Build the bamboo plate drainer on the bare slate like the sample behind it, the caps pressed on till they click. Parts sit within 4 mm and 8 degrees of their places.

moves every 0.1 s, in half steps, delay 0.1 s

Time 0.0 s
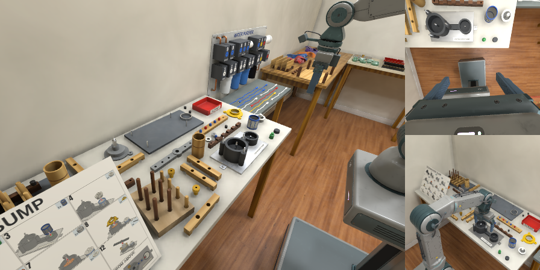C535 R608564431500600500555500584110e675485378

hold
B500500503
B499500509
B498500520
B497500531
B496500541
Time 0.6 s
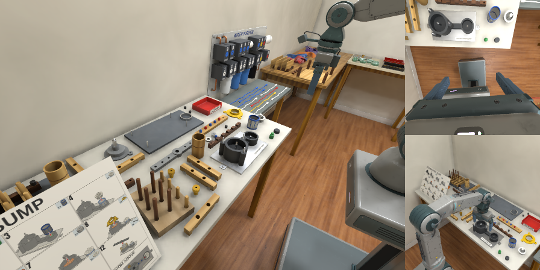C535 R606564428500600500552500586110e675485378

R499500498 B495500548
B494500556
B494500563
B493500569
B493499574
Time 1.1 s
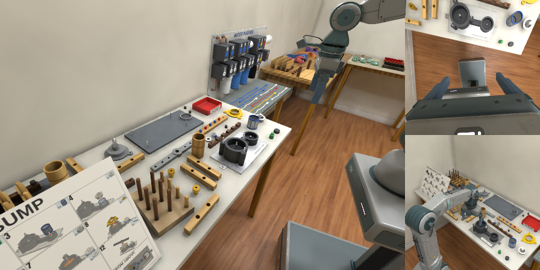C535 R598564409500600500534500594110e676485374

B492499579
B492499583
R499500498 B491499584
B491499585
B491499584
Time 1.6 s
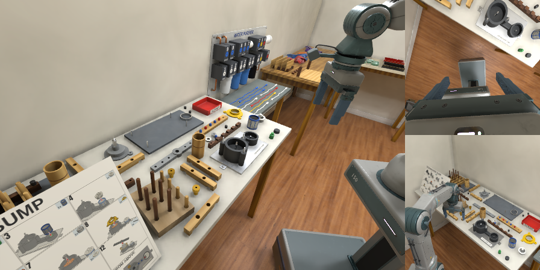C535 R594564379500600500505500600110e679485368

B492499583
B492499579
B493499575
R501500502 B493499570
B494499564
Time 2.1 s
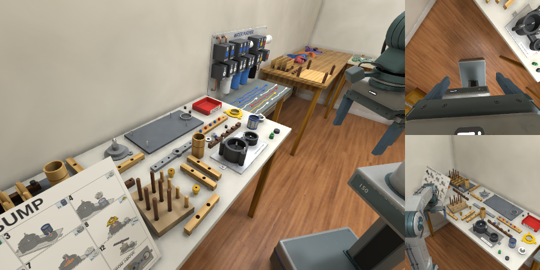C535 R599564350500600500476500597110e684485363

B494499556
B495500548
B496500539
B497500531
R498500501 B498500521
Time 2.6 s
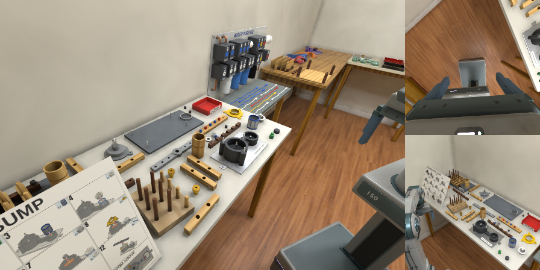C535 R606564332500600500459500591110e687485361

B499500512
R499500503 B502500503
B508500500
R498500501 B517500499
B527500500
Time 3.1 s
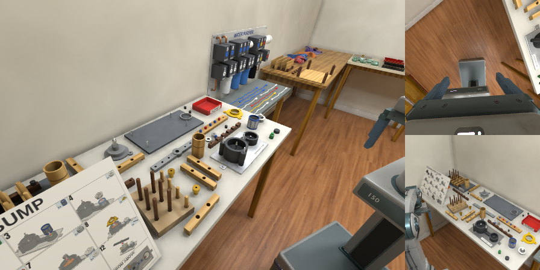C535 R606564329499600500456500590110e687485360

B536500501
B544500502
B551500502
B557500501
B562500501
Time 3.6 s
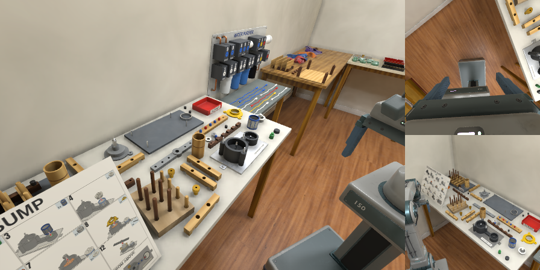C535 R586564320500600500456500590110e670485351

B566500501
B570500501
B572500501
B572500501
B571500501
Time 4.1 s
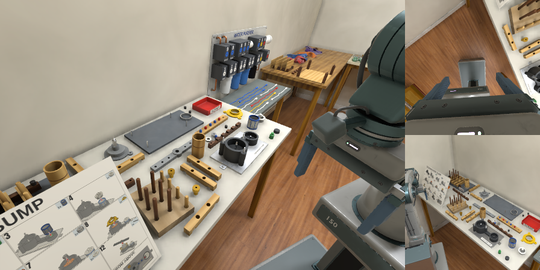C535 R554564303500600500456500590110e638485336

B570500501
B567500500
B562500500
B557500500
B551500500
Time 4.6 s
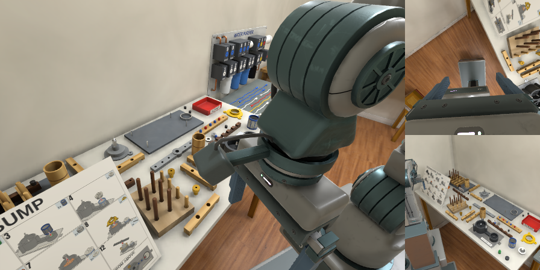C535 R525564289500600500456500590110e606485320

B544500500
B536500500
B527500501
B518500501
B509500500
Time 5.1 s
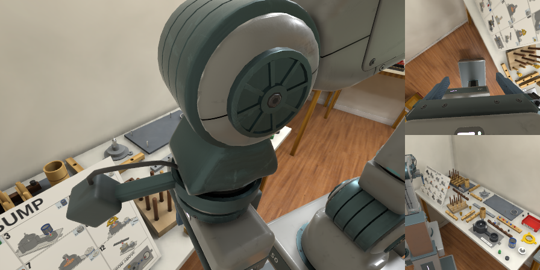C535 R506564279500600500456500590110e586485310

B503500497
B501500489
B503500479
B506500469
B509500461
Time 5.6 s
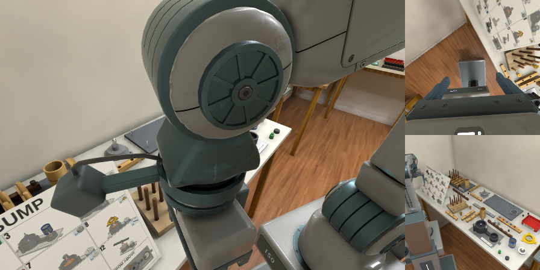C535 R502564281500600500459500591110e584485309

R498500501 B511500453
B512499446
B513499440
B514499434
B516499429
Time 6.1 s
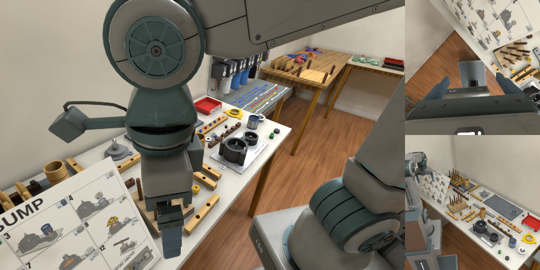C535 R491564298500600500477500597110e577485310

B517499424
R499500503 B518499420
B518499417
B519498415
B519498414
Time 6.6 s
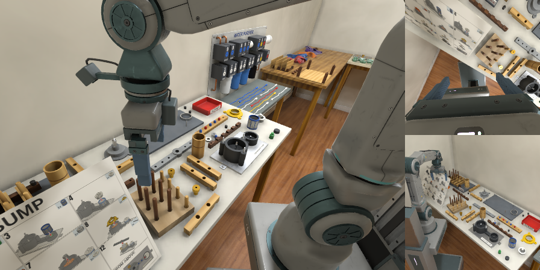C535 R482564327500600500505500600110e568485314

B519498415
B518498418
B517498421
B517498424
B516498428
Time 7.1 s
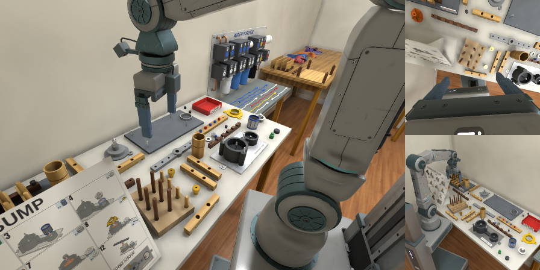C535 R481564356500600500533500594110e559485320

B515499433
B513499439
B512499446
R499500498 B510499453
B509499461
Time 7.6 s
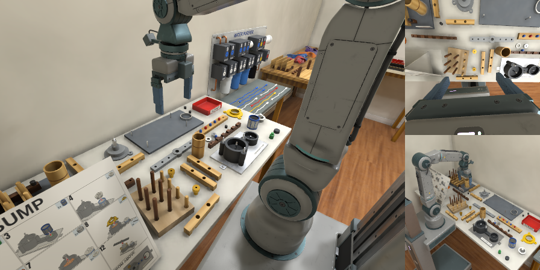C535 R487564382500600500556500583110e554485327

B507499469
B505499478
B502499488
R501500497
hold
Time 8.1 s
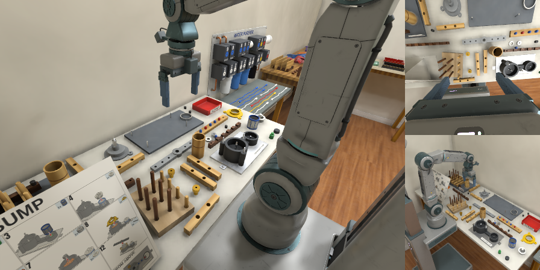C535 R491564390500600500562500578110e552485331

hold
hold
R482494490500492500460 B500500500
R459490477500484500460
R434492464500474500460
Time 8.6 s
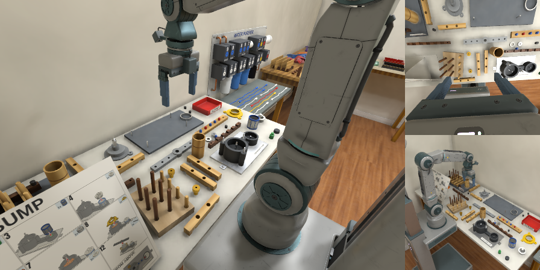C535 R490563389500600500561500579101e552485331

R418494455500466500460
R412496449500462500469
R410498449500462500500
R410500449500462500500
R410506449498460501500
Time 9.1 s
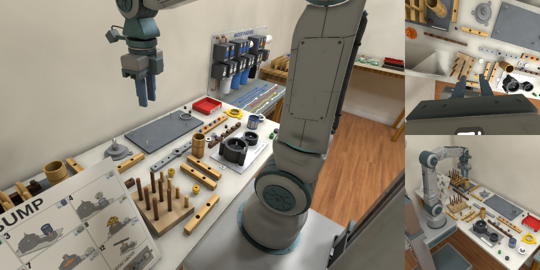C535 R466562376500600501532499595030e544486335

R412518449498460501500
R417534453500462500500
R426554460501462502500
R434570464499462503500
R448582472498462501500
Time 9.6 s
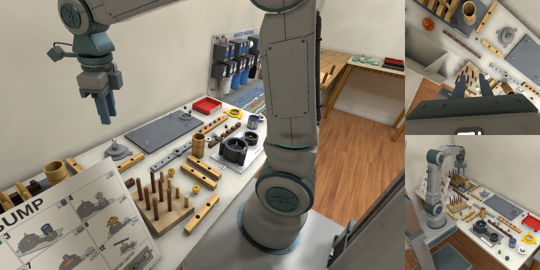C535 R445571364500600500496500600030e528489340

R457588478500460500500
R466594481500460500500
R475598483501462502500
R481600489499462503500
R485600491498462501500
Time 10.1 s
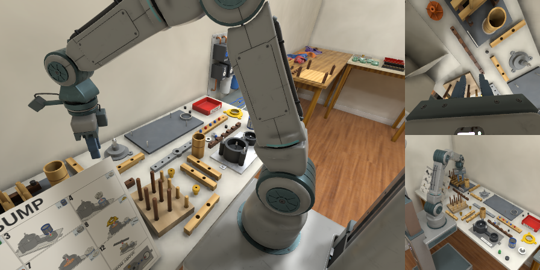C535 R435595359500600500462500592030e514495345

R487602494500462500500
R490602495500462500500
R492602495501460502500
R496598498501464502500
R499580498500472500500
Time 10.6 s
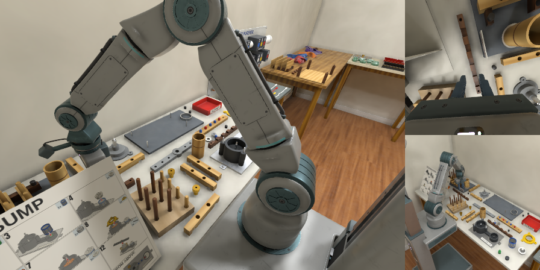C535 R432622357500600500432500573030e500505352

R500556500500484500500
R500530500498492501500
hold
hold
hold
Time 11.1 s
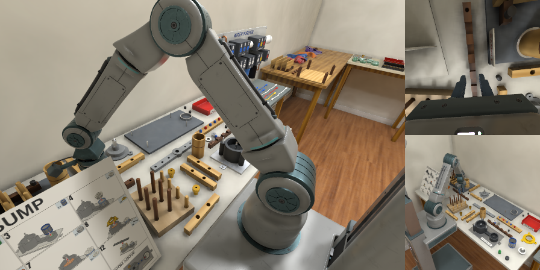C535 R432633357500600499424500565030e494511355

hold
R498510501
R498520501503500501500
R498534501
R500538500
R501534502500502500500
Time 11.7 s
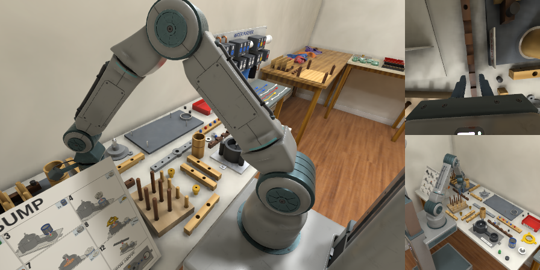C535 R432637357500600501424499565030e491513355

R501524502
R500512500
hold
hold
R500500500500500500470
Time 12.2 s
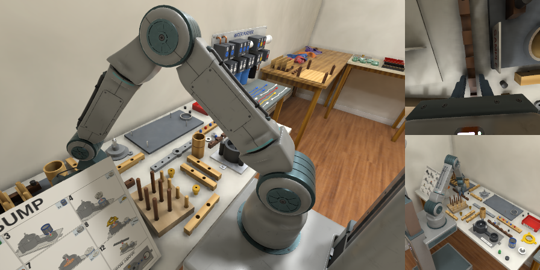C535 R432642357500600501425499566030e489516356

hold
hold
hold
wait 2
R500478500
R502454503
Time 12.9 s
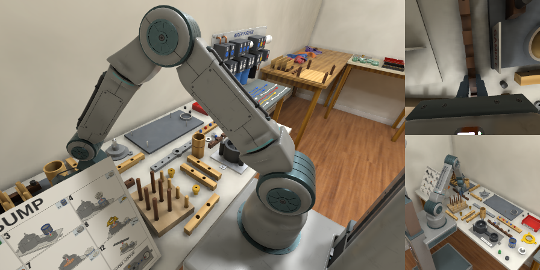C535 R432642357500600501425499566015e488516356

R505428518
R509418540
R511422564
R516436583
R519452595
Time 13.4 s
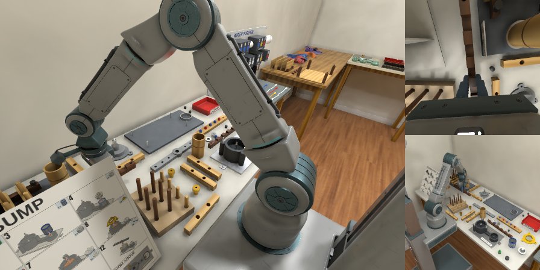C535 R433625365500600501425499566016e499508357

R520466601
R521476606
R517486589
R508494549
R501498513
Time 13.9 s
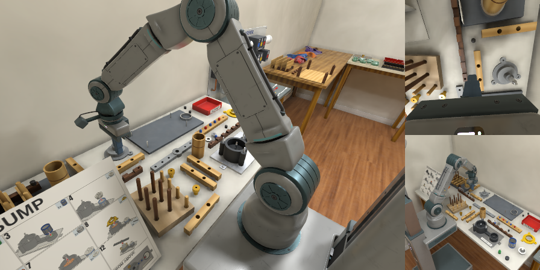C535 R438617388500600501425499566000e506507367

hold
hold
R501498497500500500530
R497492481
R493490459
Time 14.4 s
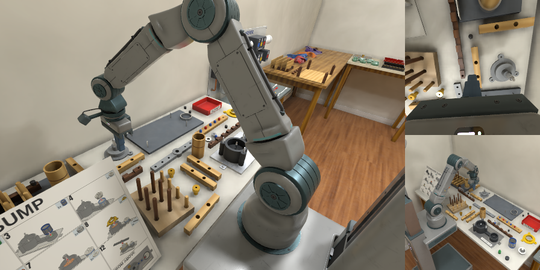C535 R438616392500600501425500566000e507507368

R489500431
R486520416
R488554429
R492582455
R497580481
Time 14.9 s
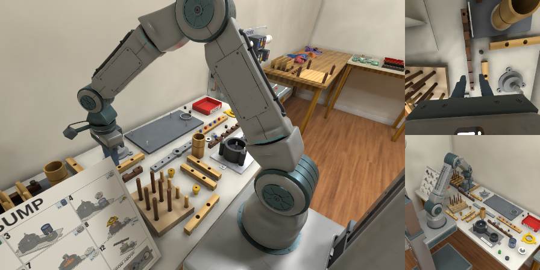C535 R435620376500600501424499566030e503506361

R499556491
R501528497
hold
hold
hold
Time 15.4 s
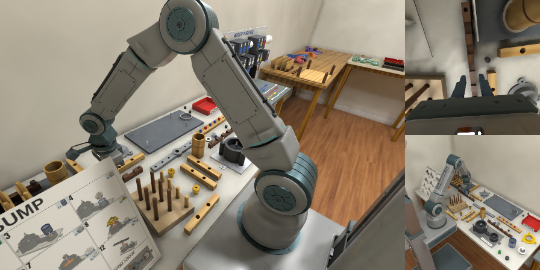C535 R435633373500600501425500566030e497512363

hold
R501510502500498500500
R501522502
R501534502
R500538500
R502534499
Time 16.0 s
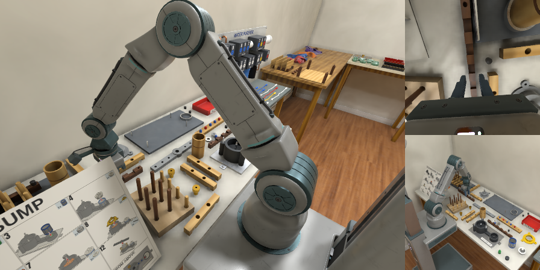C535 R435637373500600501424499565030e495514364

R500524500
R500512500
hold
hold
R500498500500500500470
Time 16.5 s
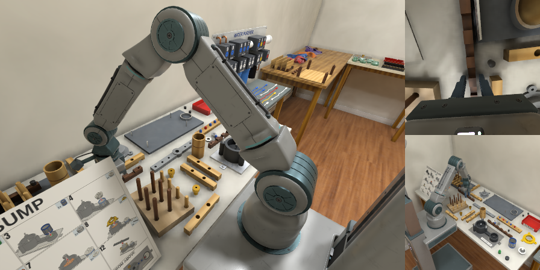C535 R435642373500600501424500565030e492517364

hold
hold
hold
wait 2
R501480502
R500458504
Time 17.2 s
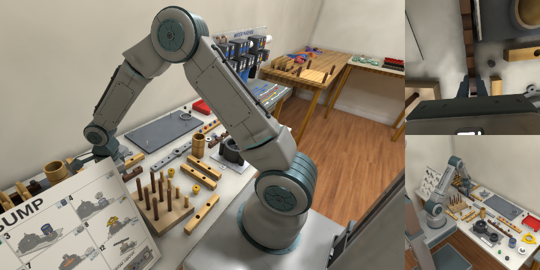C535 R435642373500600501424500565015e492517364

R504432517
R506418534
R511420557
R515434578
R517452592
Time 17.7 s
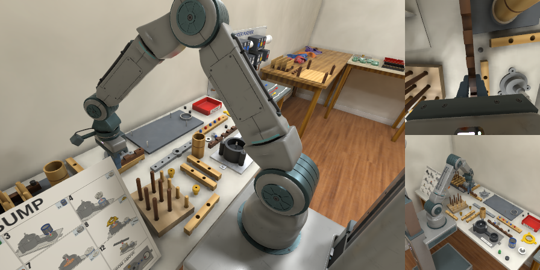C535 R437624382500600501424499565015e501509365

R518464598
R518476601
R519482602
R518488605
R521494606
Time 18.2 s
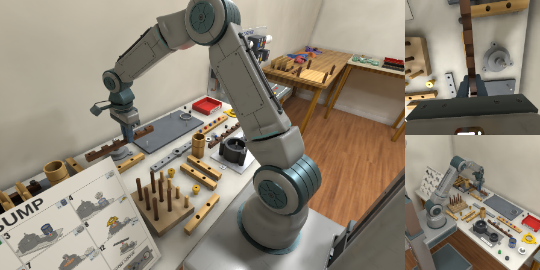C535 R441616405500600500424500565015e508510374

R521498606
R520500604500500500500
R518500605
R518500605
R518500605
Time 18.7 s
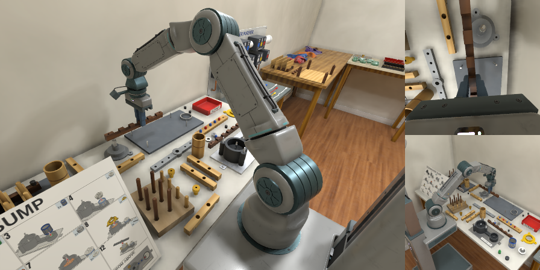C535 R447616436500600500424500565015e510518387

R518500605
R520504604
R519514602
R517534592
R514552577
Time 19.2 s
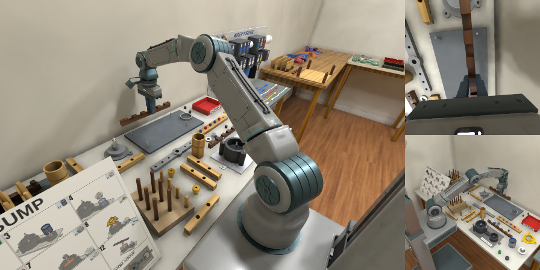C535 R452618463500600500424500565015e510534400

R509554547
R504544521
R500522504
hold
R500500500
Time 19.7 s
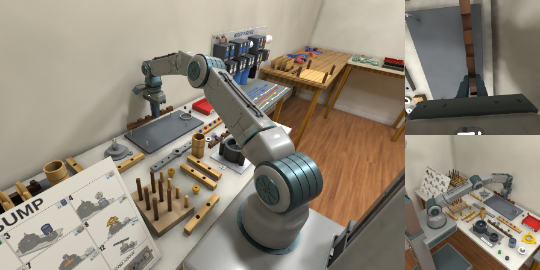C535 R453628472500600500424500565015e508548406

hold
hold
R502504499500498500500
R502510499
R502516499
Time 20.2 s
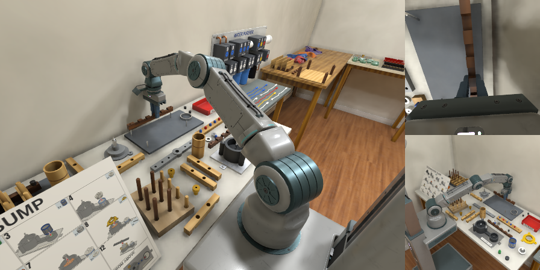C535 R454629472500600501423500564015e508548406

R500518500
R500524500
R500530500
R500532500
R500526500
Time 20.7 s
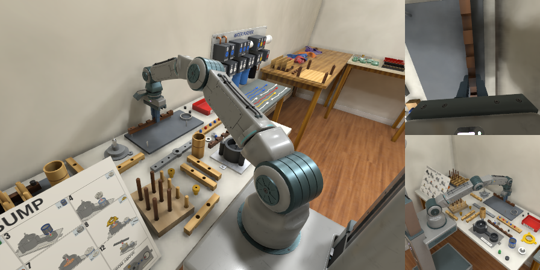C535 R454634472500600500423500564015e508551407

R500518500
R500512500
hold
hold
R500502500500500500511
hold
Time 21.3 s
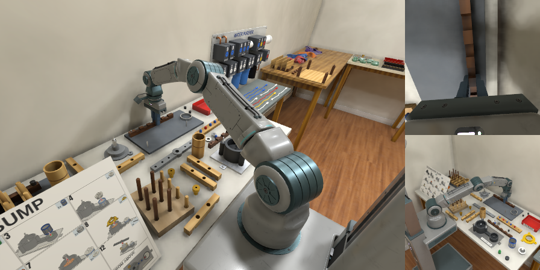C535 R454639472500600501423500564015e507553407

hold
hold
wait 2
R500476500
R506454498
R536442493503500498500
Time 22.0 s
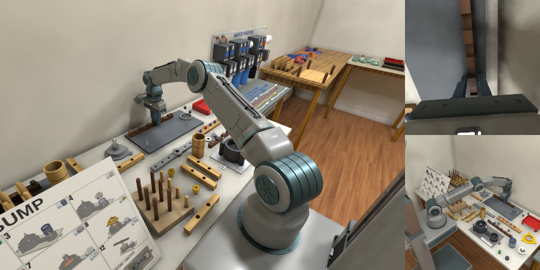C535 R454638472500600500423500564026e507552407

R572448487505500497500
R600462481506500494500
R610478479506500494500
R612488478504500495500
R613492477504500495500
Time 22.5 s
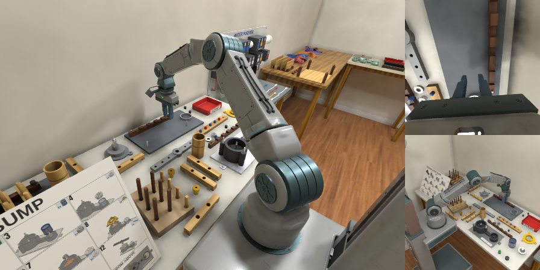C535 R469627469503600504423500564026e519531403

R613496477506498494500
R612498478506498494500
R612500478506500494500
R613502479506500494500
R612504478506500494500
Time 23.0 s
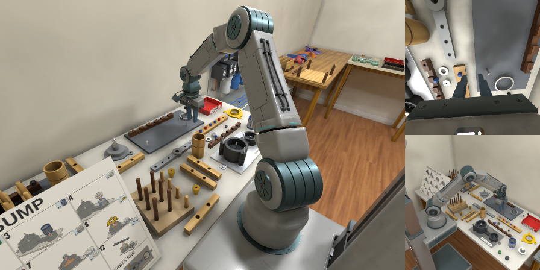C535 R502625462508599510423500564026e534515395

R612508478506500494500
R610514479506500494500
R602520481504500495500
R577524486503500498500
R547528491503500498500
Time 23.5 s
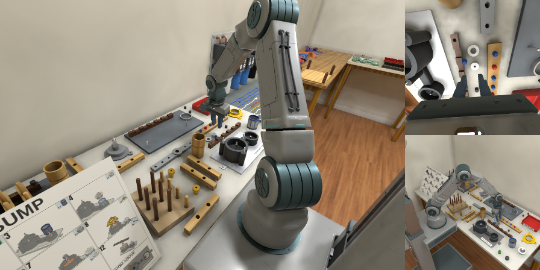C535 R531628457513598515423500564026e544508390

R521520496
hold
hold
hold
R500510500
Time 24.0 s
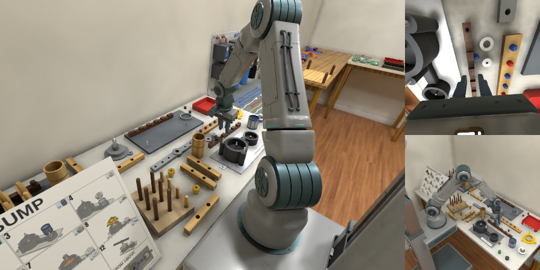C535 R537632456513598517423500564026e546508391

R501520497
R501532497
R500538500
R500534500
R500524500
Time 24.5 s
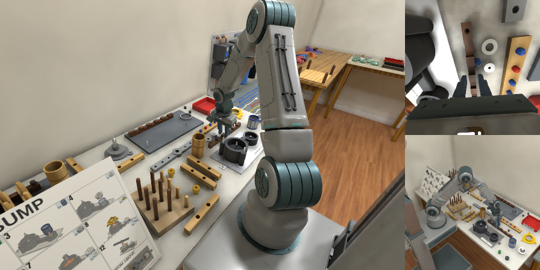C535 R538639455513598516423500564026e544511394

R500512500
hold
hold
R500498500500500500474
hold
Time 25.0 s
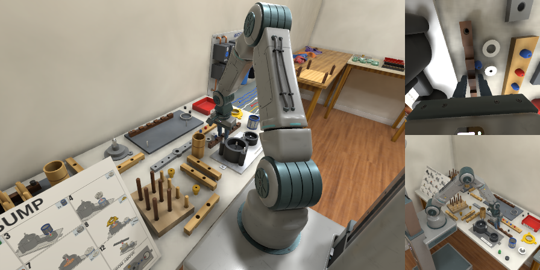C535 R538642455513598517423500564026e543513396

hold
R500500500
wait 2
R499478498
R494452499
R473426496
R446418494
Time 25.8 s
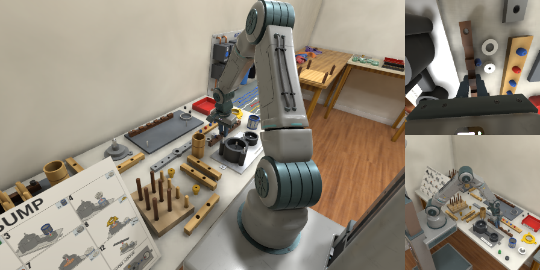C535 R537637455514598516423500563015e544510393

R418428491
R402448485
R394470483
R387482483
R387494483
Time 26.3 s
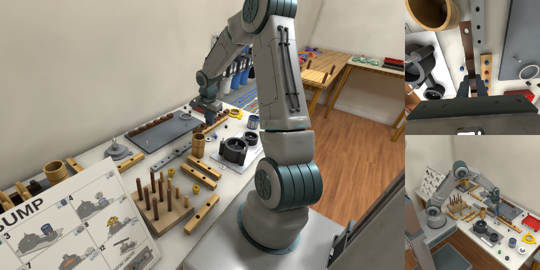C535 R516621452513598517423500564015e538504384

R387498483500502500500
R387504483
R387508483
R389514484
R396520484
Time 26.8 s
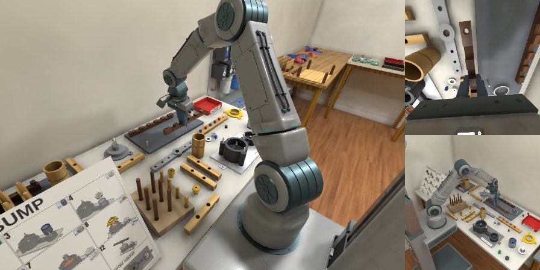C535 R489621448514598516423500564015e523510385

R423528488
R452530493
R482520498
hold
hold
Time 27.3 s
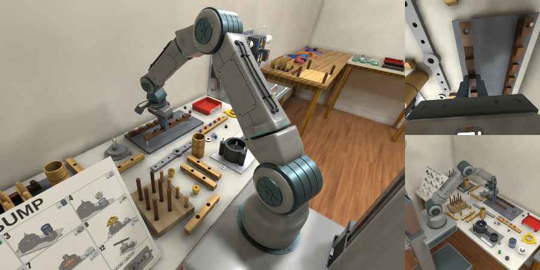C535 R469628445514598516423500564015e512517387

hold
hold
hold
R500506500500502500500
R500512500
R500516500500502500500
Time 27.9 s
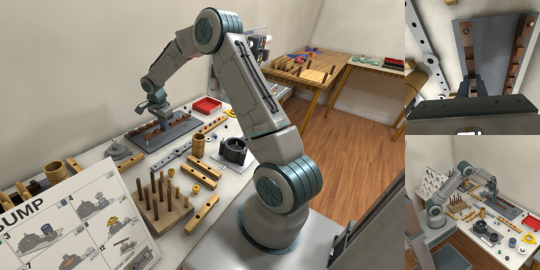C535 R469628445514598516424500565015e512517387

R500516500
R500524500
R500530500
R500530500
R499526498
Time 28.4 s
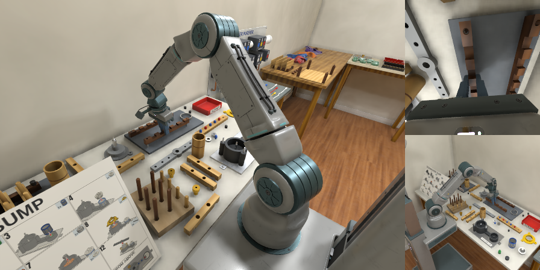C535 R469634445514598516424500565015e510520389

R499520498
R500512500
hold
hold
R500502500498500501511
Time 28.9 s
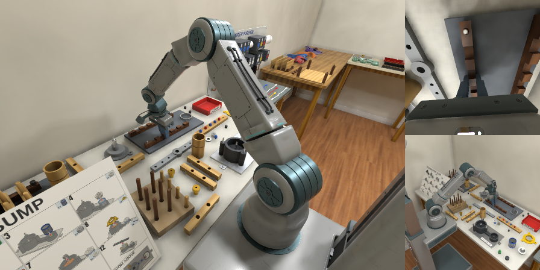C535 R469638445514598516424500565015e509523390

hold
hold
hold
hold
hold
R500478500
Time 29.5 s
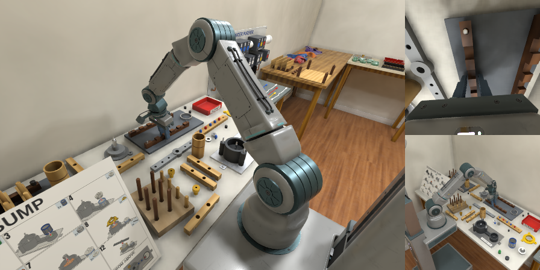C535 R469638445514598516424500565026e509523390

R497458495
R482444471498500501500
R464448445493498504510
R451462424492498505500
R443480413491498508500
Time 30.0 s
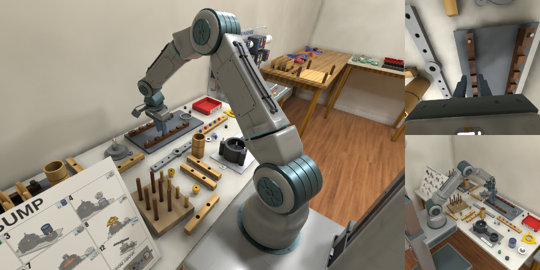C535 R465628439512598514424500565036e511517386

R440492408491498508500
R439496406490498507500
R440502408492498505500
R440508408491498508500
R441514409491498508500
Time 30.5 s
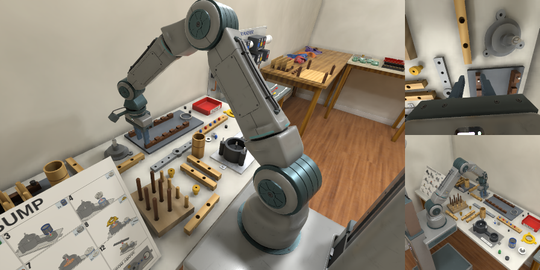C535 R449626416506600506423500564036e507513378

R446520416490498507500
R461530440493498504500
R478532466
R491520487
hold
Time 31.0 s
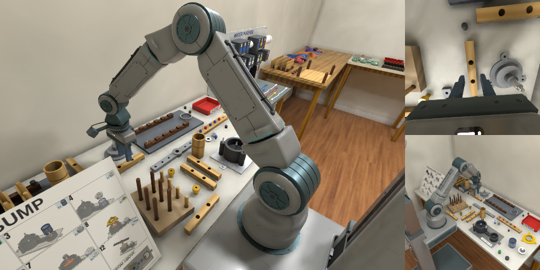C535 R438632398501600501422500562036e501516375

hold
hold
hold
R501510502
R501520502498500501500
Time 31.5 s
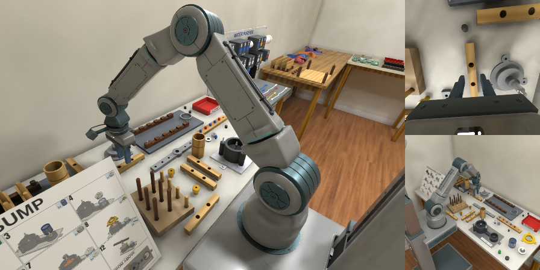C535 R437633397500600500422500562036e500516375

R500532500
R500536500
R502534499
R503524501
R500512500
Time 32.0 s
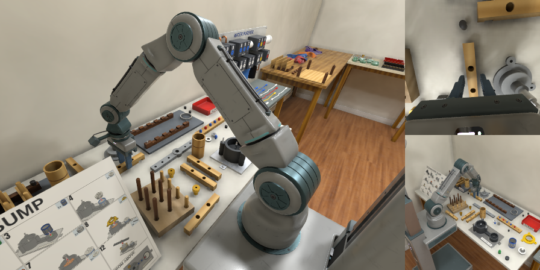C535 R437640397500600500422500562036e498520377

R500504500
hold
R500500500500500500464
R500500500
hold
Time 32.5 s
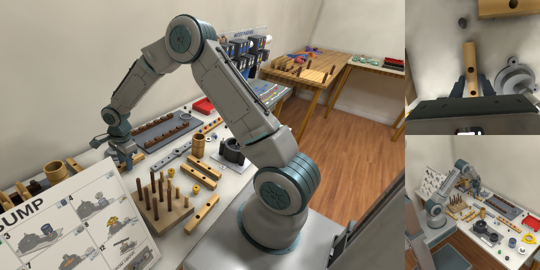C535 R438642397500600500422500562024e497521378

hold
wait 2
R500478500500502500500
R501454502500506500500
R507432510500520500500
R510424520499532498500
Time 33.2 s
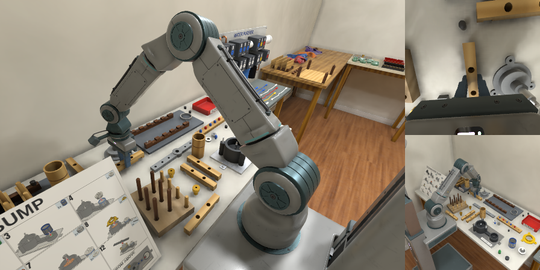C535 R438638397500600500423500564021e499519376

R517426534499538498500
R523434547499538498500
R530446557497538499500
R532456565497538499500
R534466571497538499500
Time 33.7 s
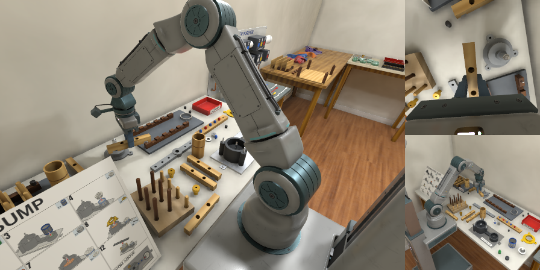C535 R443620407500600499447501585021e507511374

R536474574499538498500
R537484576499536498500
R537488576497536499500
R538492578497538499500
R538496578498538501500
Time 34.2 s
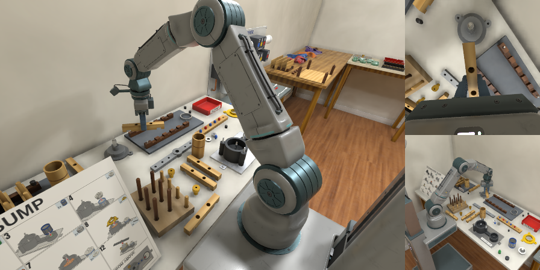C535 R452613426500600496479504598021e511512380

R537500576500538500500
R537502576500538500500
R537506576497538499500
R538508578498538501500
R538512578498538501500
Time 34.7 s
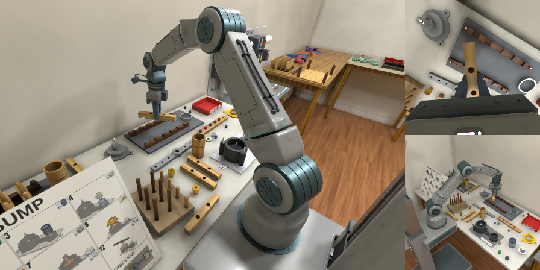C535 R462613447499600495514505599021e514517388

R537514576498538501500
R536522574498538501500
R534530571498538501500
R530544564498538501500
R526554555498536501500
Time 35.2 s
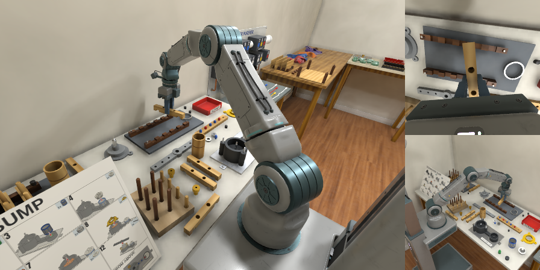C535 R472619466496600494547507588021e515528399

R517554537500526500500
R509546518500518500500
R503526505
R501510502
hold
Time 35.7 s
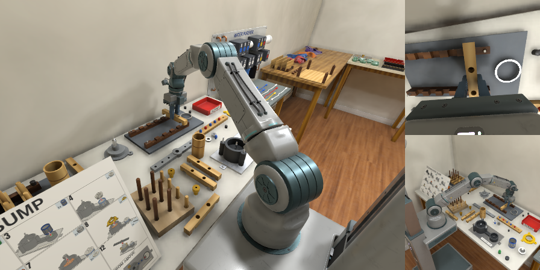C535 R476630475494600494565509576021e515538405

hold
hold
R499502498
R498506497
R499510498
R500508500
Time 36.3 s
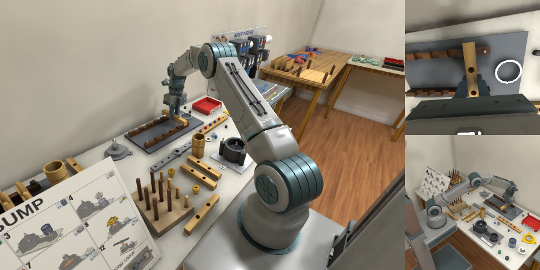C535 R476631475494600494565508576021e515538405

R501506502
R502504503503500501500
R503506501505500497500
R502510499509500492500
R500510500511500491500
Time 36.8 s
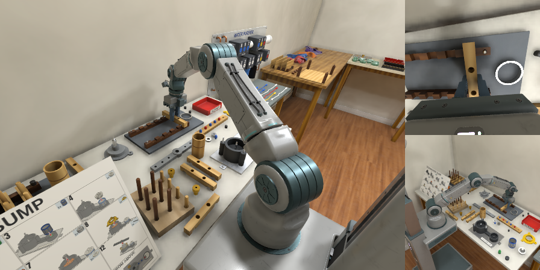C535 R476633475495600496565507576021e515539405

R498508501508500495500
R498506501
R499504503
R498502504500500500500
R495504503
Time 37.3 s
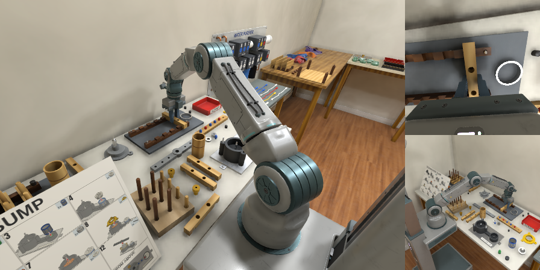C535 R476635475499600501565500576021e512538403

hold
R497500502
R498498501
R502500499
R503502498
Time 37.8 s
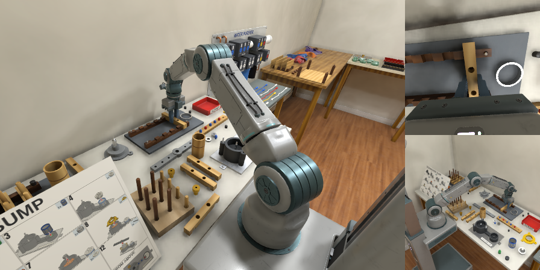C535 R475636475500600500565500576021e512539404

R502508499
R500510500
hold
hold
R500502500500500500511
hold
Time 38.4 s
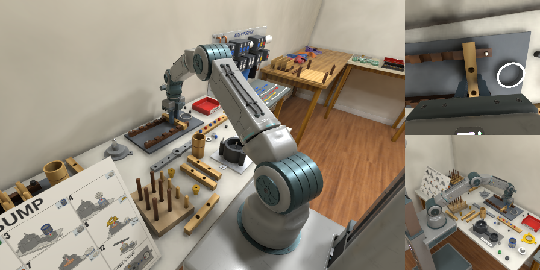C535 R475637475499600501565500576021e512539404

hold
hold
hold
hold
R500476500
R501452497500500500504
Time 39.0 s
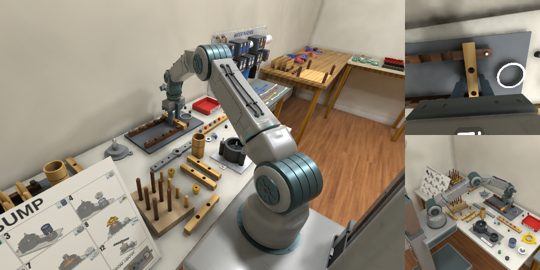C535 R475637475499600501565500576032e512540404

R507424488
R513410472
R525412450
R535426429
R542448413
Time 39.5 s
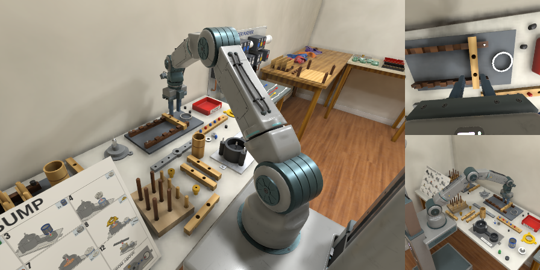C535 R478619469499600501565500576036e515525397

R546464406
R548478402499498498500
R550484401
R549492399
R551496398
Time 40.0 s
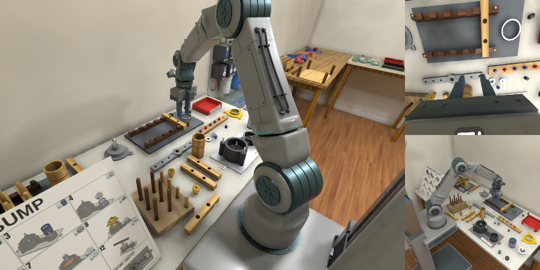C535 R489610448499600501564499577036e525504378

R551500398
R550500401
R550502401
R548508402
R546528409
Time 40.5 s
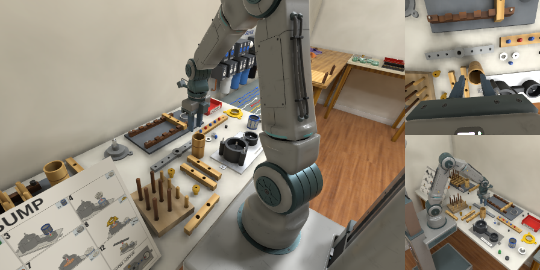C535 R503609419499600501564499577036e535492360

R539554420
R528580444499498498500
R516592466
R508580483
R503558493
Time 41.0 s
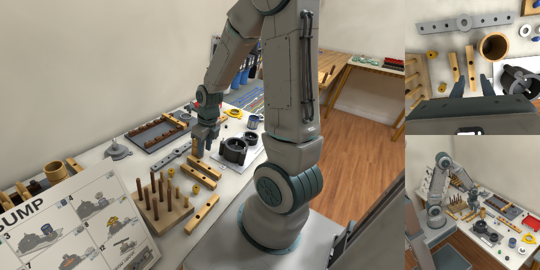C535 R512622401500600501564499577036e535492359

R502530499
hold
hold
hold
hold
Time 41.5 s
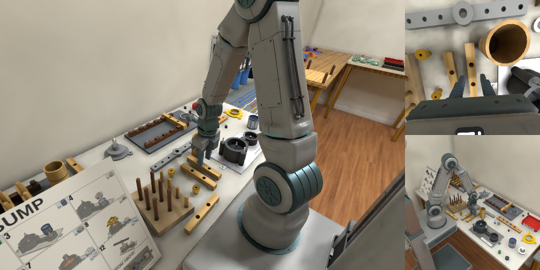C535 R513633400500600501564499577036e531495365

R500510500
R500520500
R500532500497500499500
R500536500
R500534500
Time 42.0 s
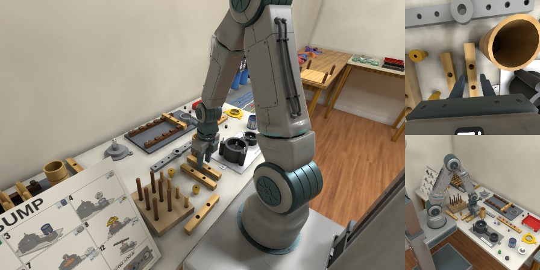C535 R513638400500600500564500577036e529497369

R499524498
R499512498
hold
hold
R500500500500500500464
hold
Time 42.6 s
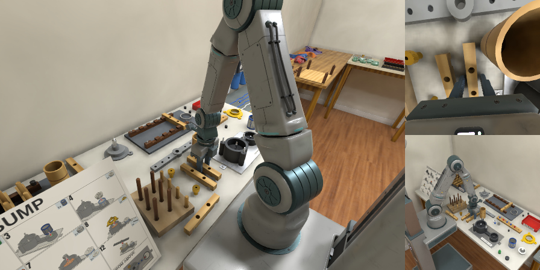C535 R513642400500600500564500577036e527500373

hold
hold
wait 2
R500478500
R498454501
R491428504
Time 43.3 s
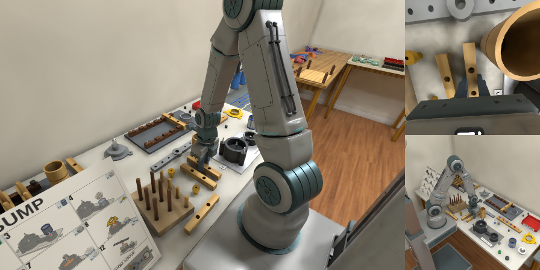C535 R512641400500600500564500577021e527499372

R477412512498502501500
R455414522497502502500
R434430534
R415458541498500501500
R406480546497500502500
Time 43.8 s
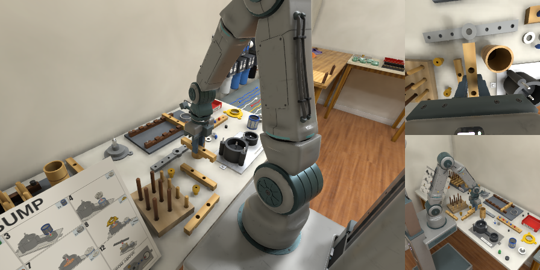C535 R504620404499600499564502576021e533492359

R405494552
R408500560499500503500
R413502564499500503500
R417502570498500504500
R423500576
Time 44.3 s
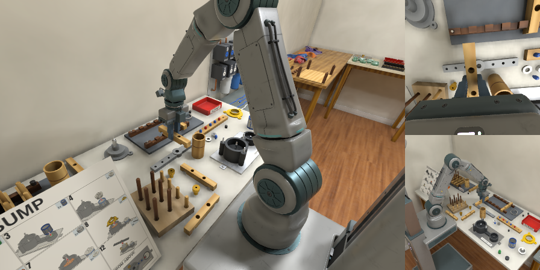C535 R482618417498600497564504576021e521500369

R429500582499500503500
R434504586499500503500
R437514586498502504500
R444534579
R455550567499500503500
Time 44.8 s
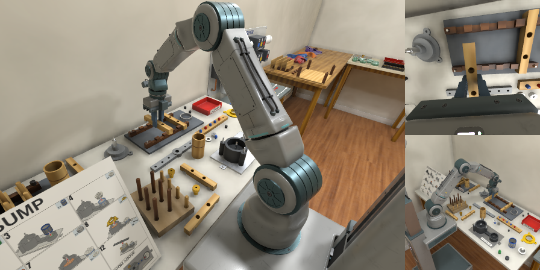C535 R461619440496600494565507576021e510516384

R473554543
R487546520
R496526505
R500508500500500500500
hold
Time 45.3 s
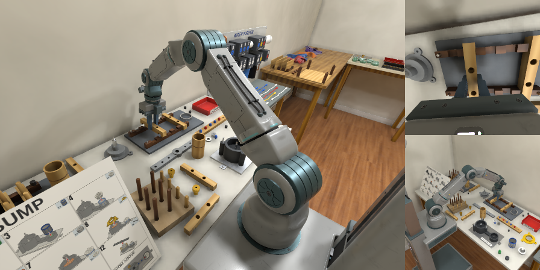C535 R454631449495600493564508576021e505529393

hold
hold
R500502500
R500506500
R500510500
R500508500
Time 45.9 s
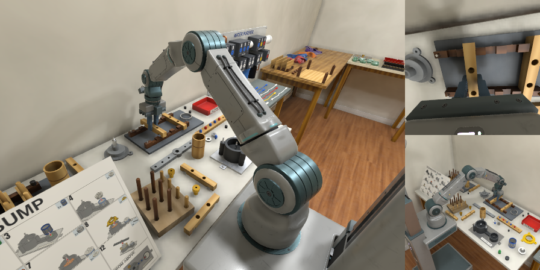C535 R454632450495600493564508576021e504530393

R503506501
R504504502
R502508503505500497500
R501510502510500493500
R501510502511500491500
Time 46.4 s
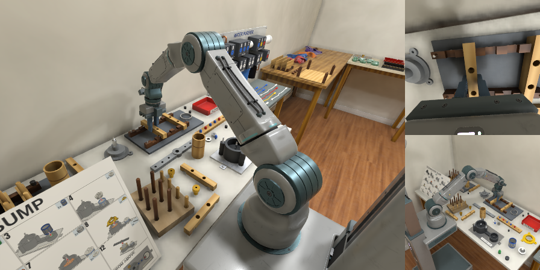C535 R454634450496600496564506576021e504530393

R500508500
R498506501503500498500
R498506501
R497508502
R496508505
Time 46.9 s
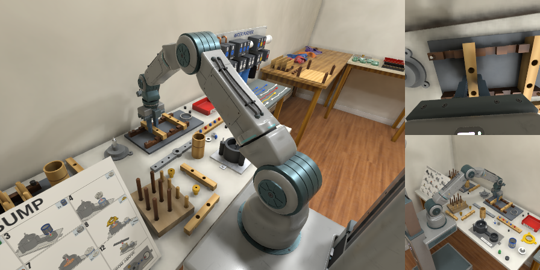C535 R454635450500600500565500576021e501530391

R496504505
R496504505
R499500503
R502500499
R503502498
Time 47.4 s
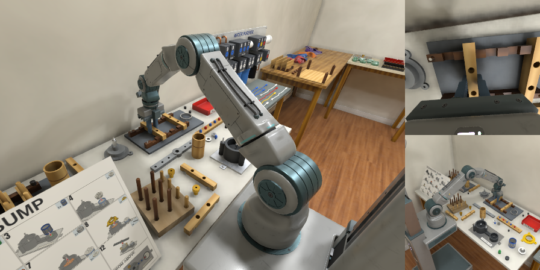C535 R454636450500600500565500576021e500532391

R502506499
R501510502
hold
hold
R500500500
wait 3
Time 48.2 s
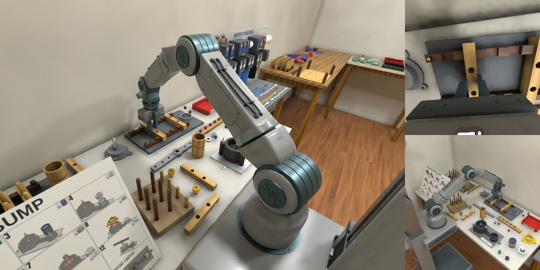C535 R454637450500600500565500576021e500532391

hold
R500500500500500500511
hold
hold
R500500500
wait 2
R500478500
R499452498
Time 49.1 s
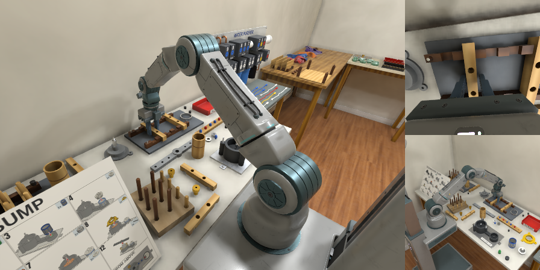C535 R454637450500600500565500576032e500532391

R484426486
R469418470
R447428451
R434446435
R423464426500498500500
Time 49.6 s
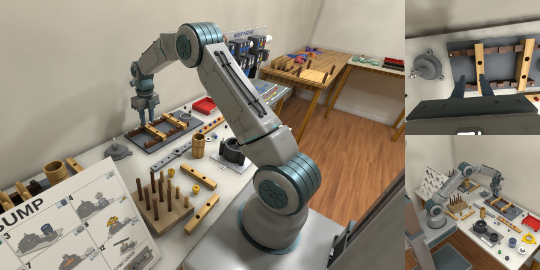C535 R448620444500600500565500576032e501524385

R419476423
R418486422
R418494422
R418498422500498500500
R418502422
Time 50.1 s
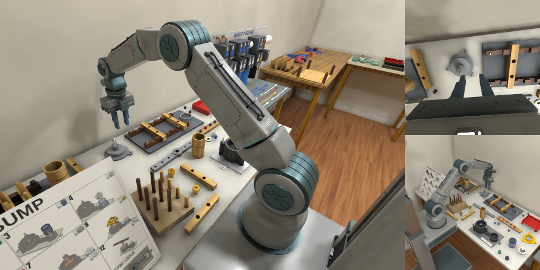C535 R427614424500600500564500577032e492523374

R418508422
R418512422
R419522423500498500500
R423534426
R432552435
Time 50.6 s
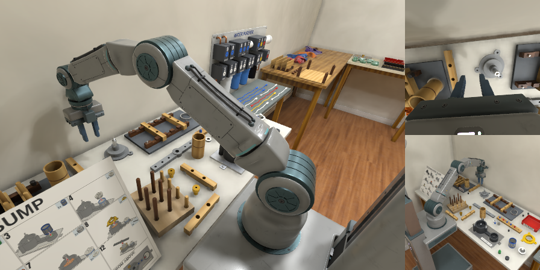C535 R405617404500600500563500578032e480532365

R444566446
R465564468
R484552486
R496528498
hold
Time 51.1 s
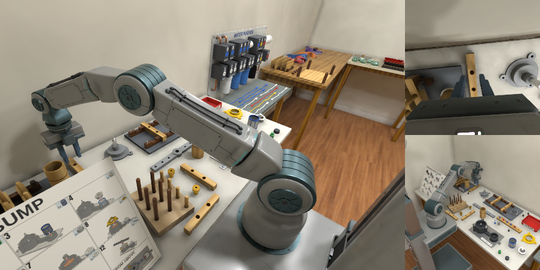C535 R393631392500600501563499578032e471546360

hold
hold
R500510500
R500520500500498500500
R500532500
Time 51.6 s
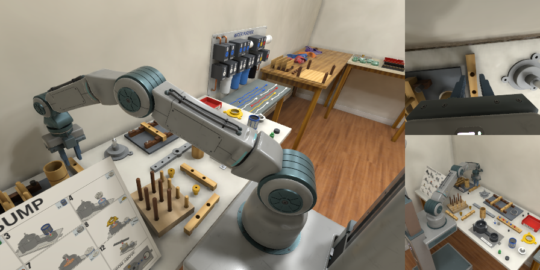C535 R393634392500600500563500578032e470546360

R500538500
R500534500
R500524500
hold
hold
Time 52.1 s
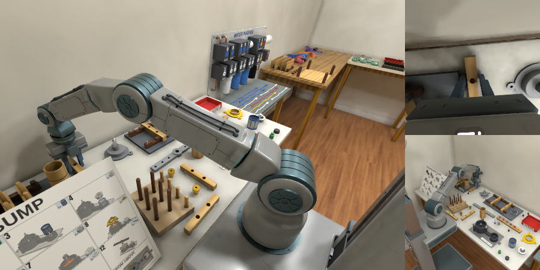C535 R393642392500600500562500578032e469551361

hold
R500500500500500500468
hold
hold
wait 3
R500480500
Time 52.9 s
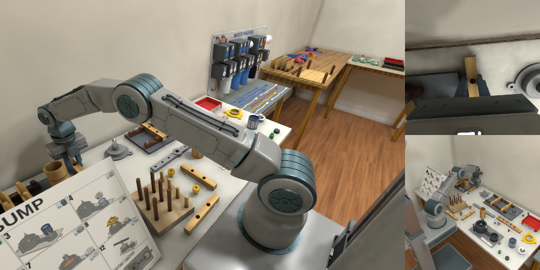C535 R393642392500600500562500578021e469551361

R503456501
R508428509498500501500
R517412520
R532410534497502502500
R546422549
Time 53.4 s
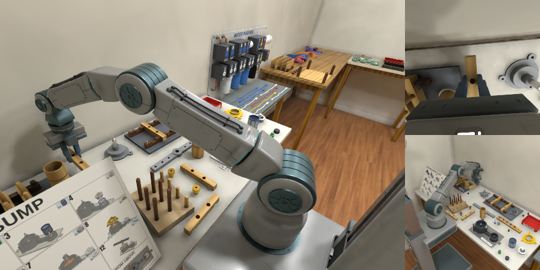C535 R394631393499600500562500578021e472543361

R556440561
R563456571498500501500
R568472575497502502500
R572482578
R572492578498502501500
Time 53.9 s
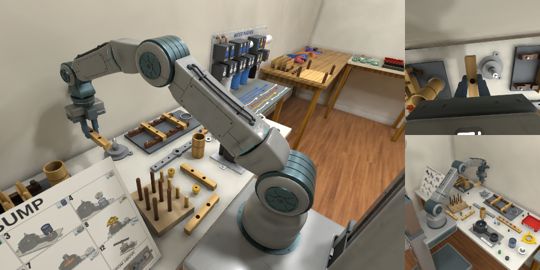C535 R409614410497600498563503578021e484530369

R571498576498500501500
R572506578498500501500
R570510579498502501500
R569522577497502502500
R566532572
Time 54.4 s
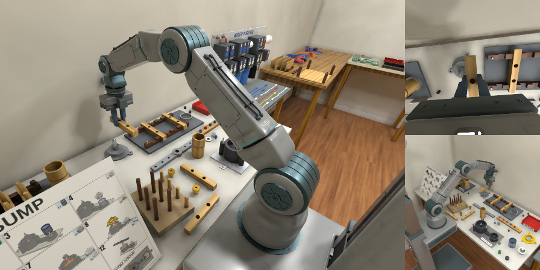C535 R428614430496600496564506577021e494526379

R559550562498500501500
R547562551498502501500
R530562531
R513548516
R504524502
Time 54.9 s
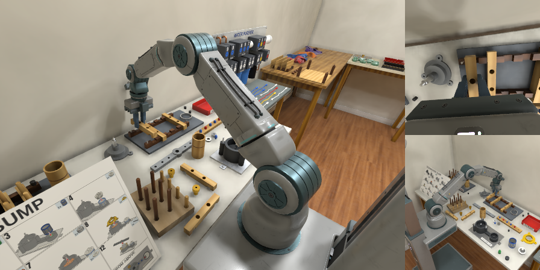C535 R442627445495600494565508576021e499532390

hold
R500500500
hold
hold
R500502500
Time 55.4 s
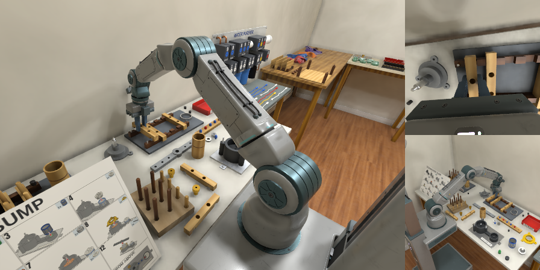C535 R442631445495600494565508576021e498533390

R502506499499498503500
R502510499
R501508502
R501506502
R502506503501500497500
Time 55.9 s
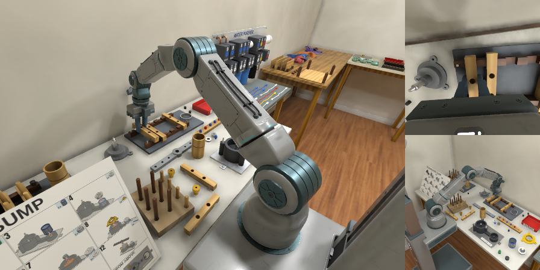C535 R442632445494600494564509576021e499534391

R503508501506500494500
R500510500510500493500
R500508500510500493500
R500508500507500496500
R498506501504500495500
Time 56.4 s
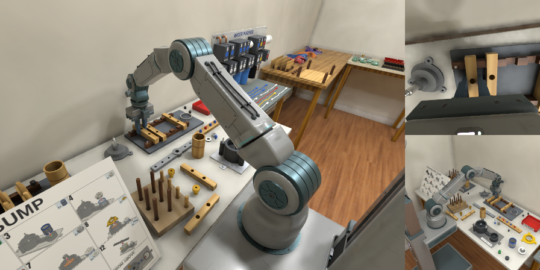C535 R442634446498600499564502577021e496534389

hold
R497504502
R497502502
R497500502
R495498503
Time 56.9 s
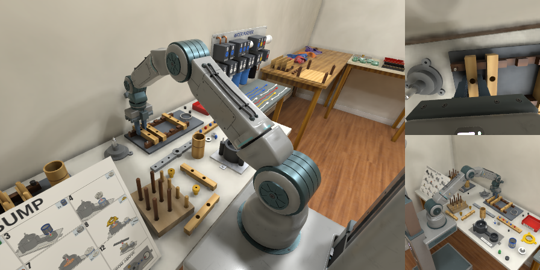C535 R442635446500600500564500577021e494535389

R497500502
R500500500
R502504499
R502508499
R500508500
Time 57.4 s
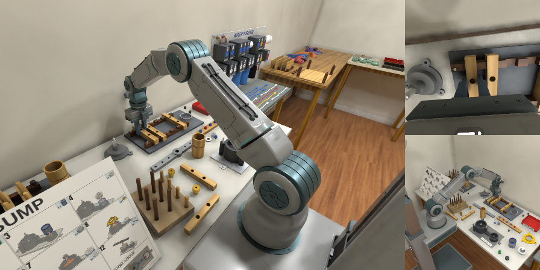C535 R442636446500600501564500577021e495535389

R498506501
hold
hold
R500502500500500500511
hold
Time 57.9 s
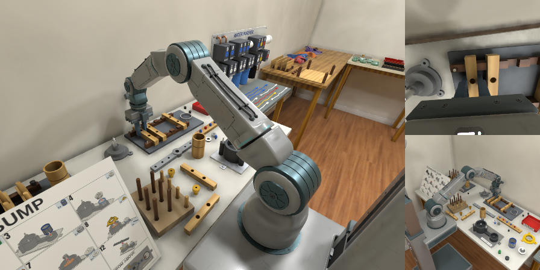C535 R442637446500600501564500577021e494536389

hold
hold
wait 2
R500478500
R501458494500498500500
R508452461500492500500
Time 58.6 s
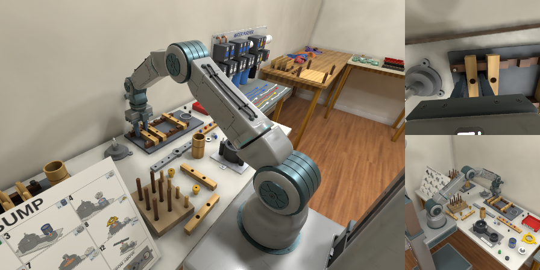C535 R442637446500600500564500577032e495535389

R516462425500486500500
R521474400500482500500
R521486393500480500500
R518496391500480500500
R509500389500480500500
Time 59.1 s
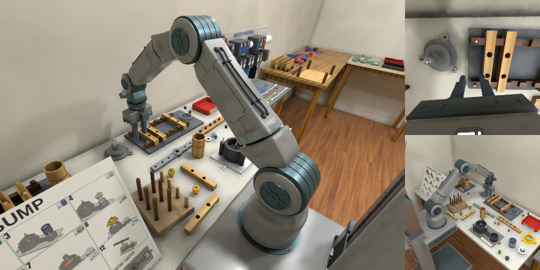C535 R446627427500600501554500584032e500519378

R496500391499480498500
R479500394499480498500
R461500399497480499500
R447500403498480501500
R435500411500480500500
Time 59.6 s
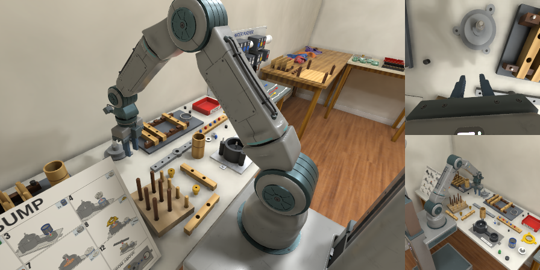C535 R443627399500600500538500593032e500510365

R428504418500480500500
R426514422500482500500
R433524429500482500500
R451532451500486500500
R474536474500492500500
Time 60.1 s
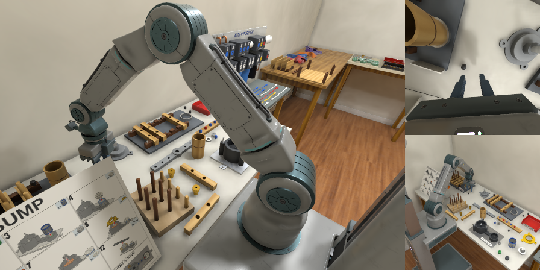C535 R425630377500600500521500598032e490515356

R490524492
R498508497
hold
hold
R500516500
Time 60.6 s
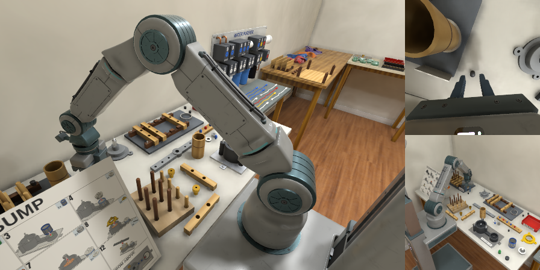C535 R421635374500600500518500598032e486519355

R500530500
R500538500
R500534500
R503520501
R501506502
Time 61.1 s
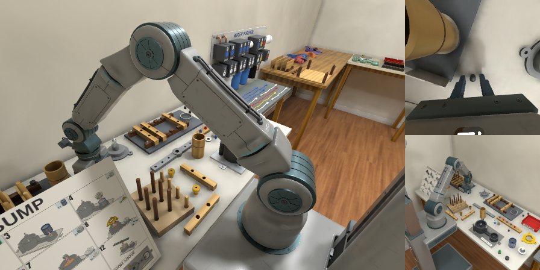C535 R421642374500600500518500598032e483523356

hold
R500500500498500501468
hold
hold
hold
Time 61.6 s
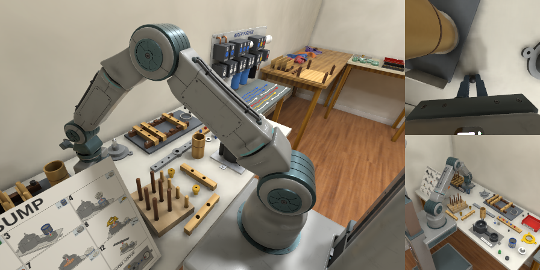C535 R421643374499600500518500598014e483523357

hold
hold
R500478500
R500454504500496500500
R503424515500486500500
R505410533500476500500
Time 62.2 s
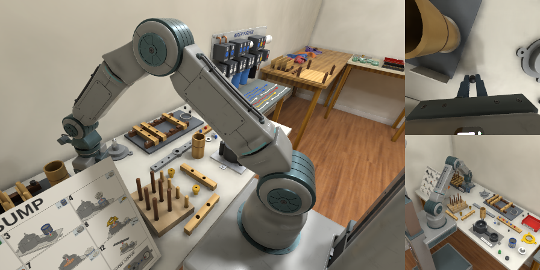C535 R421638374499600500517500599014e485520357

R508414559500472500500
R511430579499470498500
R511450595499470498500
R512466604500472500500
R514482610501472502500
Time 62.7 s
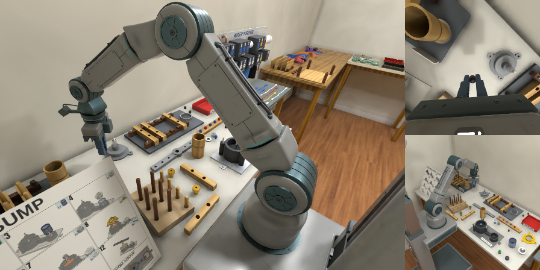C535 R424618393500600499489501599014e494515364

R514492610501472502500
R514500610500470500500
R514504610500470500500
R514512610500472500500
R513518608501472502500
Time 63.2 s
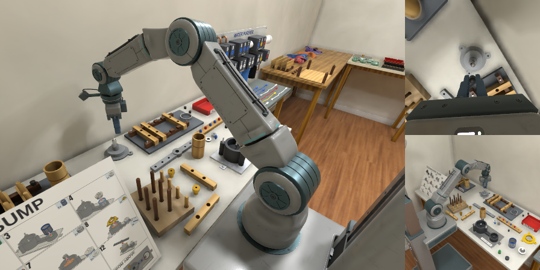C535 R427616422500600499464501593014e497522379

R511532602501472502500
R511544591501472502500
R508550559501480502500
R503544531503488501500
R501526509
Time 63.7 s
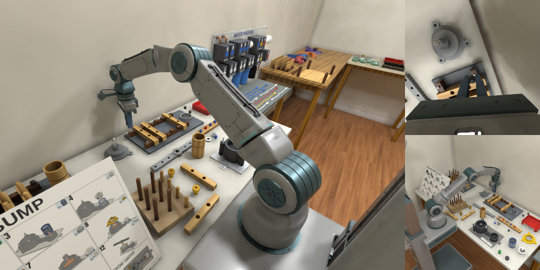C535 R430626444499600499444500583014e497538393

hold
hold
hold
R500506500
R501512502
R503514501499500498500
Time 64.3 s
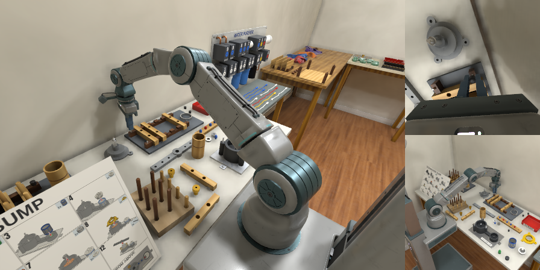C535 R430629444499600500443500582014e496541394

R503510501
R500506500
R497502499
R497502499
R501502497
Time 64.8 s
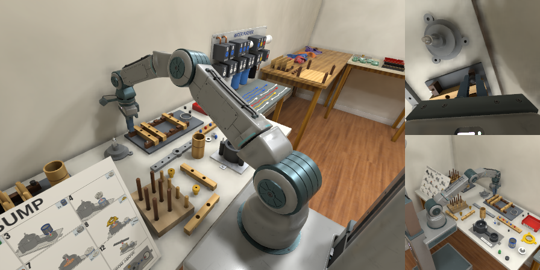C535 R430631445500600500443500582014e495542394

R499506498
R500508500
hold
R500502500
hold
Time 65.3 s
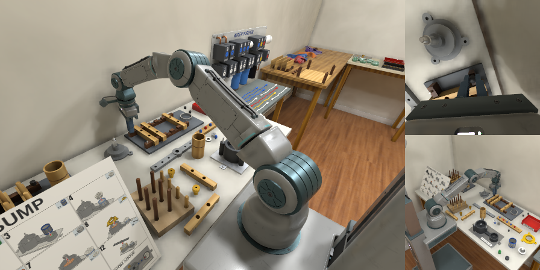C535 R430633444500600500443500582014e495543394

hold
R500500500500500500510
hold
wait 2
R500498500
R500484500
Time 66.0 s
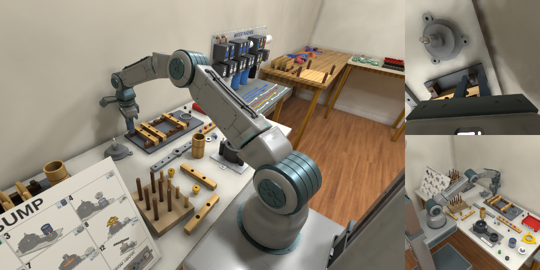C535 R430633444500600500443500582024e495543394

R500470500
R500470500
R500484500
R500496500
hold
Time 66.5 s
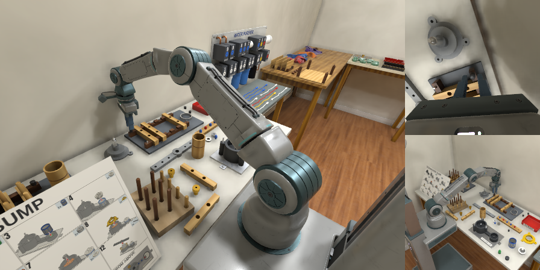C535 R430628444500600500443500582024e496541393

R500498500500500500476
hold
R500500500
hold
R502502499
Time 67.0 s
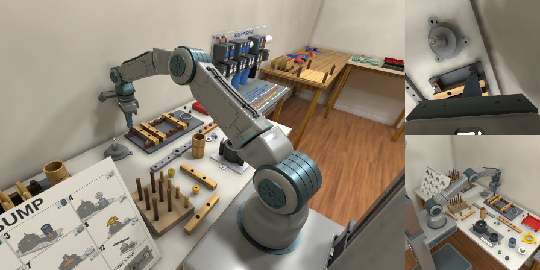C535 R430627444500600500443500582000e496541393

R500510500
R501518502
R500526500
R500528500
R502538499
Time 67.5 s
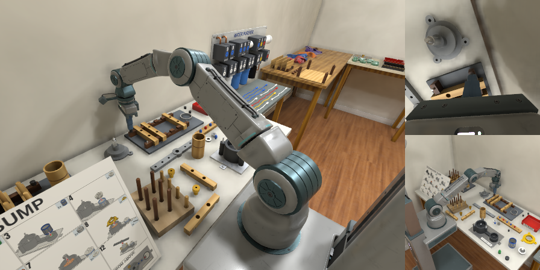C535 R430630445500600500443500582000e496542394

R502546499
R502546499
hold
hold
R514514503499502498500
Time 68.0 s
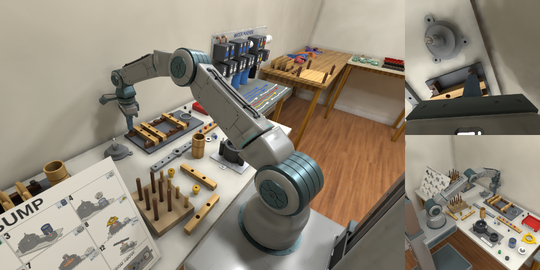C535 R430630445499600501443499582000e495542394

R532488508500504500533
R568480520500508500500
R595478529500512500500
R604490532499514498500
R603496531499512498500
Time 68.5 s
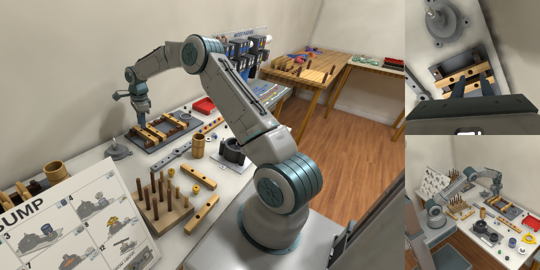C535 R445627449499600501449499586033e504533395

R606496531500512500500
R606498531500514500500
R606500531500514500500
R606500531499514498500
R606498531499514498500
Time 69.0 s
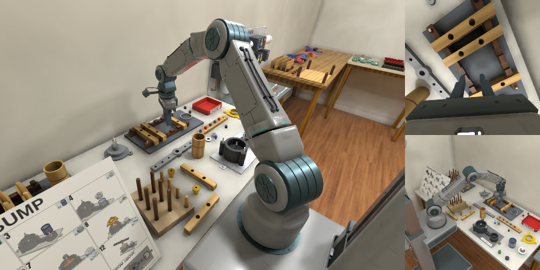C535 R473627457499600501460499592033e519524397

R604500532500514500500
R604500532500514500500
R606500531499514498500
R604500532499514498500
R606500531500512500500
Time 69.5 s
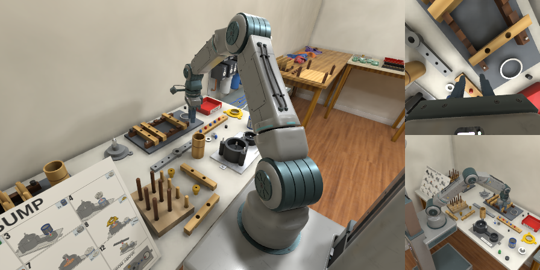C535 R501627466500600500472500596033e533520400

R606500531500512500500
R606500531500514500500
R604500532500514500500
R603502531500514500500
R598514530499514498500
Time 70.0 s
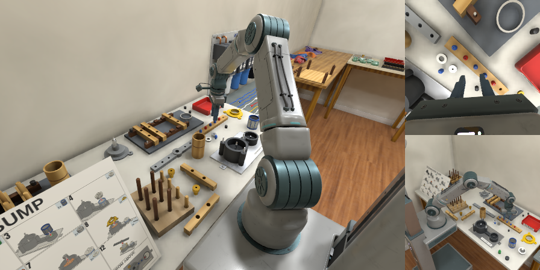C535 R529627474500600500484500599033e546520402

R584528527499512498500
R553540516500508500500
R523540506502506499500
R503526501
hold
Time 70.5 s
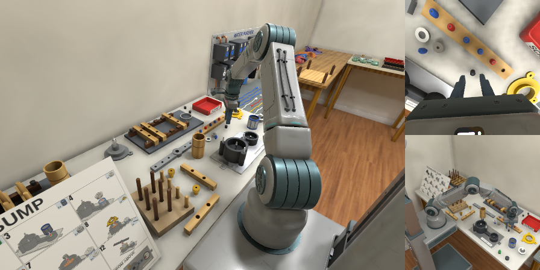C535 R544635478500600500492500600033e554525407

hold
hold
R500516500
R500532500
R500540500
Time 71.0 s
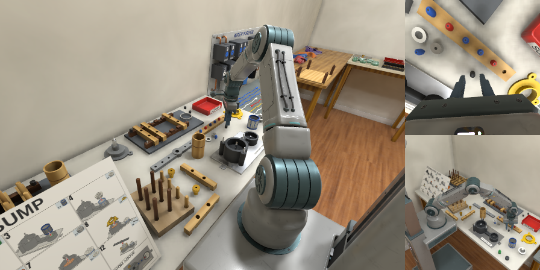C535 R544637478501600500492500600033e553526407

R500532500
R500520500
hold
hold
R499498498500500500467
hold
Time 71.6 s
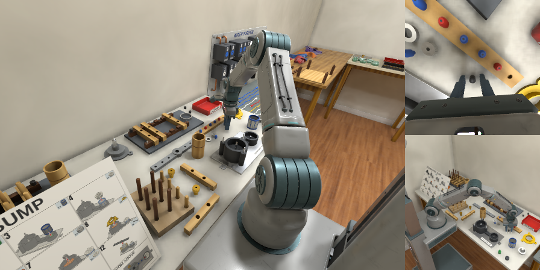C535 R544643479501600500492500600033e553530410

hold
R500500500
hold
hold
R500480500500498500500
R496458500500496500500
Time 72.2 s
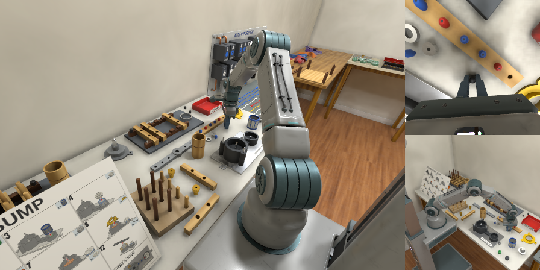C535 R543643478501600500492500600014e553530410

R479434497500488500500
R457426492500480500500
R431434490500474500500
R410454487500472500500
R399476487500472500500
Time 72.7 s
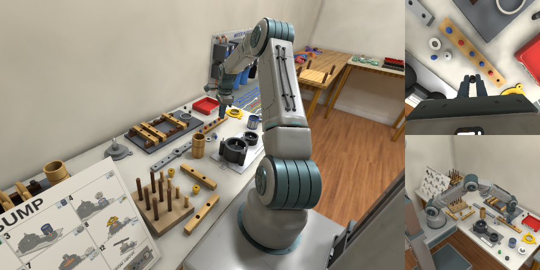C535 R533626477500600500476500597014e551522404

R396488486500474500500
R395498485500474500500
R395502485500472500500
R398508485500472500500
R406512487500476500500
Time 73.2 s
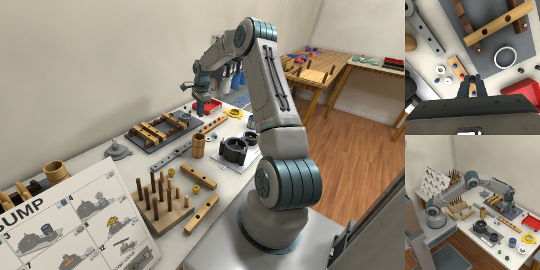C535 R508624473501600500455500589014e539522403

R429520489500482500500
R453522494501490502500
R479516497
hold
hold
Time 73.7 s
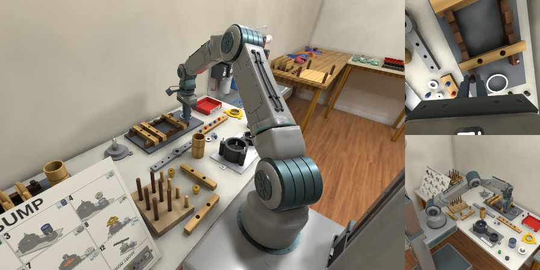C535 R491629471500600501443500582014e531527405

hold
R501506502
R501512502
R503514501497498499500
R503510501
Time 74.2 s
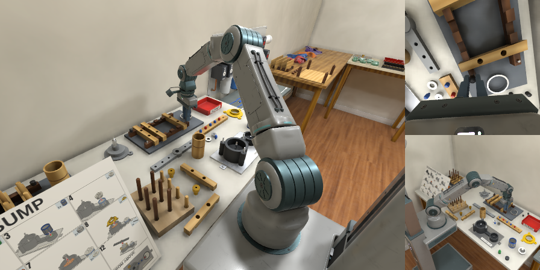C535 R491630471500600501443499582014e531528405

R500506500500500500500
R497504499
hold
R502504499
R502506499
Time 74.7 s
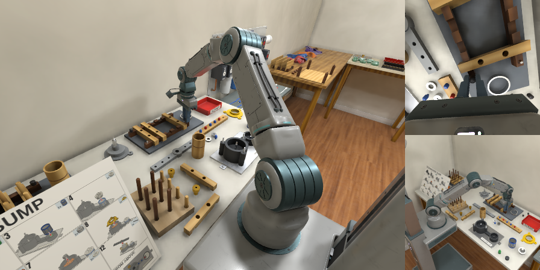C535 R492632471500600500443500582014e531529406

R500508500
hold
R500502500
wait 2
R500500500500500500510
hold
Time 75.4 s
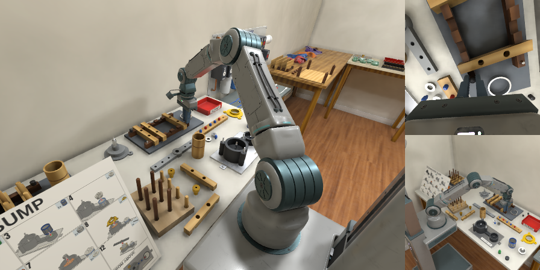C535 R492633471500600500443500582014e530530406

hold
hold
R500490500
R500476500
R500470500
R500478500
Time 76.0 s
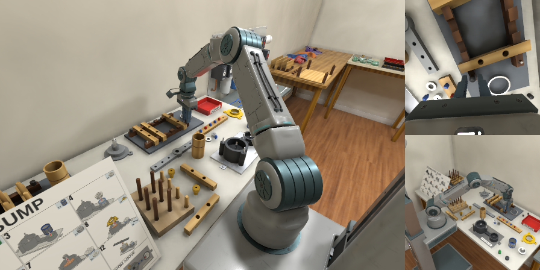C535 R492631471500600500443500582024e531528406

R500490500
hold
hold
R500500500500500500476
hold
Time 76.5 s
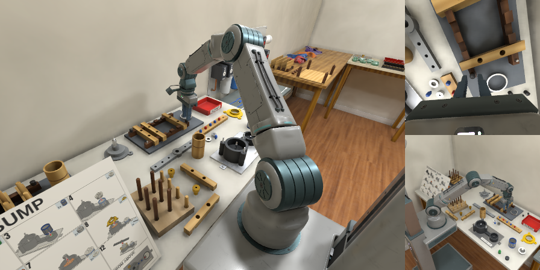C535 R492628471500600500443500582024e531527405

hold
hold
hold
R500508500
R500516500
R500526500
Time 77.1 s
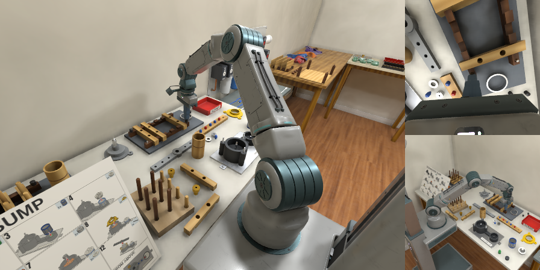C535 R492628471500600500443500582000e531527405

R502530499
R502536499
R502544499
R502546499
hold
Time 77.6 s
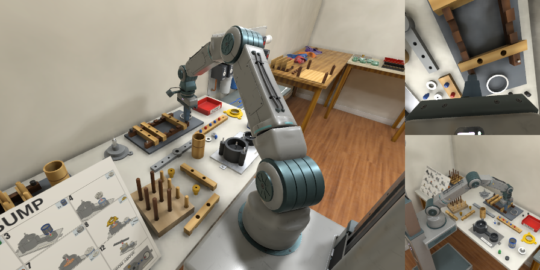C535 R492630472500600502443498582000e531528406

hold
R500504500497500499500
R500464500500500500500
R500422500
R501394497
R500394500
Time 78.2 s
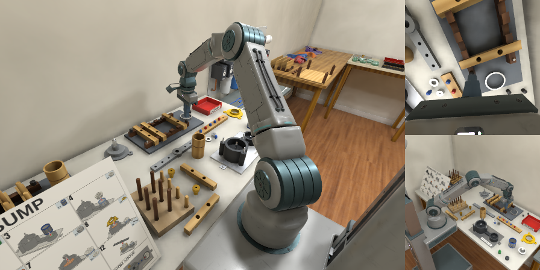C535 R492623472500600501443499582000e532525403

R499398503
R500396500
R500396500
R500398500
R500398500
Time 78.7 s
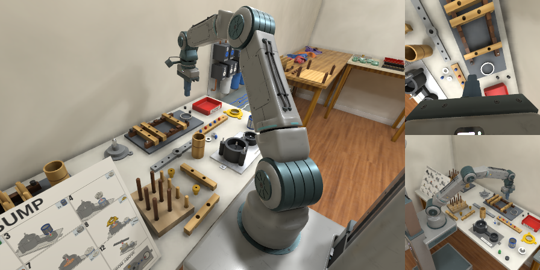C535 R492595472500600502443498582000e534516396

R498398501
R500406500
R500426500
R500450500
R498476501
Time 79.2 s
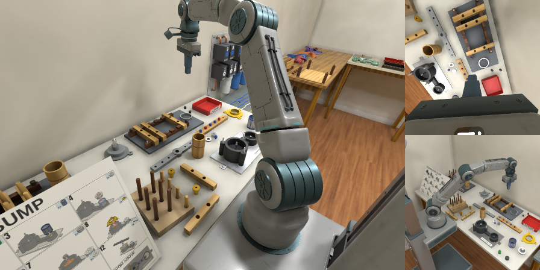C535 R492570472500600502443498582000e533513393

hold
R500500500
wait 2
B499500504
B498500512
B496500523
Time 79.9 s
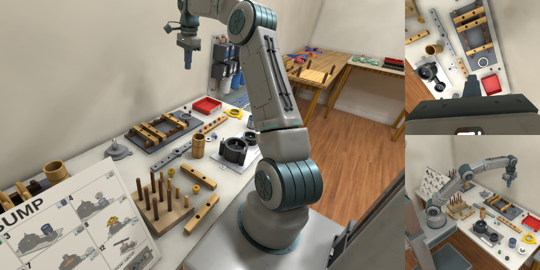C535 R491567472500600502443499582000e533513393

R499500498 B495500532
B493500540
R499500498 B492500547
R499500498500498500500 B490500555
B489499562
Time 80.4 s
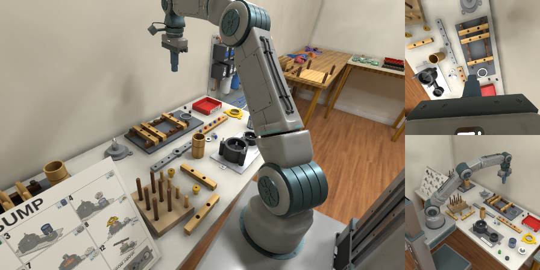C535 R476567460500600501434499575000e527513387

R499498498 B488499568
B487499573
B486499576
R500500500 B486499580
B486499583
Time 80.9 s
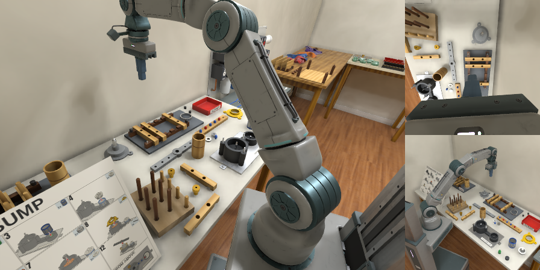C535 R450567430499600501417499555000e517513372

B485499586
B485499587
R502500499 B485499586
B485499585
R500500500 B485499582
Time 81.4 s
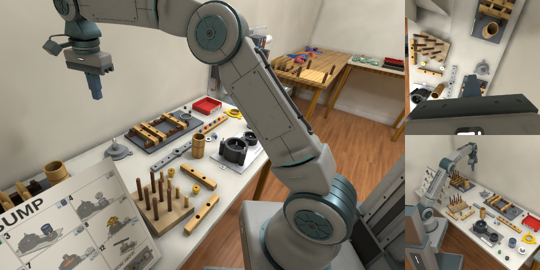C535 R430567390499600501405499531000e510513351

B486499579
B487499575
B488499570
B488499564
R501500502 B489499557
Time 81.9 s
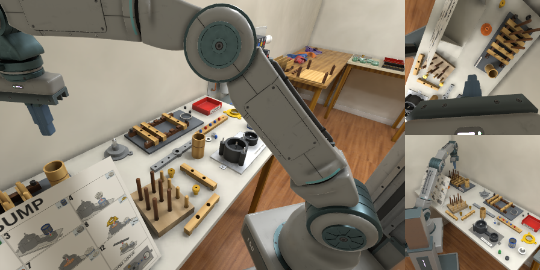C535 R421567340499600501400499500000e510513330

B491499550
R499500503 B493499542
B494499533
B495499525
R501500502 B497499516
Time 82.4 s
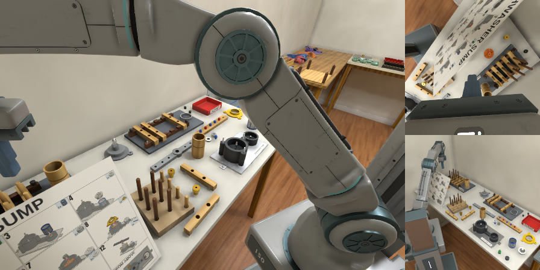C535 R424567313499600500402499482000e513513318

R499500503 B499499508
B496499501
B489499499
B479499499
R503498501500502500500 B469500498
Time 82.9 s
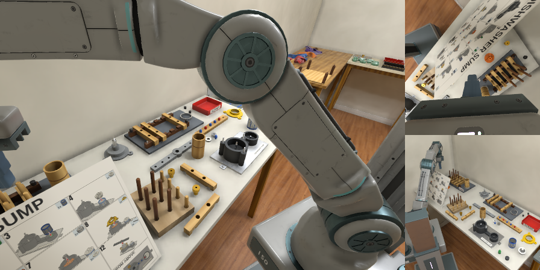C535 R426567309499600500402499479000e515513317

B459500496
B451500495
B444500496
R503498501 B439500497
B434500497
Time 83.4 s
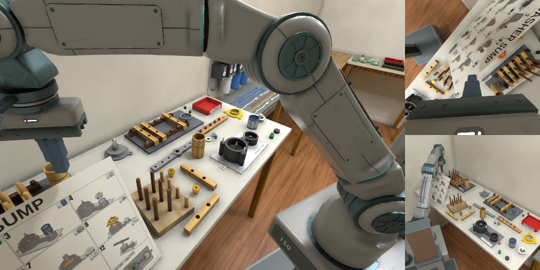C535 R446567320499600500402499480000e534513327

B431500497
B429500497
B429501497
B430501497
B433501498
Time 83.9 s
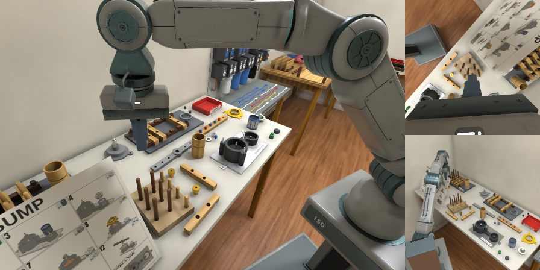C535 R478567338499600500402499480000e566513345

B437500500
B442500500
B448500500
B456500499
B465500499
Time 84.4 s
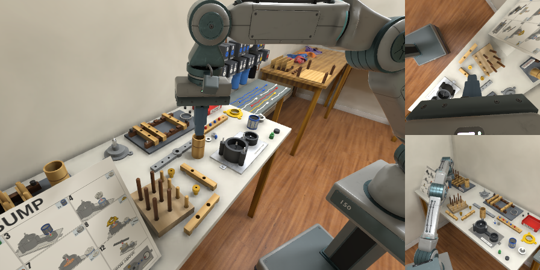C535 R506567354499600500402499481000e594513361

B474500500
B483500500
hold
B501500496
B507500489
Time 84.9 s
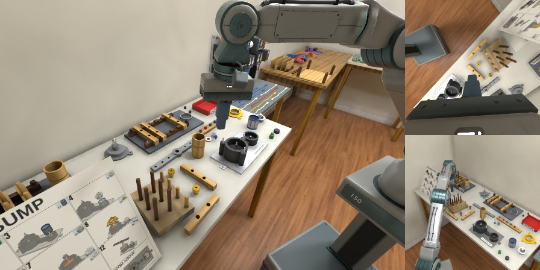C535 R517567360499600500402499481000e605513367

B511500480
R499500503 B514500471
B518500462
R499500503 B522500453
B526499445
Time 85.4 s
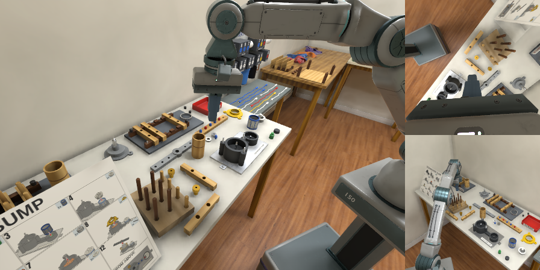C535 R512567370499600501401499488000e600513371

B529499438
R499500503 B531498433
B533498428
B536498423
B538497420
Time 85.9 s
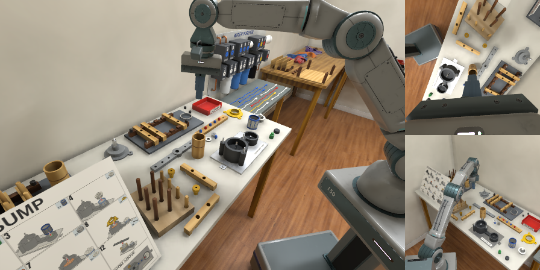C535 R503567406499600501401499512000e589513385

B539497417
R501500502 B540497415
B540497416
B540497415
B539497416
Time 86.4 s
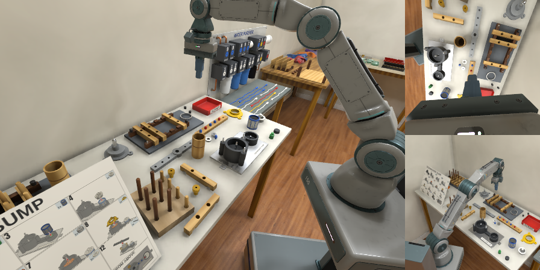C535 R504567452499600501409499541000e579513406

B538497419
B537497422
B535497427
B532497432
B529498438
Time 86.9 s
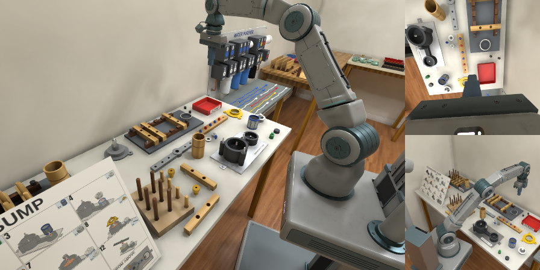C535 R516567491500600501423499564000e577513429

B526498446
R499500498 B523498453
B520499459
R499500498 B516499468
B512499476
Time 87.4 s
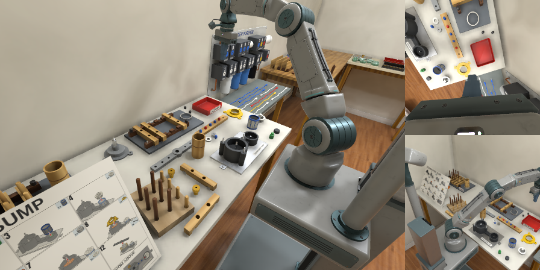C535 R533567519500600501439499579000e579513444

B507499484
R499498498 B503499492
hold
hold
hold
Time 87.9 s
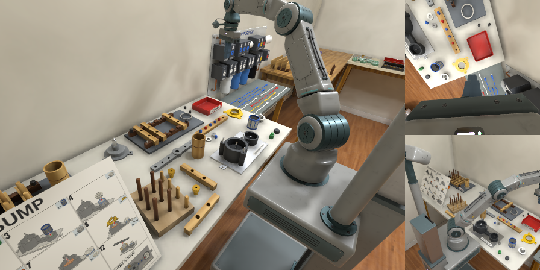C535 R538567526500600501443499582000e579513448

hold
R496496479500504500536 B500500500
R490492454500508500500
R482488424500514500500
R479492404500518500500
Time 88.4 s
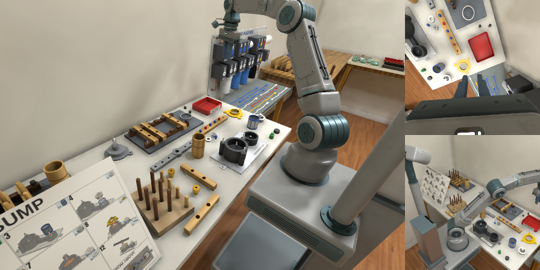C535 R537566522500600501446499584036e580510444

R476496394500522500500
R476496389500522500500
R474498390500522500500
R475498392497522499500
R475498392497522499500
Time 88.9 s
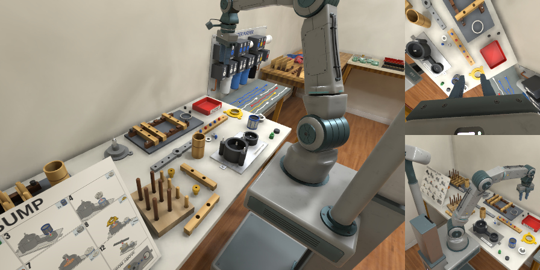C535 R531565495500600502462498593036e583495423

R477498391500522500500
R476500389500522500500
R476500389498522501500
R475500392498522501500
R475500392499522498500
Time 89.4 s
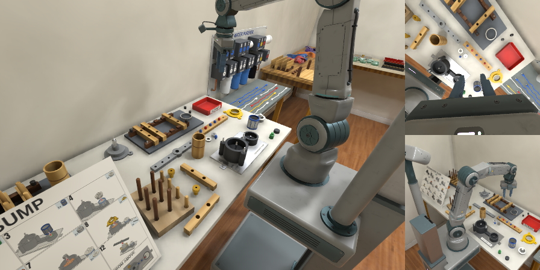C535 R524565466500600502482498598036e586488404

R474498390499522498500
R475500392498522501500
R477504391498522501500
R477508391500522500500
R475518395500522500500
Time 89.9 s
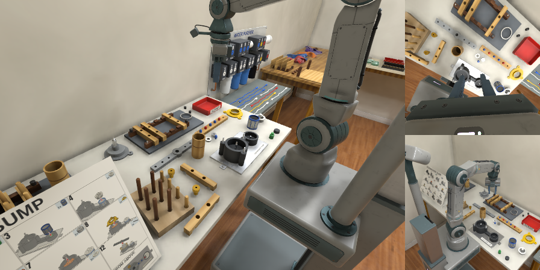C535 R519565440500600501500499600036e590486391

R476526396498522501500
R478538400498522501500
R480550406500522500500
R481564415499522498500
R482576424497522499500
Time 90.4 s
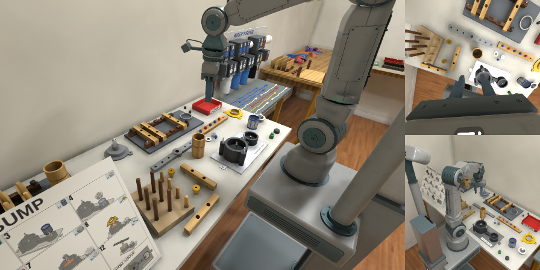C535 R512574410500600501522499597036e591485385

R485586433498522501500
R488592441499522503500
R490598454500522500500
R491604463500522500500
R494608473498522501500
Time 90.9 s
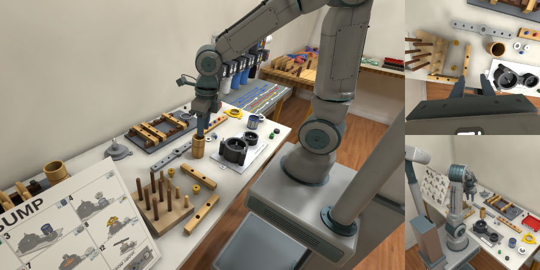C535 R508594394500600501540499592036e580487392

R498606478499522503500
R499606487501522502500e419536529
R498604489500522500500e416540521
R500584496498516501500
R501556497498508501500
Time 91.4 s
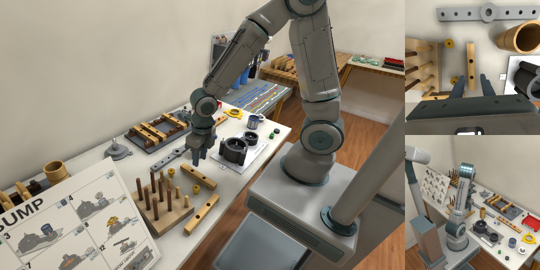C535 R507625388500600501559499581036e558496399

R500526500501504502500
hold
R500500500500500500500
hold
hold
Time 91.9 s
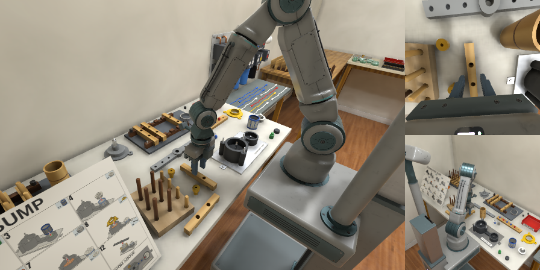C535 R507633387500600501562500578036e552499399

R498508501
R498520501
R500532500
R500538500
R500532500
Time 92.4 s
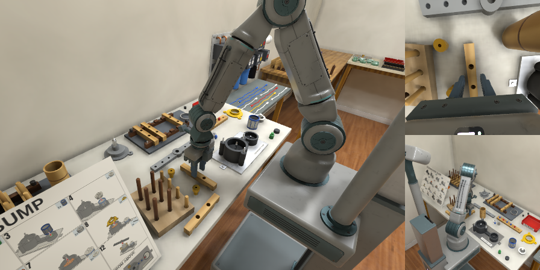C535 R507637387500600500562500579036e549502399

R500522500
R500512500
hold
hold
R500498500500500500464
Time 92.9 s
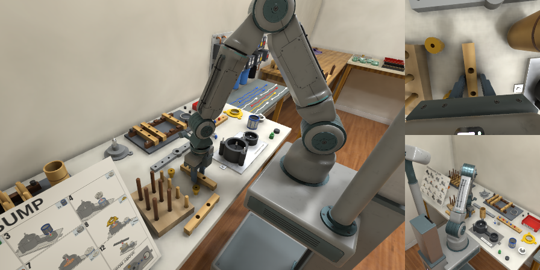C535 R507642387500600500562500579036e544505399

hold
hold
hold
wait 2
R500480500
R499456503
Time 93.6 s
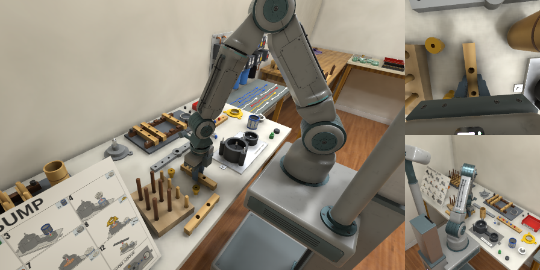C535 R506642387500600500562500579021e544504399

R495428510498500501500
R483412521498502501500
R467416541498502501500
R453432557498500501500
R442458573497500502500
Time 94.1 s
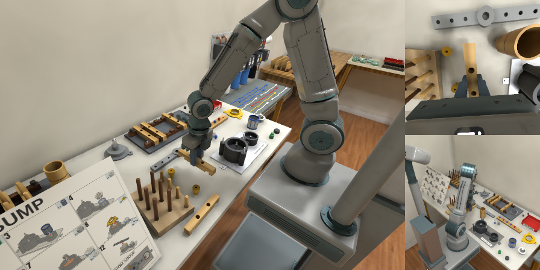C535 R503624392499600500563501578021e558497401

R436478582
R434492586498502501500e475530554
R435498587498502501500
R443500592
R448500593499502503500
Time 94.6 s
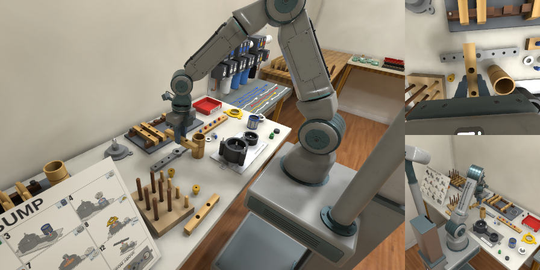C535 R487618413498600497563503577021e555502413

R453500597498502504500
R458500601
R465500604499500503500
R468502602499500503500
R473506601499502503500
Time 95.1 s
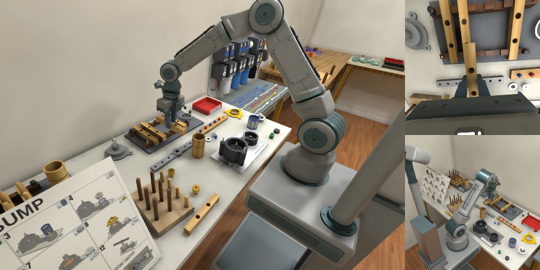C535 R475618439496600496564506577021e549512426

R475514602498502501500
R479532592498502501500
R483550580499502503500
R488554551499500503500e486552538
R494544523
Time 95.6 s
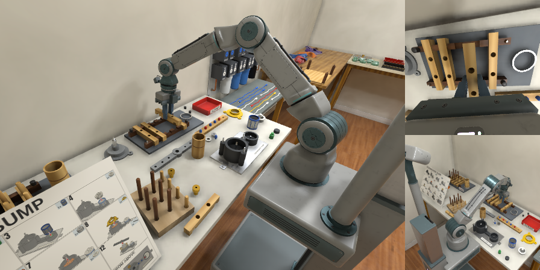C535 R469623462496600494565508576021e545526439

R499524506
R500508500
hold
hold
R500502500
R499506498
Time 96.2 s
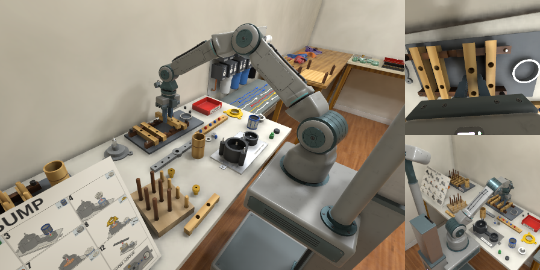C535 R468631467494600494564508576021e543531442

R499508498
R499508498
R503508501
R504506502
R502506503503500498500
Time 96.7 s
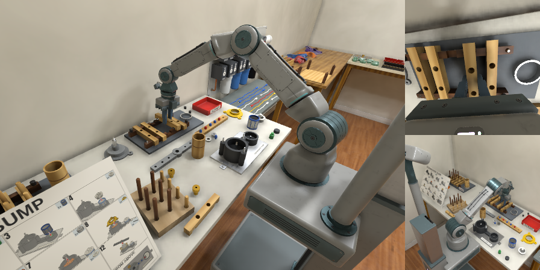C535 R468633467494600494564508576021e543532442

R501508502507500496500
R500510500509500492500
R500508500509500492500
R500508500507500496500
R498504501
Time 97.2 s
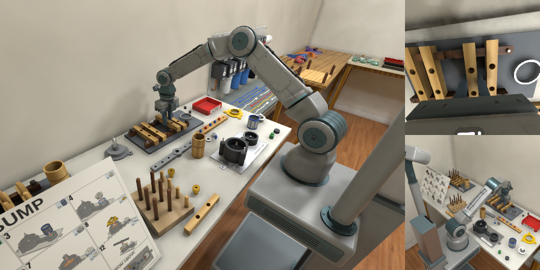C535 R468635467499600499565501576021e540533439

R498502504
R496504505
R496504505
hold
hold
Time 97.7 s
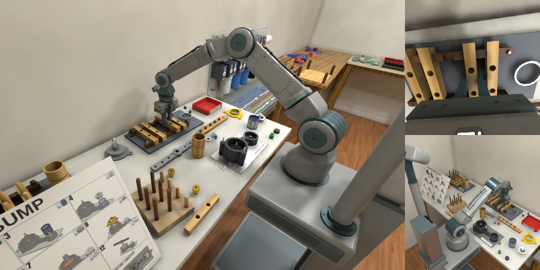C535 R467636467500600500565500576021e539533439

R498500501
R502502499
R502506499
R500508500
R499506503
hold
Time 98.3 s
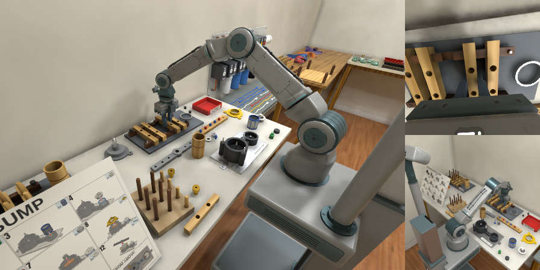C535 R468637467499600501565500576021e539534439

hold
R500502500500500500511
hold
hold
hold
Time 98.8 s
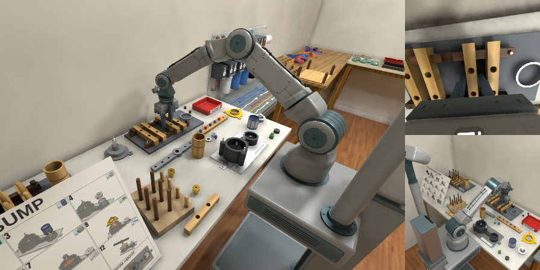C535 R468637467500600501565500576032e538534439

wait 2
R500478500
R502456496500498500500
R511440476500488500500
R520438454500476500504
R529448431500468500500
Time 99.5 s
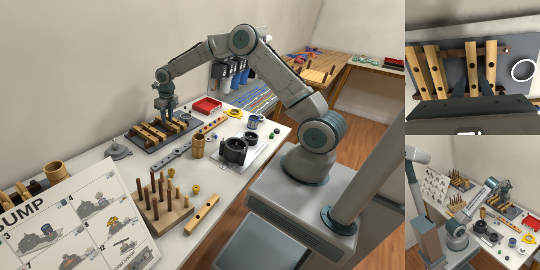C535 R468632467500600501564500577032e541529437

R536462415500464500500
R538478408499462498500
R537484407499462498500e532456472
R537490407500464500500e529460474
R538492408500464500500
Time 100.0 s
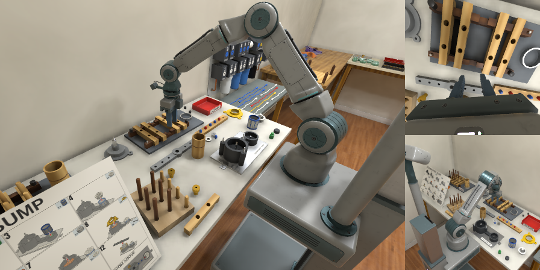C535 R477621444500600500534500594036e550514429

R539494406499464498500
R539496406499464498500
R539498406500464500500
R539498406500462500500
R540500407499462498500
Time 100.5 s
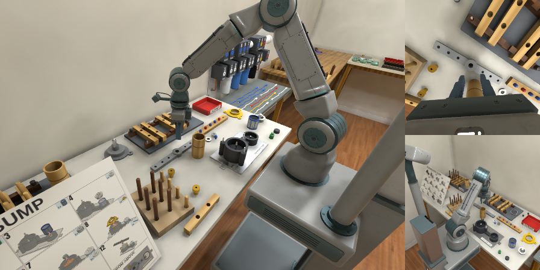C535 R486619422500600501505499600036e555505420

R538500408499464498500
R537500407499464498500
R537502407500464500500
R539504406498464501500
R540504407498464501500
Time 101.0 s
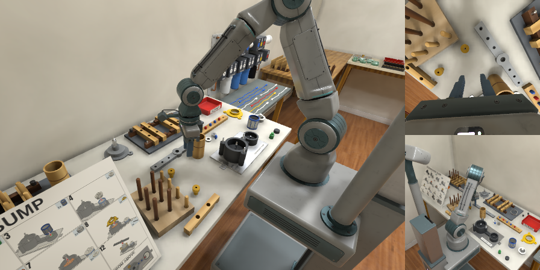C535 R496619397500600500471500596036e558499411

R538506408499464498500e496496476
R537510407499462498500e489500476
R537516407500462500500e482502471
R538520408500464500500
R536530415500464500500
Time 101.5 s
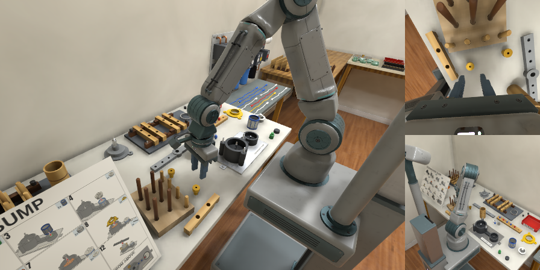C535 R506621372500600500441500581036e556498403

R529540424500466500500
R523544447499476498500
R512540471499486498500
R503524491
R501508497498498501500
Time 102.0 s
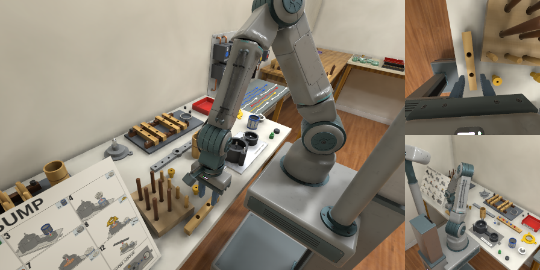C535 R514632353500600500420500561036e546502395

hold
hold
R501508502
R501520502
R501532502
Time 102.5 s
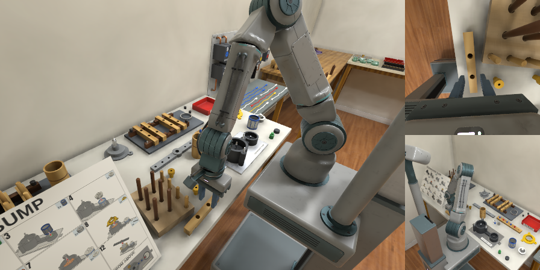C535 R514633353500600499420500560036e545503394

R501538502
R503532501
R500522500
R500512500
hold
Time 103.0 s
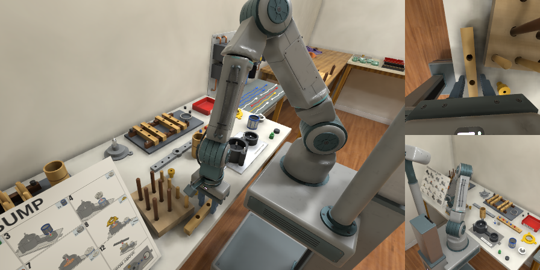C535 R515641353500600499420500560036e539507391

hold
R501498502501500502464
hold
R500500500
hold
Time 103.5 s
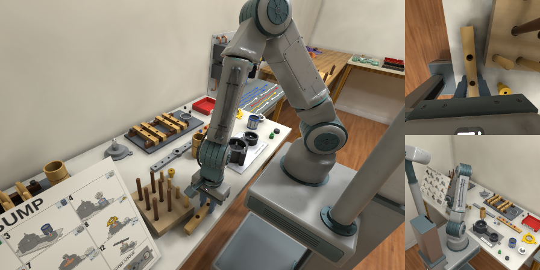C535 R515642353499600500420499560021e539507390

hold
hold
R500478500500502500500
R500452500499506498500
R501422502499518498500
R499402503499528498500
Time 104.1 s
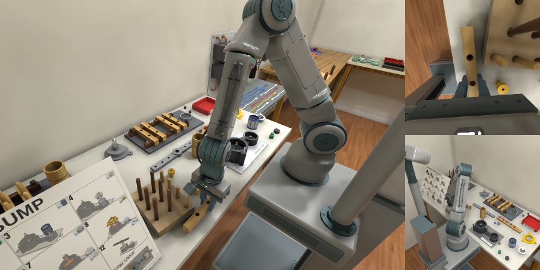C535 R514637353500600500421500561021e543505392

R496390505499534498500
R494392513499536498500
R483416537499536498500e573470513
R469444563499536498500
R458472587499536498500
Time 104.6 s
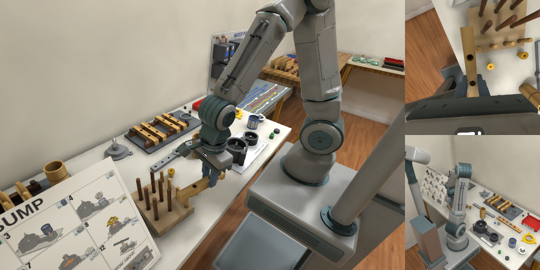C535 R513611357500600499442501582021e564493396

R453490597499536498500
R451498601497536499500
R449500602497536499500
R449500602500536500500
R451500601500536500500
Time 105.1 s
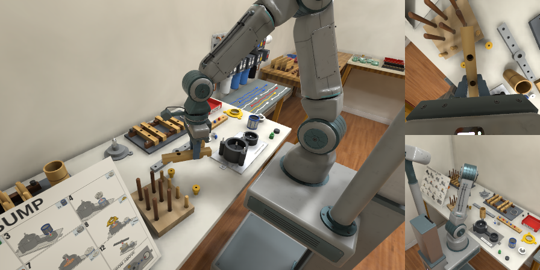C535 R502608379501600497469504595021e566494405

R452500603500536500500
R452500603498536501500
R451500601498536501500
R451502601498536501500e477528546
R451506601499536503500e476534547
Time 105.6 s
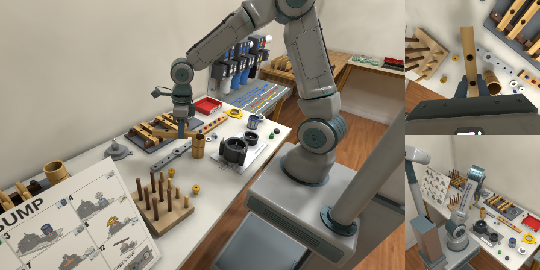C535 R488608408500600495505505600021e561500415

R449510602499536503500
R450514599498536501500
R452520598498536501500
R453530597498536501500
R454542591499536503500
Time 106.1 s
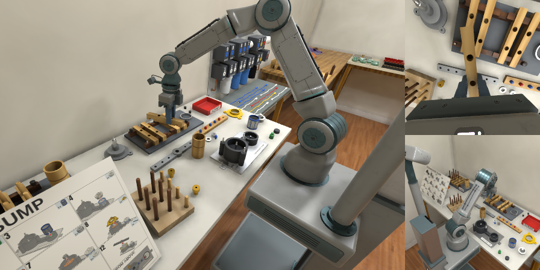C535 R476610432498600494534507594021e553510427

R460560578501536502500
R468572564501534502500
R480568539499524503500
R490552518499514503500
R499528506
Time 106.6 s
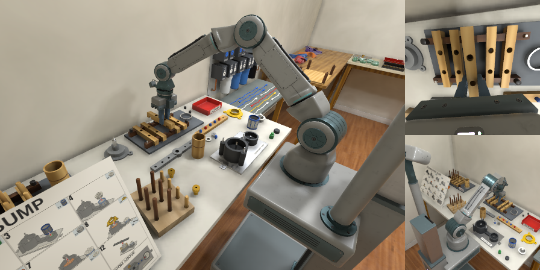C535 R466626454494600494563508578021e543525435

hold
hold
hold
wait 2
R501504497
R501508497500502500500
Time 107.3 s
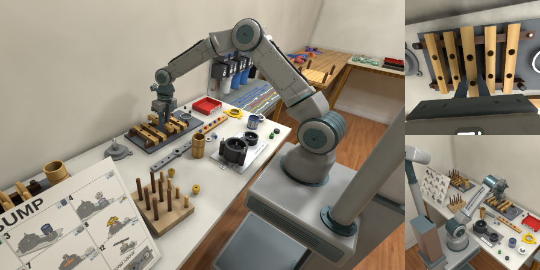C535 R466630455494600494564509576021e542527436

R499510498
R500510500
R501508502
R504506502502500499500
R504506502504500495500
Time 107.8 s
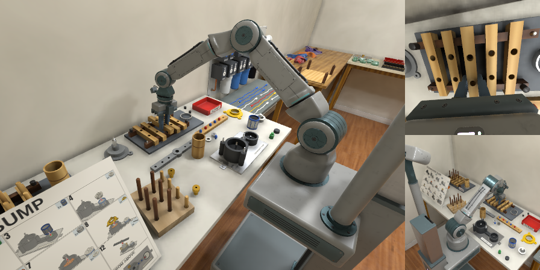C535 R466632454494600494565509575021e541528436

R502508499509500492500
R500510500511500491500
R498510501508500495500
R498506501
R497502502
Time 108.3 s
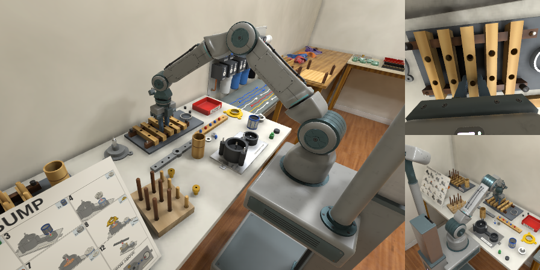C535 R466635454499600501565500576021e537529433

R497502502500500500500
R498502504
R498500504
R498498504
R498500504
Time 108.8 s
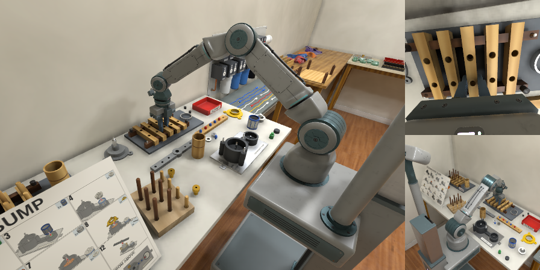C535 R465635455500600501565500576021e536529433

R502500499
R503504498e503500505
R502508499
R498508501
R499506503
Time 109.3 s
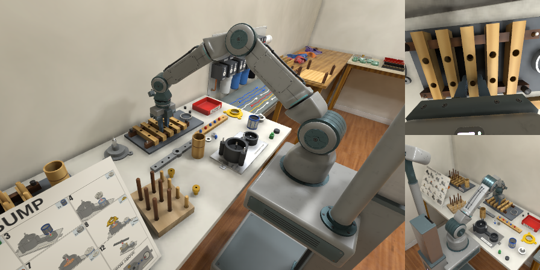C535 R465636455500600501565500576021e537530433

hold
hold
R500500500500500500511
hold
hold
hold
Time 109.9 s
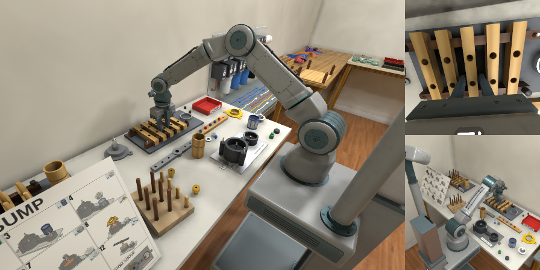C535 R465637455500600501565500576032e536530434

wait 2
R500480500
R503462505
R516456532500496500500
R531464563500492500500
R543476584500490500500
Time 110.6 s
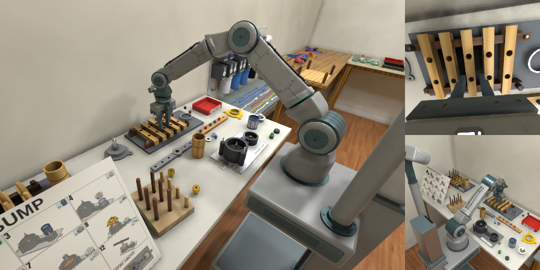C535 R466631457499600501564500577032e539527434

R544486590500488500500
R545492592500488500500
R545498592499488498500
R546500594500488500500
R545502592500488500500
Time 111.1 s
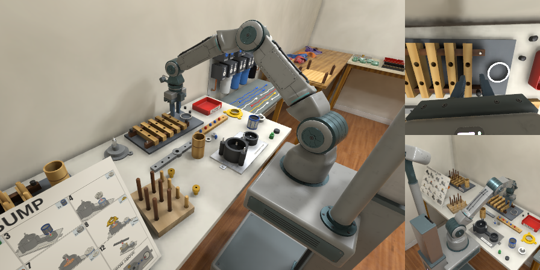C535 R477627478500600501557500582032e548529444

R545504592500488500500e529530545
R545508592502488499500e527536545
R544518590502488499500
R541526581500488500500
R527532556500492500500
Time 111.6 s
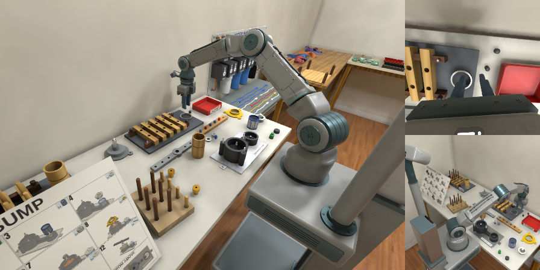C535 R490629505500600501546499589032e555537455

R516530532
R505520511
hold
hold
hold
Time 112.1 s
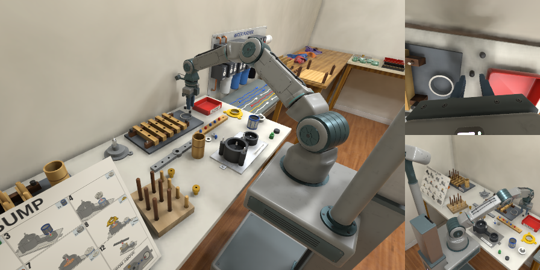C535 R494635513500600501543499590032e556544459

hold
R499514498500498500500
R499530498
R499540498
R500534500
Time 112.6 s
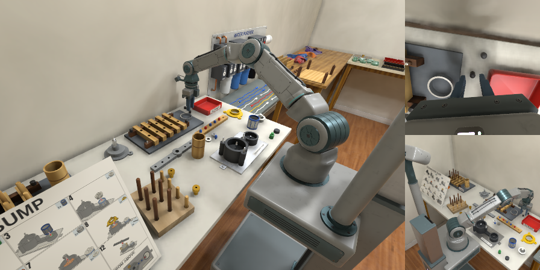C535 R494637513500600501543499590032e555545459

R502520499
hold
hold
R498498501500500500468
R498500501
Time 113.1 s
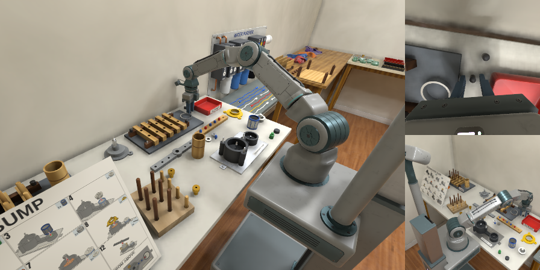C535 R494643513500600501542499591032e555547460

hold
hold
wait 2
R502480499
R500458496500496500500
R490436478500486500500
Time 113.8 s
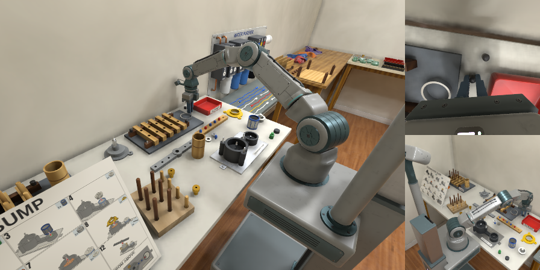C535 R494641513500600501542499591014e555547460

R479428456500476500500
R466434434500470500500
R462450420499468498500
R458468410499470498500
R456476407498470501500e489468472
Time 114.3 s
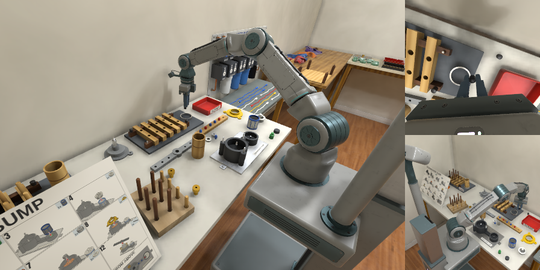C535 R489626502500600501526499597014e555534453

R455484405498470501500e488476474
R454488406500468500500e483480473
R452494405500468500500
R454496403498470501500
R455500405498470501500
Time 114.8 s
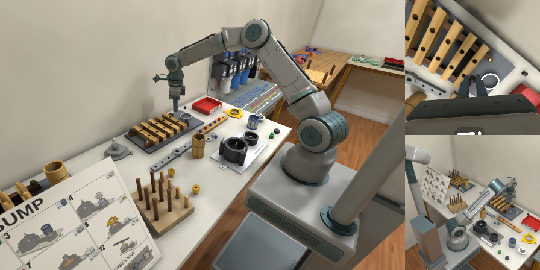C535 R476621475500600501494499600014e551527445

R455502405500470500500
R454502403500470500500
R454502403500470500500
R455506405500468500500
R455510405500468500500
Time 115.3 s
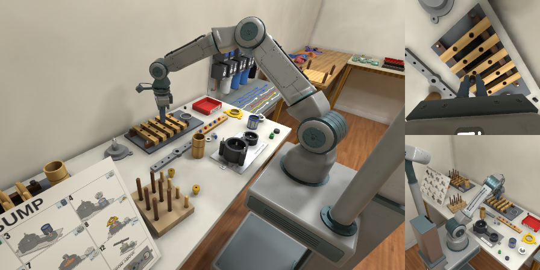C535 R464622450500600500467500595014e543526437

R455514408500470500500e462520475
R459518415500472500500
R470524439498480501500
R483526463498490501500
R493516485500496500500
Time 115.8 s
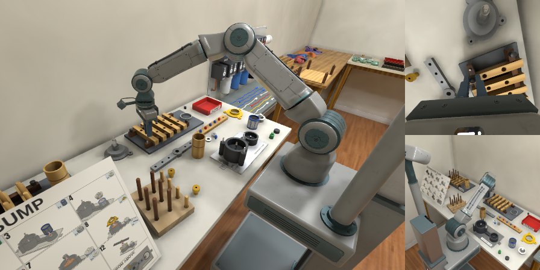C535 R453626428500600500444500583014e533531430

R498506494
hold
R501500502
hold
hold
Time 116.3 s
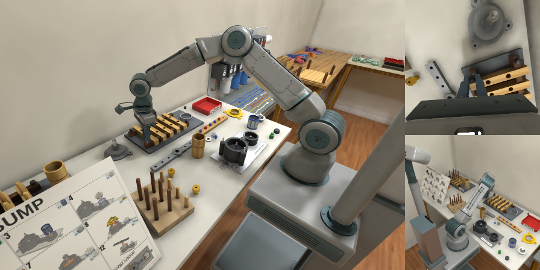C535 R452628425500600500443500582014e532532429

R499508503
R499514503
R501516502
R501510502
hold
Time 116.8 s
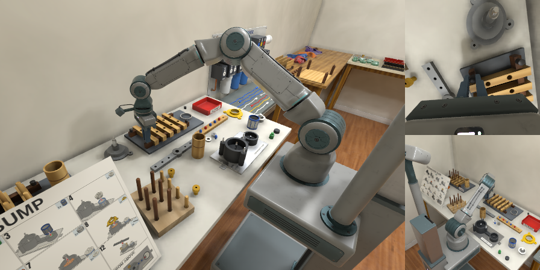C535 R452631426500600500443500582014e531533429

R497502499
R499502498
R501504497
R502508499
R500508500
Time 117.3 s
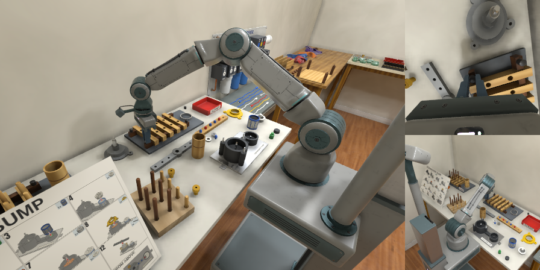C535 R452632426500600500443500582014e531534429

R500506500
hold
hold
hold
R500500500500500500510
hold
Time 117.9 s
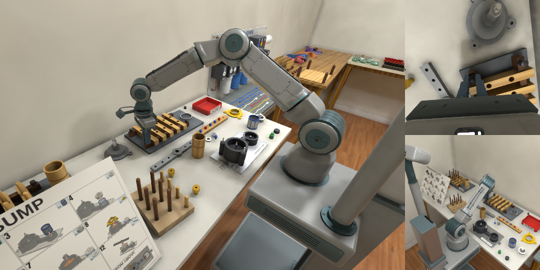C535 R452633426500600500443500582014e530534429

hold
hold
R500490500
R500474500
R501470502
R501478502
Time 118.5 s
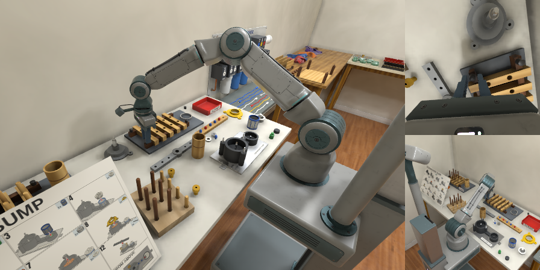C535 R452629426500600500443500582024e531533429

R500490500
R500496500
hold
R500500500500500500476
R500500500
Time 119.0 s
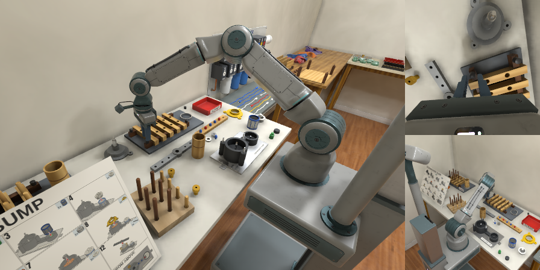C535 R452627426500600500443500582024e532532429

hold
hold
R500504500
R500514500
R500524500
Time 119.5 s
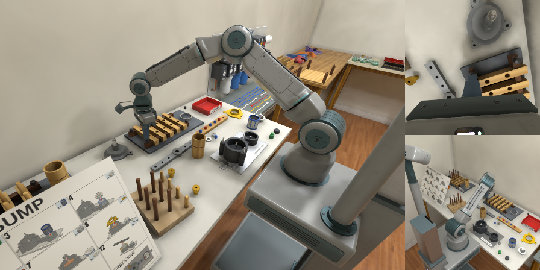C535 R452628426500600500443500582000e532532429

R500528500
R500530500
R500538500
R500544500
hold
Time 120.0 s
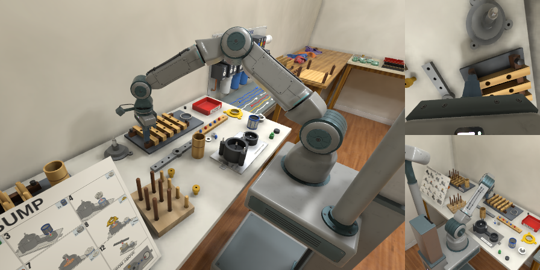C535 R452630426499600501443499582000e531533429

hold
R505510511499502498500
R509478525498506501533
R522466560499512503500
R531468585499518506500
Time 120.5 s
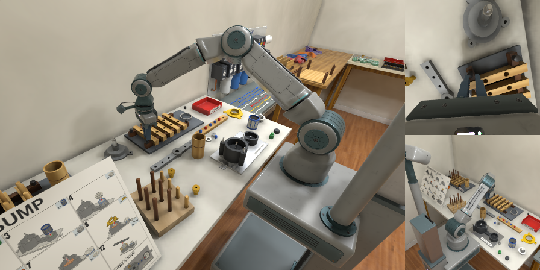C535 R453628429499600500445499584028e532532429

R533484598498522504500e543492544
R534492600498524504500e542500547
R536494600498522504500e537502543
R535496601498522504500
R535500601498522504500
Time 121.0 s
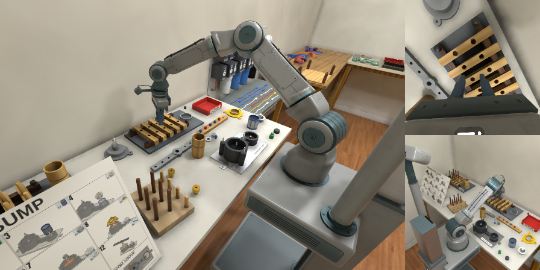C535 R461624453495600499461499592033e543529440

R535500601499524506500
R535498601499524506500
R535500601499522506500
R534502600499522506500
R535504601500522504500
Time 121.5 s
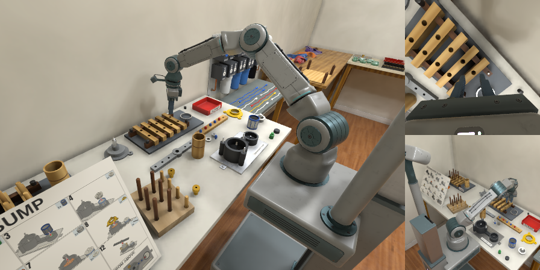C535 R471624482490599499483500599033e551532449

R535504601500522504500
R535508601500524504500
R535512601500524504500
R534516600500522504500e516550535
R531524596500522504500
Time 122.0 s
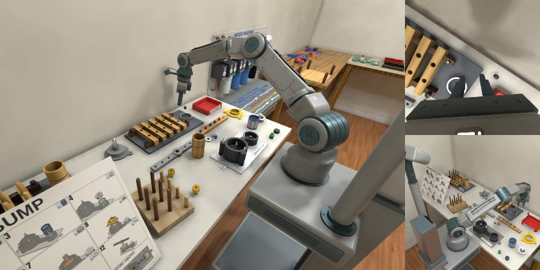C535 R480626509486599501504499600033e556540457

R530532588500522504500
R520536561500516504500
R513536535
R504522514501502502500
hold
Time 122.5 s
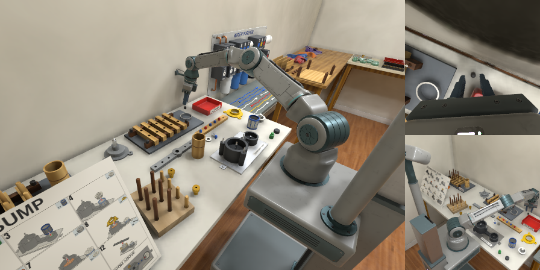C535 R486634525483599503517500598033e557553464

hold
hold
R500516500
R501532497500502500500
R501540497
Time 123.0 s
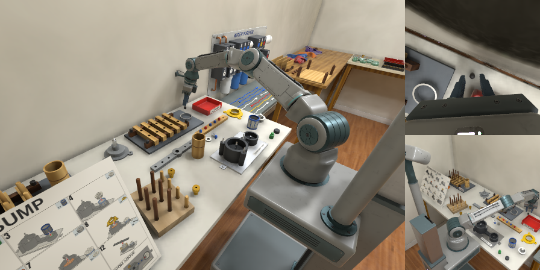C535 R486637525483598503518500598033e557555464

R500532500
R500520500
hold
hold
R500500500502500499467
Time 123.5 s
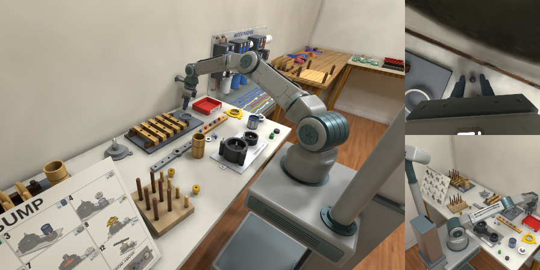C535 R486642525483598503518500598033e557558465

hold
hold
hold
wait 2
R500478500500496500500
R501454497500492500500
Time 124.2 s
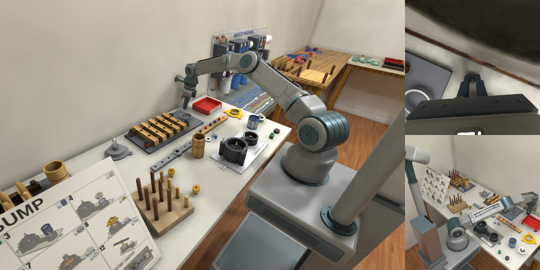C535 R486642525483599504518499598014e556557465

R501434487500480500500
R500432471497468499500
R499446451497462499500
R499466432500462500500
R494482421500462500500
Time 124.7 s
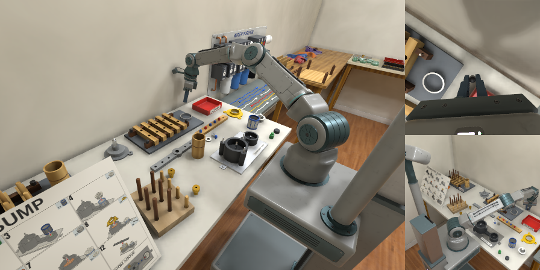C535 R486628519483599500498500600014e560548463

R487494420500462500500
R471500426500462500500e497486492
R458500432499462498500
R445502440497462499500
R439504449498462501500
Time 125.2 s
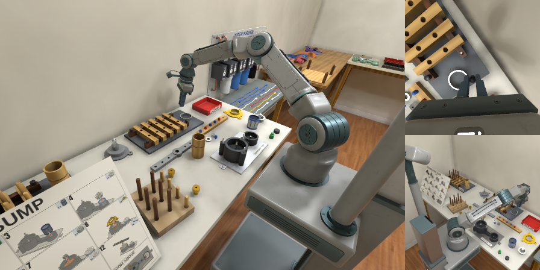C535 R481626500484599494463499593014e561540460

R446510461500470500500
R460512471500482500500
R479510485500492500500
hold
hold
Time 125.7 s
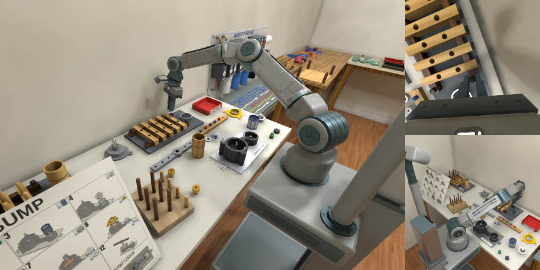C535 R469628490486599490444500583014e552546457

hold
R500508500501500502500
R501514502
R504514502
R501508502
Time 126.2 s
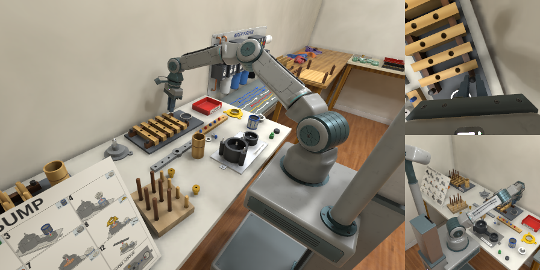C535 R469630490486599491443499582014e552546458

R500504500
R497504499
R499504498
R501504497
R502506499
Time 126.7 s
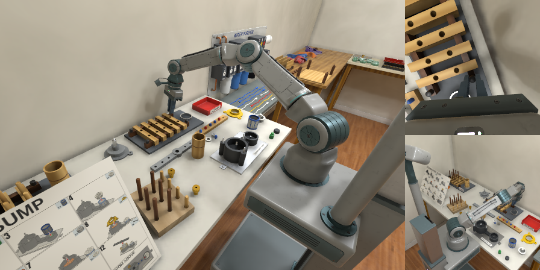C535 R469631491486599491443500582014e552547458

R500508500
hold
hold
hold
R500500500500500500510
hold
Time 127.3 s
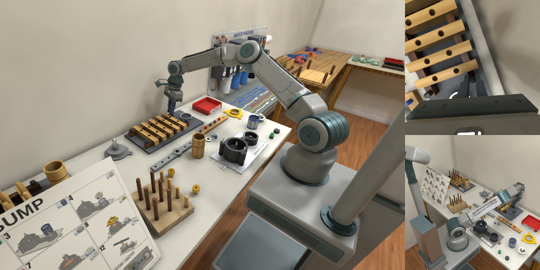C535 R469633490486599491443499582014e552547458

hold
hold
R500492500
R500476500
R500468500
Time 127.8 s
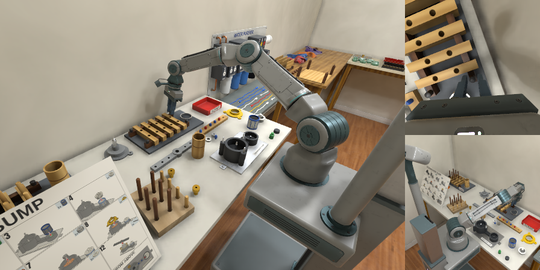C535 R469632490486599491443499582024e552547458

R501476502
R501490502
hold
hold
R500500500500500500476
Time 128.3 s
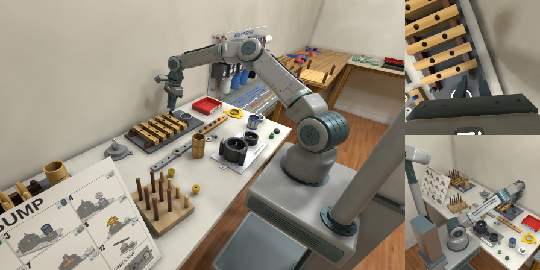C535 R469628491486599491443499582024e552545457

hold
hold
hold
R500506500
R500514500
R500524500
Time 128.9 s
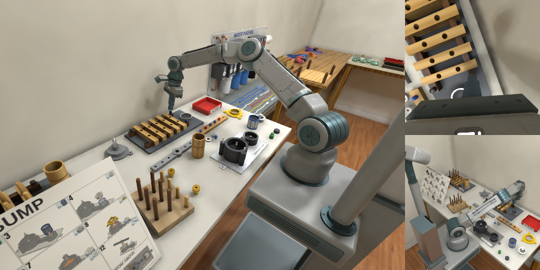C535 R469628491486599491443499582000e552545457

R500528500
R502532499
R499542498
R499546498
hold
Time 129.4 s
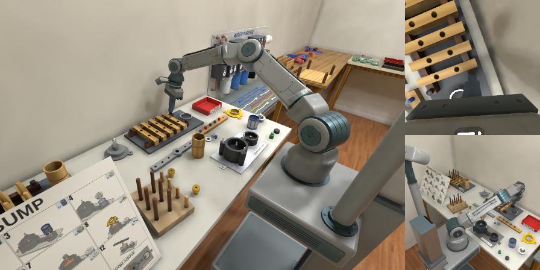C535 R469630491485598491444498583000e552546458

hold
R501552497
R501556497
hold
hold
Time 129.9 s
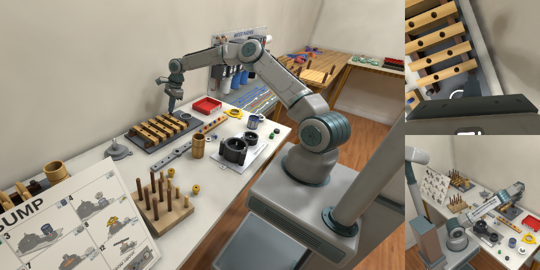C535 R469630491484598492444498583000e552546458

R499508491499502498500
R500466478502504499530e516462492
R502444441502508499500e519434478
R508440409502512496500
R506464391501514494500
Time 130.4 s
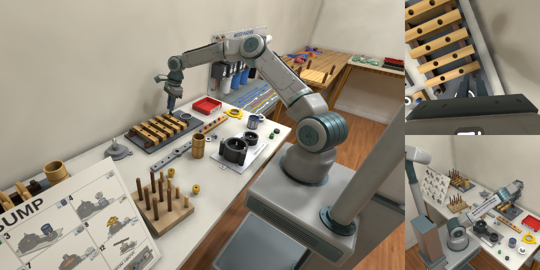C535 R469624486484599493446497584030e555539456

R505480390501516494500
R508486387501516494500
R507490386501514494500
R506496384501514494500
R507498386501514494500
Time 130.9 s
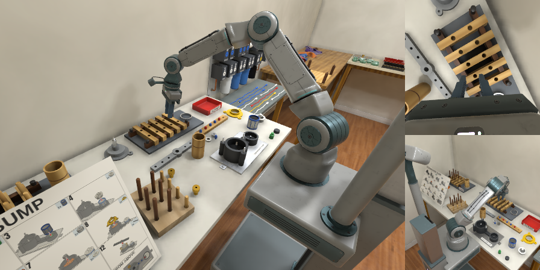C535 R471618456488599497458498591030e555521442

R507498386501514494500
R507500386501514494500e483472449
R507502386501516494500
R507500386500516496500
R506500384500514496500
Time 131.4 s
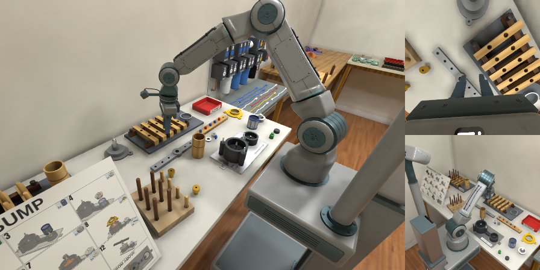C535 R472618426492600500471498596030e551511427

R506502384500514493500
R507502386500514493500
R507502386500514496500
R507502386500514496500
R506506391500514496500
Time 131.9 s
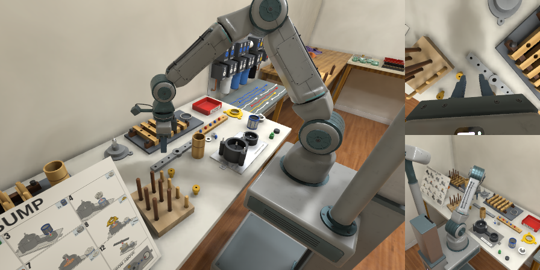C535 R474618399497600501483499598030e545508411

R504508414500510496500
R502508441499506498500
R502506470
hold
R500500500499500498500
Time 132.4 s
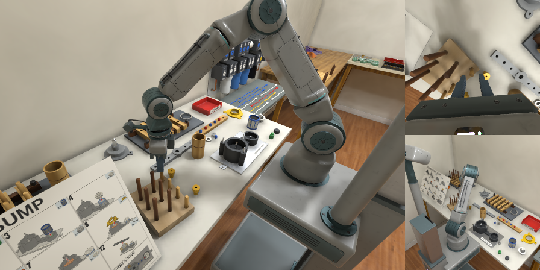C535 R475620376499600501492499600030e540508401

hold
R500500500500500500500
hold
R500502500
R500512500
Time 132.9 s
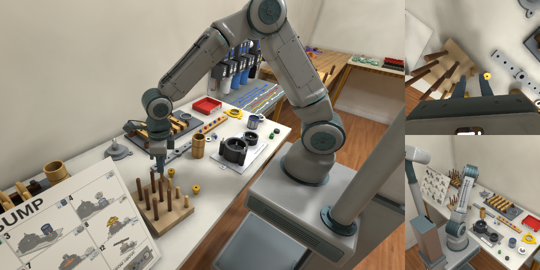C535 R475620376500600500492500600030e540508401

R500524500
R501536502
R501544502
R500540500
R500528500
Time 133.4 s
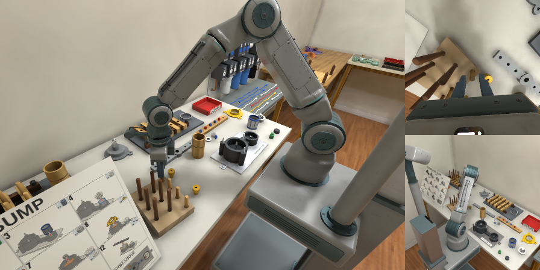C535 R475627376500600500492500600030e537511401

R500514500
hold
R500500500
R500500500500500500470
hold
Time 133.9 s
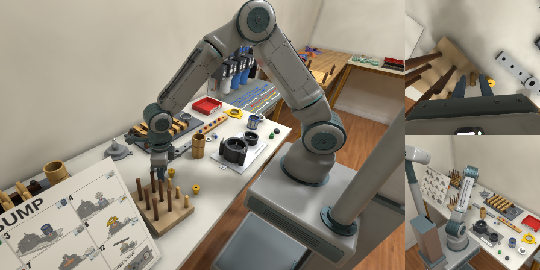C535 R475631376500600500492500600030e535513401

hold
hold
hold
hold
R501480502
R500458504e523482509
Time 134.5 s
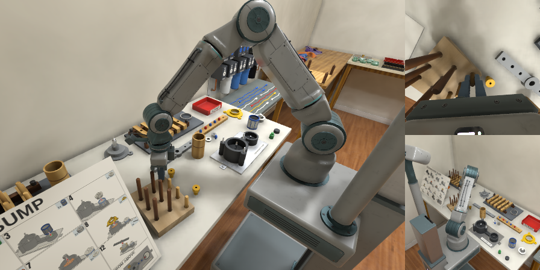C535 R475631376500600500492500600010e535513401

R500436522e534474516
R497428543e540472522
R495438573e540478532
R495458596
R495476610
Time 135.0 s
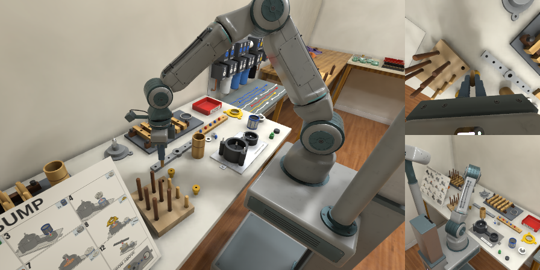C535 R474615387500600500492500600010e543507406

R495484613
R495490613
R493494614
R493498614
R493498614
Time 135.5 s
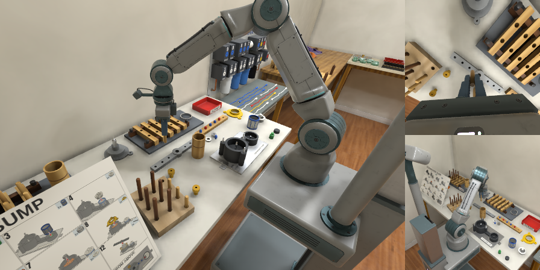C535 R473612417500600500492500600010e548508418

R495500613
R495500613
R495502613e503534553
R493504614
R494506616
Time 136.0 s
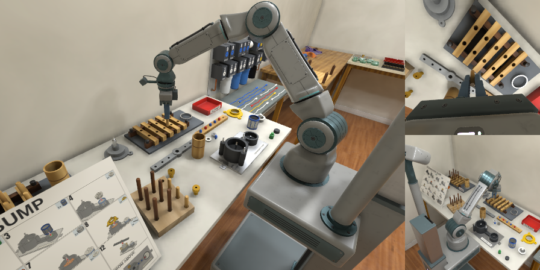C535 R471612447500600500492500600010e549515430

R493508614
R494514611
R495520606
R496526579
R497528547
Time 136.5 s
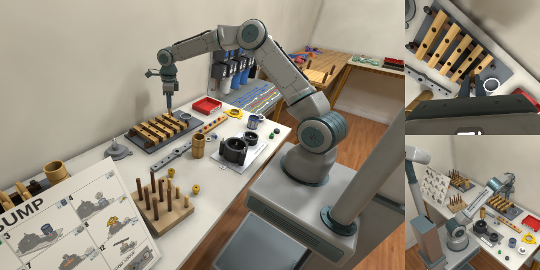C535 R470615474500600500492500600010e547528442

R500518522
R500506507
hold
hold
hold
R500506500
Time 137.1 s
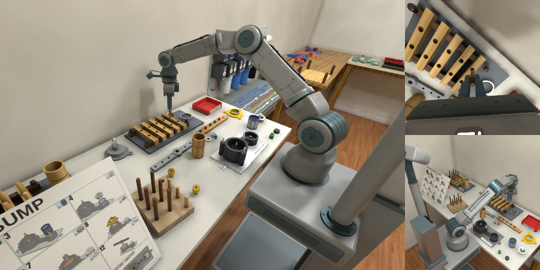C535 R470619480500600501492499600010e546533445

R499514498
R499518498
R500516500
R500518500
R500522500
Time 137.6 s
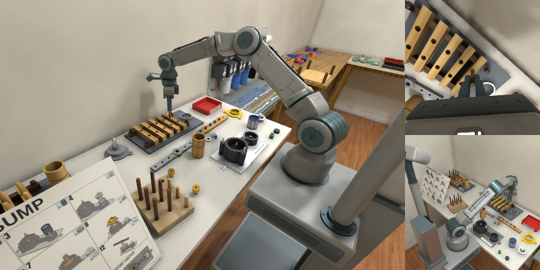C535 R469622480500600501492499600010e545534445

R500520500
R500514500
R500508500
hold
hold
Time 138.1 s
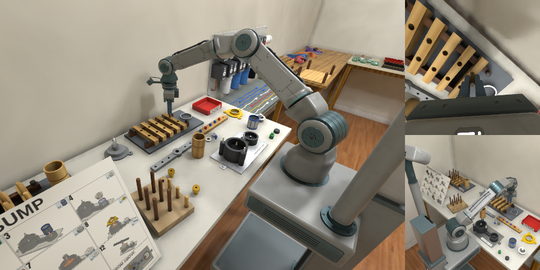C535 R469626480500600501492499600010e544536446

R500500500500500500512
hold
hold
hold
hold
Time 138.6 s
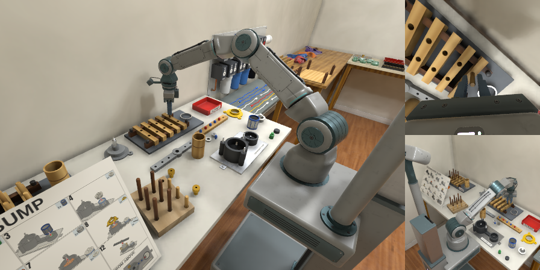C535 R469626480500600501492499600022e544536446

hold
hold
R500478500
R501460494
R505450468
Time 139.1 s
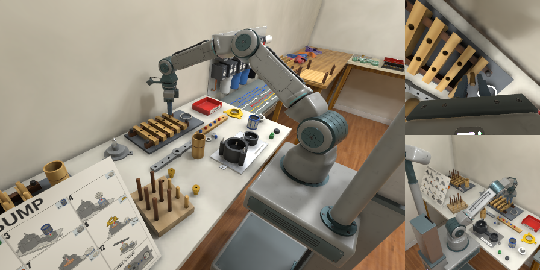C535 R469625480500600501492499600022e544535446

R509456437500500500508
R509468411
R510484398
R513492394e513454465
R514494393
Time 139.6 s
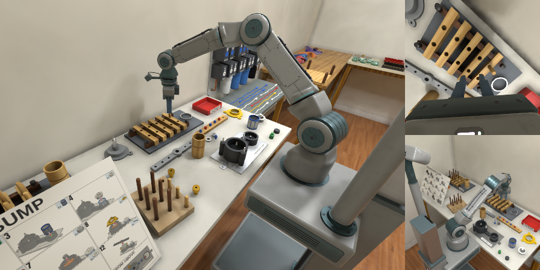C535 R471616463500600501492499600030e548522438

R514496393
R513498394
R513498394
R513498394
R511498393
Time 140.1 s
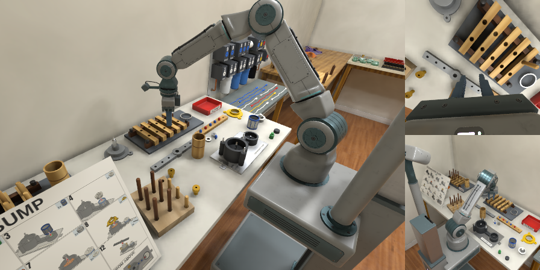C535 R475615435500600501492499600030e550512427

R511500393
R513502394
R514502396
R514502396
R513502394
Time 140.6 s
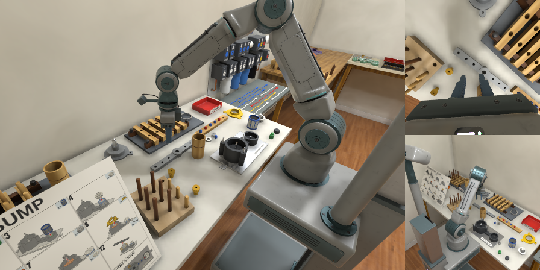C535 R478615407500600501492499600030e550506414

R513504394
R513506394
R512508397
R511512403e481504467
R509518425e480508477
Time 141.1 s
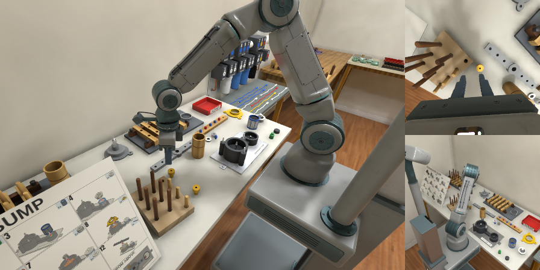C535 R481616379500600501492499600030e547503402

R506520453e484508482
R503512479
hold
hold
R500500500
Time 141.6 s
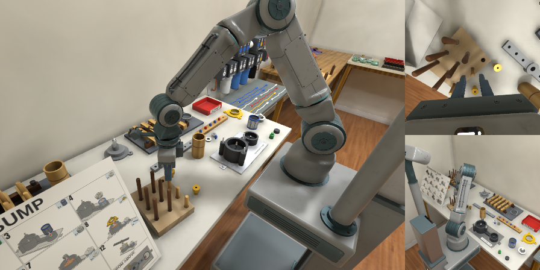C535 R482620367500600501492499600030e543505398

R500502500
R500512500
R501524502
R503538501
R501544502498500501500
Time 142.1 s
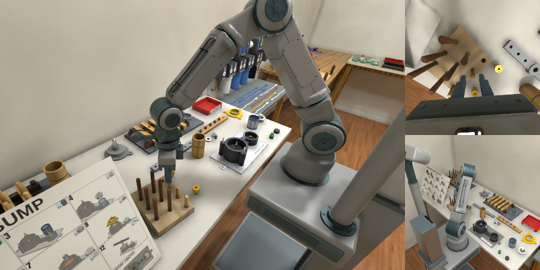C535 R482623368500600500492500600030e542506398

R500540500
R500528500
R500514500
hold
hold
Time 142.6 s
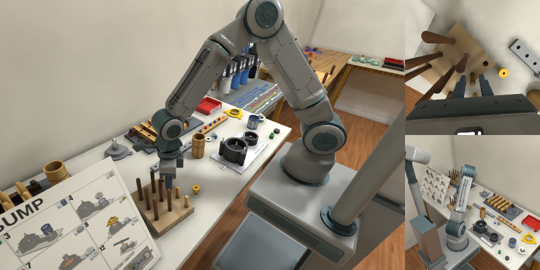C535 R482631368499600500492500600030e537510398

R502500499500500500470
hold
hold
hold
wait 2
R500480500
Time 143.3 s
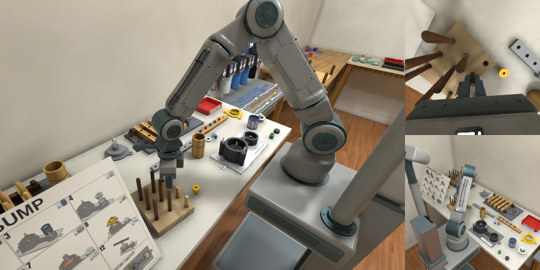C535 R483631367499600500492500600010e537510397

R499458506
R495436522
R492428546
R486440574
R482460597
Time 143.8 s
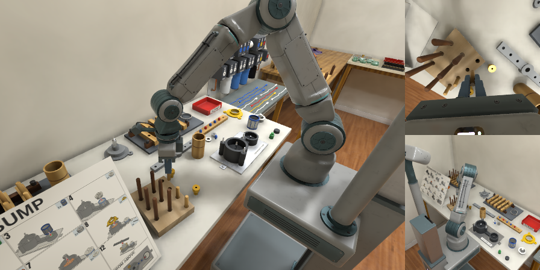C535 R481617374499600500492500600010e544505400

R478476610
R477484612
R479490614e506514553
R479494614
R479498614
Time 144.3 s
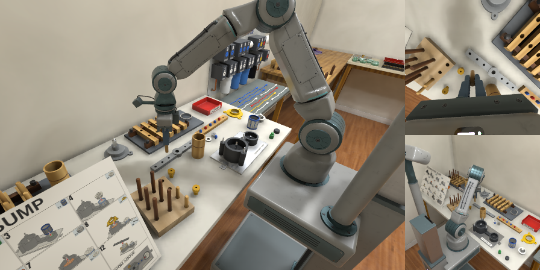C535 R476612403500600499492501600010e549505412

R477498612
R477500612
R477502612
R479504614
R477504615
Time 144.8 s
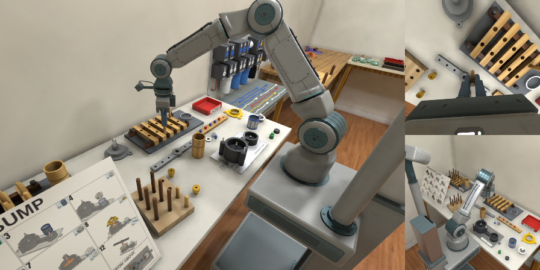C535 R470612433500600499492501600010e548512425

R477506612
R477510612
R479514611
R480520606
R485526579
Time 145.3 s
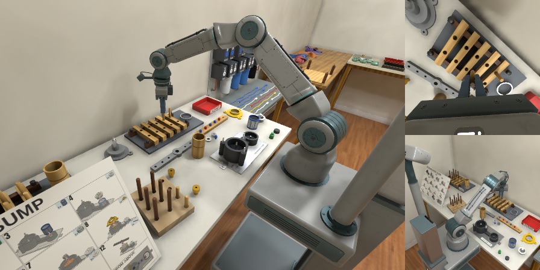C535 R464615462500600499492501600010e544525437

R491528549
R494518520
R499506506e501510509
hold
hold
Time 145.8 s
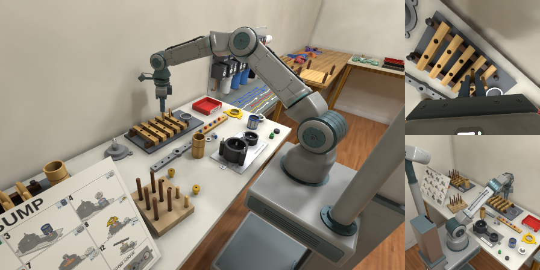C535 R462619472500600500492500600010e541534442

R500506500
R498512501
R498516501
R500516500
R502520499
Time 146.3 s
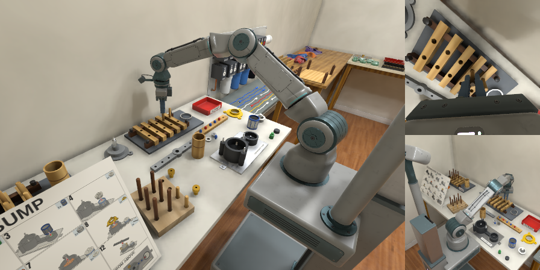C535 R462622472500600500492500600010e541535442

R500522500
R500520500
R500514500
hold
hold
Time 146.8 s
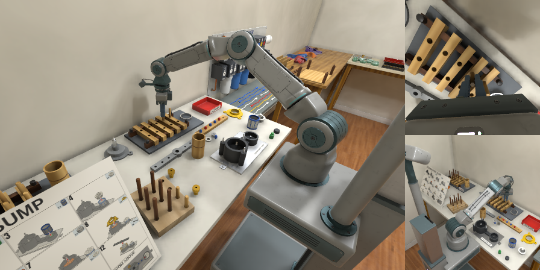C535 R462626472500600500492500600010e540537443

R500502500
hold
R500502500500500500512
hold
hold
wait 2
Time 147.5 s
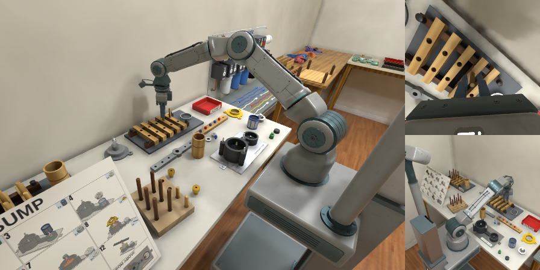C535 R462626472500600500492500600022e540537443

hold
hold
hold
R500478500
R501458494
R510450467
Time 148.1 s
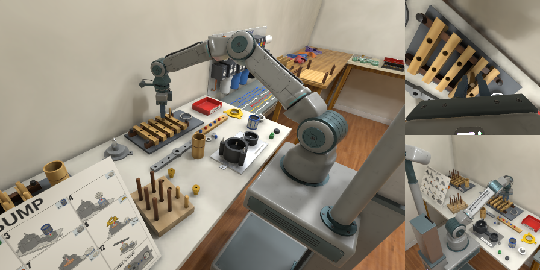C535 R462625472500600500492500600022e540536443

R517458434500500500508
R522470409
R525482398
R525492395
R526494393
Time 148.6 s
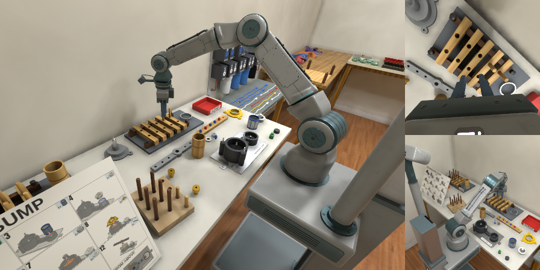C535 R467616455499600500492500600030e545522435

R526496393
R527498394e513464461
R527500394
R525500395
R526498393
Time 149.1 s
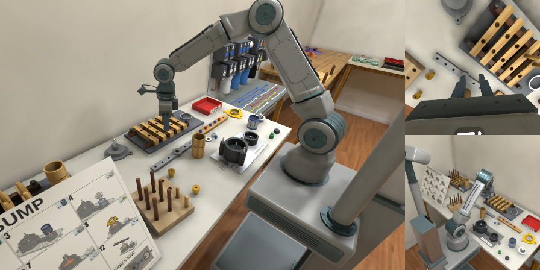C535 R473615427499600500492500600030e549511424

R527500394
R525500395
R525500395
R527502394
R527502394
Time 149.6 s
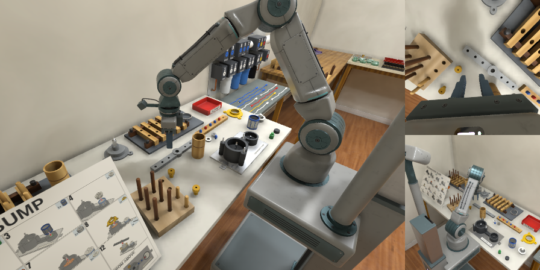C535 R479615401499600500492500600030e550504411

R525504395
R525506395
R526510397e488498460
R525512403e485502462
R519516426e483506470
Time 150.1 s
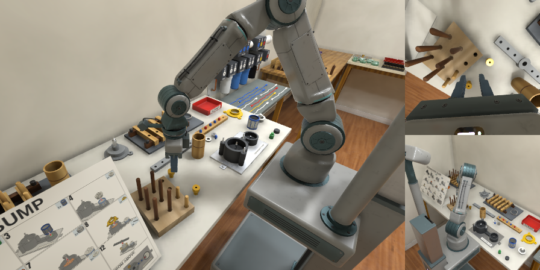C535 R487617371499600500492500600030e549501399

R512518452
R505512478
hold
R500500500
hold
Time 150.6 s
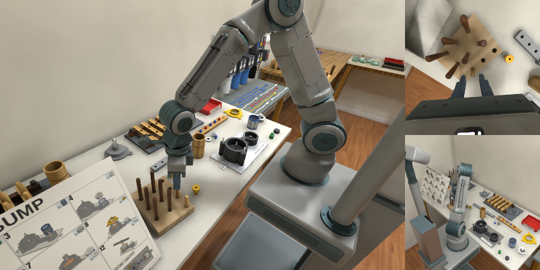C535 R490620359499600500492500600030e546502394

R500502500
R501510502
R501522502
R503538501
R502546499502500499500
R500540500
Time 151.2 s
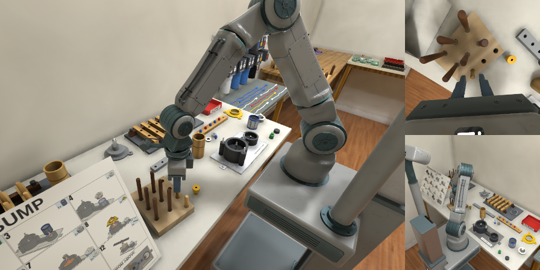C535 R490624359499600500492500600030e543504393

R500528500
R501514502
hold
hold
R500500500500500500470
hold
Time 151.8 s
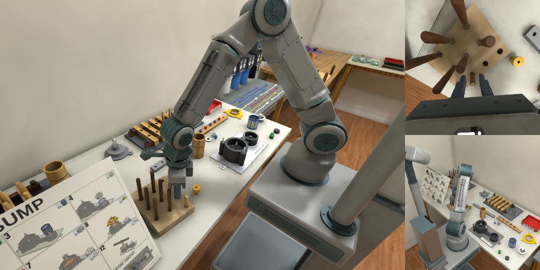C535 R490631359500600500492500600030e539507392

hold
hold
hold
hold
R500480500
R499460503
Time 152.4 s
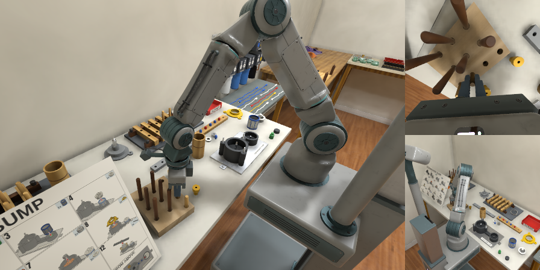C535 R490631359500600500492500600010e539507392

R498438518
R496430541
R494440568
R493458593
R490474606
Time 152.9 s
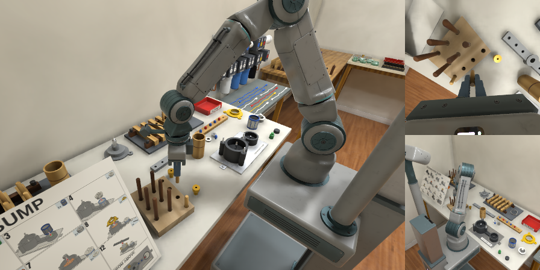C535 R489616370500600500492500600010e549501397

R490484609
R491490608e518502550
R491492611e515506550
R491494611
R490496609
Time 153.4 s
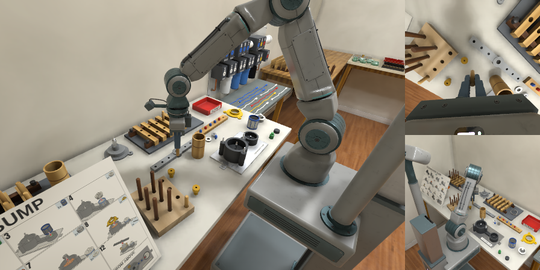C535 R487612399500600500492500600010e556500409

R490498609
R491500611
R491502611
R491502611
R490504609
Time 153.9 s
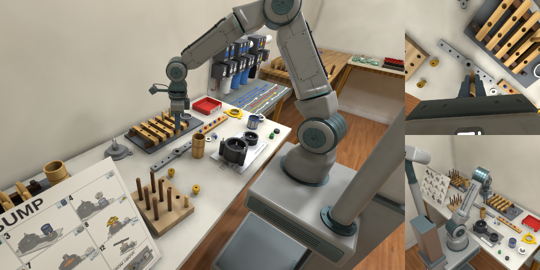C535 R484612428500600500492500600010e557504421

R490504609
R490506609
R491508611
R491514608
R491520601
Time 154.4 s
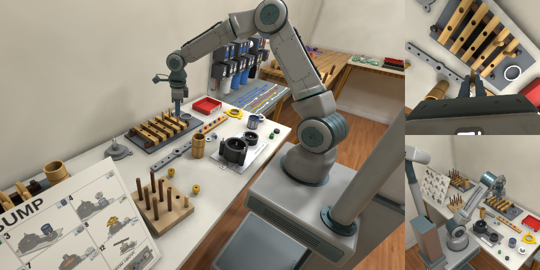C535 R482613457500600500492500600010e556512433

R493526574e491544541
R496526545
R499516520
hold
R500500500
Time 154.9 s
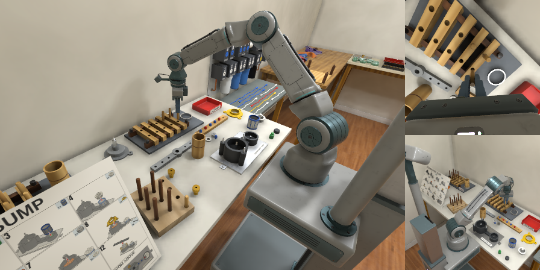C535 R480619471500600500492500600010e554521442

hold
R500502500
R500508500
R500514500499500498500
R500516500
R500516500
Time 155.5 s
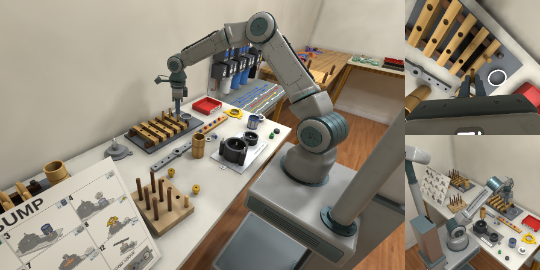C535 R480621471501600500492500600010e554522442

R500518500
R500522500
R500520500
R500514500
R500508500
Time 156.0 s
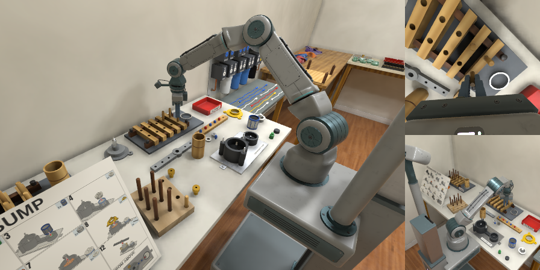C535 R480626471501600500492500600010e552524443

hold
hold
R500500500500500500512
hold
hold
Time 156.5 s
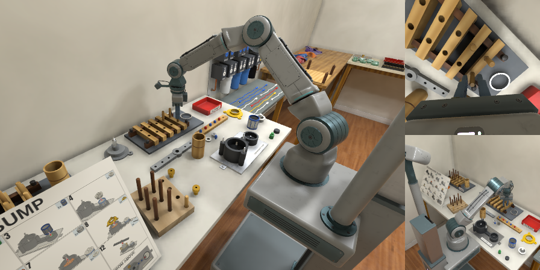C535 R480626471501600500492500600022e552525444

hold
hold
R500478500
R500454496
R499432472
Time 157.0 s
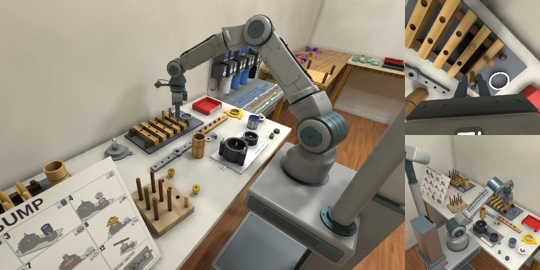C535 R480623471501600500492500600022e552524443

R497426447500500500508
R492438417
R490458399
R489476391
R489484388
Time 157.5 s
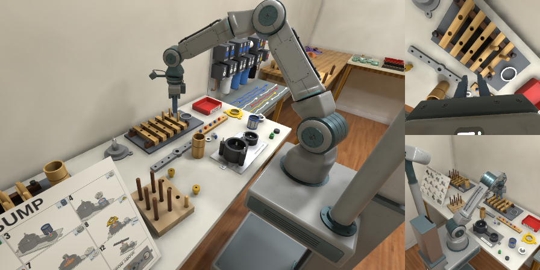C535 R478609452501600500492500600022e555513433

R489490388e494474458
R489494388e494480461
R489496388
R490496385
R490498385
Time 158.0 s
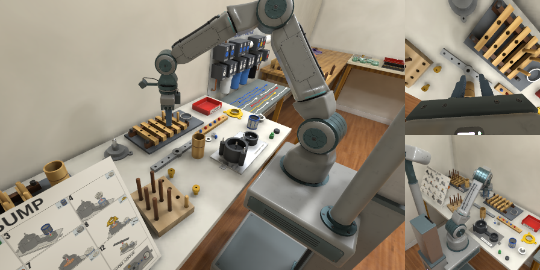C535 R475607422501600500492500600030e553507421

R489500388
R489500388
R488500386
R489502388
R489502388
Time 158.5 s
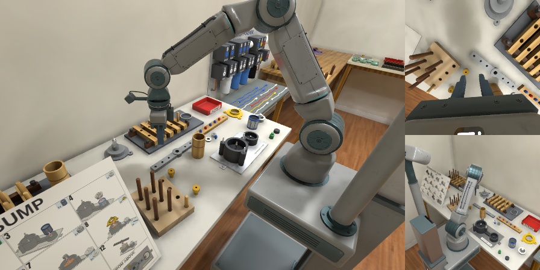C535 R472606392501600500492500600030e548505409

R489504388
R490504392e471510462
R491506416e476512470
R495508444e484510479
R499506472
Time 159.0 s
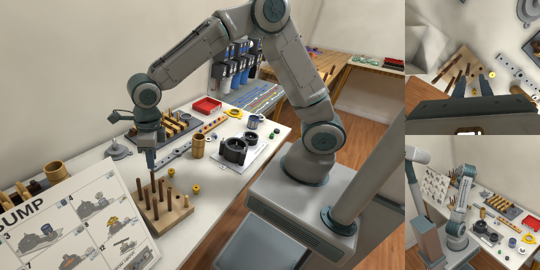C535 R470608368501600500492500600030e541507398

hold
hold
hold
R500512500499500503500
R500528500
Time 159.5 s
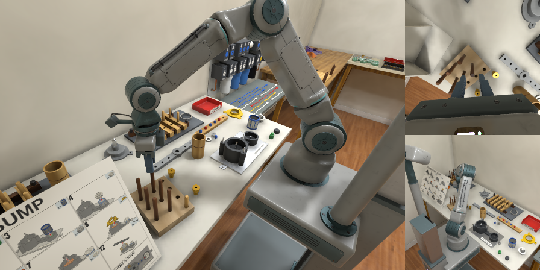C535 R470608364500600500492500600030e540508397

R502544499
R500552500
R500546500
R500532500
R501516502
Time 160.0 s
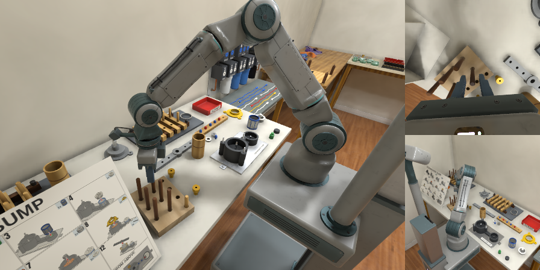C535 R470619364500600500492500600030e536511397

R501506502
hold
R502500499500500500470
hold
R500498500
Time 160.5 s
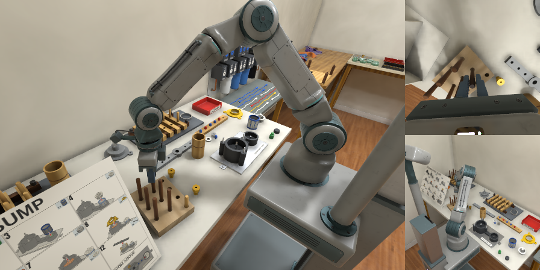C535 R470621364500600500492500600011e535512396

hold
hold
hold
R500480500
R499460503
R498438518
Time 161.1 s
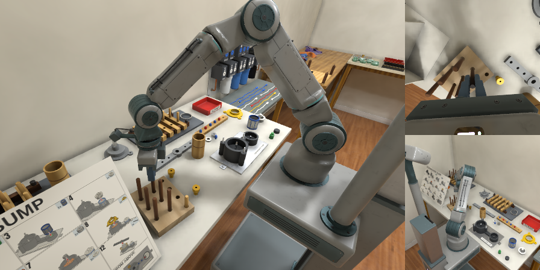C535 R470618364499600500492500600010e535511396

R496430538
R490438569
R487458590
R485476605
R484484608e510506548
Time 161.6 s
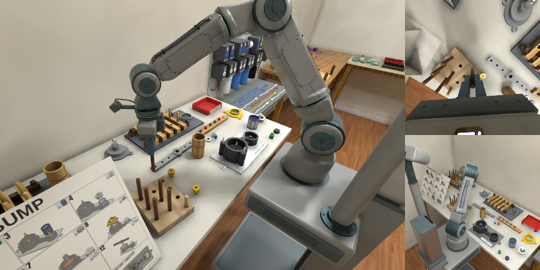C535 R467604380499600500492500600010e543506402

R484488611
R484492611
R482496609
R482498609
R484502611
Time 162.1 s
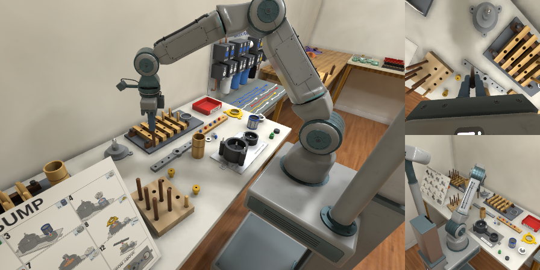C535 R463602409500600500492500600010e545509414

R484502611
R484502608
R482504609
R482506609
R484508608
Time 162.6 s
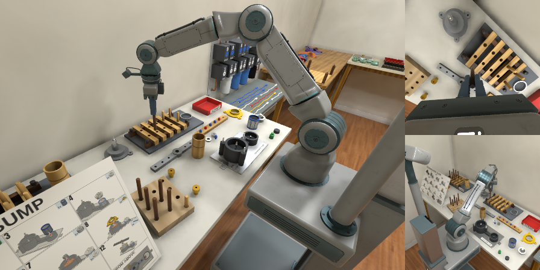C535 R459602438500600500492500600010e542517425

R486514607
R484520601
R487526575
R493526545
R499516520
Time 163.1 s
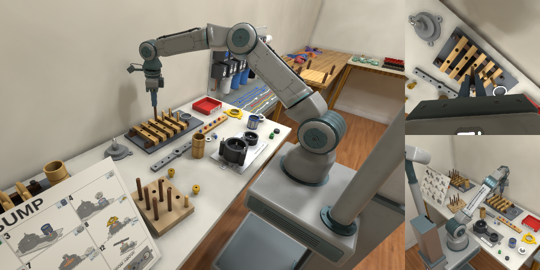C535 R455607462500600500492500600010e537530435

R500506507
hold
hold
R499508498501500502500
R501514497e505502508
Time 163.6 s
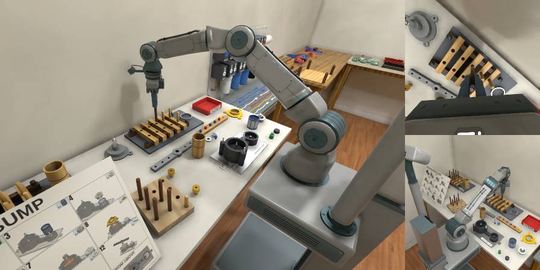C535 R455609463500600500492500600010e537532436

R502516499
R501516502
R500520500
R499522498
R500518500
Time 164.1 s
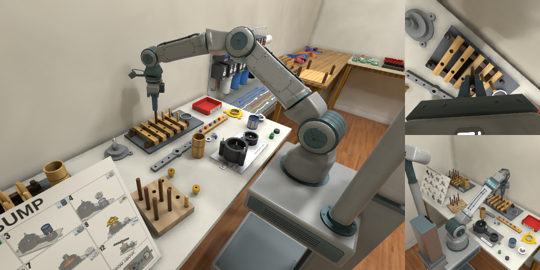C535 R455614463499600501492499600011e537533437

R500514500
hold
hold
hold
R499500498500500500511
hold
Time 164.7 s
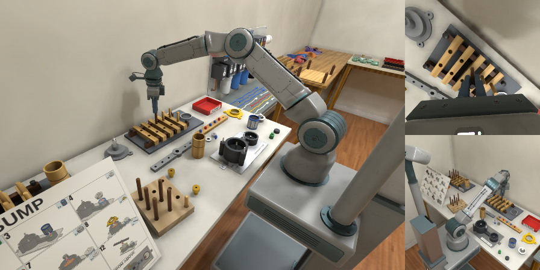C535 R455616463499600501492499600011e537534437

hold
hold
hold
hold
hold
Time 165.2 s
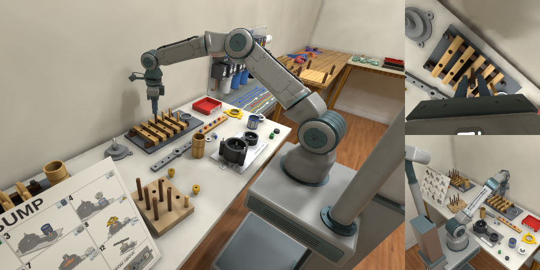C535 R455616463499600501492499600022e536535437

hold
hold
hold
R501478502
R502458496
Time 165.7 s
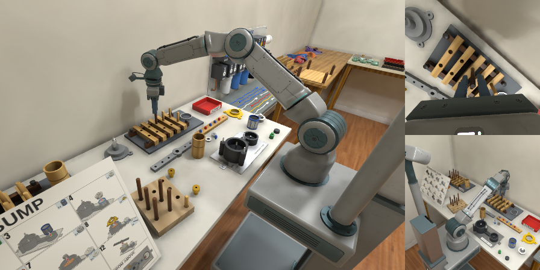C535 R455616463499600501492499600022e536535437

R511446474
R522448445500500500508
R530462421
R537480407
R537492400
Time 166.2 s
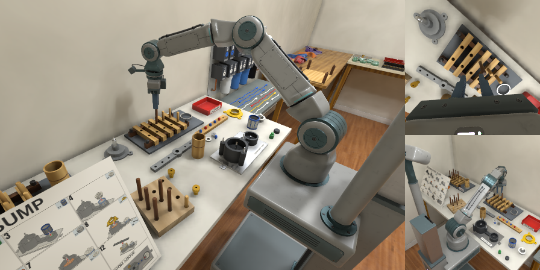C535 R458606456499600501492499600030e542523432

R539494398
R538496397
R539496398
R539498398e524464463
R539498398
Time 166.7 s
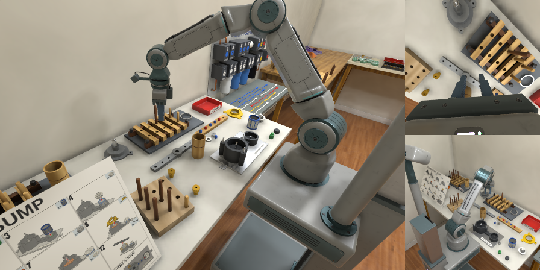C535 R469604426499600501492499600030e550509421

R539500398
R539500398
R539500398499500498500
R537500400
R537504400
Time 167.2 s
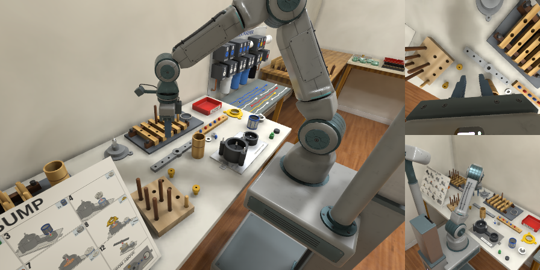C535 R479604400499600500492499600030e555501410

R539506398
R540510400
R538514401
R537520402
R537526402
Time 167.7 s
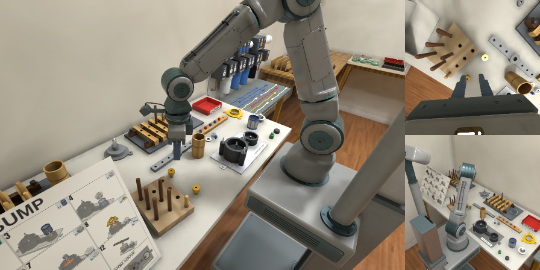C535 R488605376499600500492500600030e557497398

R535540411
R529552424e463516476
R518554450
R508544476
R505524492
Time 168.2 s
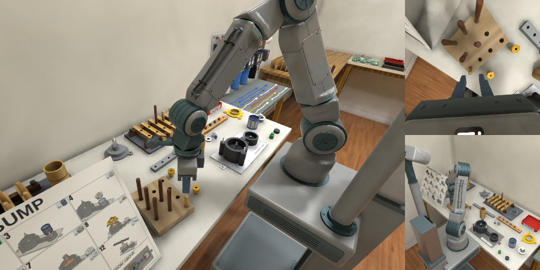C535 R497617352499600500492500600030e550499390

R502508499
hold
hold
R500512500
R501524502
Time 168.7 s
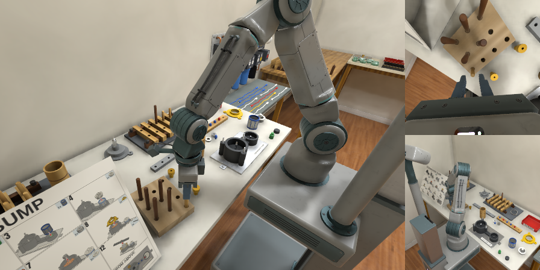C535 R497620351499600500492500600030e548500390

R501538502
R500544500
R500538500
R500528500
R500514500
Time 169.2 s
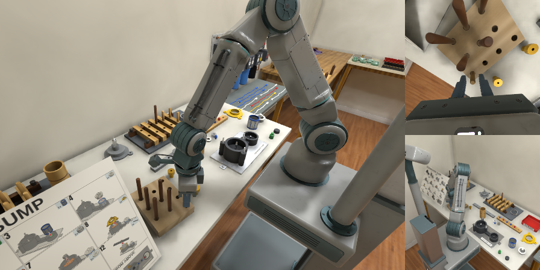C535 R497629351500600500492500600030e542504388

hold
hold
R501500502500500500470
hold
hold
hold
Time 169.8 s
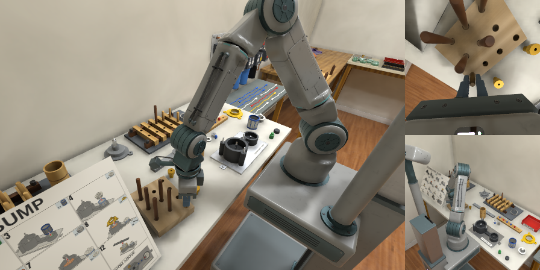C535 R497631351499600500492500600015e541505388

hold
hold
R500480500
R499456503
R496434517
R492424536
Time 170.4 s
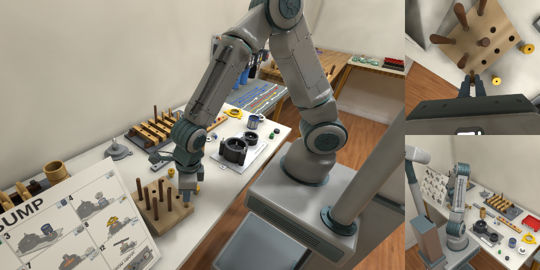C535 R497625351499600500492500600010e544503389

R485432565
R479450590
R476468606
R476478611
R476486611
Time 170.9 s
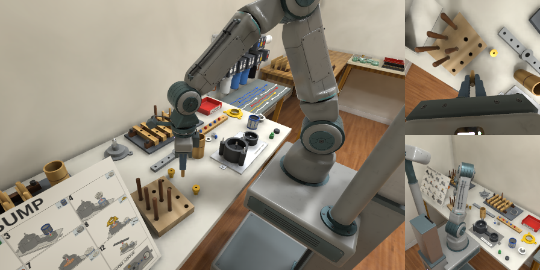C535 R493611372499600500492500600010e556497398

R475492612e507510551
R475494612
R475496612
R476498611
R474500610
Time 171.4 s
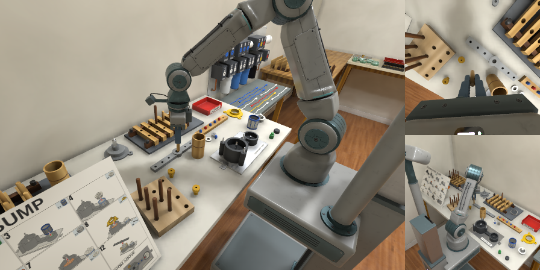C535 R486609402500600500492500600010e558499410

R475502612
R475502612
R476504611
R476506611
R475510612
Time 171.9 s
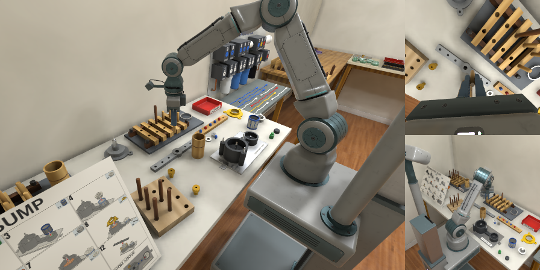C535 R480610431500600500492500600010e556506423

R474514610
R477520608
R478526598e483554551
R483534573
R489536543
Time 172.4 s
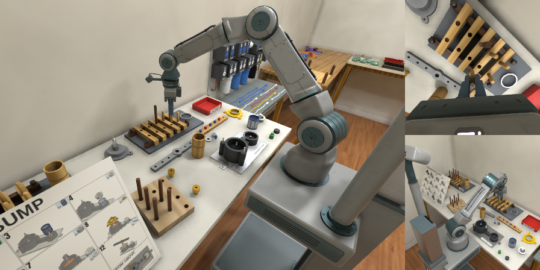C535 R474615459500600500492500600010e551518436

R495522518
hold
hold
hold
hold
R502506499
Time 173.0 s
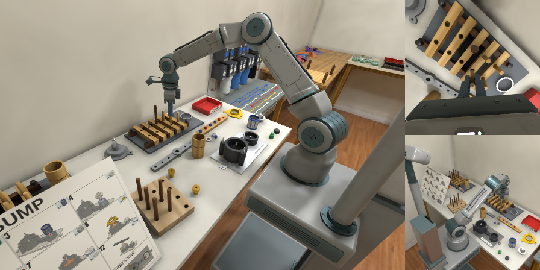C535 R473619462500600500492500600010e549523439

R502514499
R502518499
R500516500
R500518500500498500500
R500522500
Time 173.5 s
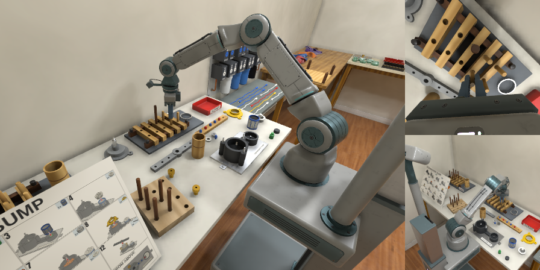C535 R473622462500600500492500600010e548524440

R500520500
R500514500
R500508500
hold
hold
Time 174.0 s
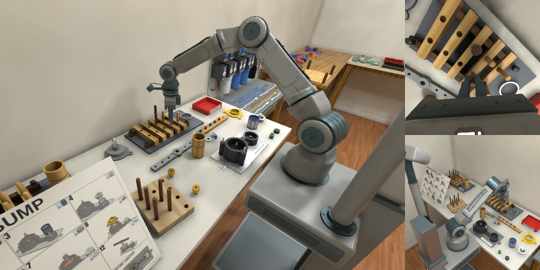C535 R473626462500600500491500600010e547526441

R500500500500500500512
hold
hold
hold
hold
hold
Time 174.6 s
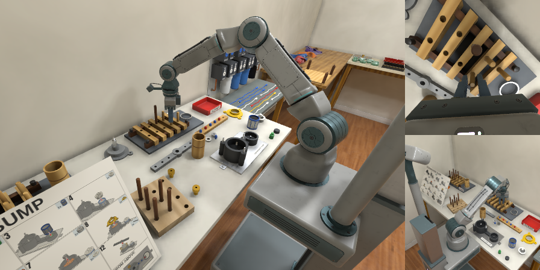C535 R473626462500600500491500600022e547526441

hold
hold
R500478500
R500454496500502500500
R498432475500506500500
R495426448500510500508
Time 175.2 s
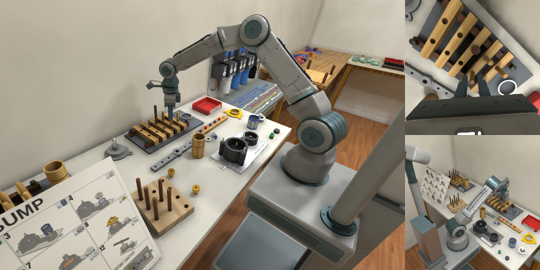C535 R473623462500600500491500600022e548523440

R491440420500512500500
R490460399500516500500
R489476391500516500500
R489484388499516498500
R489490388499516498500e488480455
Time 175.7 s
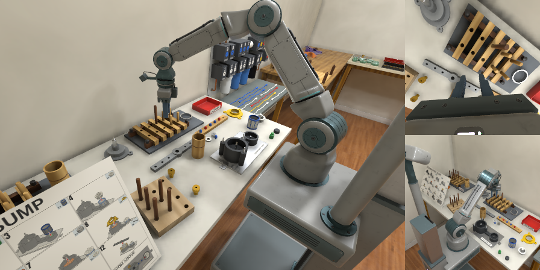C535 R471609444499600501502499600030e550512427

R488494389500516500500e488484455
R488496386500516500500
R488496386500514500500
R489498388498514501500
R488500389498516501500
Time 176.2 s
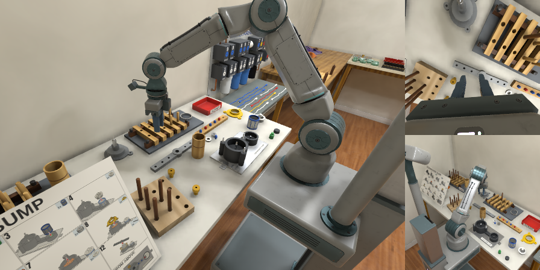C535 R467607411500600501518499598030e546508414

R489500388499516498500
R488502386499516498500
R489502388500516500500
R488502389500516500500
R488502389500514500500
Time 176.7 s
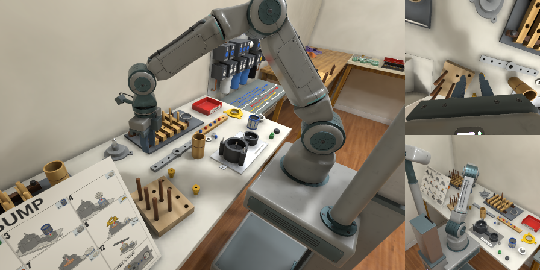C535 R465607384500600500531500595030e540508400

R489506395498514501500e473514455
R492508417498510501500e478514466
R495508444500506500500e484512475
R498504471
hold
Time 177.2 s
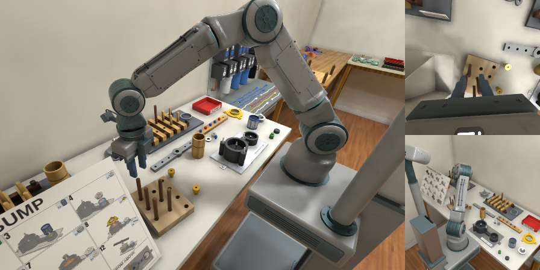C535 R462608359500600500542500591030e534511389

R500500500498500501500
hold
hold
R501512502
R499528503
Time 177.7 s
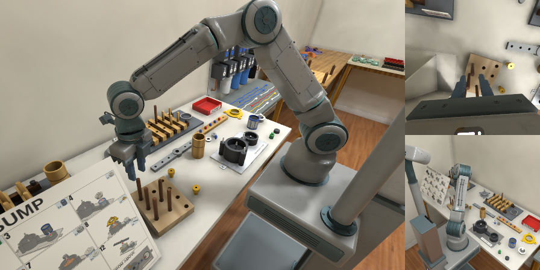C535 R462609356500600500542500591030e534511389

R498544501
R500550500
R500544500
R500532500
R502516499
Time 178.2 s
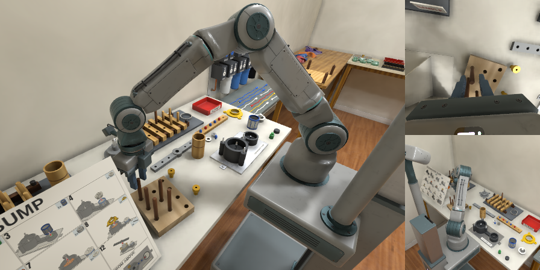C535 R461618356500600500542500591030e530515388

R502506499
hold
R500500500500502500470
hold
hold
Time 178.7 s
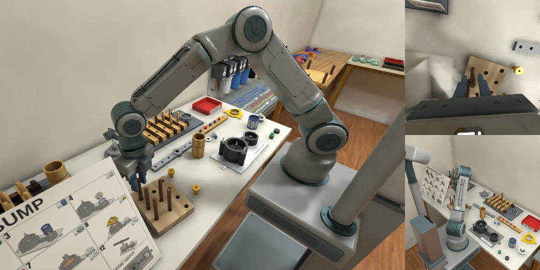C535 R462621356500600500542500591025e529516388

hold
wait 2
R500480500
R500460504
R498438518
R495430537
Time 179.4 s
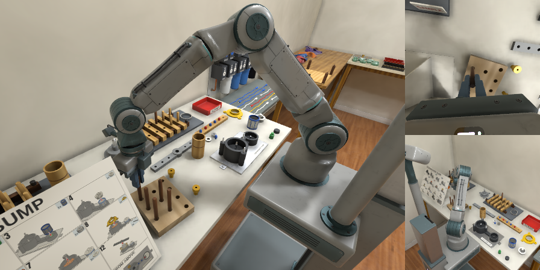C535 R461617356500600500543500590011e531514388

R491438568
R488456591
R486474607
R486482607
R487488609e507508551
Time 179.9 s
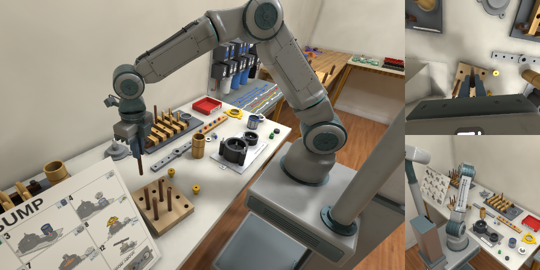C535 R459604375500600500543500590010e537510396

R487492609
R485496610
R487498609
R485500610
R485502610
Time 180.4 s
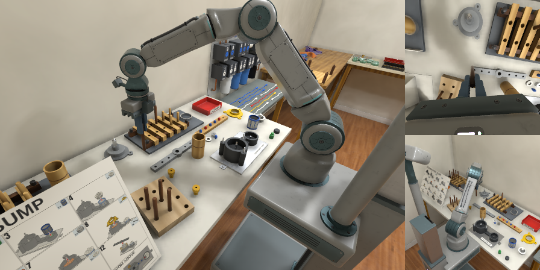C535 R455602403500600500543500590010e538513409

R485504610
R485504610
R485506610
R486508607
R485514605
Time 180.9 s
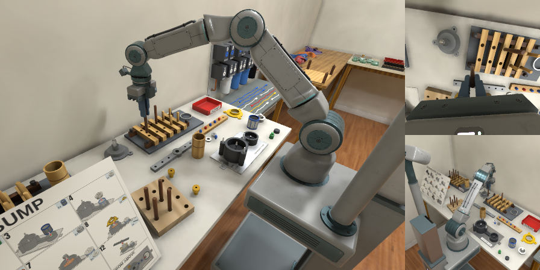C535 R452602429500600500543500590010e535521420

R488520599
R491526575
R494526547
R499518520
R499506506
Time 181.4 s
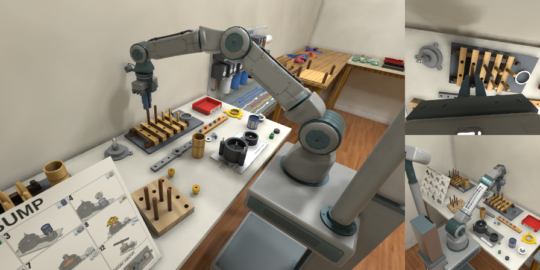C535 R449608454500600500543500590010e531533429

hold
hold
hold
hold
R499508498
R499516498
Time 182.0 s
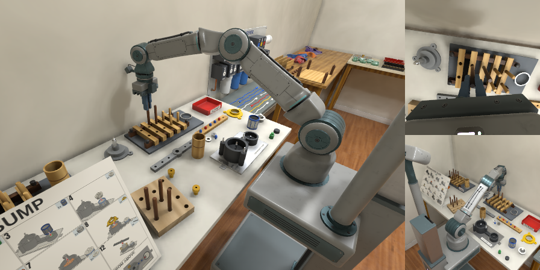C535 R449609455500600500543500590010e531533429

R500518500
R500516500
R500518500
R500522500
R500520500
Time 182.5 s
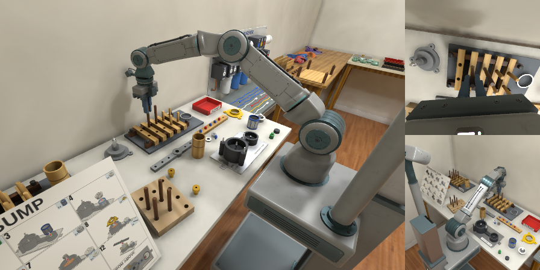C535 R448613455500600500543500590011e530535429

R501514502
R501508502
hold
hold
R500500500502498499511
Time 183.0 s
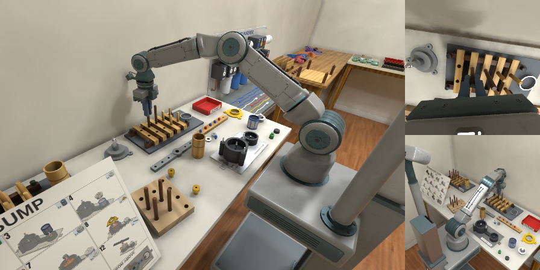C535 R448616455500600500543500590011e530536430

hold
R500500500500500500500
hold
hold
hold
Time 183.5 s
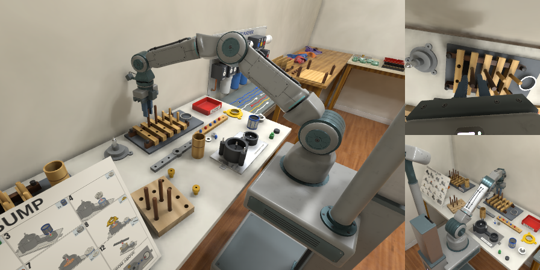C535 R448616455500600500543500590022e530536430

hold
hold
R500478500
R501458494e509484499
R508444471e518464491
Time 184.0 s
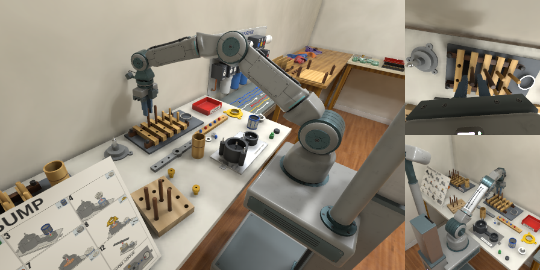C535 R448614455500600500543499590022e530535429

R517448446500500500508
R525462417
R529480401
R532492396
R532494396
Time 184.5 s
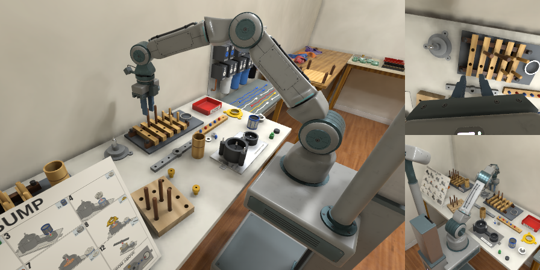C535 R453604439500600501543499590030e536522423

R532496396
R532498396
R531498394
R531498394
R530500395
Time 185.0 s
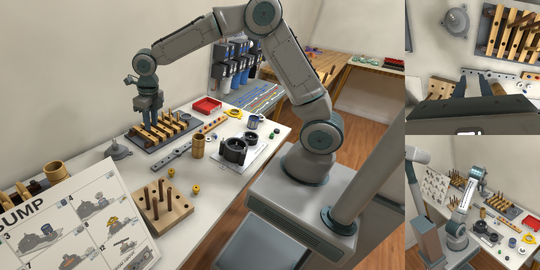C535 R462603408500600501543500590030e542510411

R531500397e512480464
R532500396e510482465
R532502396
R532504396
R531506397
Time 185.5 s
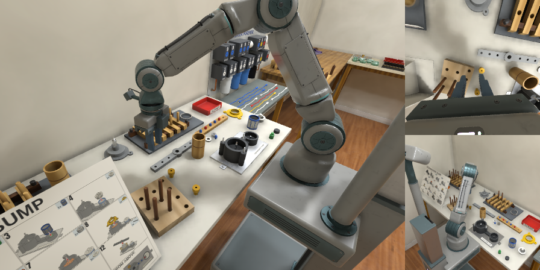C535 R470604381500600501543500590030e546504401

R530510399
R528514403
R523518425
R515518452
R506512480
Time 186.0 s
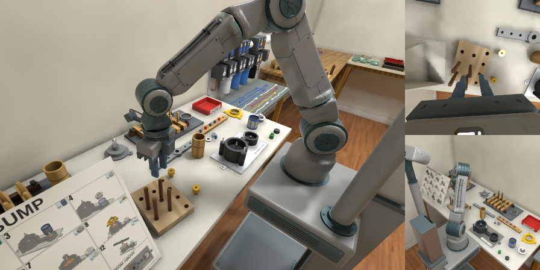C535 R477607358500600501543500590030e545502390

hold
hold
R501500502
R500502500
R500512500
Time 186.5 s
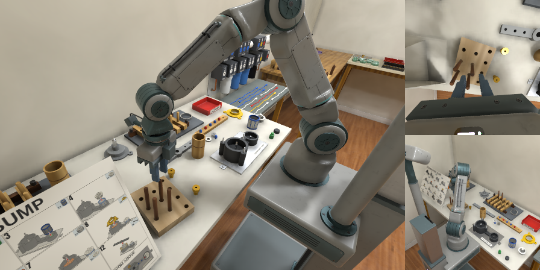C535 R478609356500600500543500590030e545503389

R501526502
R501542502
R500552500
R500546500
R500532500
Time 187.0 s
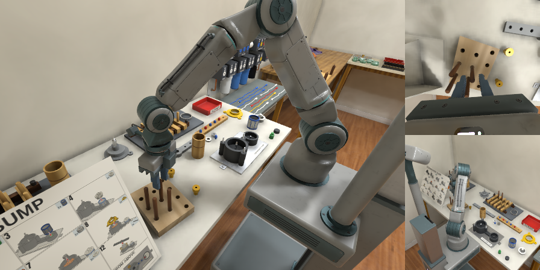C535 R478617356500600500543500590030e541506388

R500516500
hold
hold
R500498500500500500470
hold
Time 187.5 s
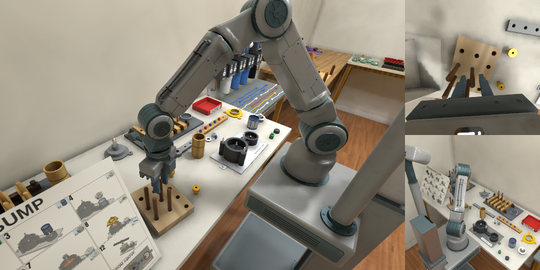C535 R478621356500600500543500590030e539507388

hold
hold
hold
hold
R501482502
R500460504
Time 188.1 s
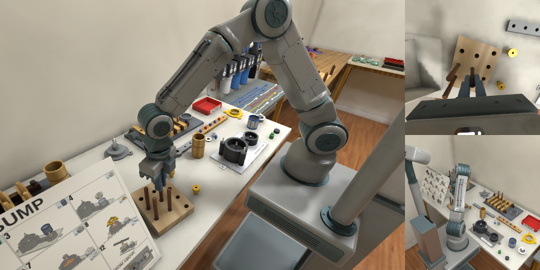C535 R478621356500600500543500590011e539507388

R499438517
R495430537e535476525
R491438568
R488458591
R488474603
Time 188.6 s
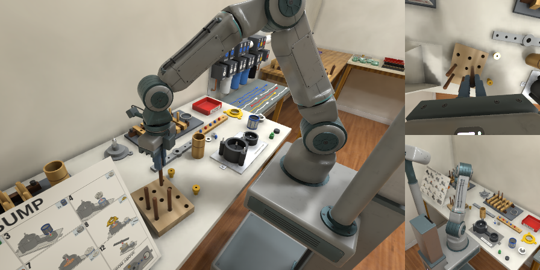C535 R476606366500600500543500590010e546502393

R487484606
R487488609
R487492609
R487496609
R485498610
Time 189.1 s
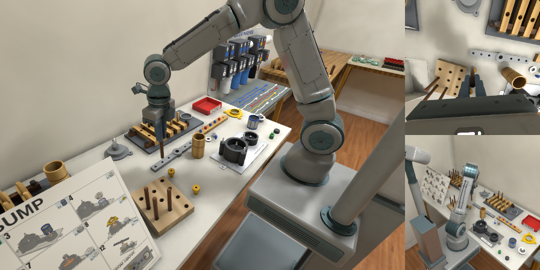C535 R474602391500600500542500591010e550501403

R487500609
R487502609
R488504610
R486504611
R487506609
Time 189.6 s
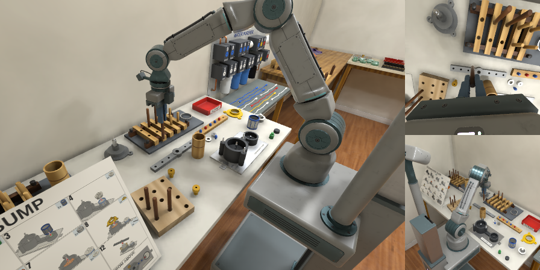C535 R470602423500600500543500590010e549506414

R486508607e492536553
R487514606e489540553
R489520600
R490526573
R493526545
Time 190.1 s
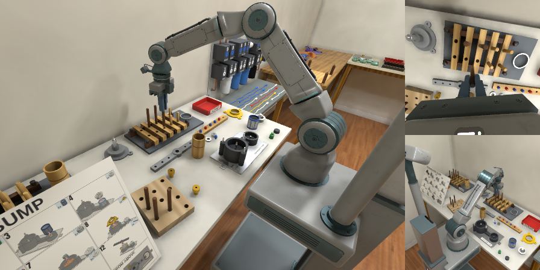C535 R466606450500600500543500590011e546515427

R499516520
R500506504
hold
hold
hold
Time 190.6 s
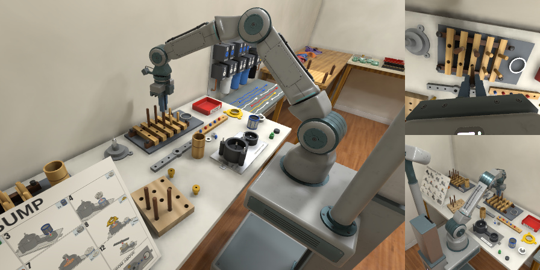C535 R466609454500600501543499590011e545519430

hold
R500506500
R500514500
R500518500
R500516500
R500518500
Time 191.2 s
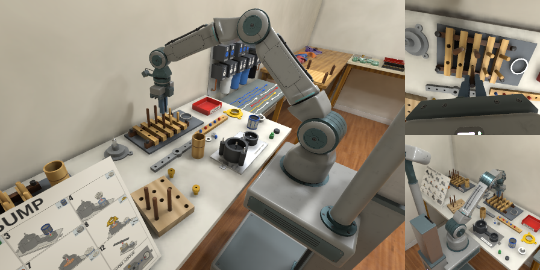C535 R466612454500600500543500590011e544520431

R500522500
R500520500
R500514500
R501508502
hold
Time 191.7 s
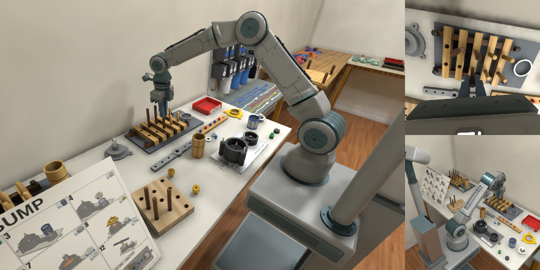C535 R466616454500600500543500591011e543521431

hold
R500502500500500500511
hold
hold
R501498502
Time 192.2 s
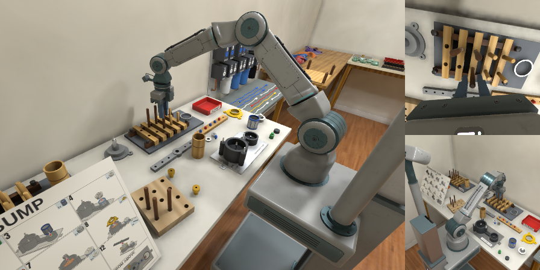C535 R466617454500600500542500591022e543521431

hold
hold
hold
hold
hold
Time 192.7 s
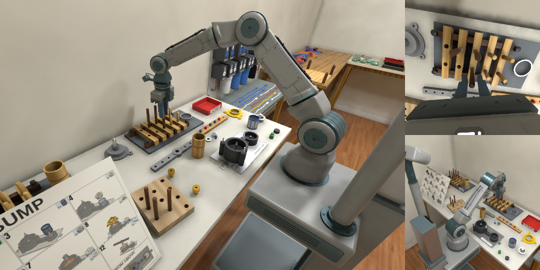C535 R466616454500600500543500591022e543521431

R500478500
R501456494
R505444468
R511450436500500500508
R517464408
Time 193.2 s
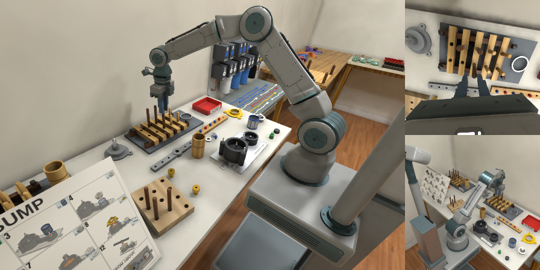C535 R467608450500600500543500590024e545518429

R520480394
R520492387
R520496387
R521496389e514472460
R521496389
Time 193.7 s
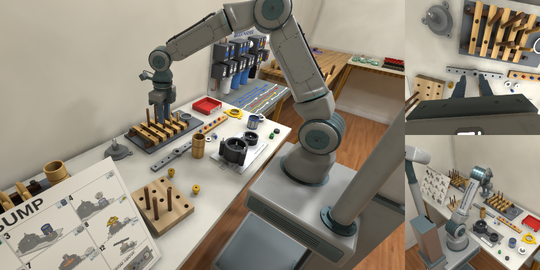C535 R472604422500600501543500590030e550506416

R521498389
R520500387
R521500389
R521500389
R521500389
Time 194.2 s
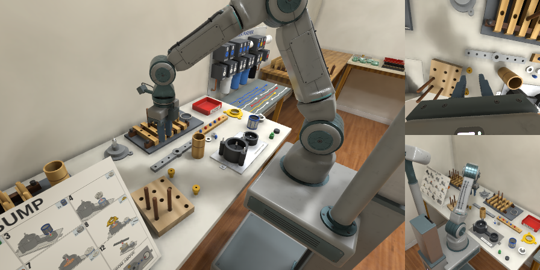C535 R477603392500600501543500590030e552501404

R521502389
R521504389
R521504389
R521508389
R519512397
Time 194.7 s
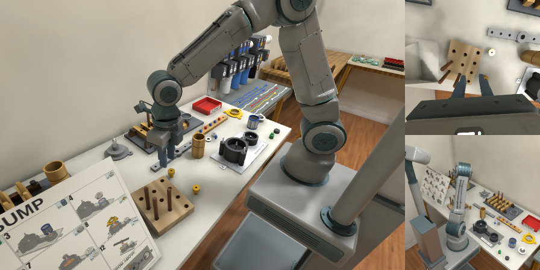C535 R482604363500600500543500590030e552499393

R514518419
R510520449
R504514476
hold
hold
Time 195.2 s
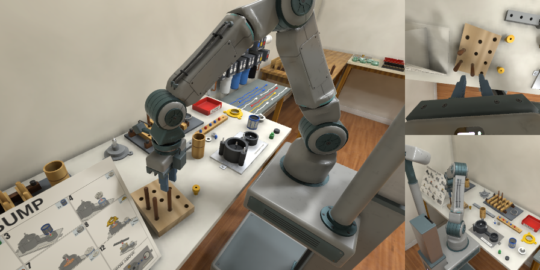C535 R485608347500600500543500590030e548500385

hold
hold
R500512500
R503526501
R503544501
R500552500
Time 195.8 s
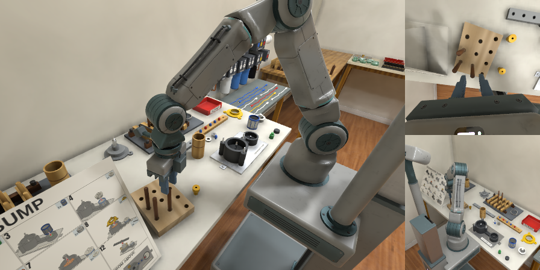C535 R485612347500600500543500590030e547501385

R500546500e472520504
R500532500e480514506
R501516502e489508502
Re497502499
R500500500
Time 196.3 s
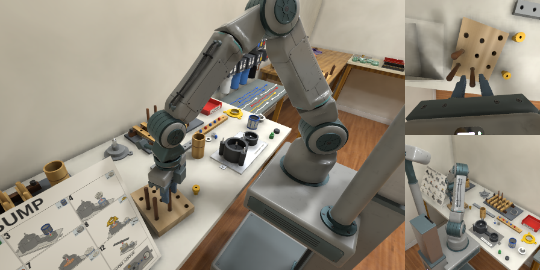C535 R485621347500600500543500590030e541505385

R500500500500502500470
hold
hold
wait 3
R500482500
R498460504
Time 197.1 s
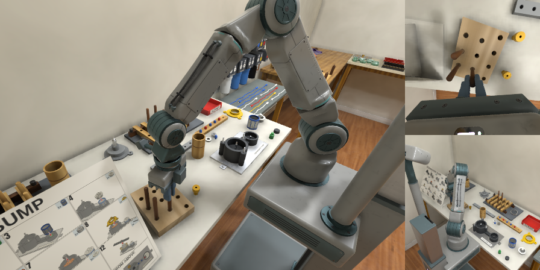C535 R485621347500600500543500590011e541505385

R494438516
R486430533
R473442558
R464458581
R457474595499500498500
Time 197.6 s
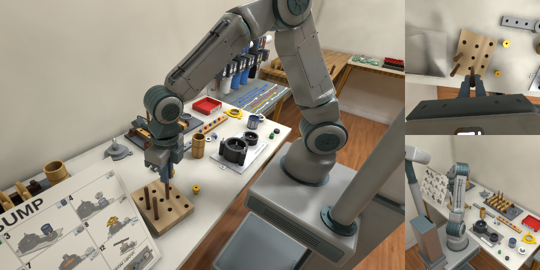C535 R482607354500600500543500590010e548500389

R456482598
R457490599
R457492599
R456496598
R456498598
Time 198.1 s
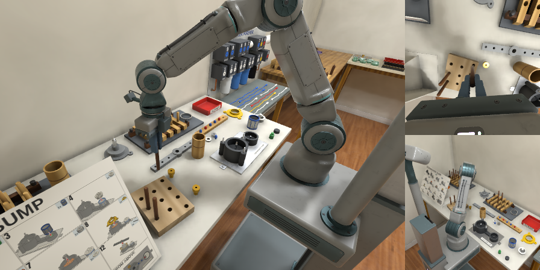C535 R471602380501600499543500590010e546503399

R456500598
R457500599e480532546
R455500600
R456502598
R456502598
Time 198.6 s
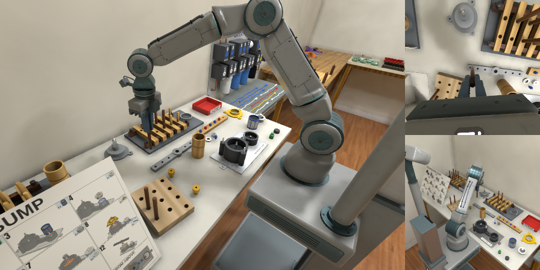C535 R459602406501600500543500590010e541511410

R456506598
R457508599
R456510598
R457514595
R459520588
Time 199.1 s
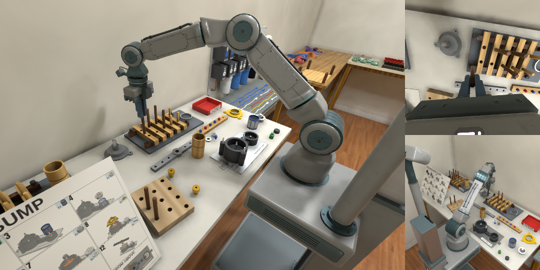C535 R448603432501600500543500590010e532524420

R471526566
R483526540
R492516517
hold
R500500500
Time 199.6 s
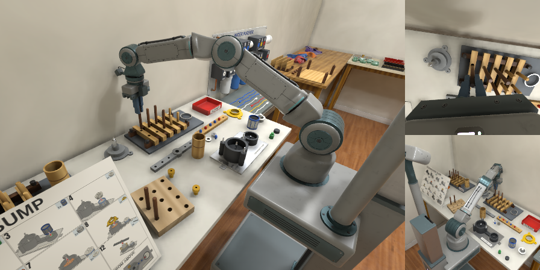C535 R441609446501600500543500590010e525538424

hold
hold
R500506500501498502500
R500512500500498504500
R500516500
R500516500
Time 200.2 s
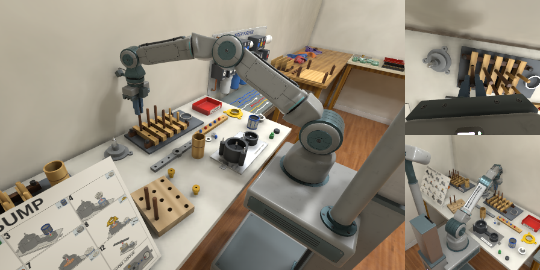C535 R441611446499600500542500591010e526537425

R500518500
R500522500
R500520500
R500516500
hold
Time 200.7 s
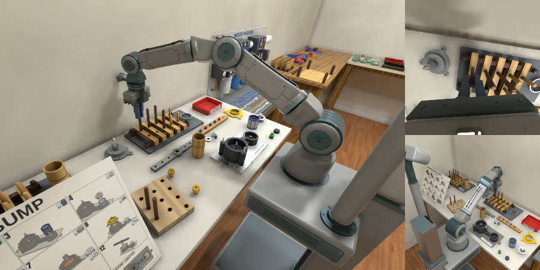C535 R441615446499600500542500591011e525539425

hold
R500502500500500500511
hold
hold
hold
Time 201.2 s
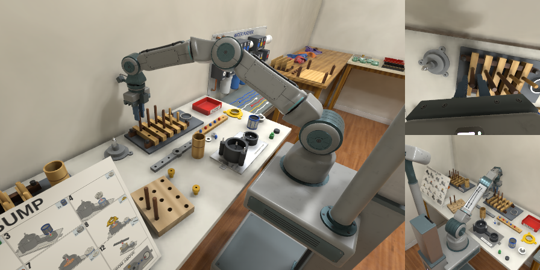C535 R441617446499600500542500591022e525539425

hold
hold
hold
R500478500
R502458496
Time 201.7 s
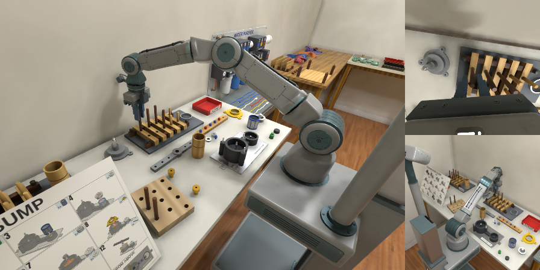C535 R441616446498600500542500591022e525539425

R509446473500494500500
R516450444499488498508e522452486
R523462418502482499500e527442480
R529480405500478500500
R531492397500476500500
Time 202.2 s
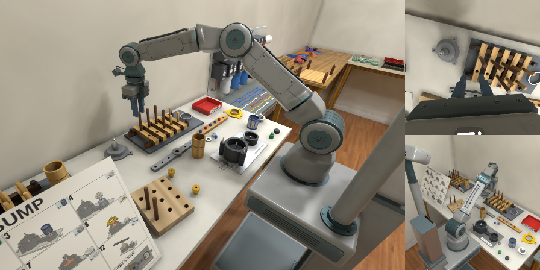C535 R445605434499600501533500594030e530529422

R530494395499474498500
R530496395499474498500
R530498395499476498500
R531498397500476500500
R530498395500476500500
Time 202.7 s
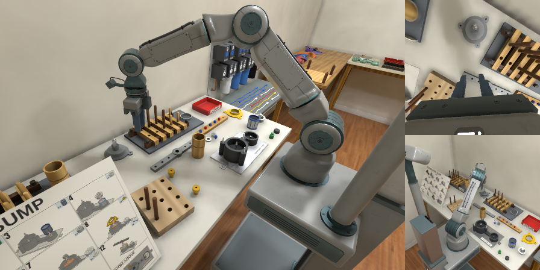C535 R452604406499600500511500599030e535517413

R531500397500476500500
R530500395499476498500
R531502397499476498500
R531502397500476500500
R530504395500476500500e499492469
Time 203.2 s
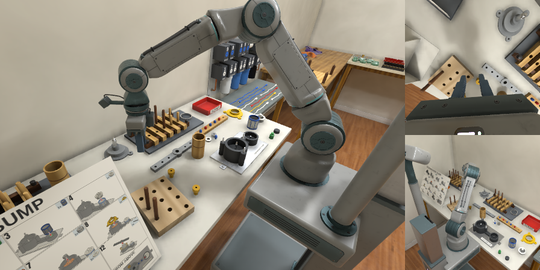C535 R460604379499600500489500599030e538511403

R530504395500476500500
R530510399499476498500
R529512405499478498500
R522516427500484500500
R513518454498492501500
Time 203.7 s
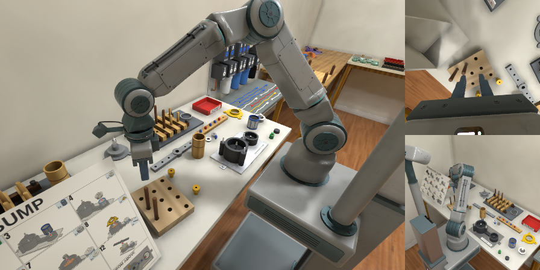C535 R468606352500600500469500595030e536510394

R506512480498496501500
hold
R500500500
hold
R500502500
R500514500
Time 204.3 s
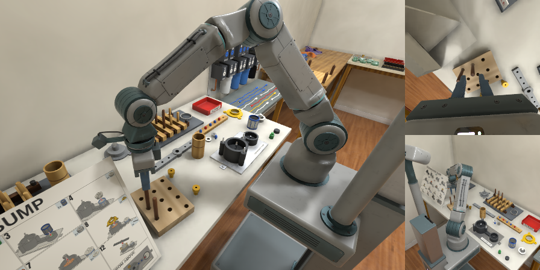C535 R469608348499600500466500594030e535510391

R500528500502502499500
R499542503
R500550500
R500546500
R500532500
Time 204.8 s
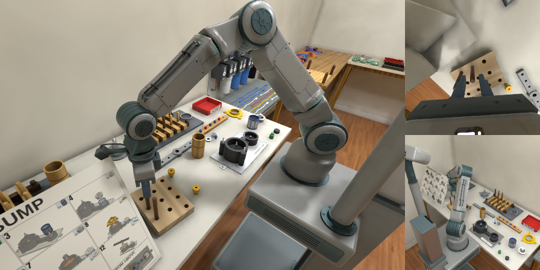C535 R469618348500600500467500594030e532514391

R501516502
hold
hold
R500500500500500500470
hold
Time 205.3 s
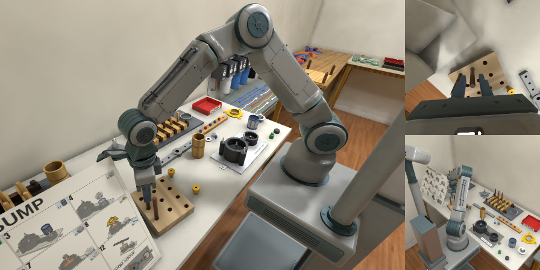C535 R469621348500600500467500594030e530515390

hold
hold
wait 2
R500480500
R499460503
R498438516
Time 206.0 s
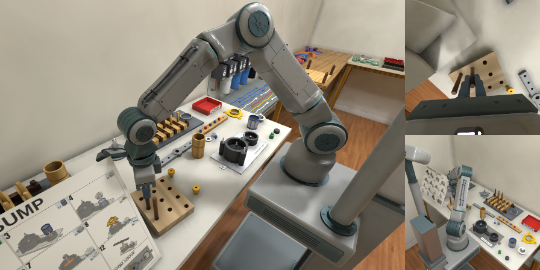C535 R469619348500600500467500594011e531515390

R497430535500504500500
R495438565500506500500e531478537
R491456589499508498500e529484548
R489474605499508498500
R489482607500508500500
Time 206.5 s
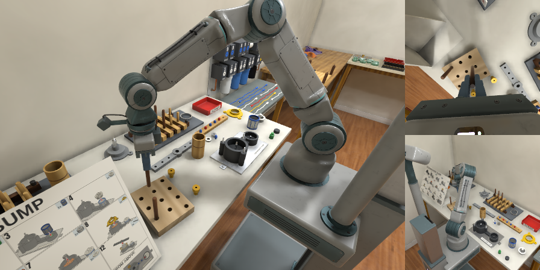C535 R467604363500600500471500596010e538509397

R489490607500508500500
R490492609500508500500
R490496609502508499500
R490496609503508501500
R489500607500508500500
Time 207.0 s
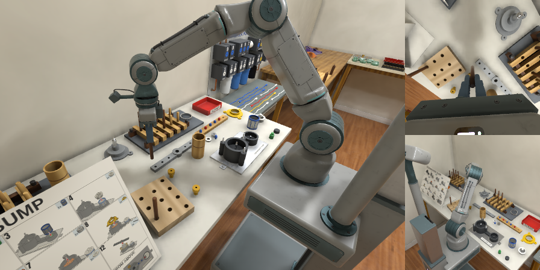C535 R465602389500600500477500597010e543508408

R488502610500508500500
R490504609500508500500
R489504607501508502500
R489506607500508500500e499528546
R489508607500508500500e495532548
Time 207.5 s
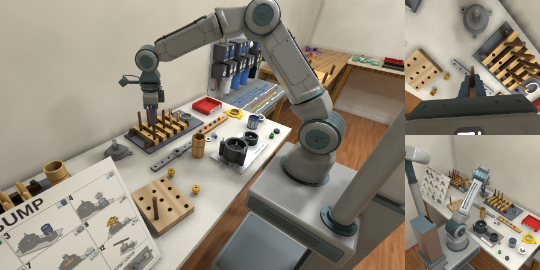C535 R462603421500600500485500599011e544512419

R490514606500508500500
R490520599503508501500
R492526572503506501500
R495526544
R499516520500502500500
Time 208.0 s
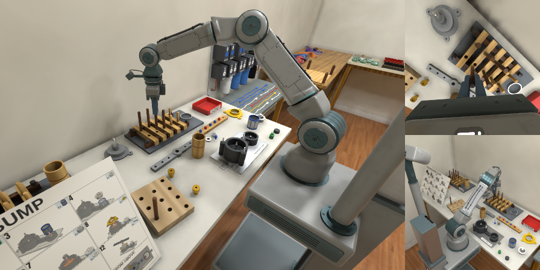C535 R459607443500600500491500600011e542521429

hold
R500502500
hold
hold
R499506498
R499514498
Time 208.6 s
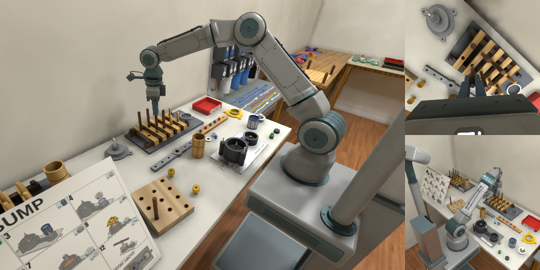C535 R459609446500600500492500600011e541522431

R499518498
R500516500
R500518500
R502522499
R500520500
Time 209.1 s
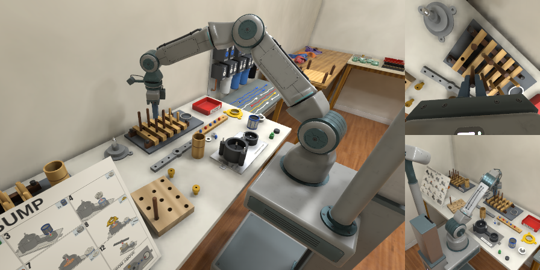C535 R459613446500600500492500600011e540524431

R500514500
R500508500
hold
hold
R500500500500498500511
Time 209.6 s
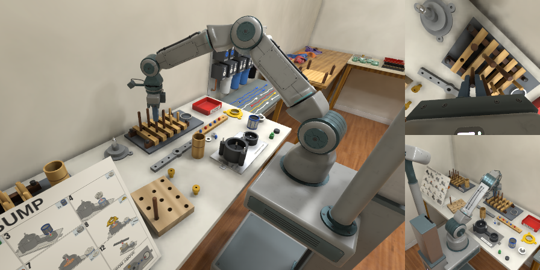C535 R459616446500600500492500600011e539525432

hold
hold
hold
hold
hold
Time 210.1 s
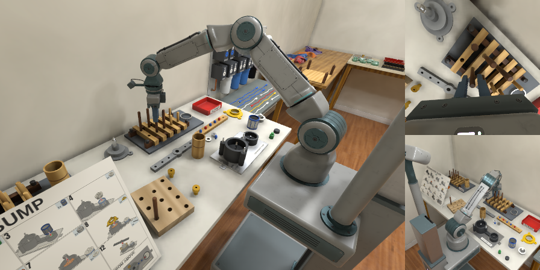C535 R459616446500600500491500600022e539525432

hold
hold
hold
hold
hold
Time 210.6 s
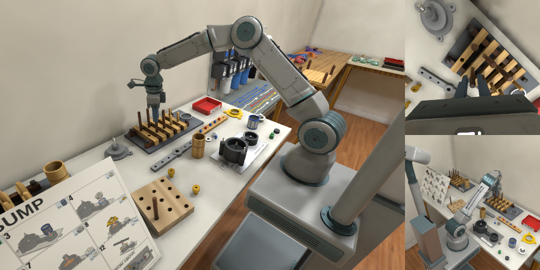C535 R459616446500600500491500600022e539525432

hold
R500478500
R502456496
R507444470500502500500
R510448439500506500508
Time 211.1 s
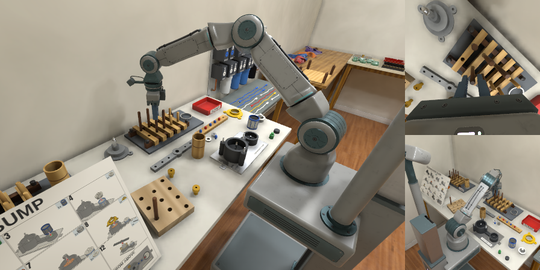C535 R459614445500600500491500600022e540523431

R515464409500506500500
R518482395500508500500
R519492390500508500500
R518494388500508500500e509470459
R520496387499508498500
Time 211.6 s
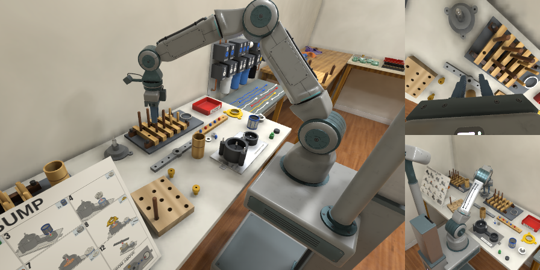C535 R462604426500600501497499600030e544512420

R519498390499508498500
R518498388500508500500
R520500387498508501500
R521500389498508501500
R519500390500508500500
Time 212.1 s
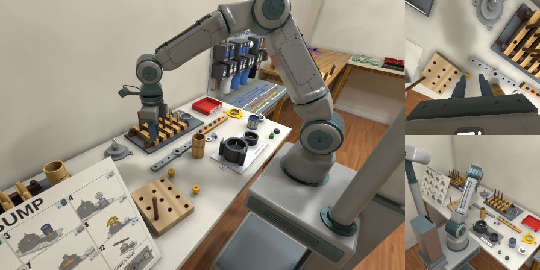C535 R468604393500600500505500600030e545506408

R518500388500508500500
R518502388500508500500
R518504391500508500500
R518506391500508500500
R519510393497508499500
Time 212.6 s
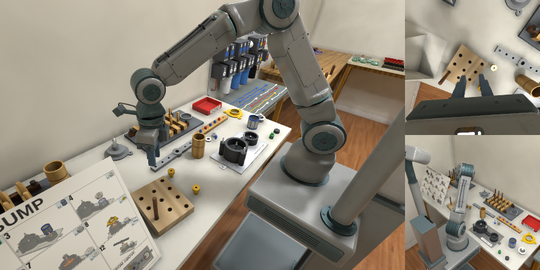C535 R472604366500600501512499599030e544504394

R519512397497506499500
R514518422500504500500e482512469
R508520447500504500500
R504514476
hold
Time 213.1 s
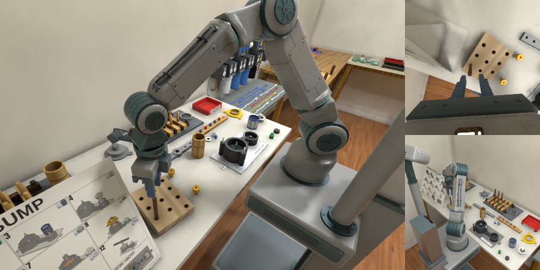C535 R476608341500600500518500598030e540506384

hold
hold
R500512500
R500528500
R498544501
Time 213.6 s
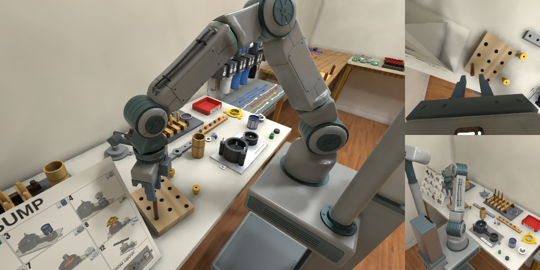C535 R477609340500600500518500598030e539507384

R498550501
R500544500
R502534499
R500516500
hold
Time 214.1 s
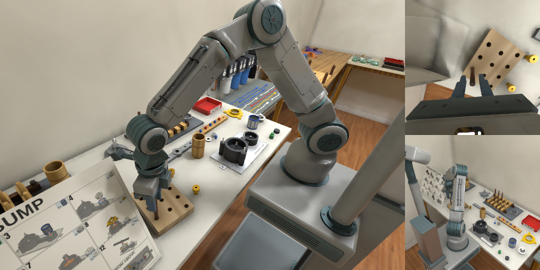C535 R476620340500600500518500598030e534511383

hold
R500500500500500500470
hold
hold
hold
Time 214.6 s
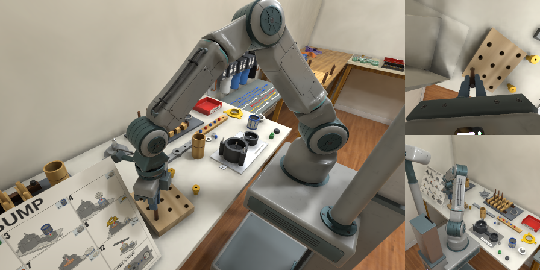C535 R476621340500600500518500598011e534511382

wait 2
R501480502
R500460504
R496438517
R491428537
R482438569
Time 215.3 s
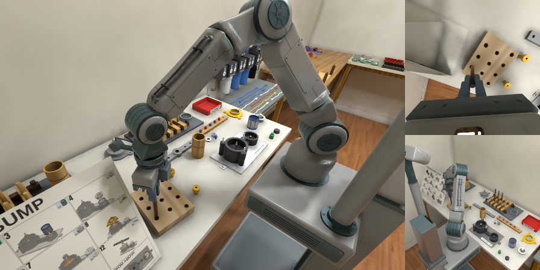C535 R476612342500600500518500598010e537508384

R478458591
R472474604
R471484607e509500551
R474490607e505504552
R472494608
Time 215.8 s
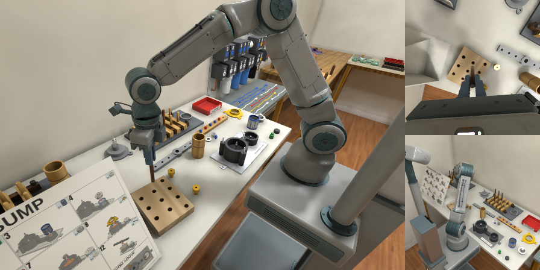C535 R469603367500600500518500598010e543505395

R471496607
R471498607
R472500608
R472500608
R472502608
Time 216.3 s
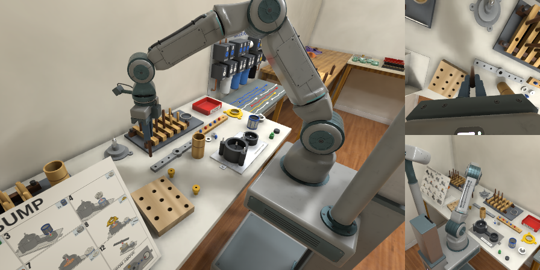C535 R462602395500600500518500598010e542508406

R472504608
R472506608
R471508607
R472514604
R475520597
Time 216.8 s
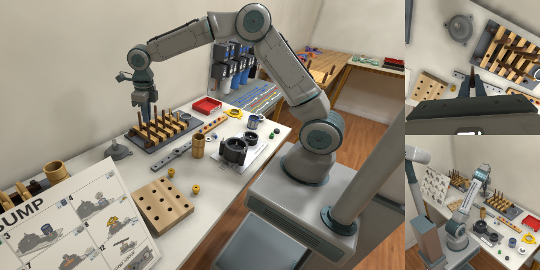C535 R455603424500600500518500598011e539516418

R481526574e485542536
R489528545
R496518519
R499506506
hold
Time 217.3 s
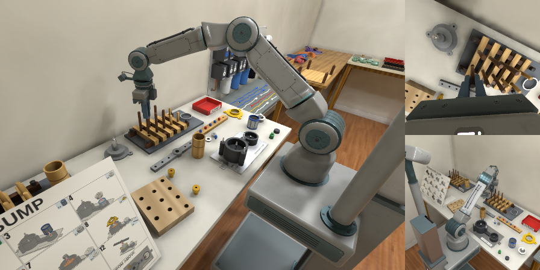C535 R451609438500600500518500598011e535525425

hold
R499506498
R499514498
R500518500
R500516500
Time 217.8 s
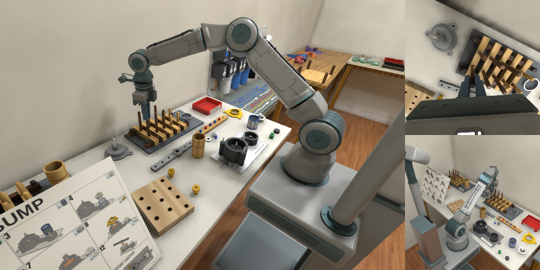C535 R451611437500600500518500598011e534526425

R500516500
R500520500500498500500
R500520500
R500516500
hold
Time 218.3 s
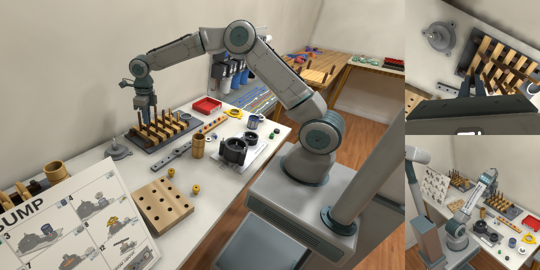C535 R451616437500600500517500599011e533527426

hold
hold
R501500502500500500511
hold
hold
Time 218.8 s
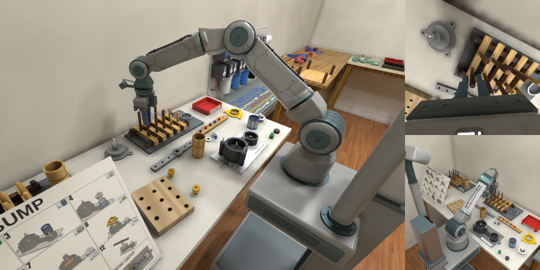C535 R451616437500600500517500599022e533528426

R502500499
hold
hold
hold
hold
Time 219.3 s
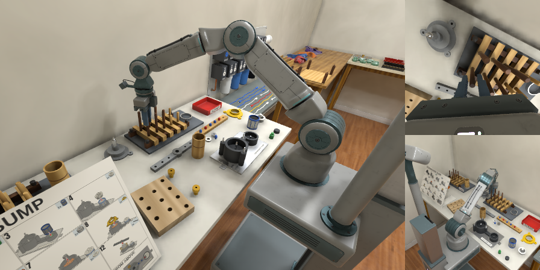C535 R451616437500600500517500598022e533528426

hold
hold
hold
R500478500
R504454500
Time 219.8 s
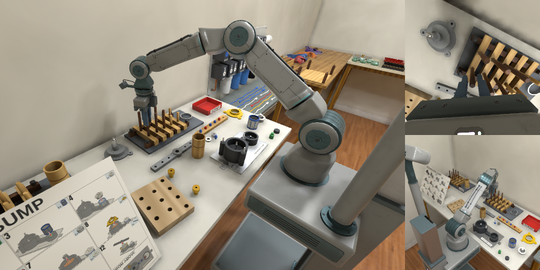C535 R451616437501600500517500598022e533528426

R530440490
R560444482500500500540
R588462474500500500540
R604480469500500500540
R610494467500500500517
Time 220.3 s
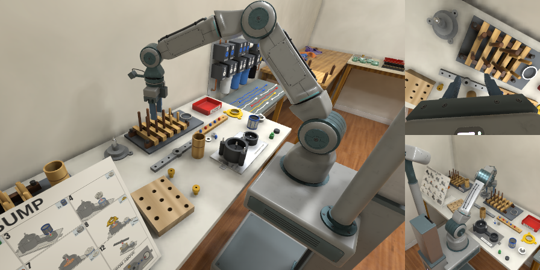C535 R465604433500600501517500599062e544514423

R610498467e581438478
R610504467
R608510468
R605522468
R596534471
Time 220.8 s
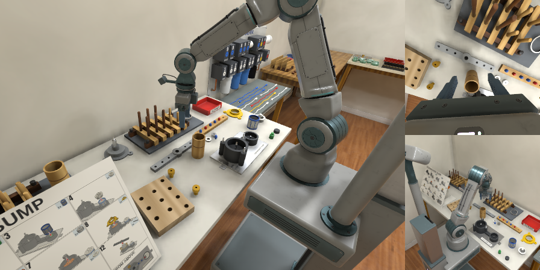C535 R494605425499600501517499598072e565498416

R566542481
R534542490
R512528497
hold
hold
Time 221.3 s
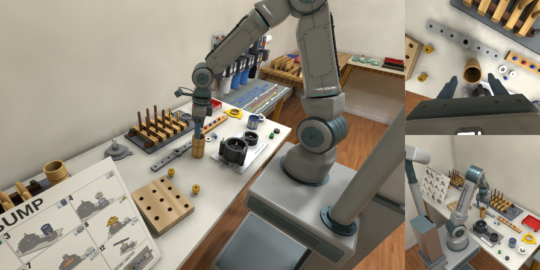C535 R506614421500600500517500599072e570495413

hold
hold
hold
R500514500498502501500
R500528500
R500544500
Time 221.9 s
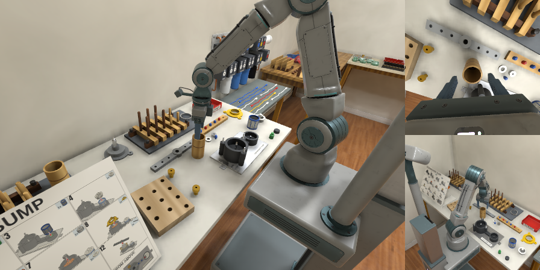C535 R506615421500600500518500598072e569495413

R499552498
R499548498
R500534500
R500516500
R500506500
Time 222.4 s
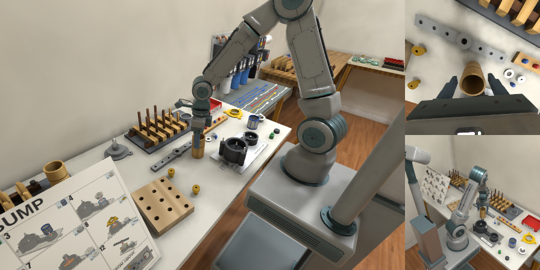C535 R506626421500600500518501598072e563500417

hold
R502500499500500500460
R500498500500500500460
R500498500500500500460
R500500500500500500490
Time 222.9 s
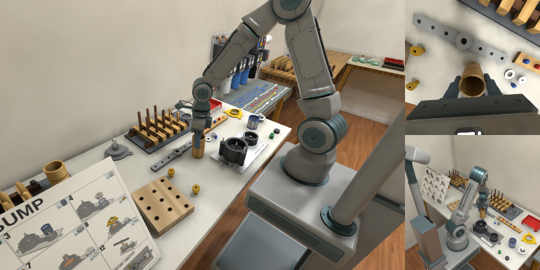C535 R506627421499600500518500598053e562500418

R500500500500500500490
R500500500500500500490
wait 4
R501478502
R500456504
R501434523
R502426547
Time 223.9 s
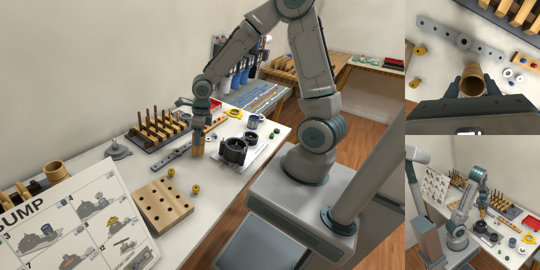C535 R506622421499600500518500598053e565498416

R501440575
R503464593
R502486606
R499496608e504524554
R491500608
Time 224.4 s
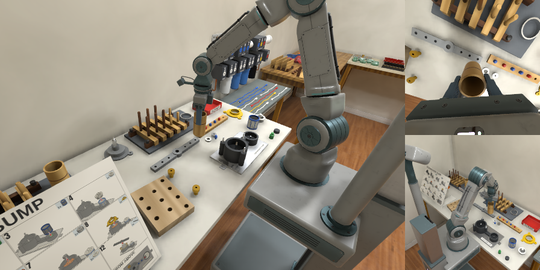C535 R507610441500600499518501598053e573497420

R483500606
R475500605
R466500603
R460502600
R452504595
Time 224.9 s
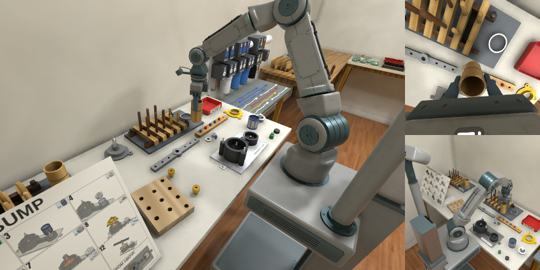C535 R502610469500600499518501598053e569506435

R450512592
R454522584
R469532558
R482532531
R493520512
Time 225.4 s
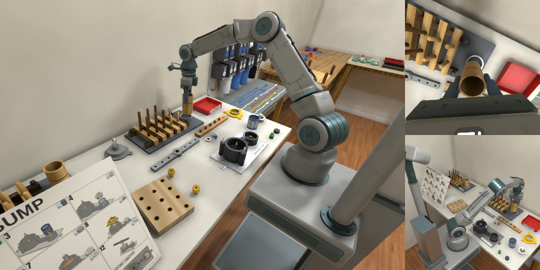C535 R490614491500600499518501598053e559523447

hold
hold
hold
R499510498
R499518498
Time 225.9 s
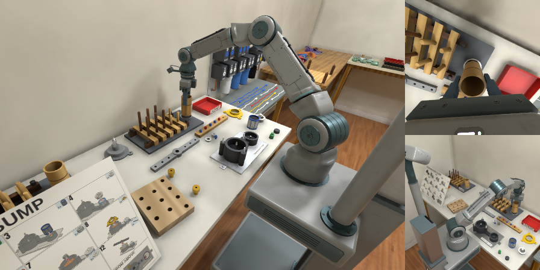C535 R489617492500600500518500598053e558525448

R500518500
R500514500
R502518499
R500522500
R500516500
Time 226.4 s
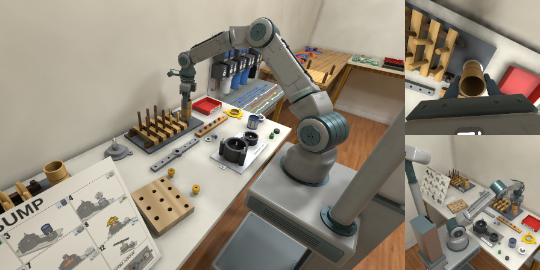C535 R489622492500600500518500598053e557527449

hold
hold
R500502500500500500511
hold
hold
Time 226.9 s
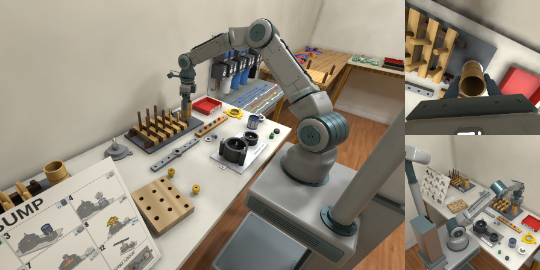C535 R489623492500600500518500598053e557527449

hold
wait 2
R500482500
R500462500
R500434500e515478493
R503418498500500500516
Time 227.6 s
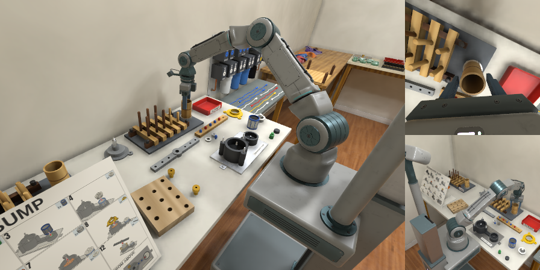C535 R489620492500600500518500598064e557526449

R511408491
R519410481
R535426466
R551448450
R562474441
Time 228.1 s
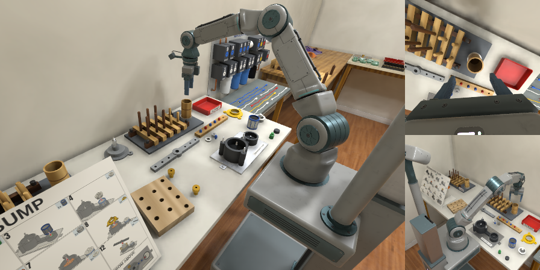C535 R493598488499600500518500598080e565514442

R561494439
R548508452
R530512469
R515510486
hold
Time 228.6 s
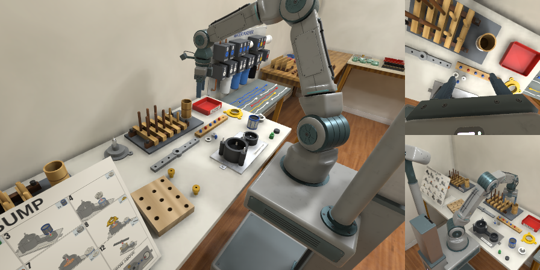C535 R507596475499600500518500598080e575502432

hold
hold
hold
hold
hold
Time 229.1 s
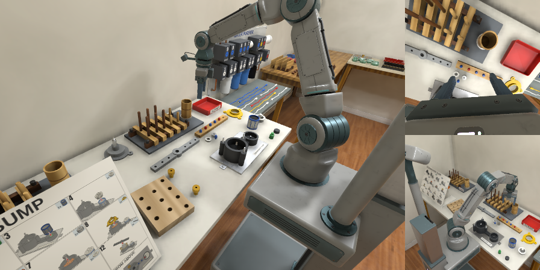C535 R507597475499600500518500598080e575502432

hold
hold
hold
hold
hold
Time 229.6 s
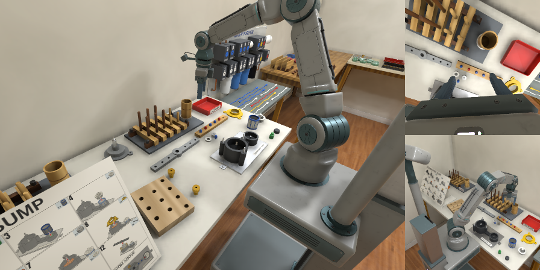C535 R507597475499600500518500598080e575502432

done
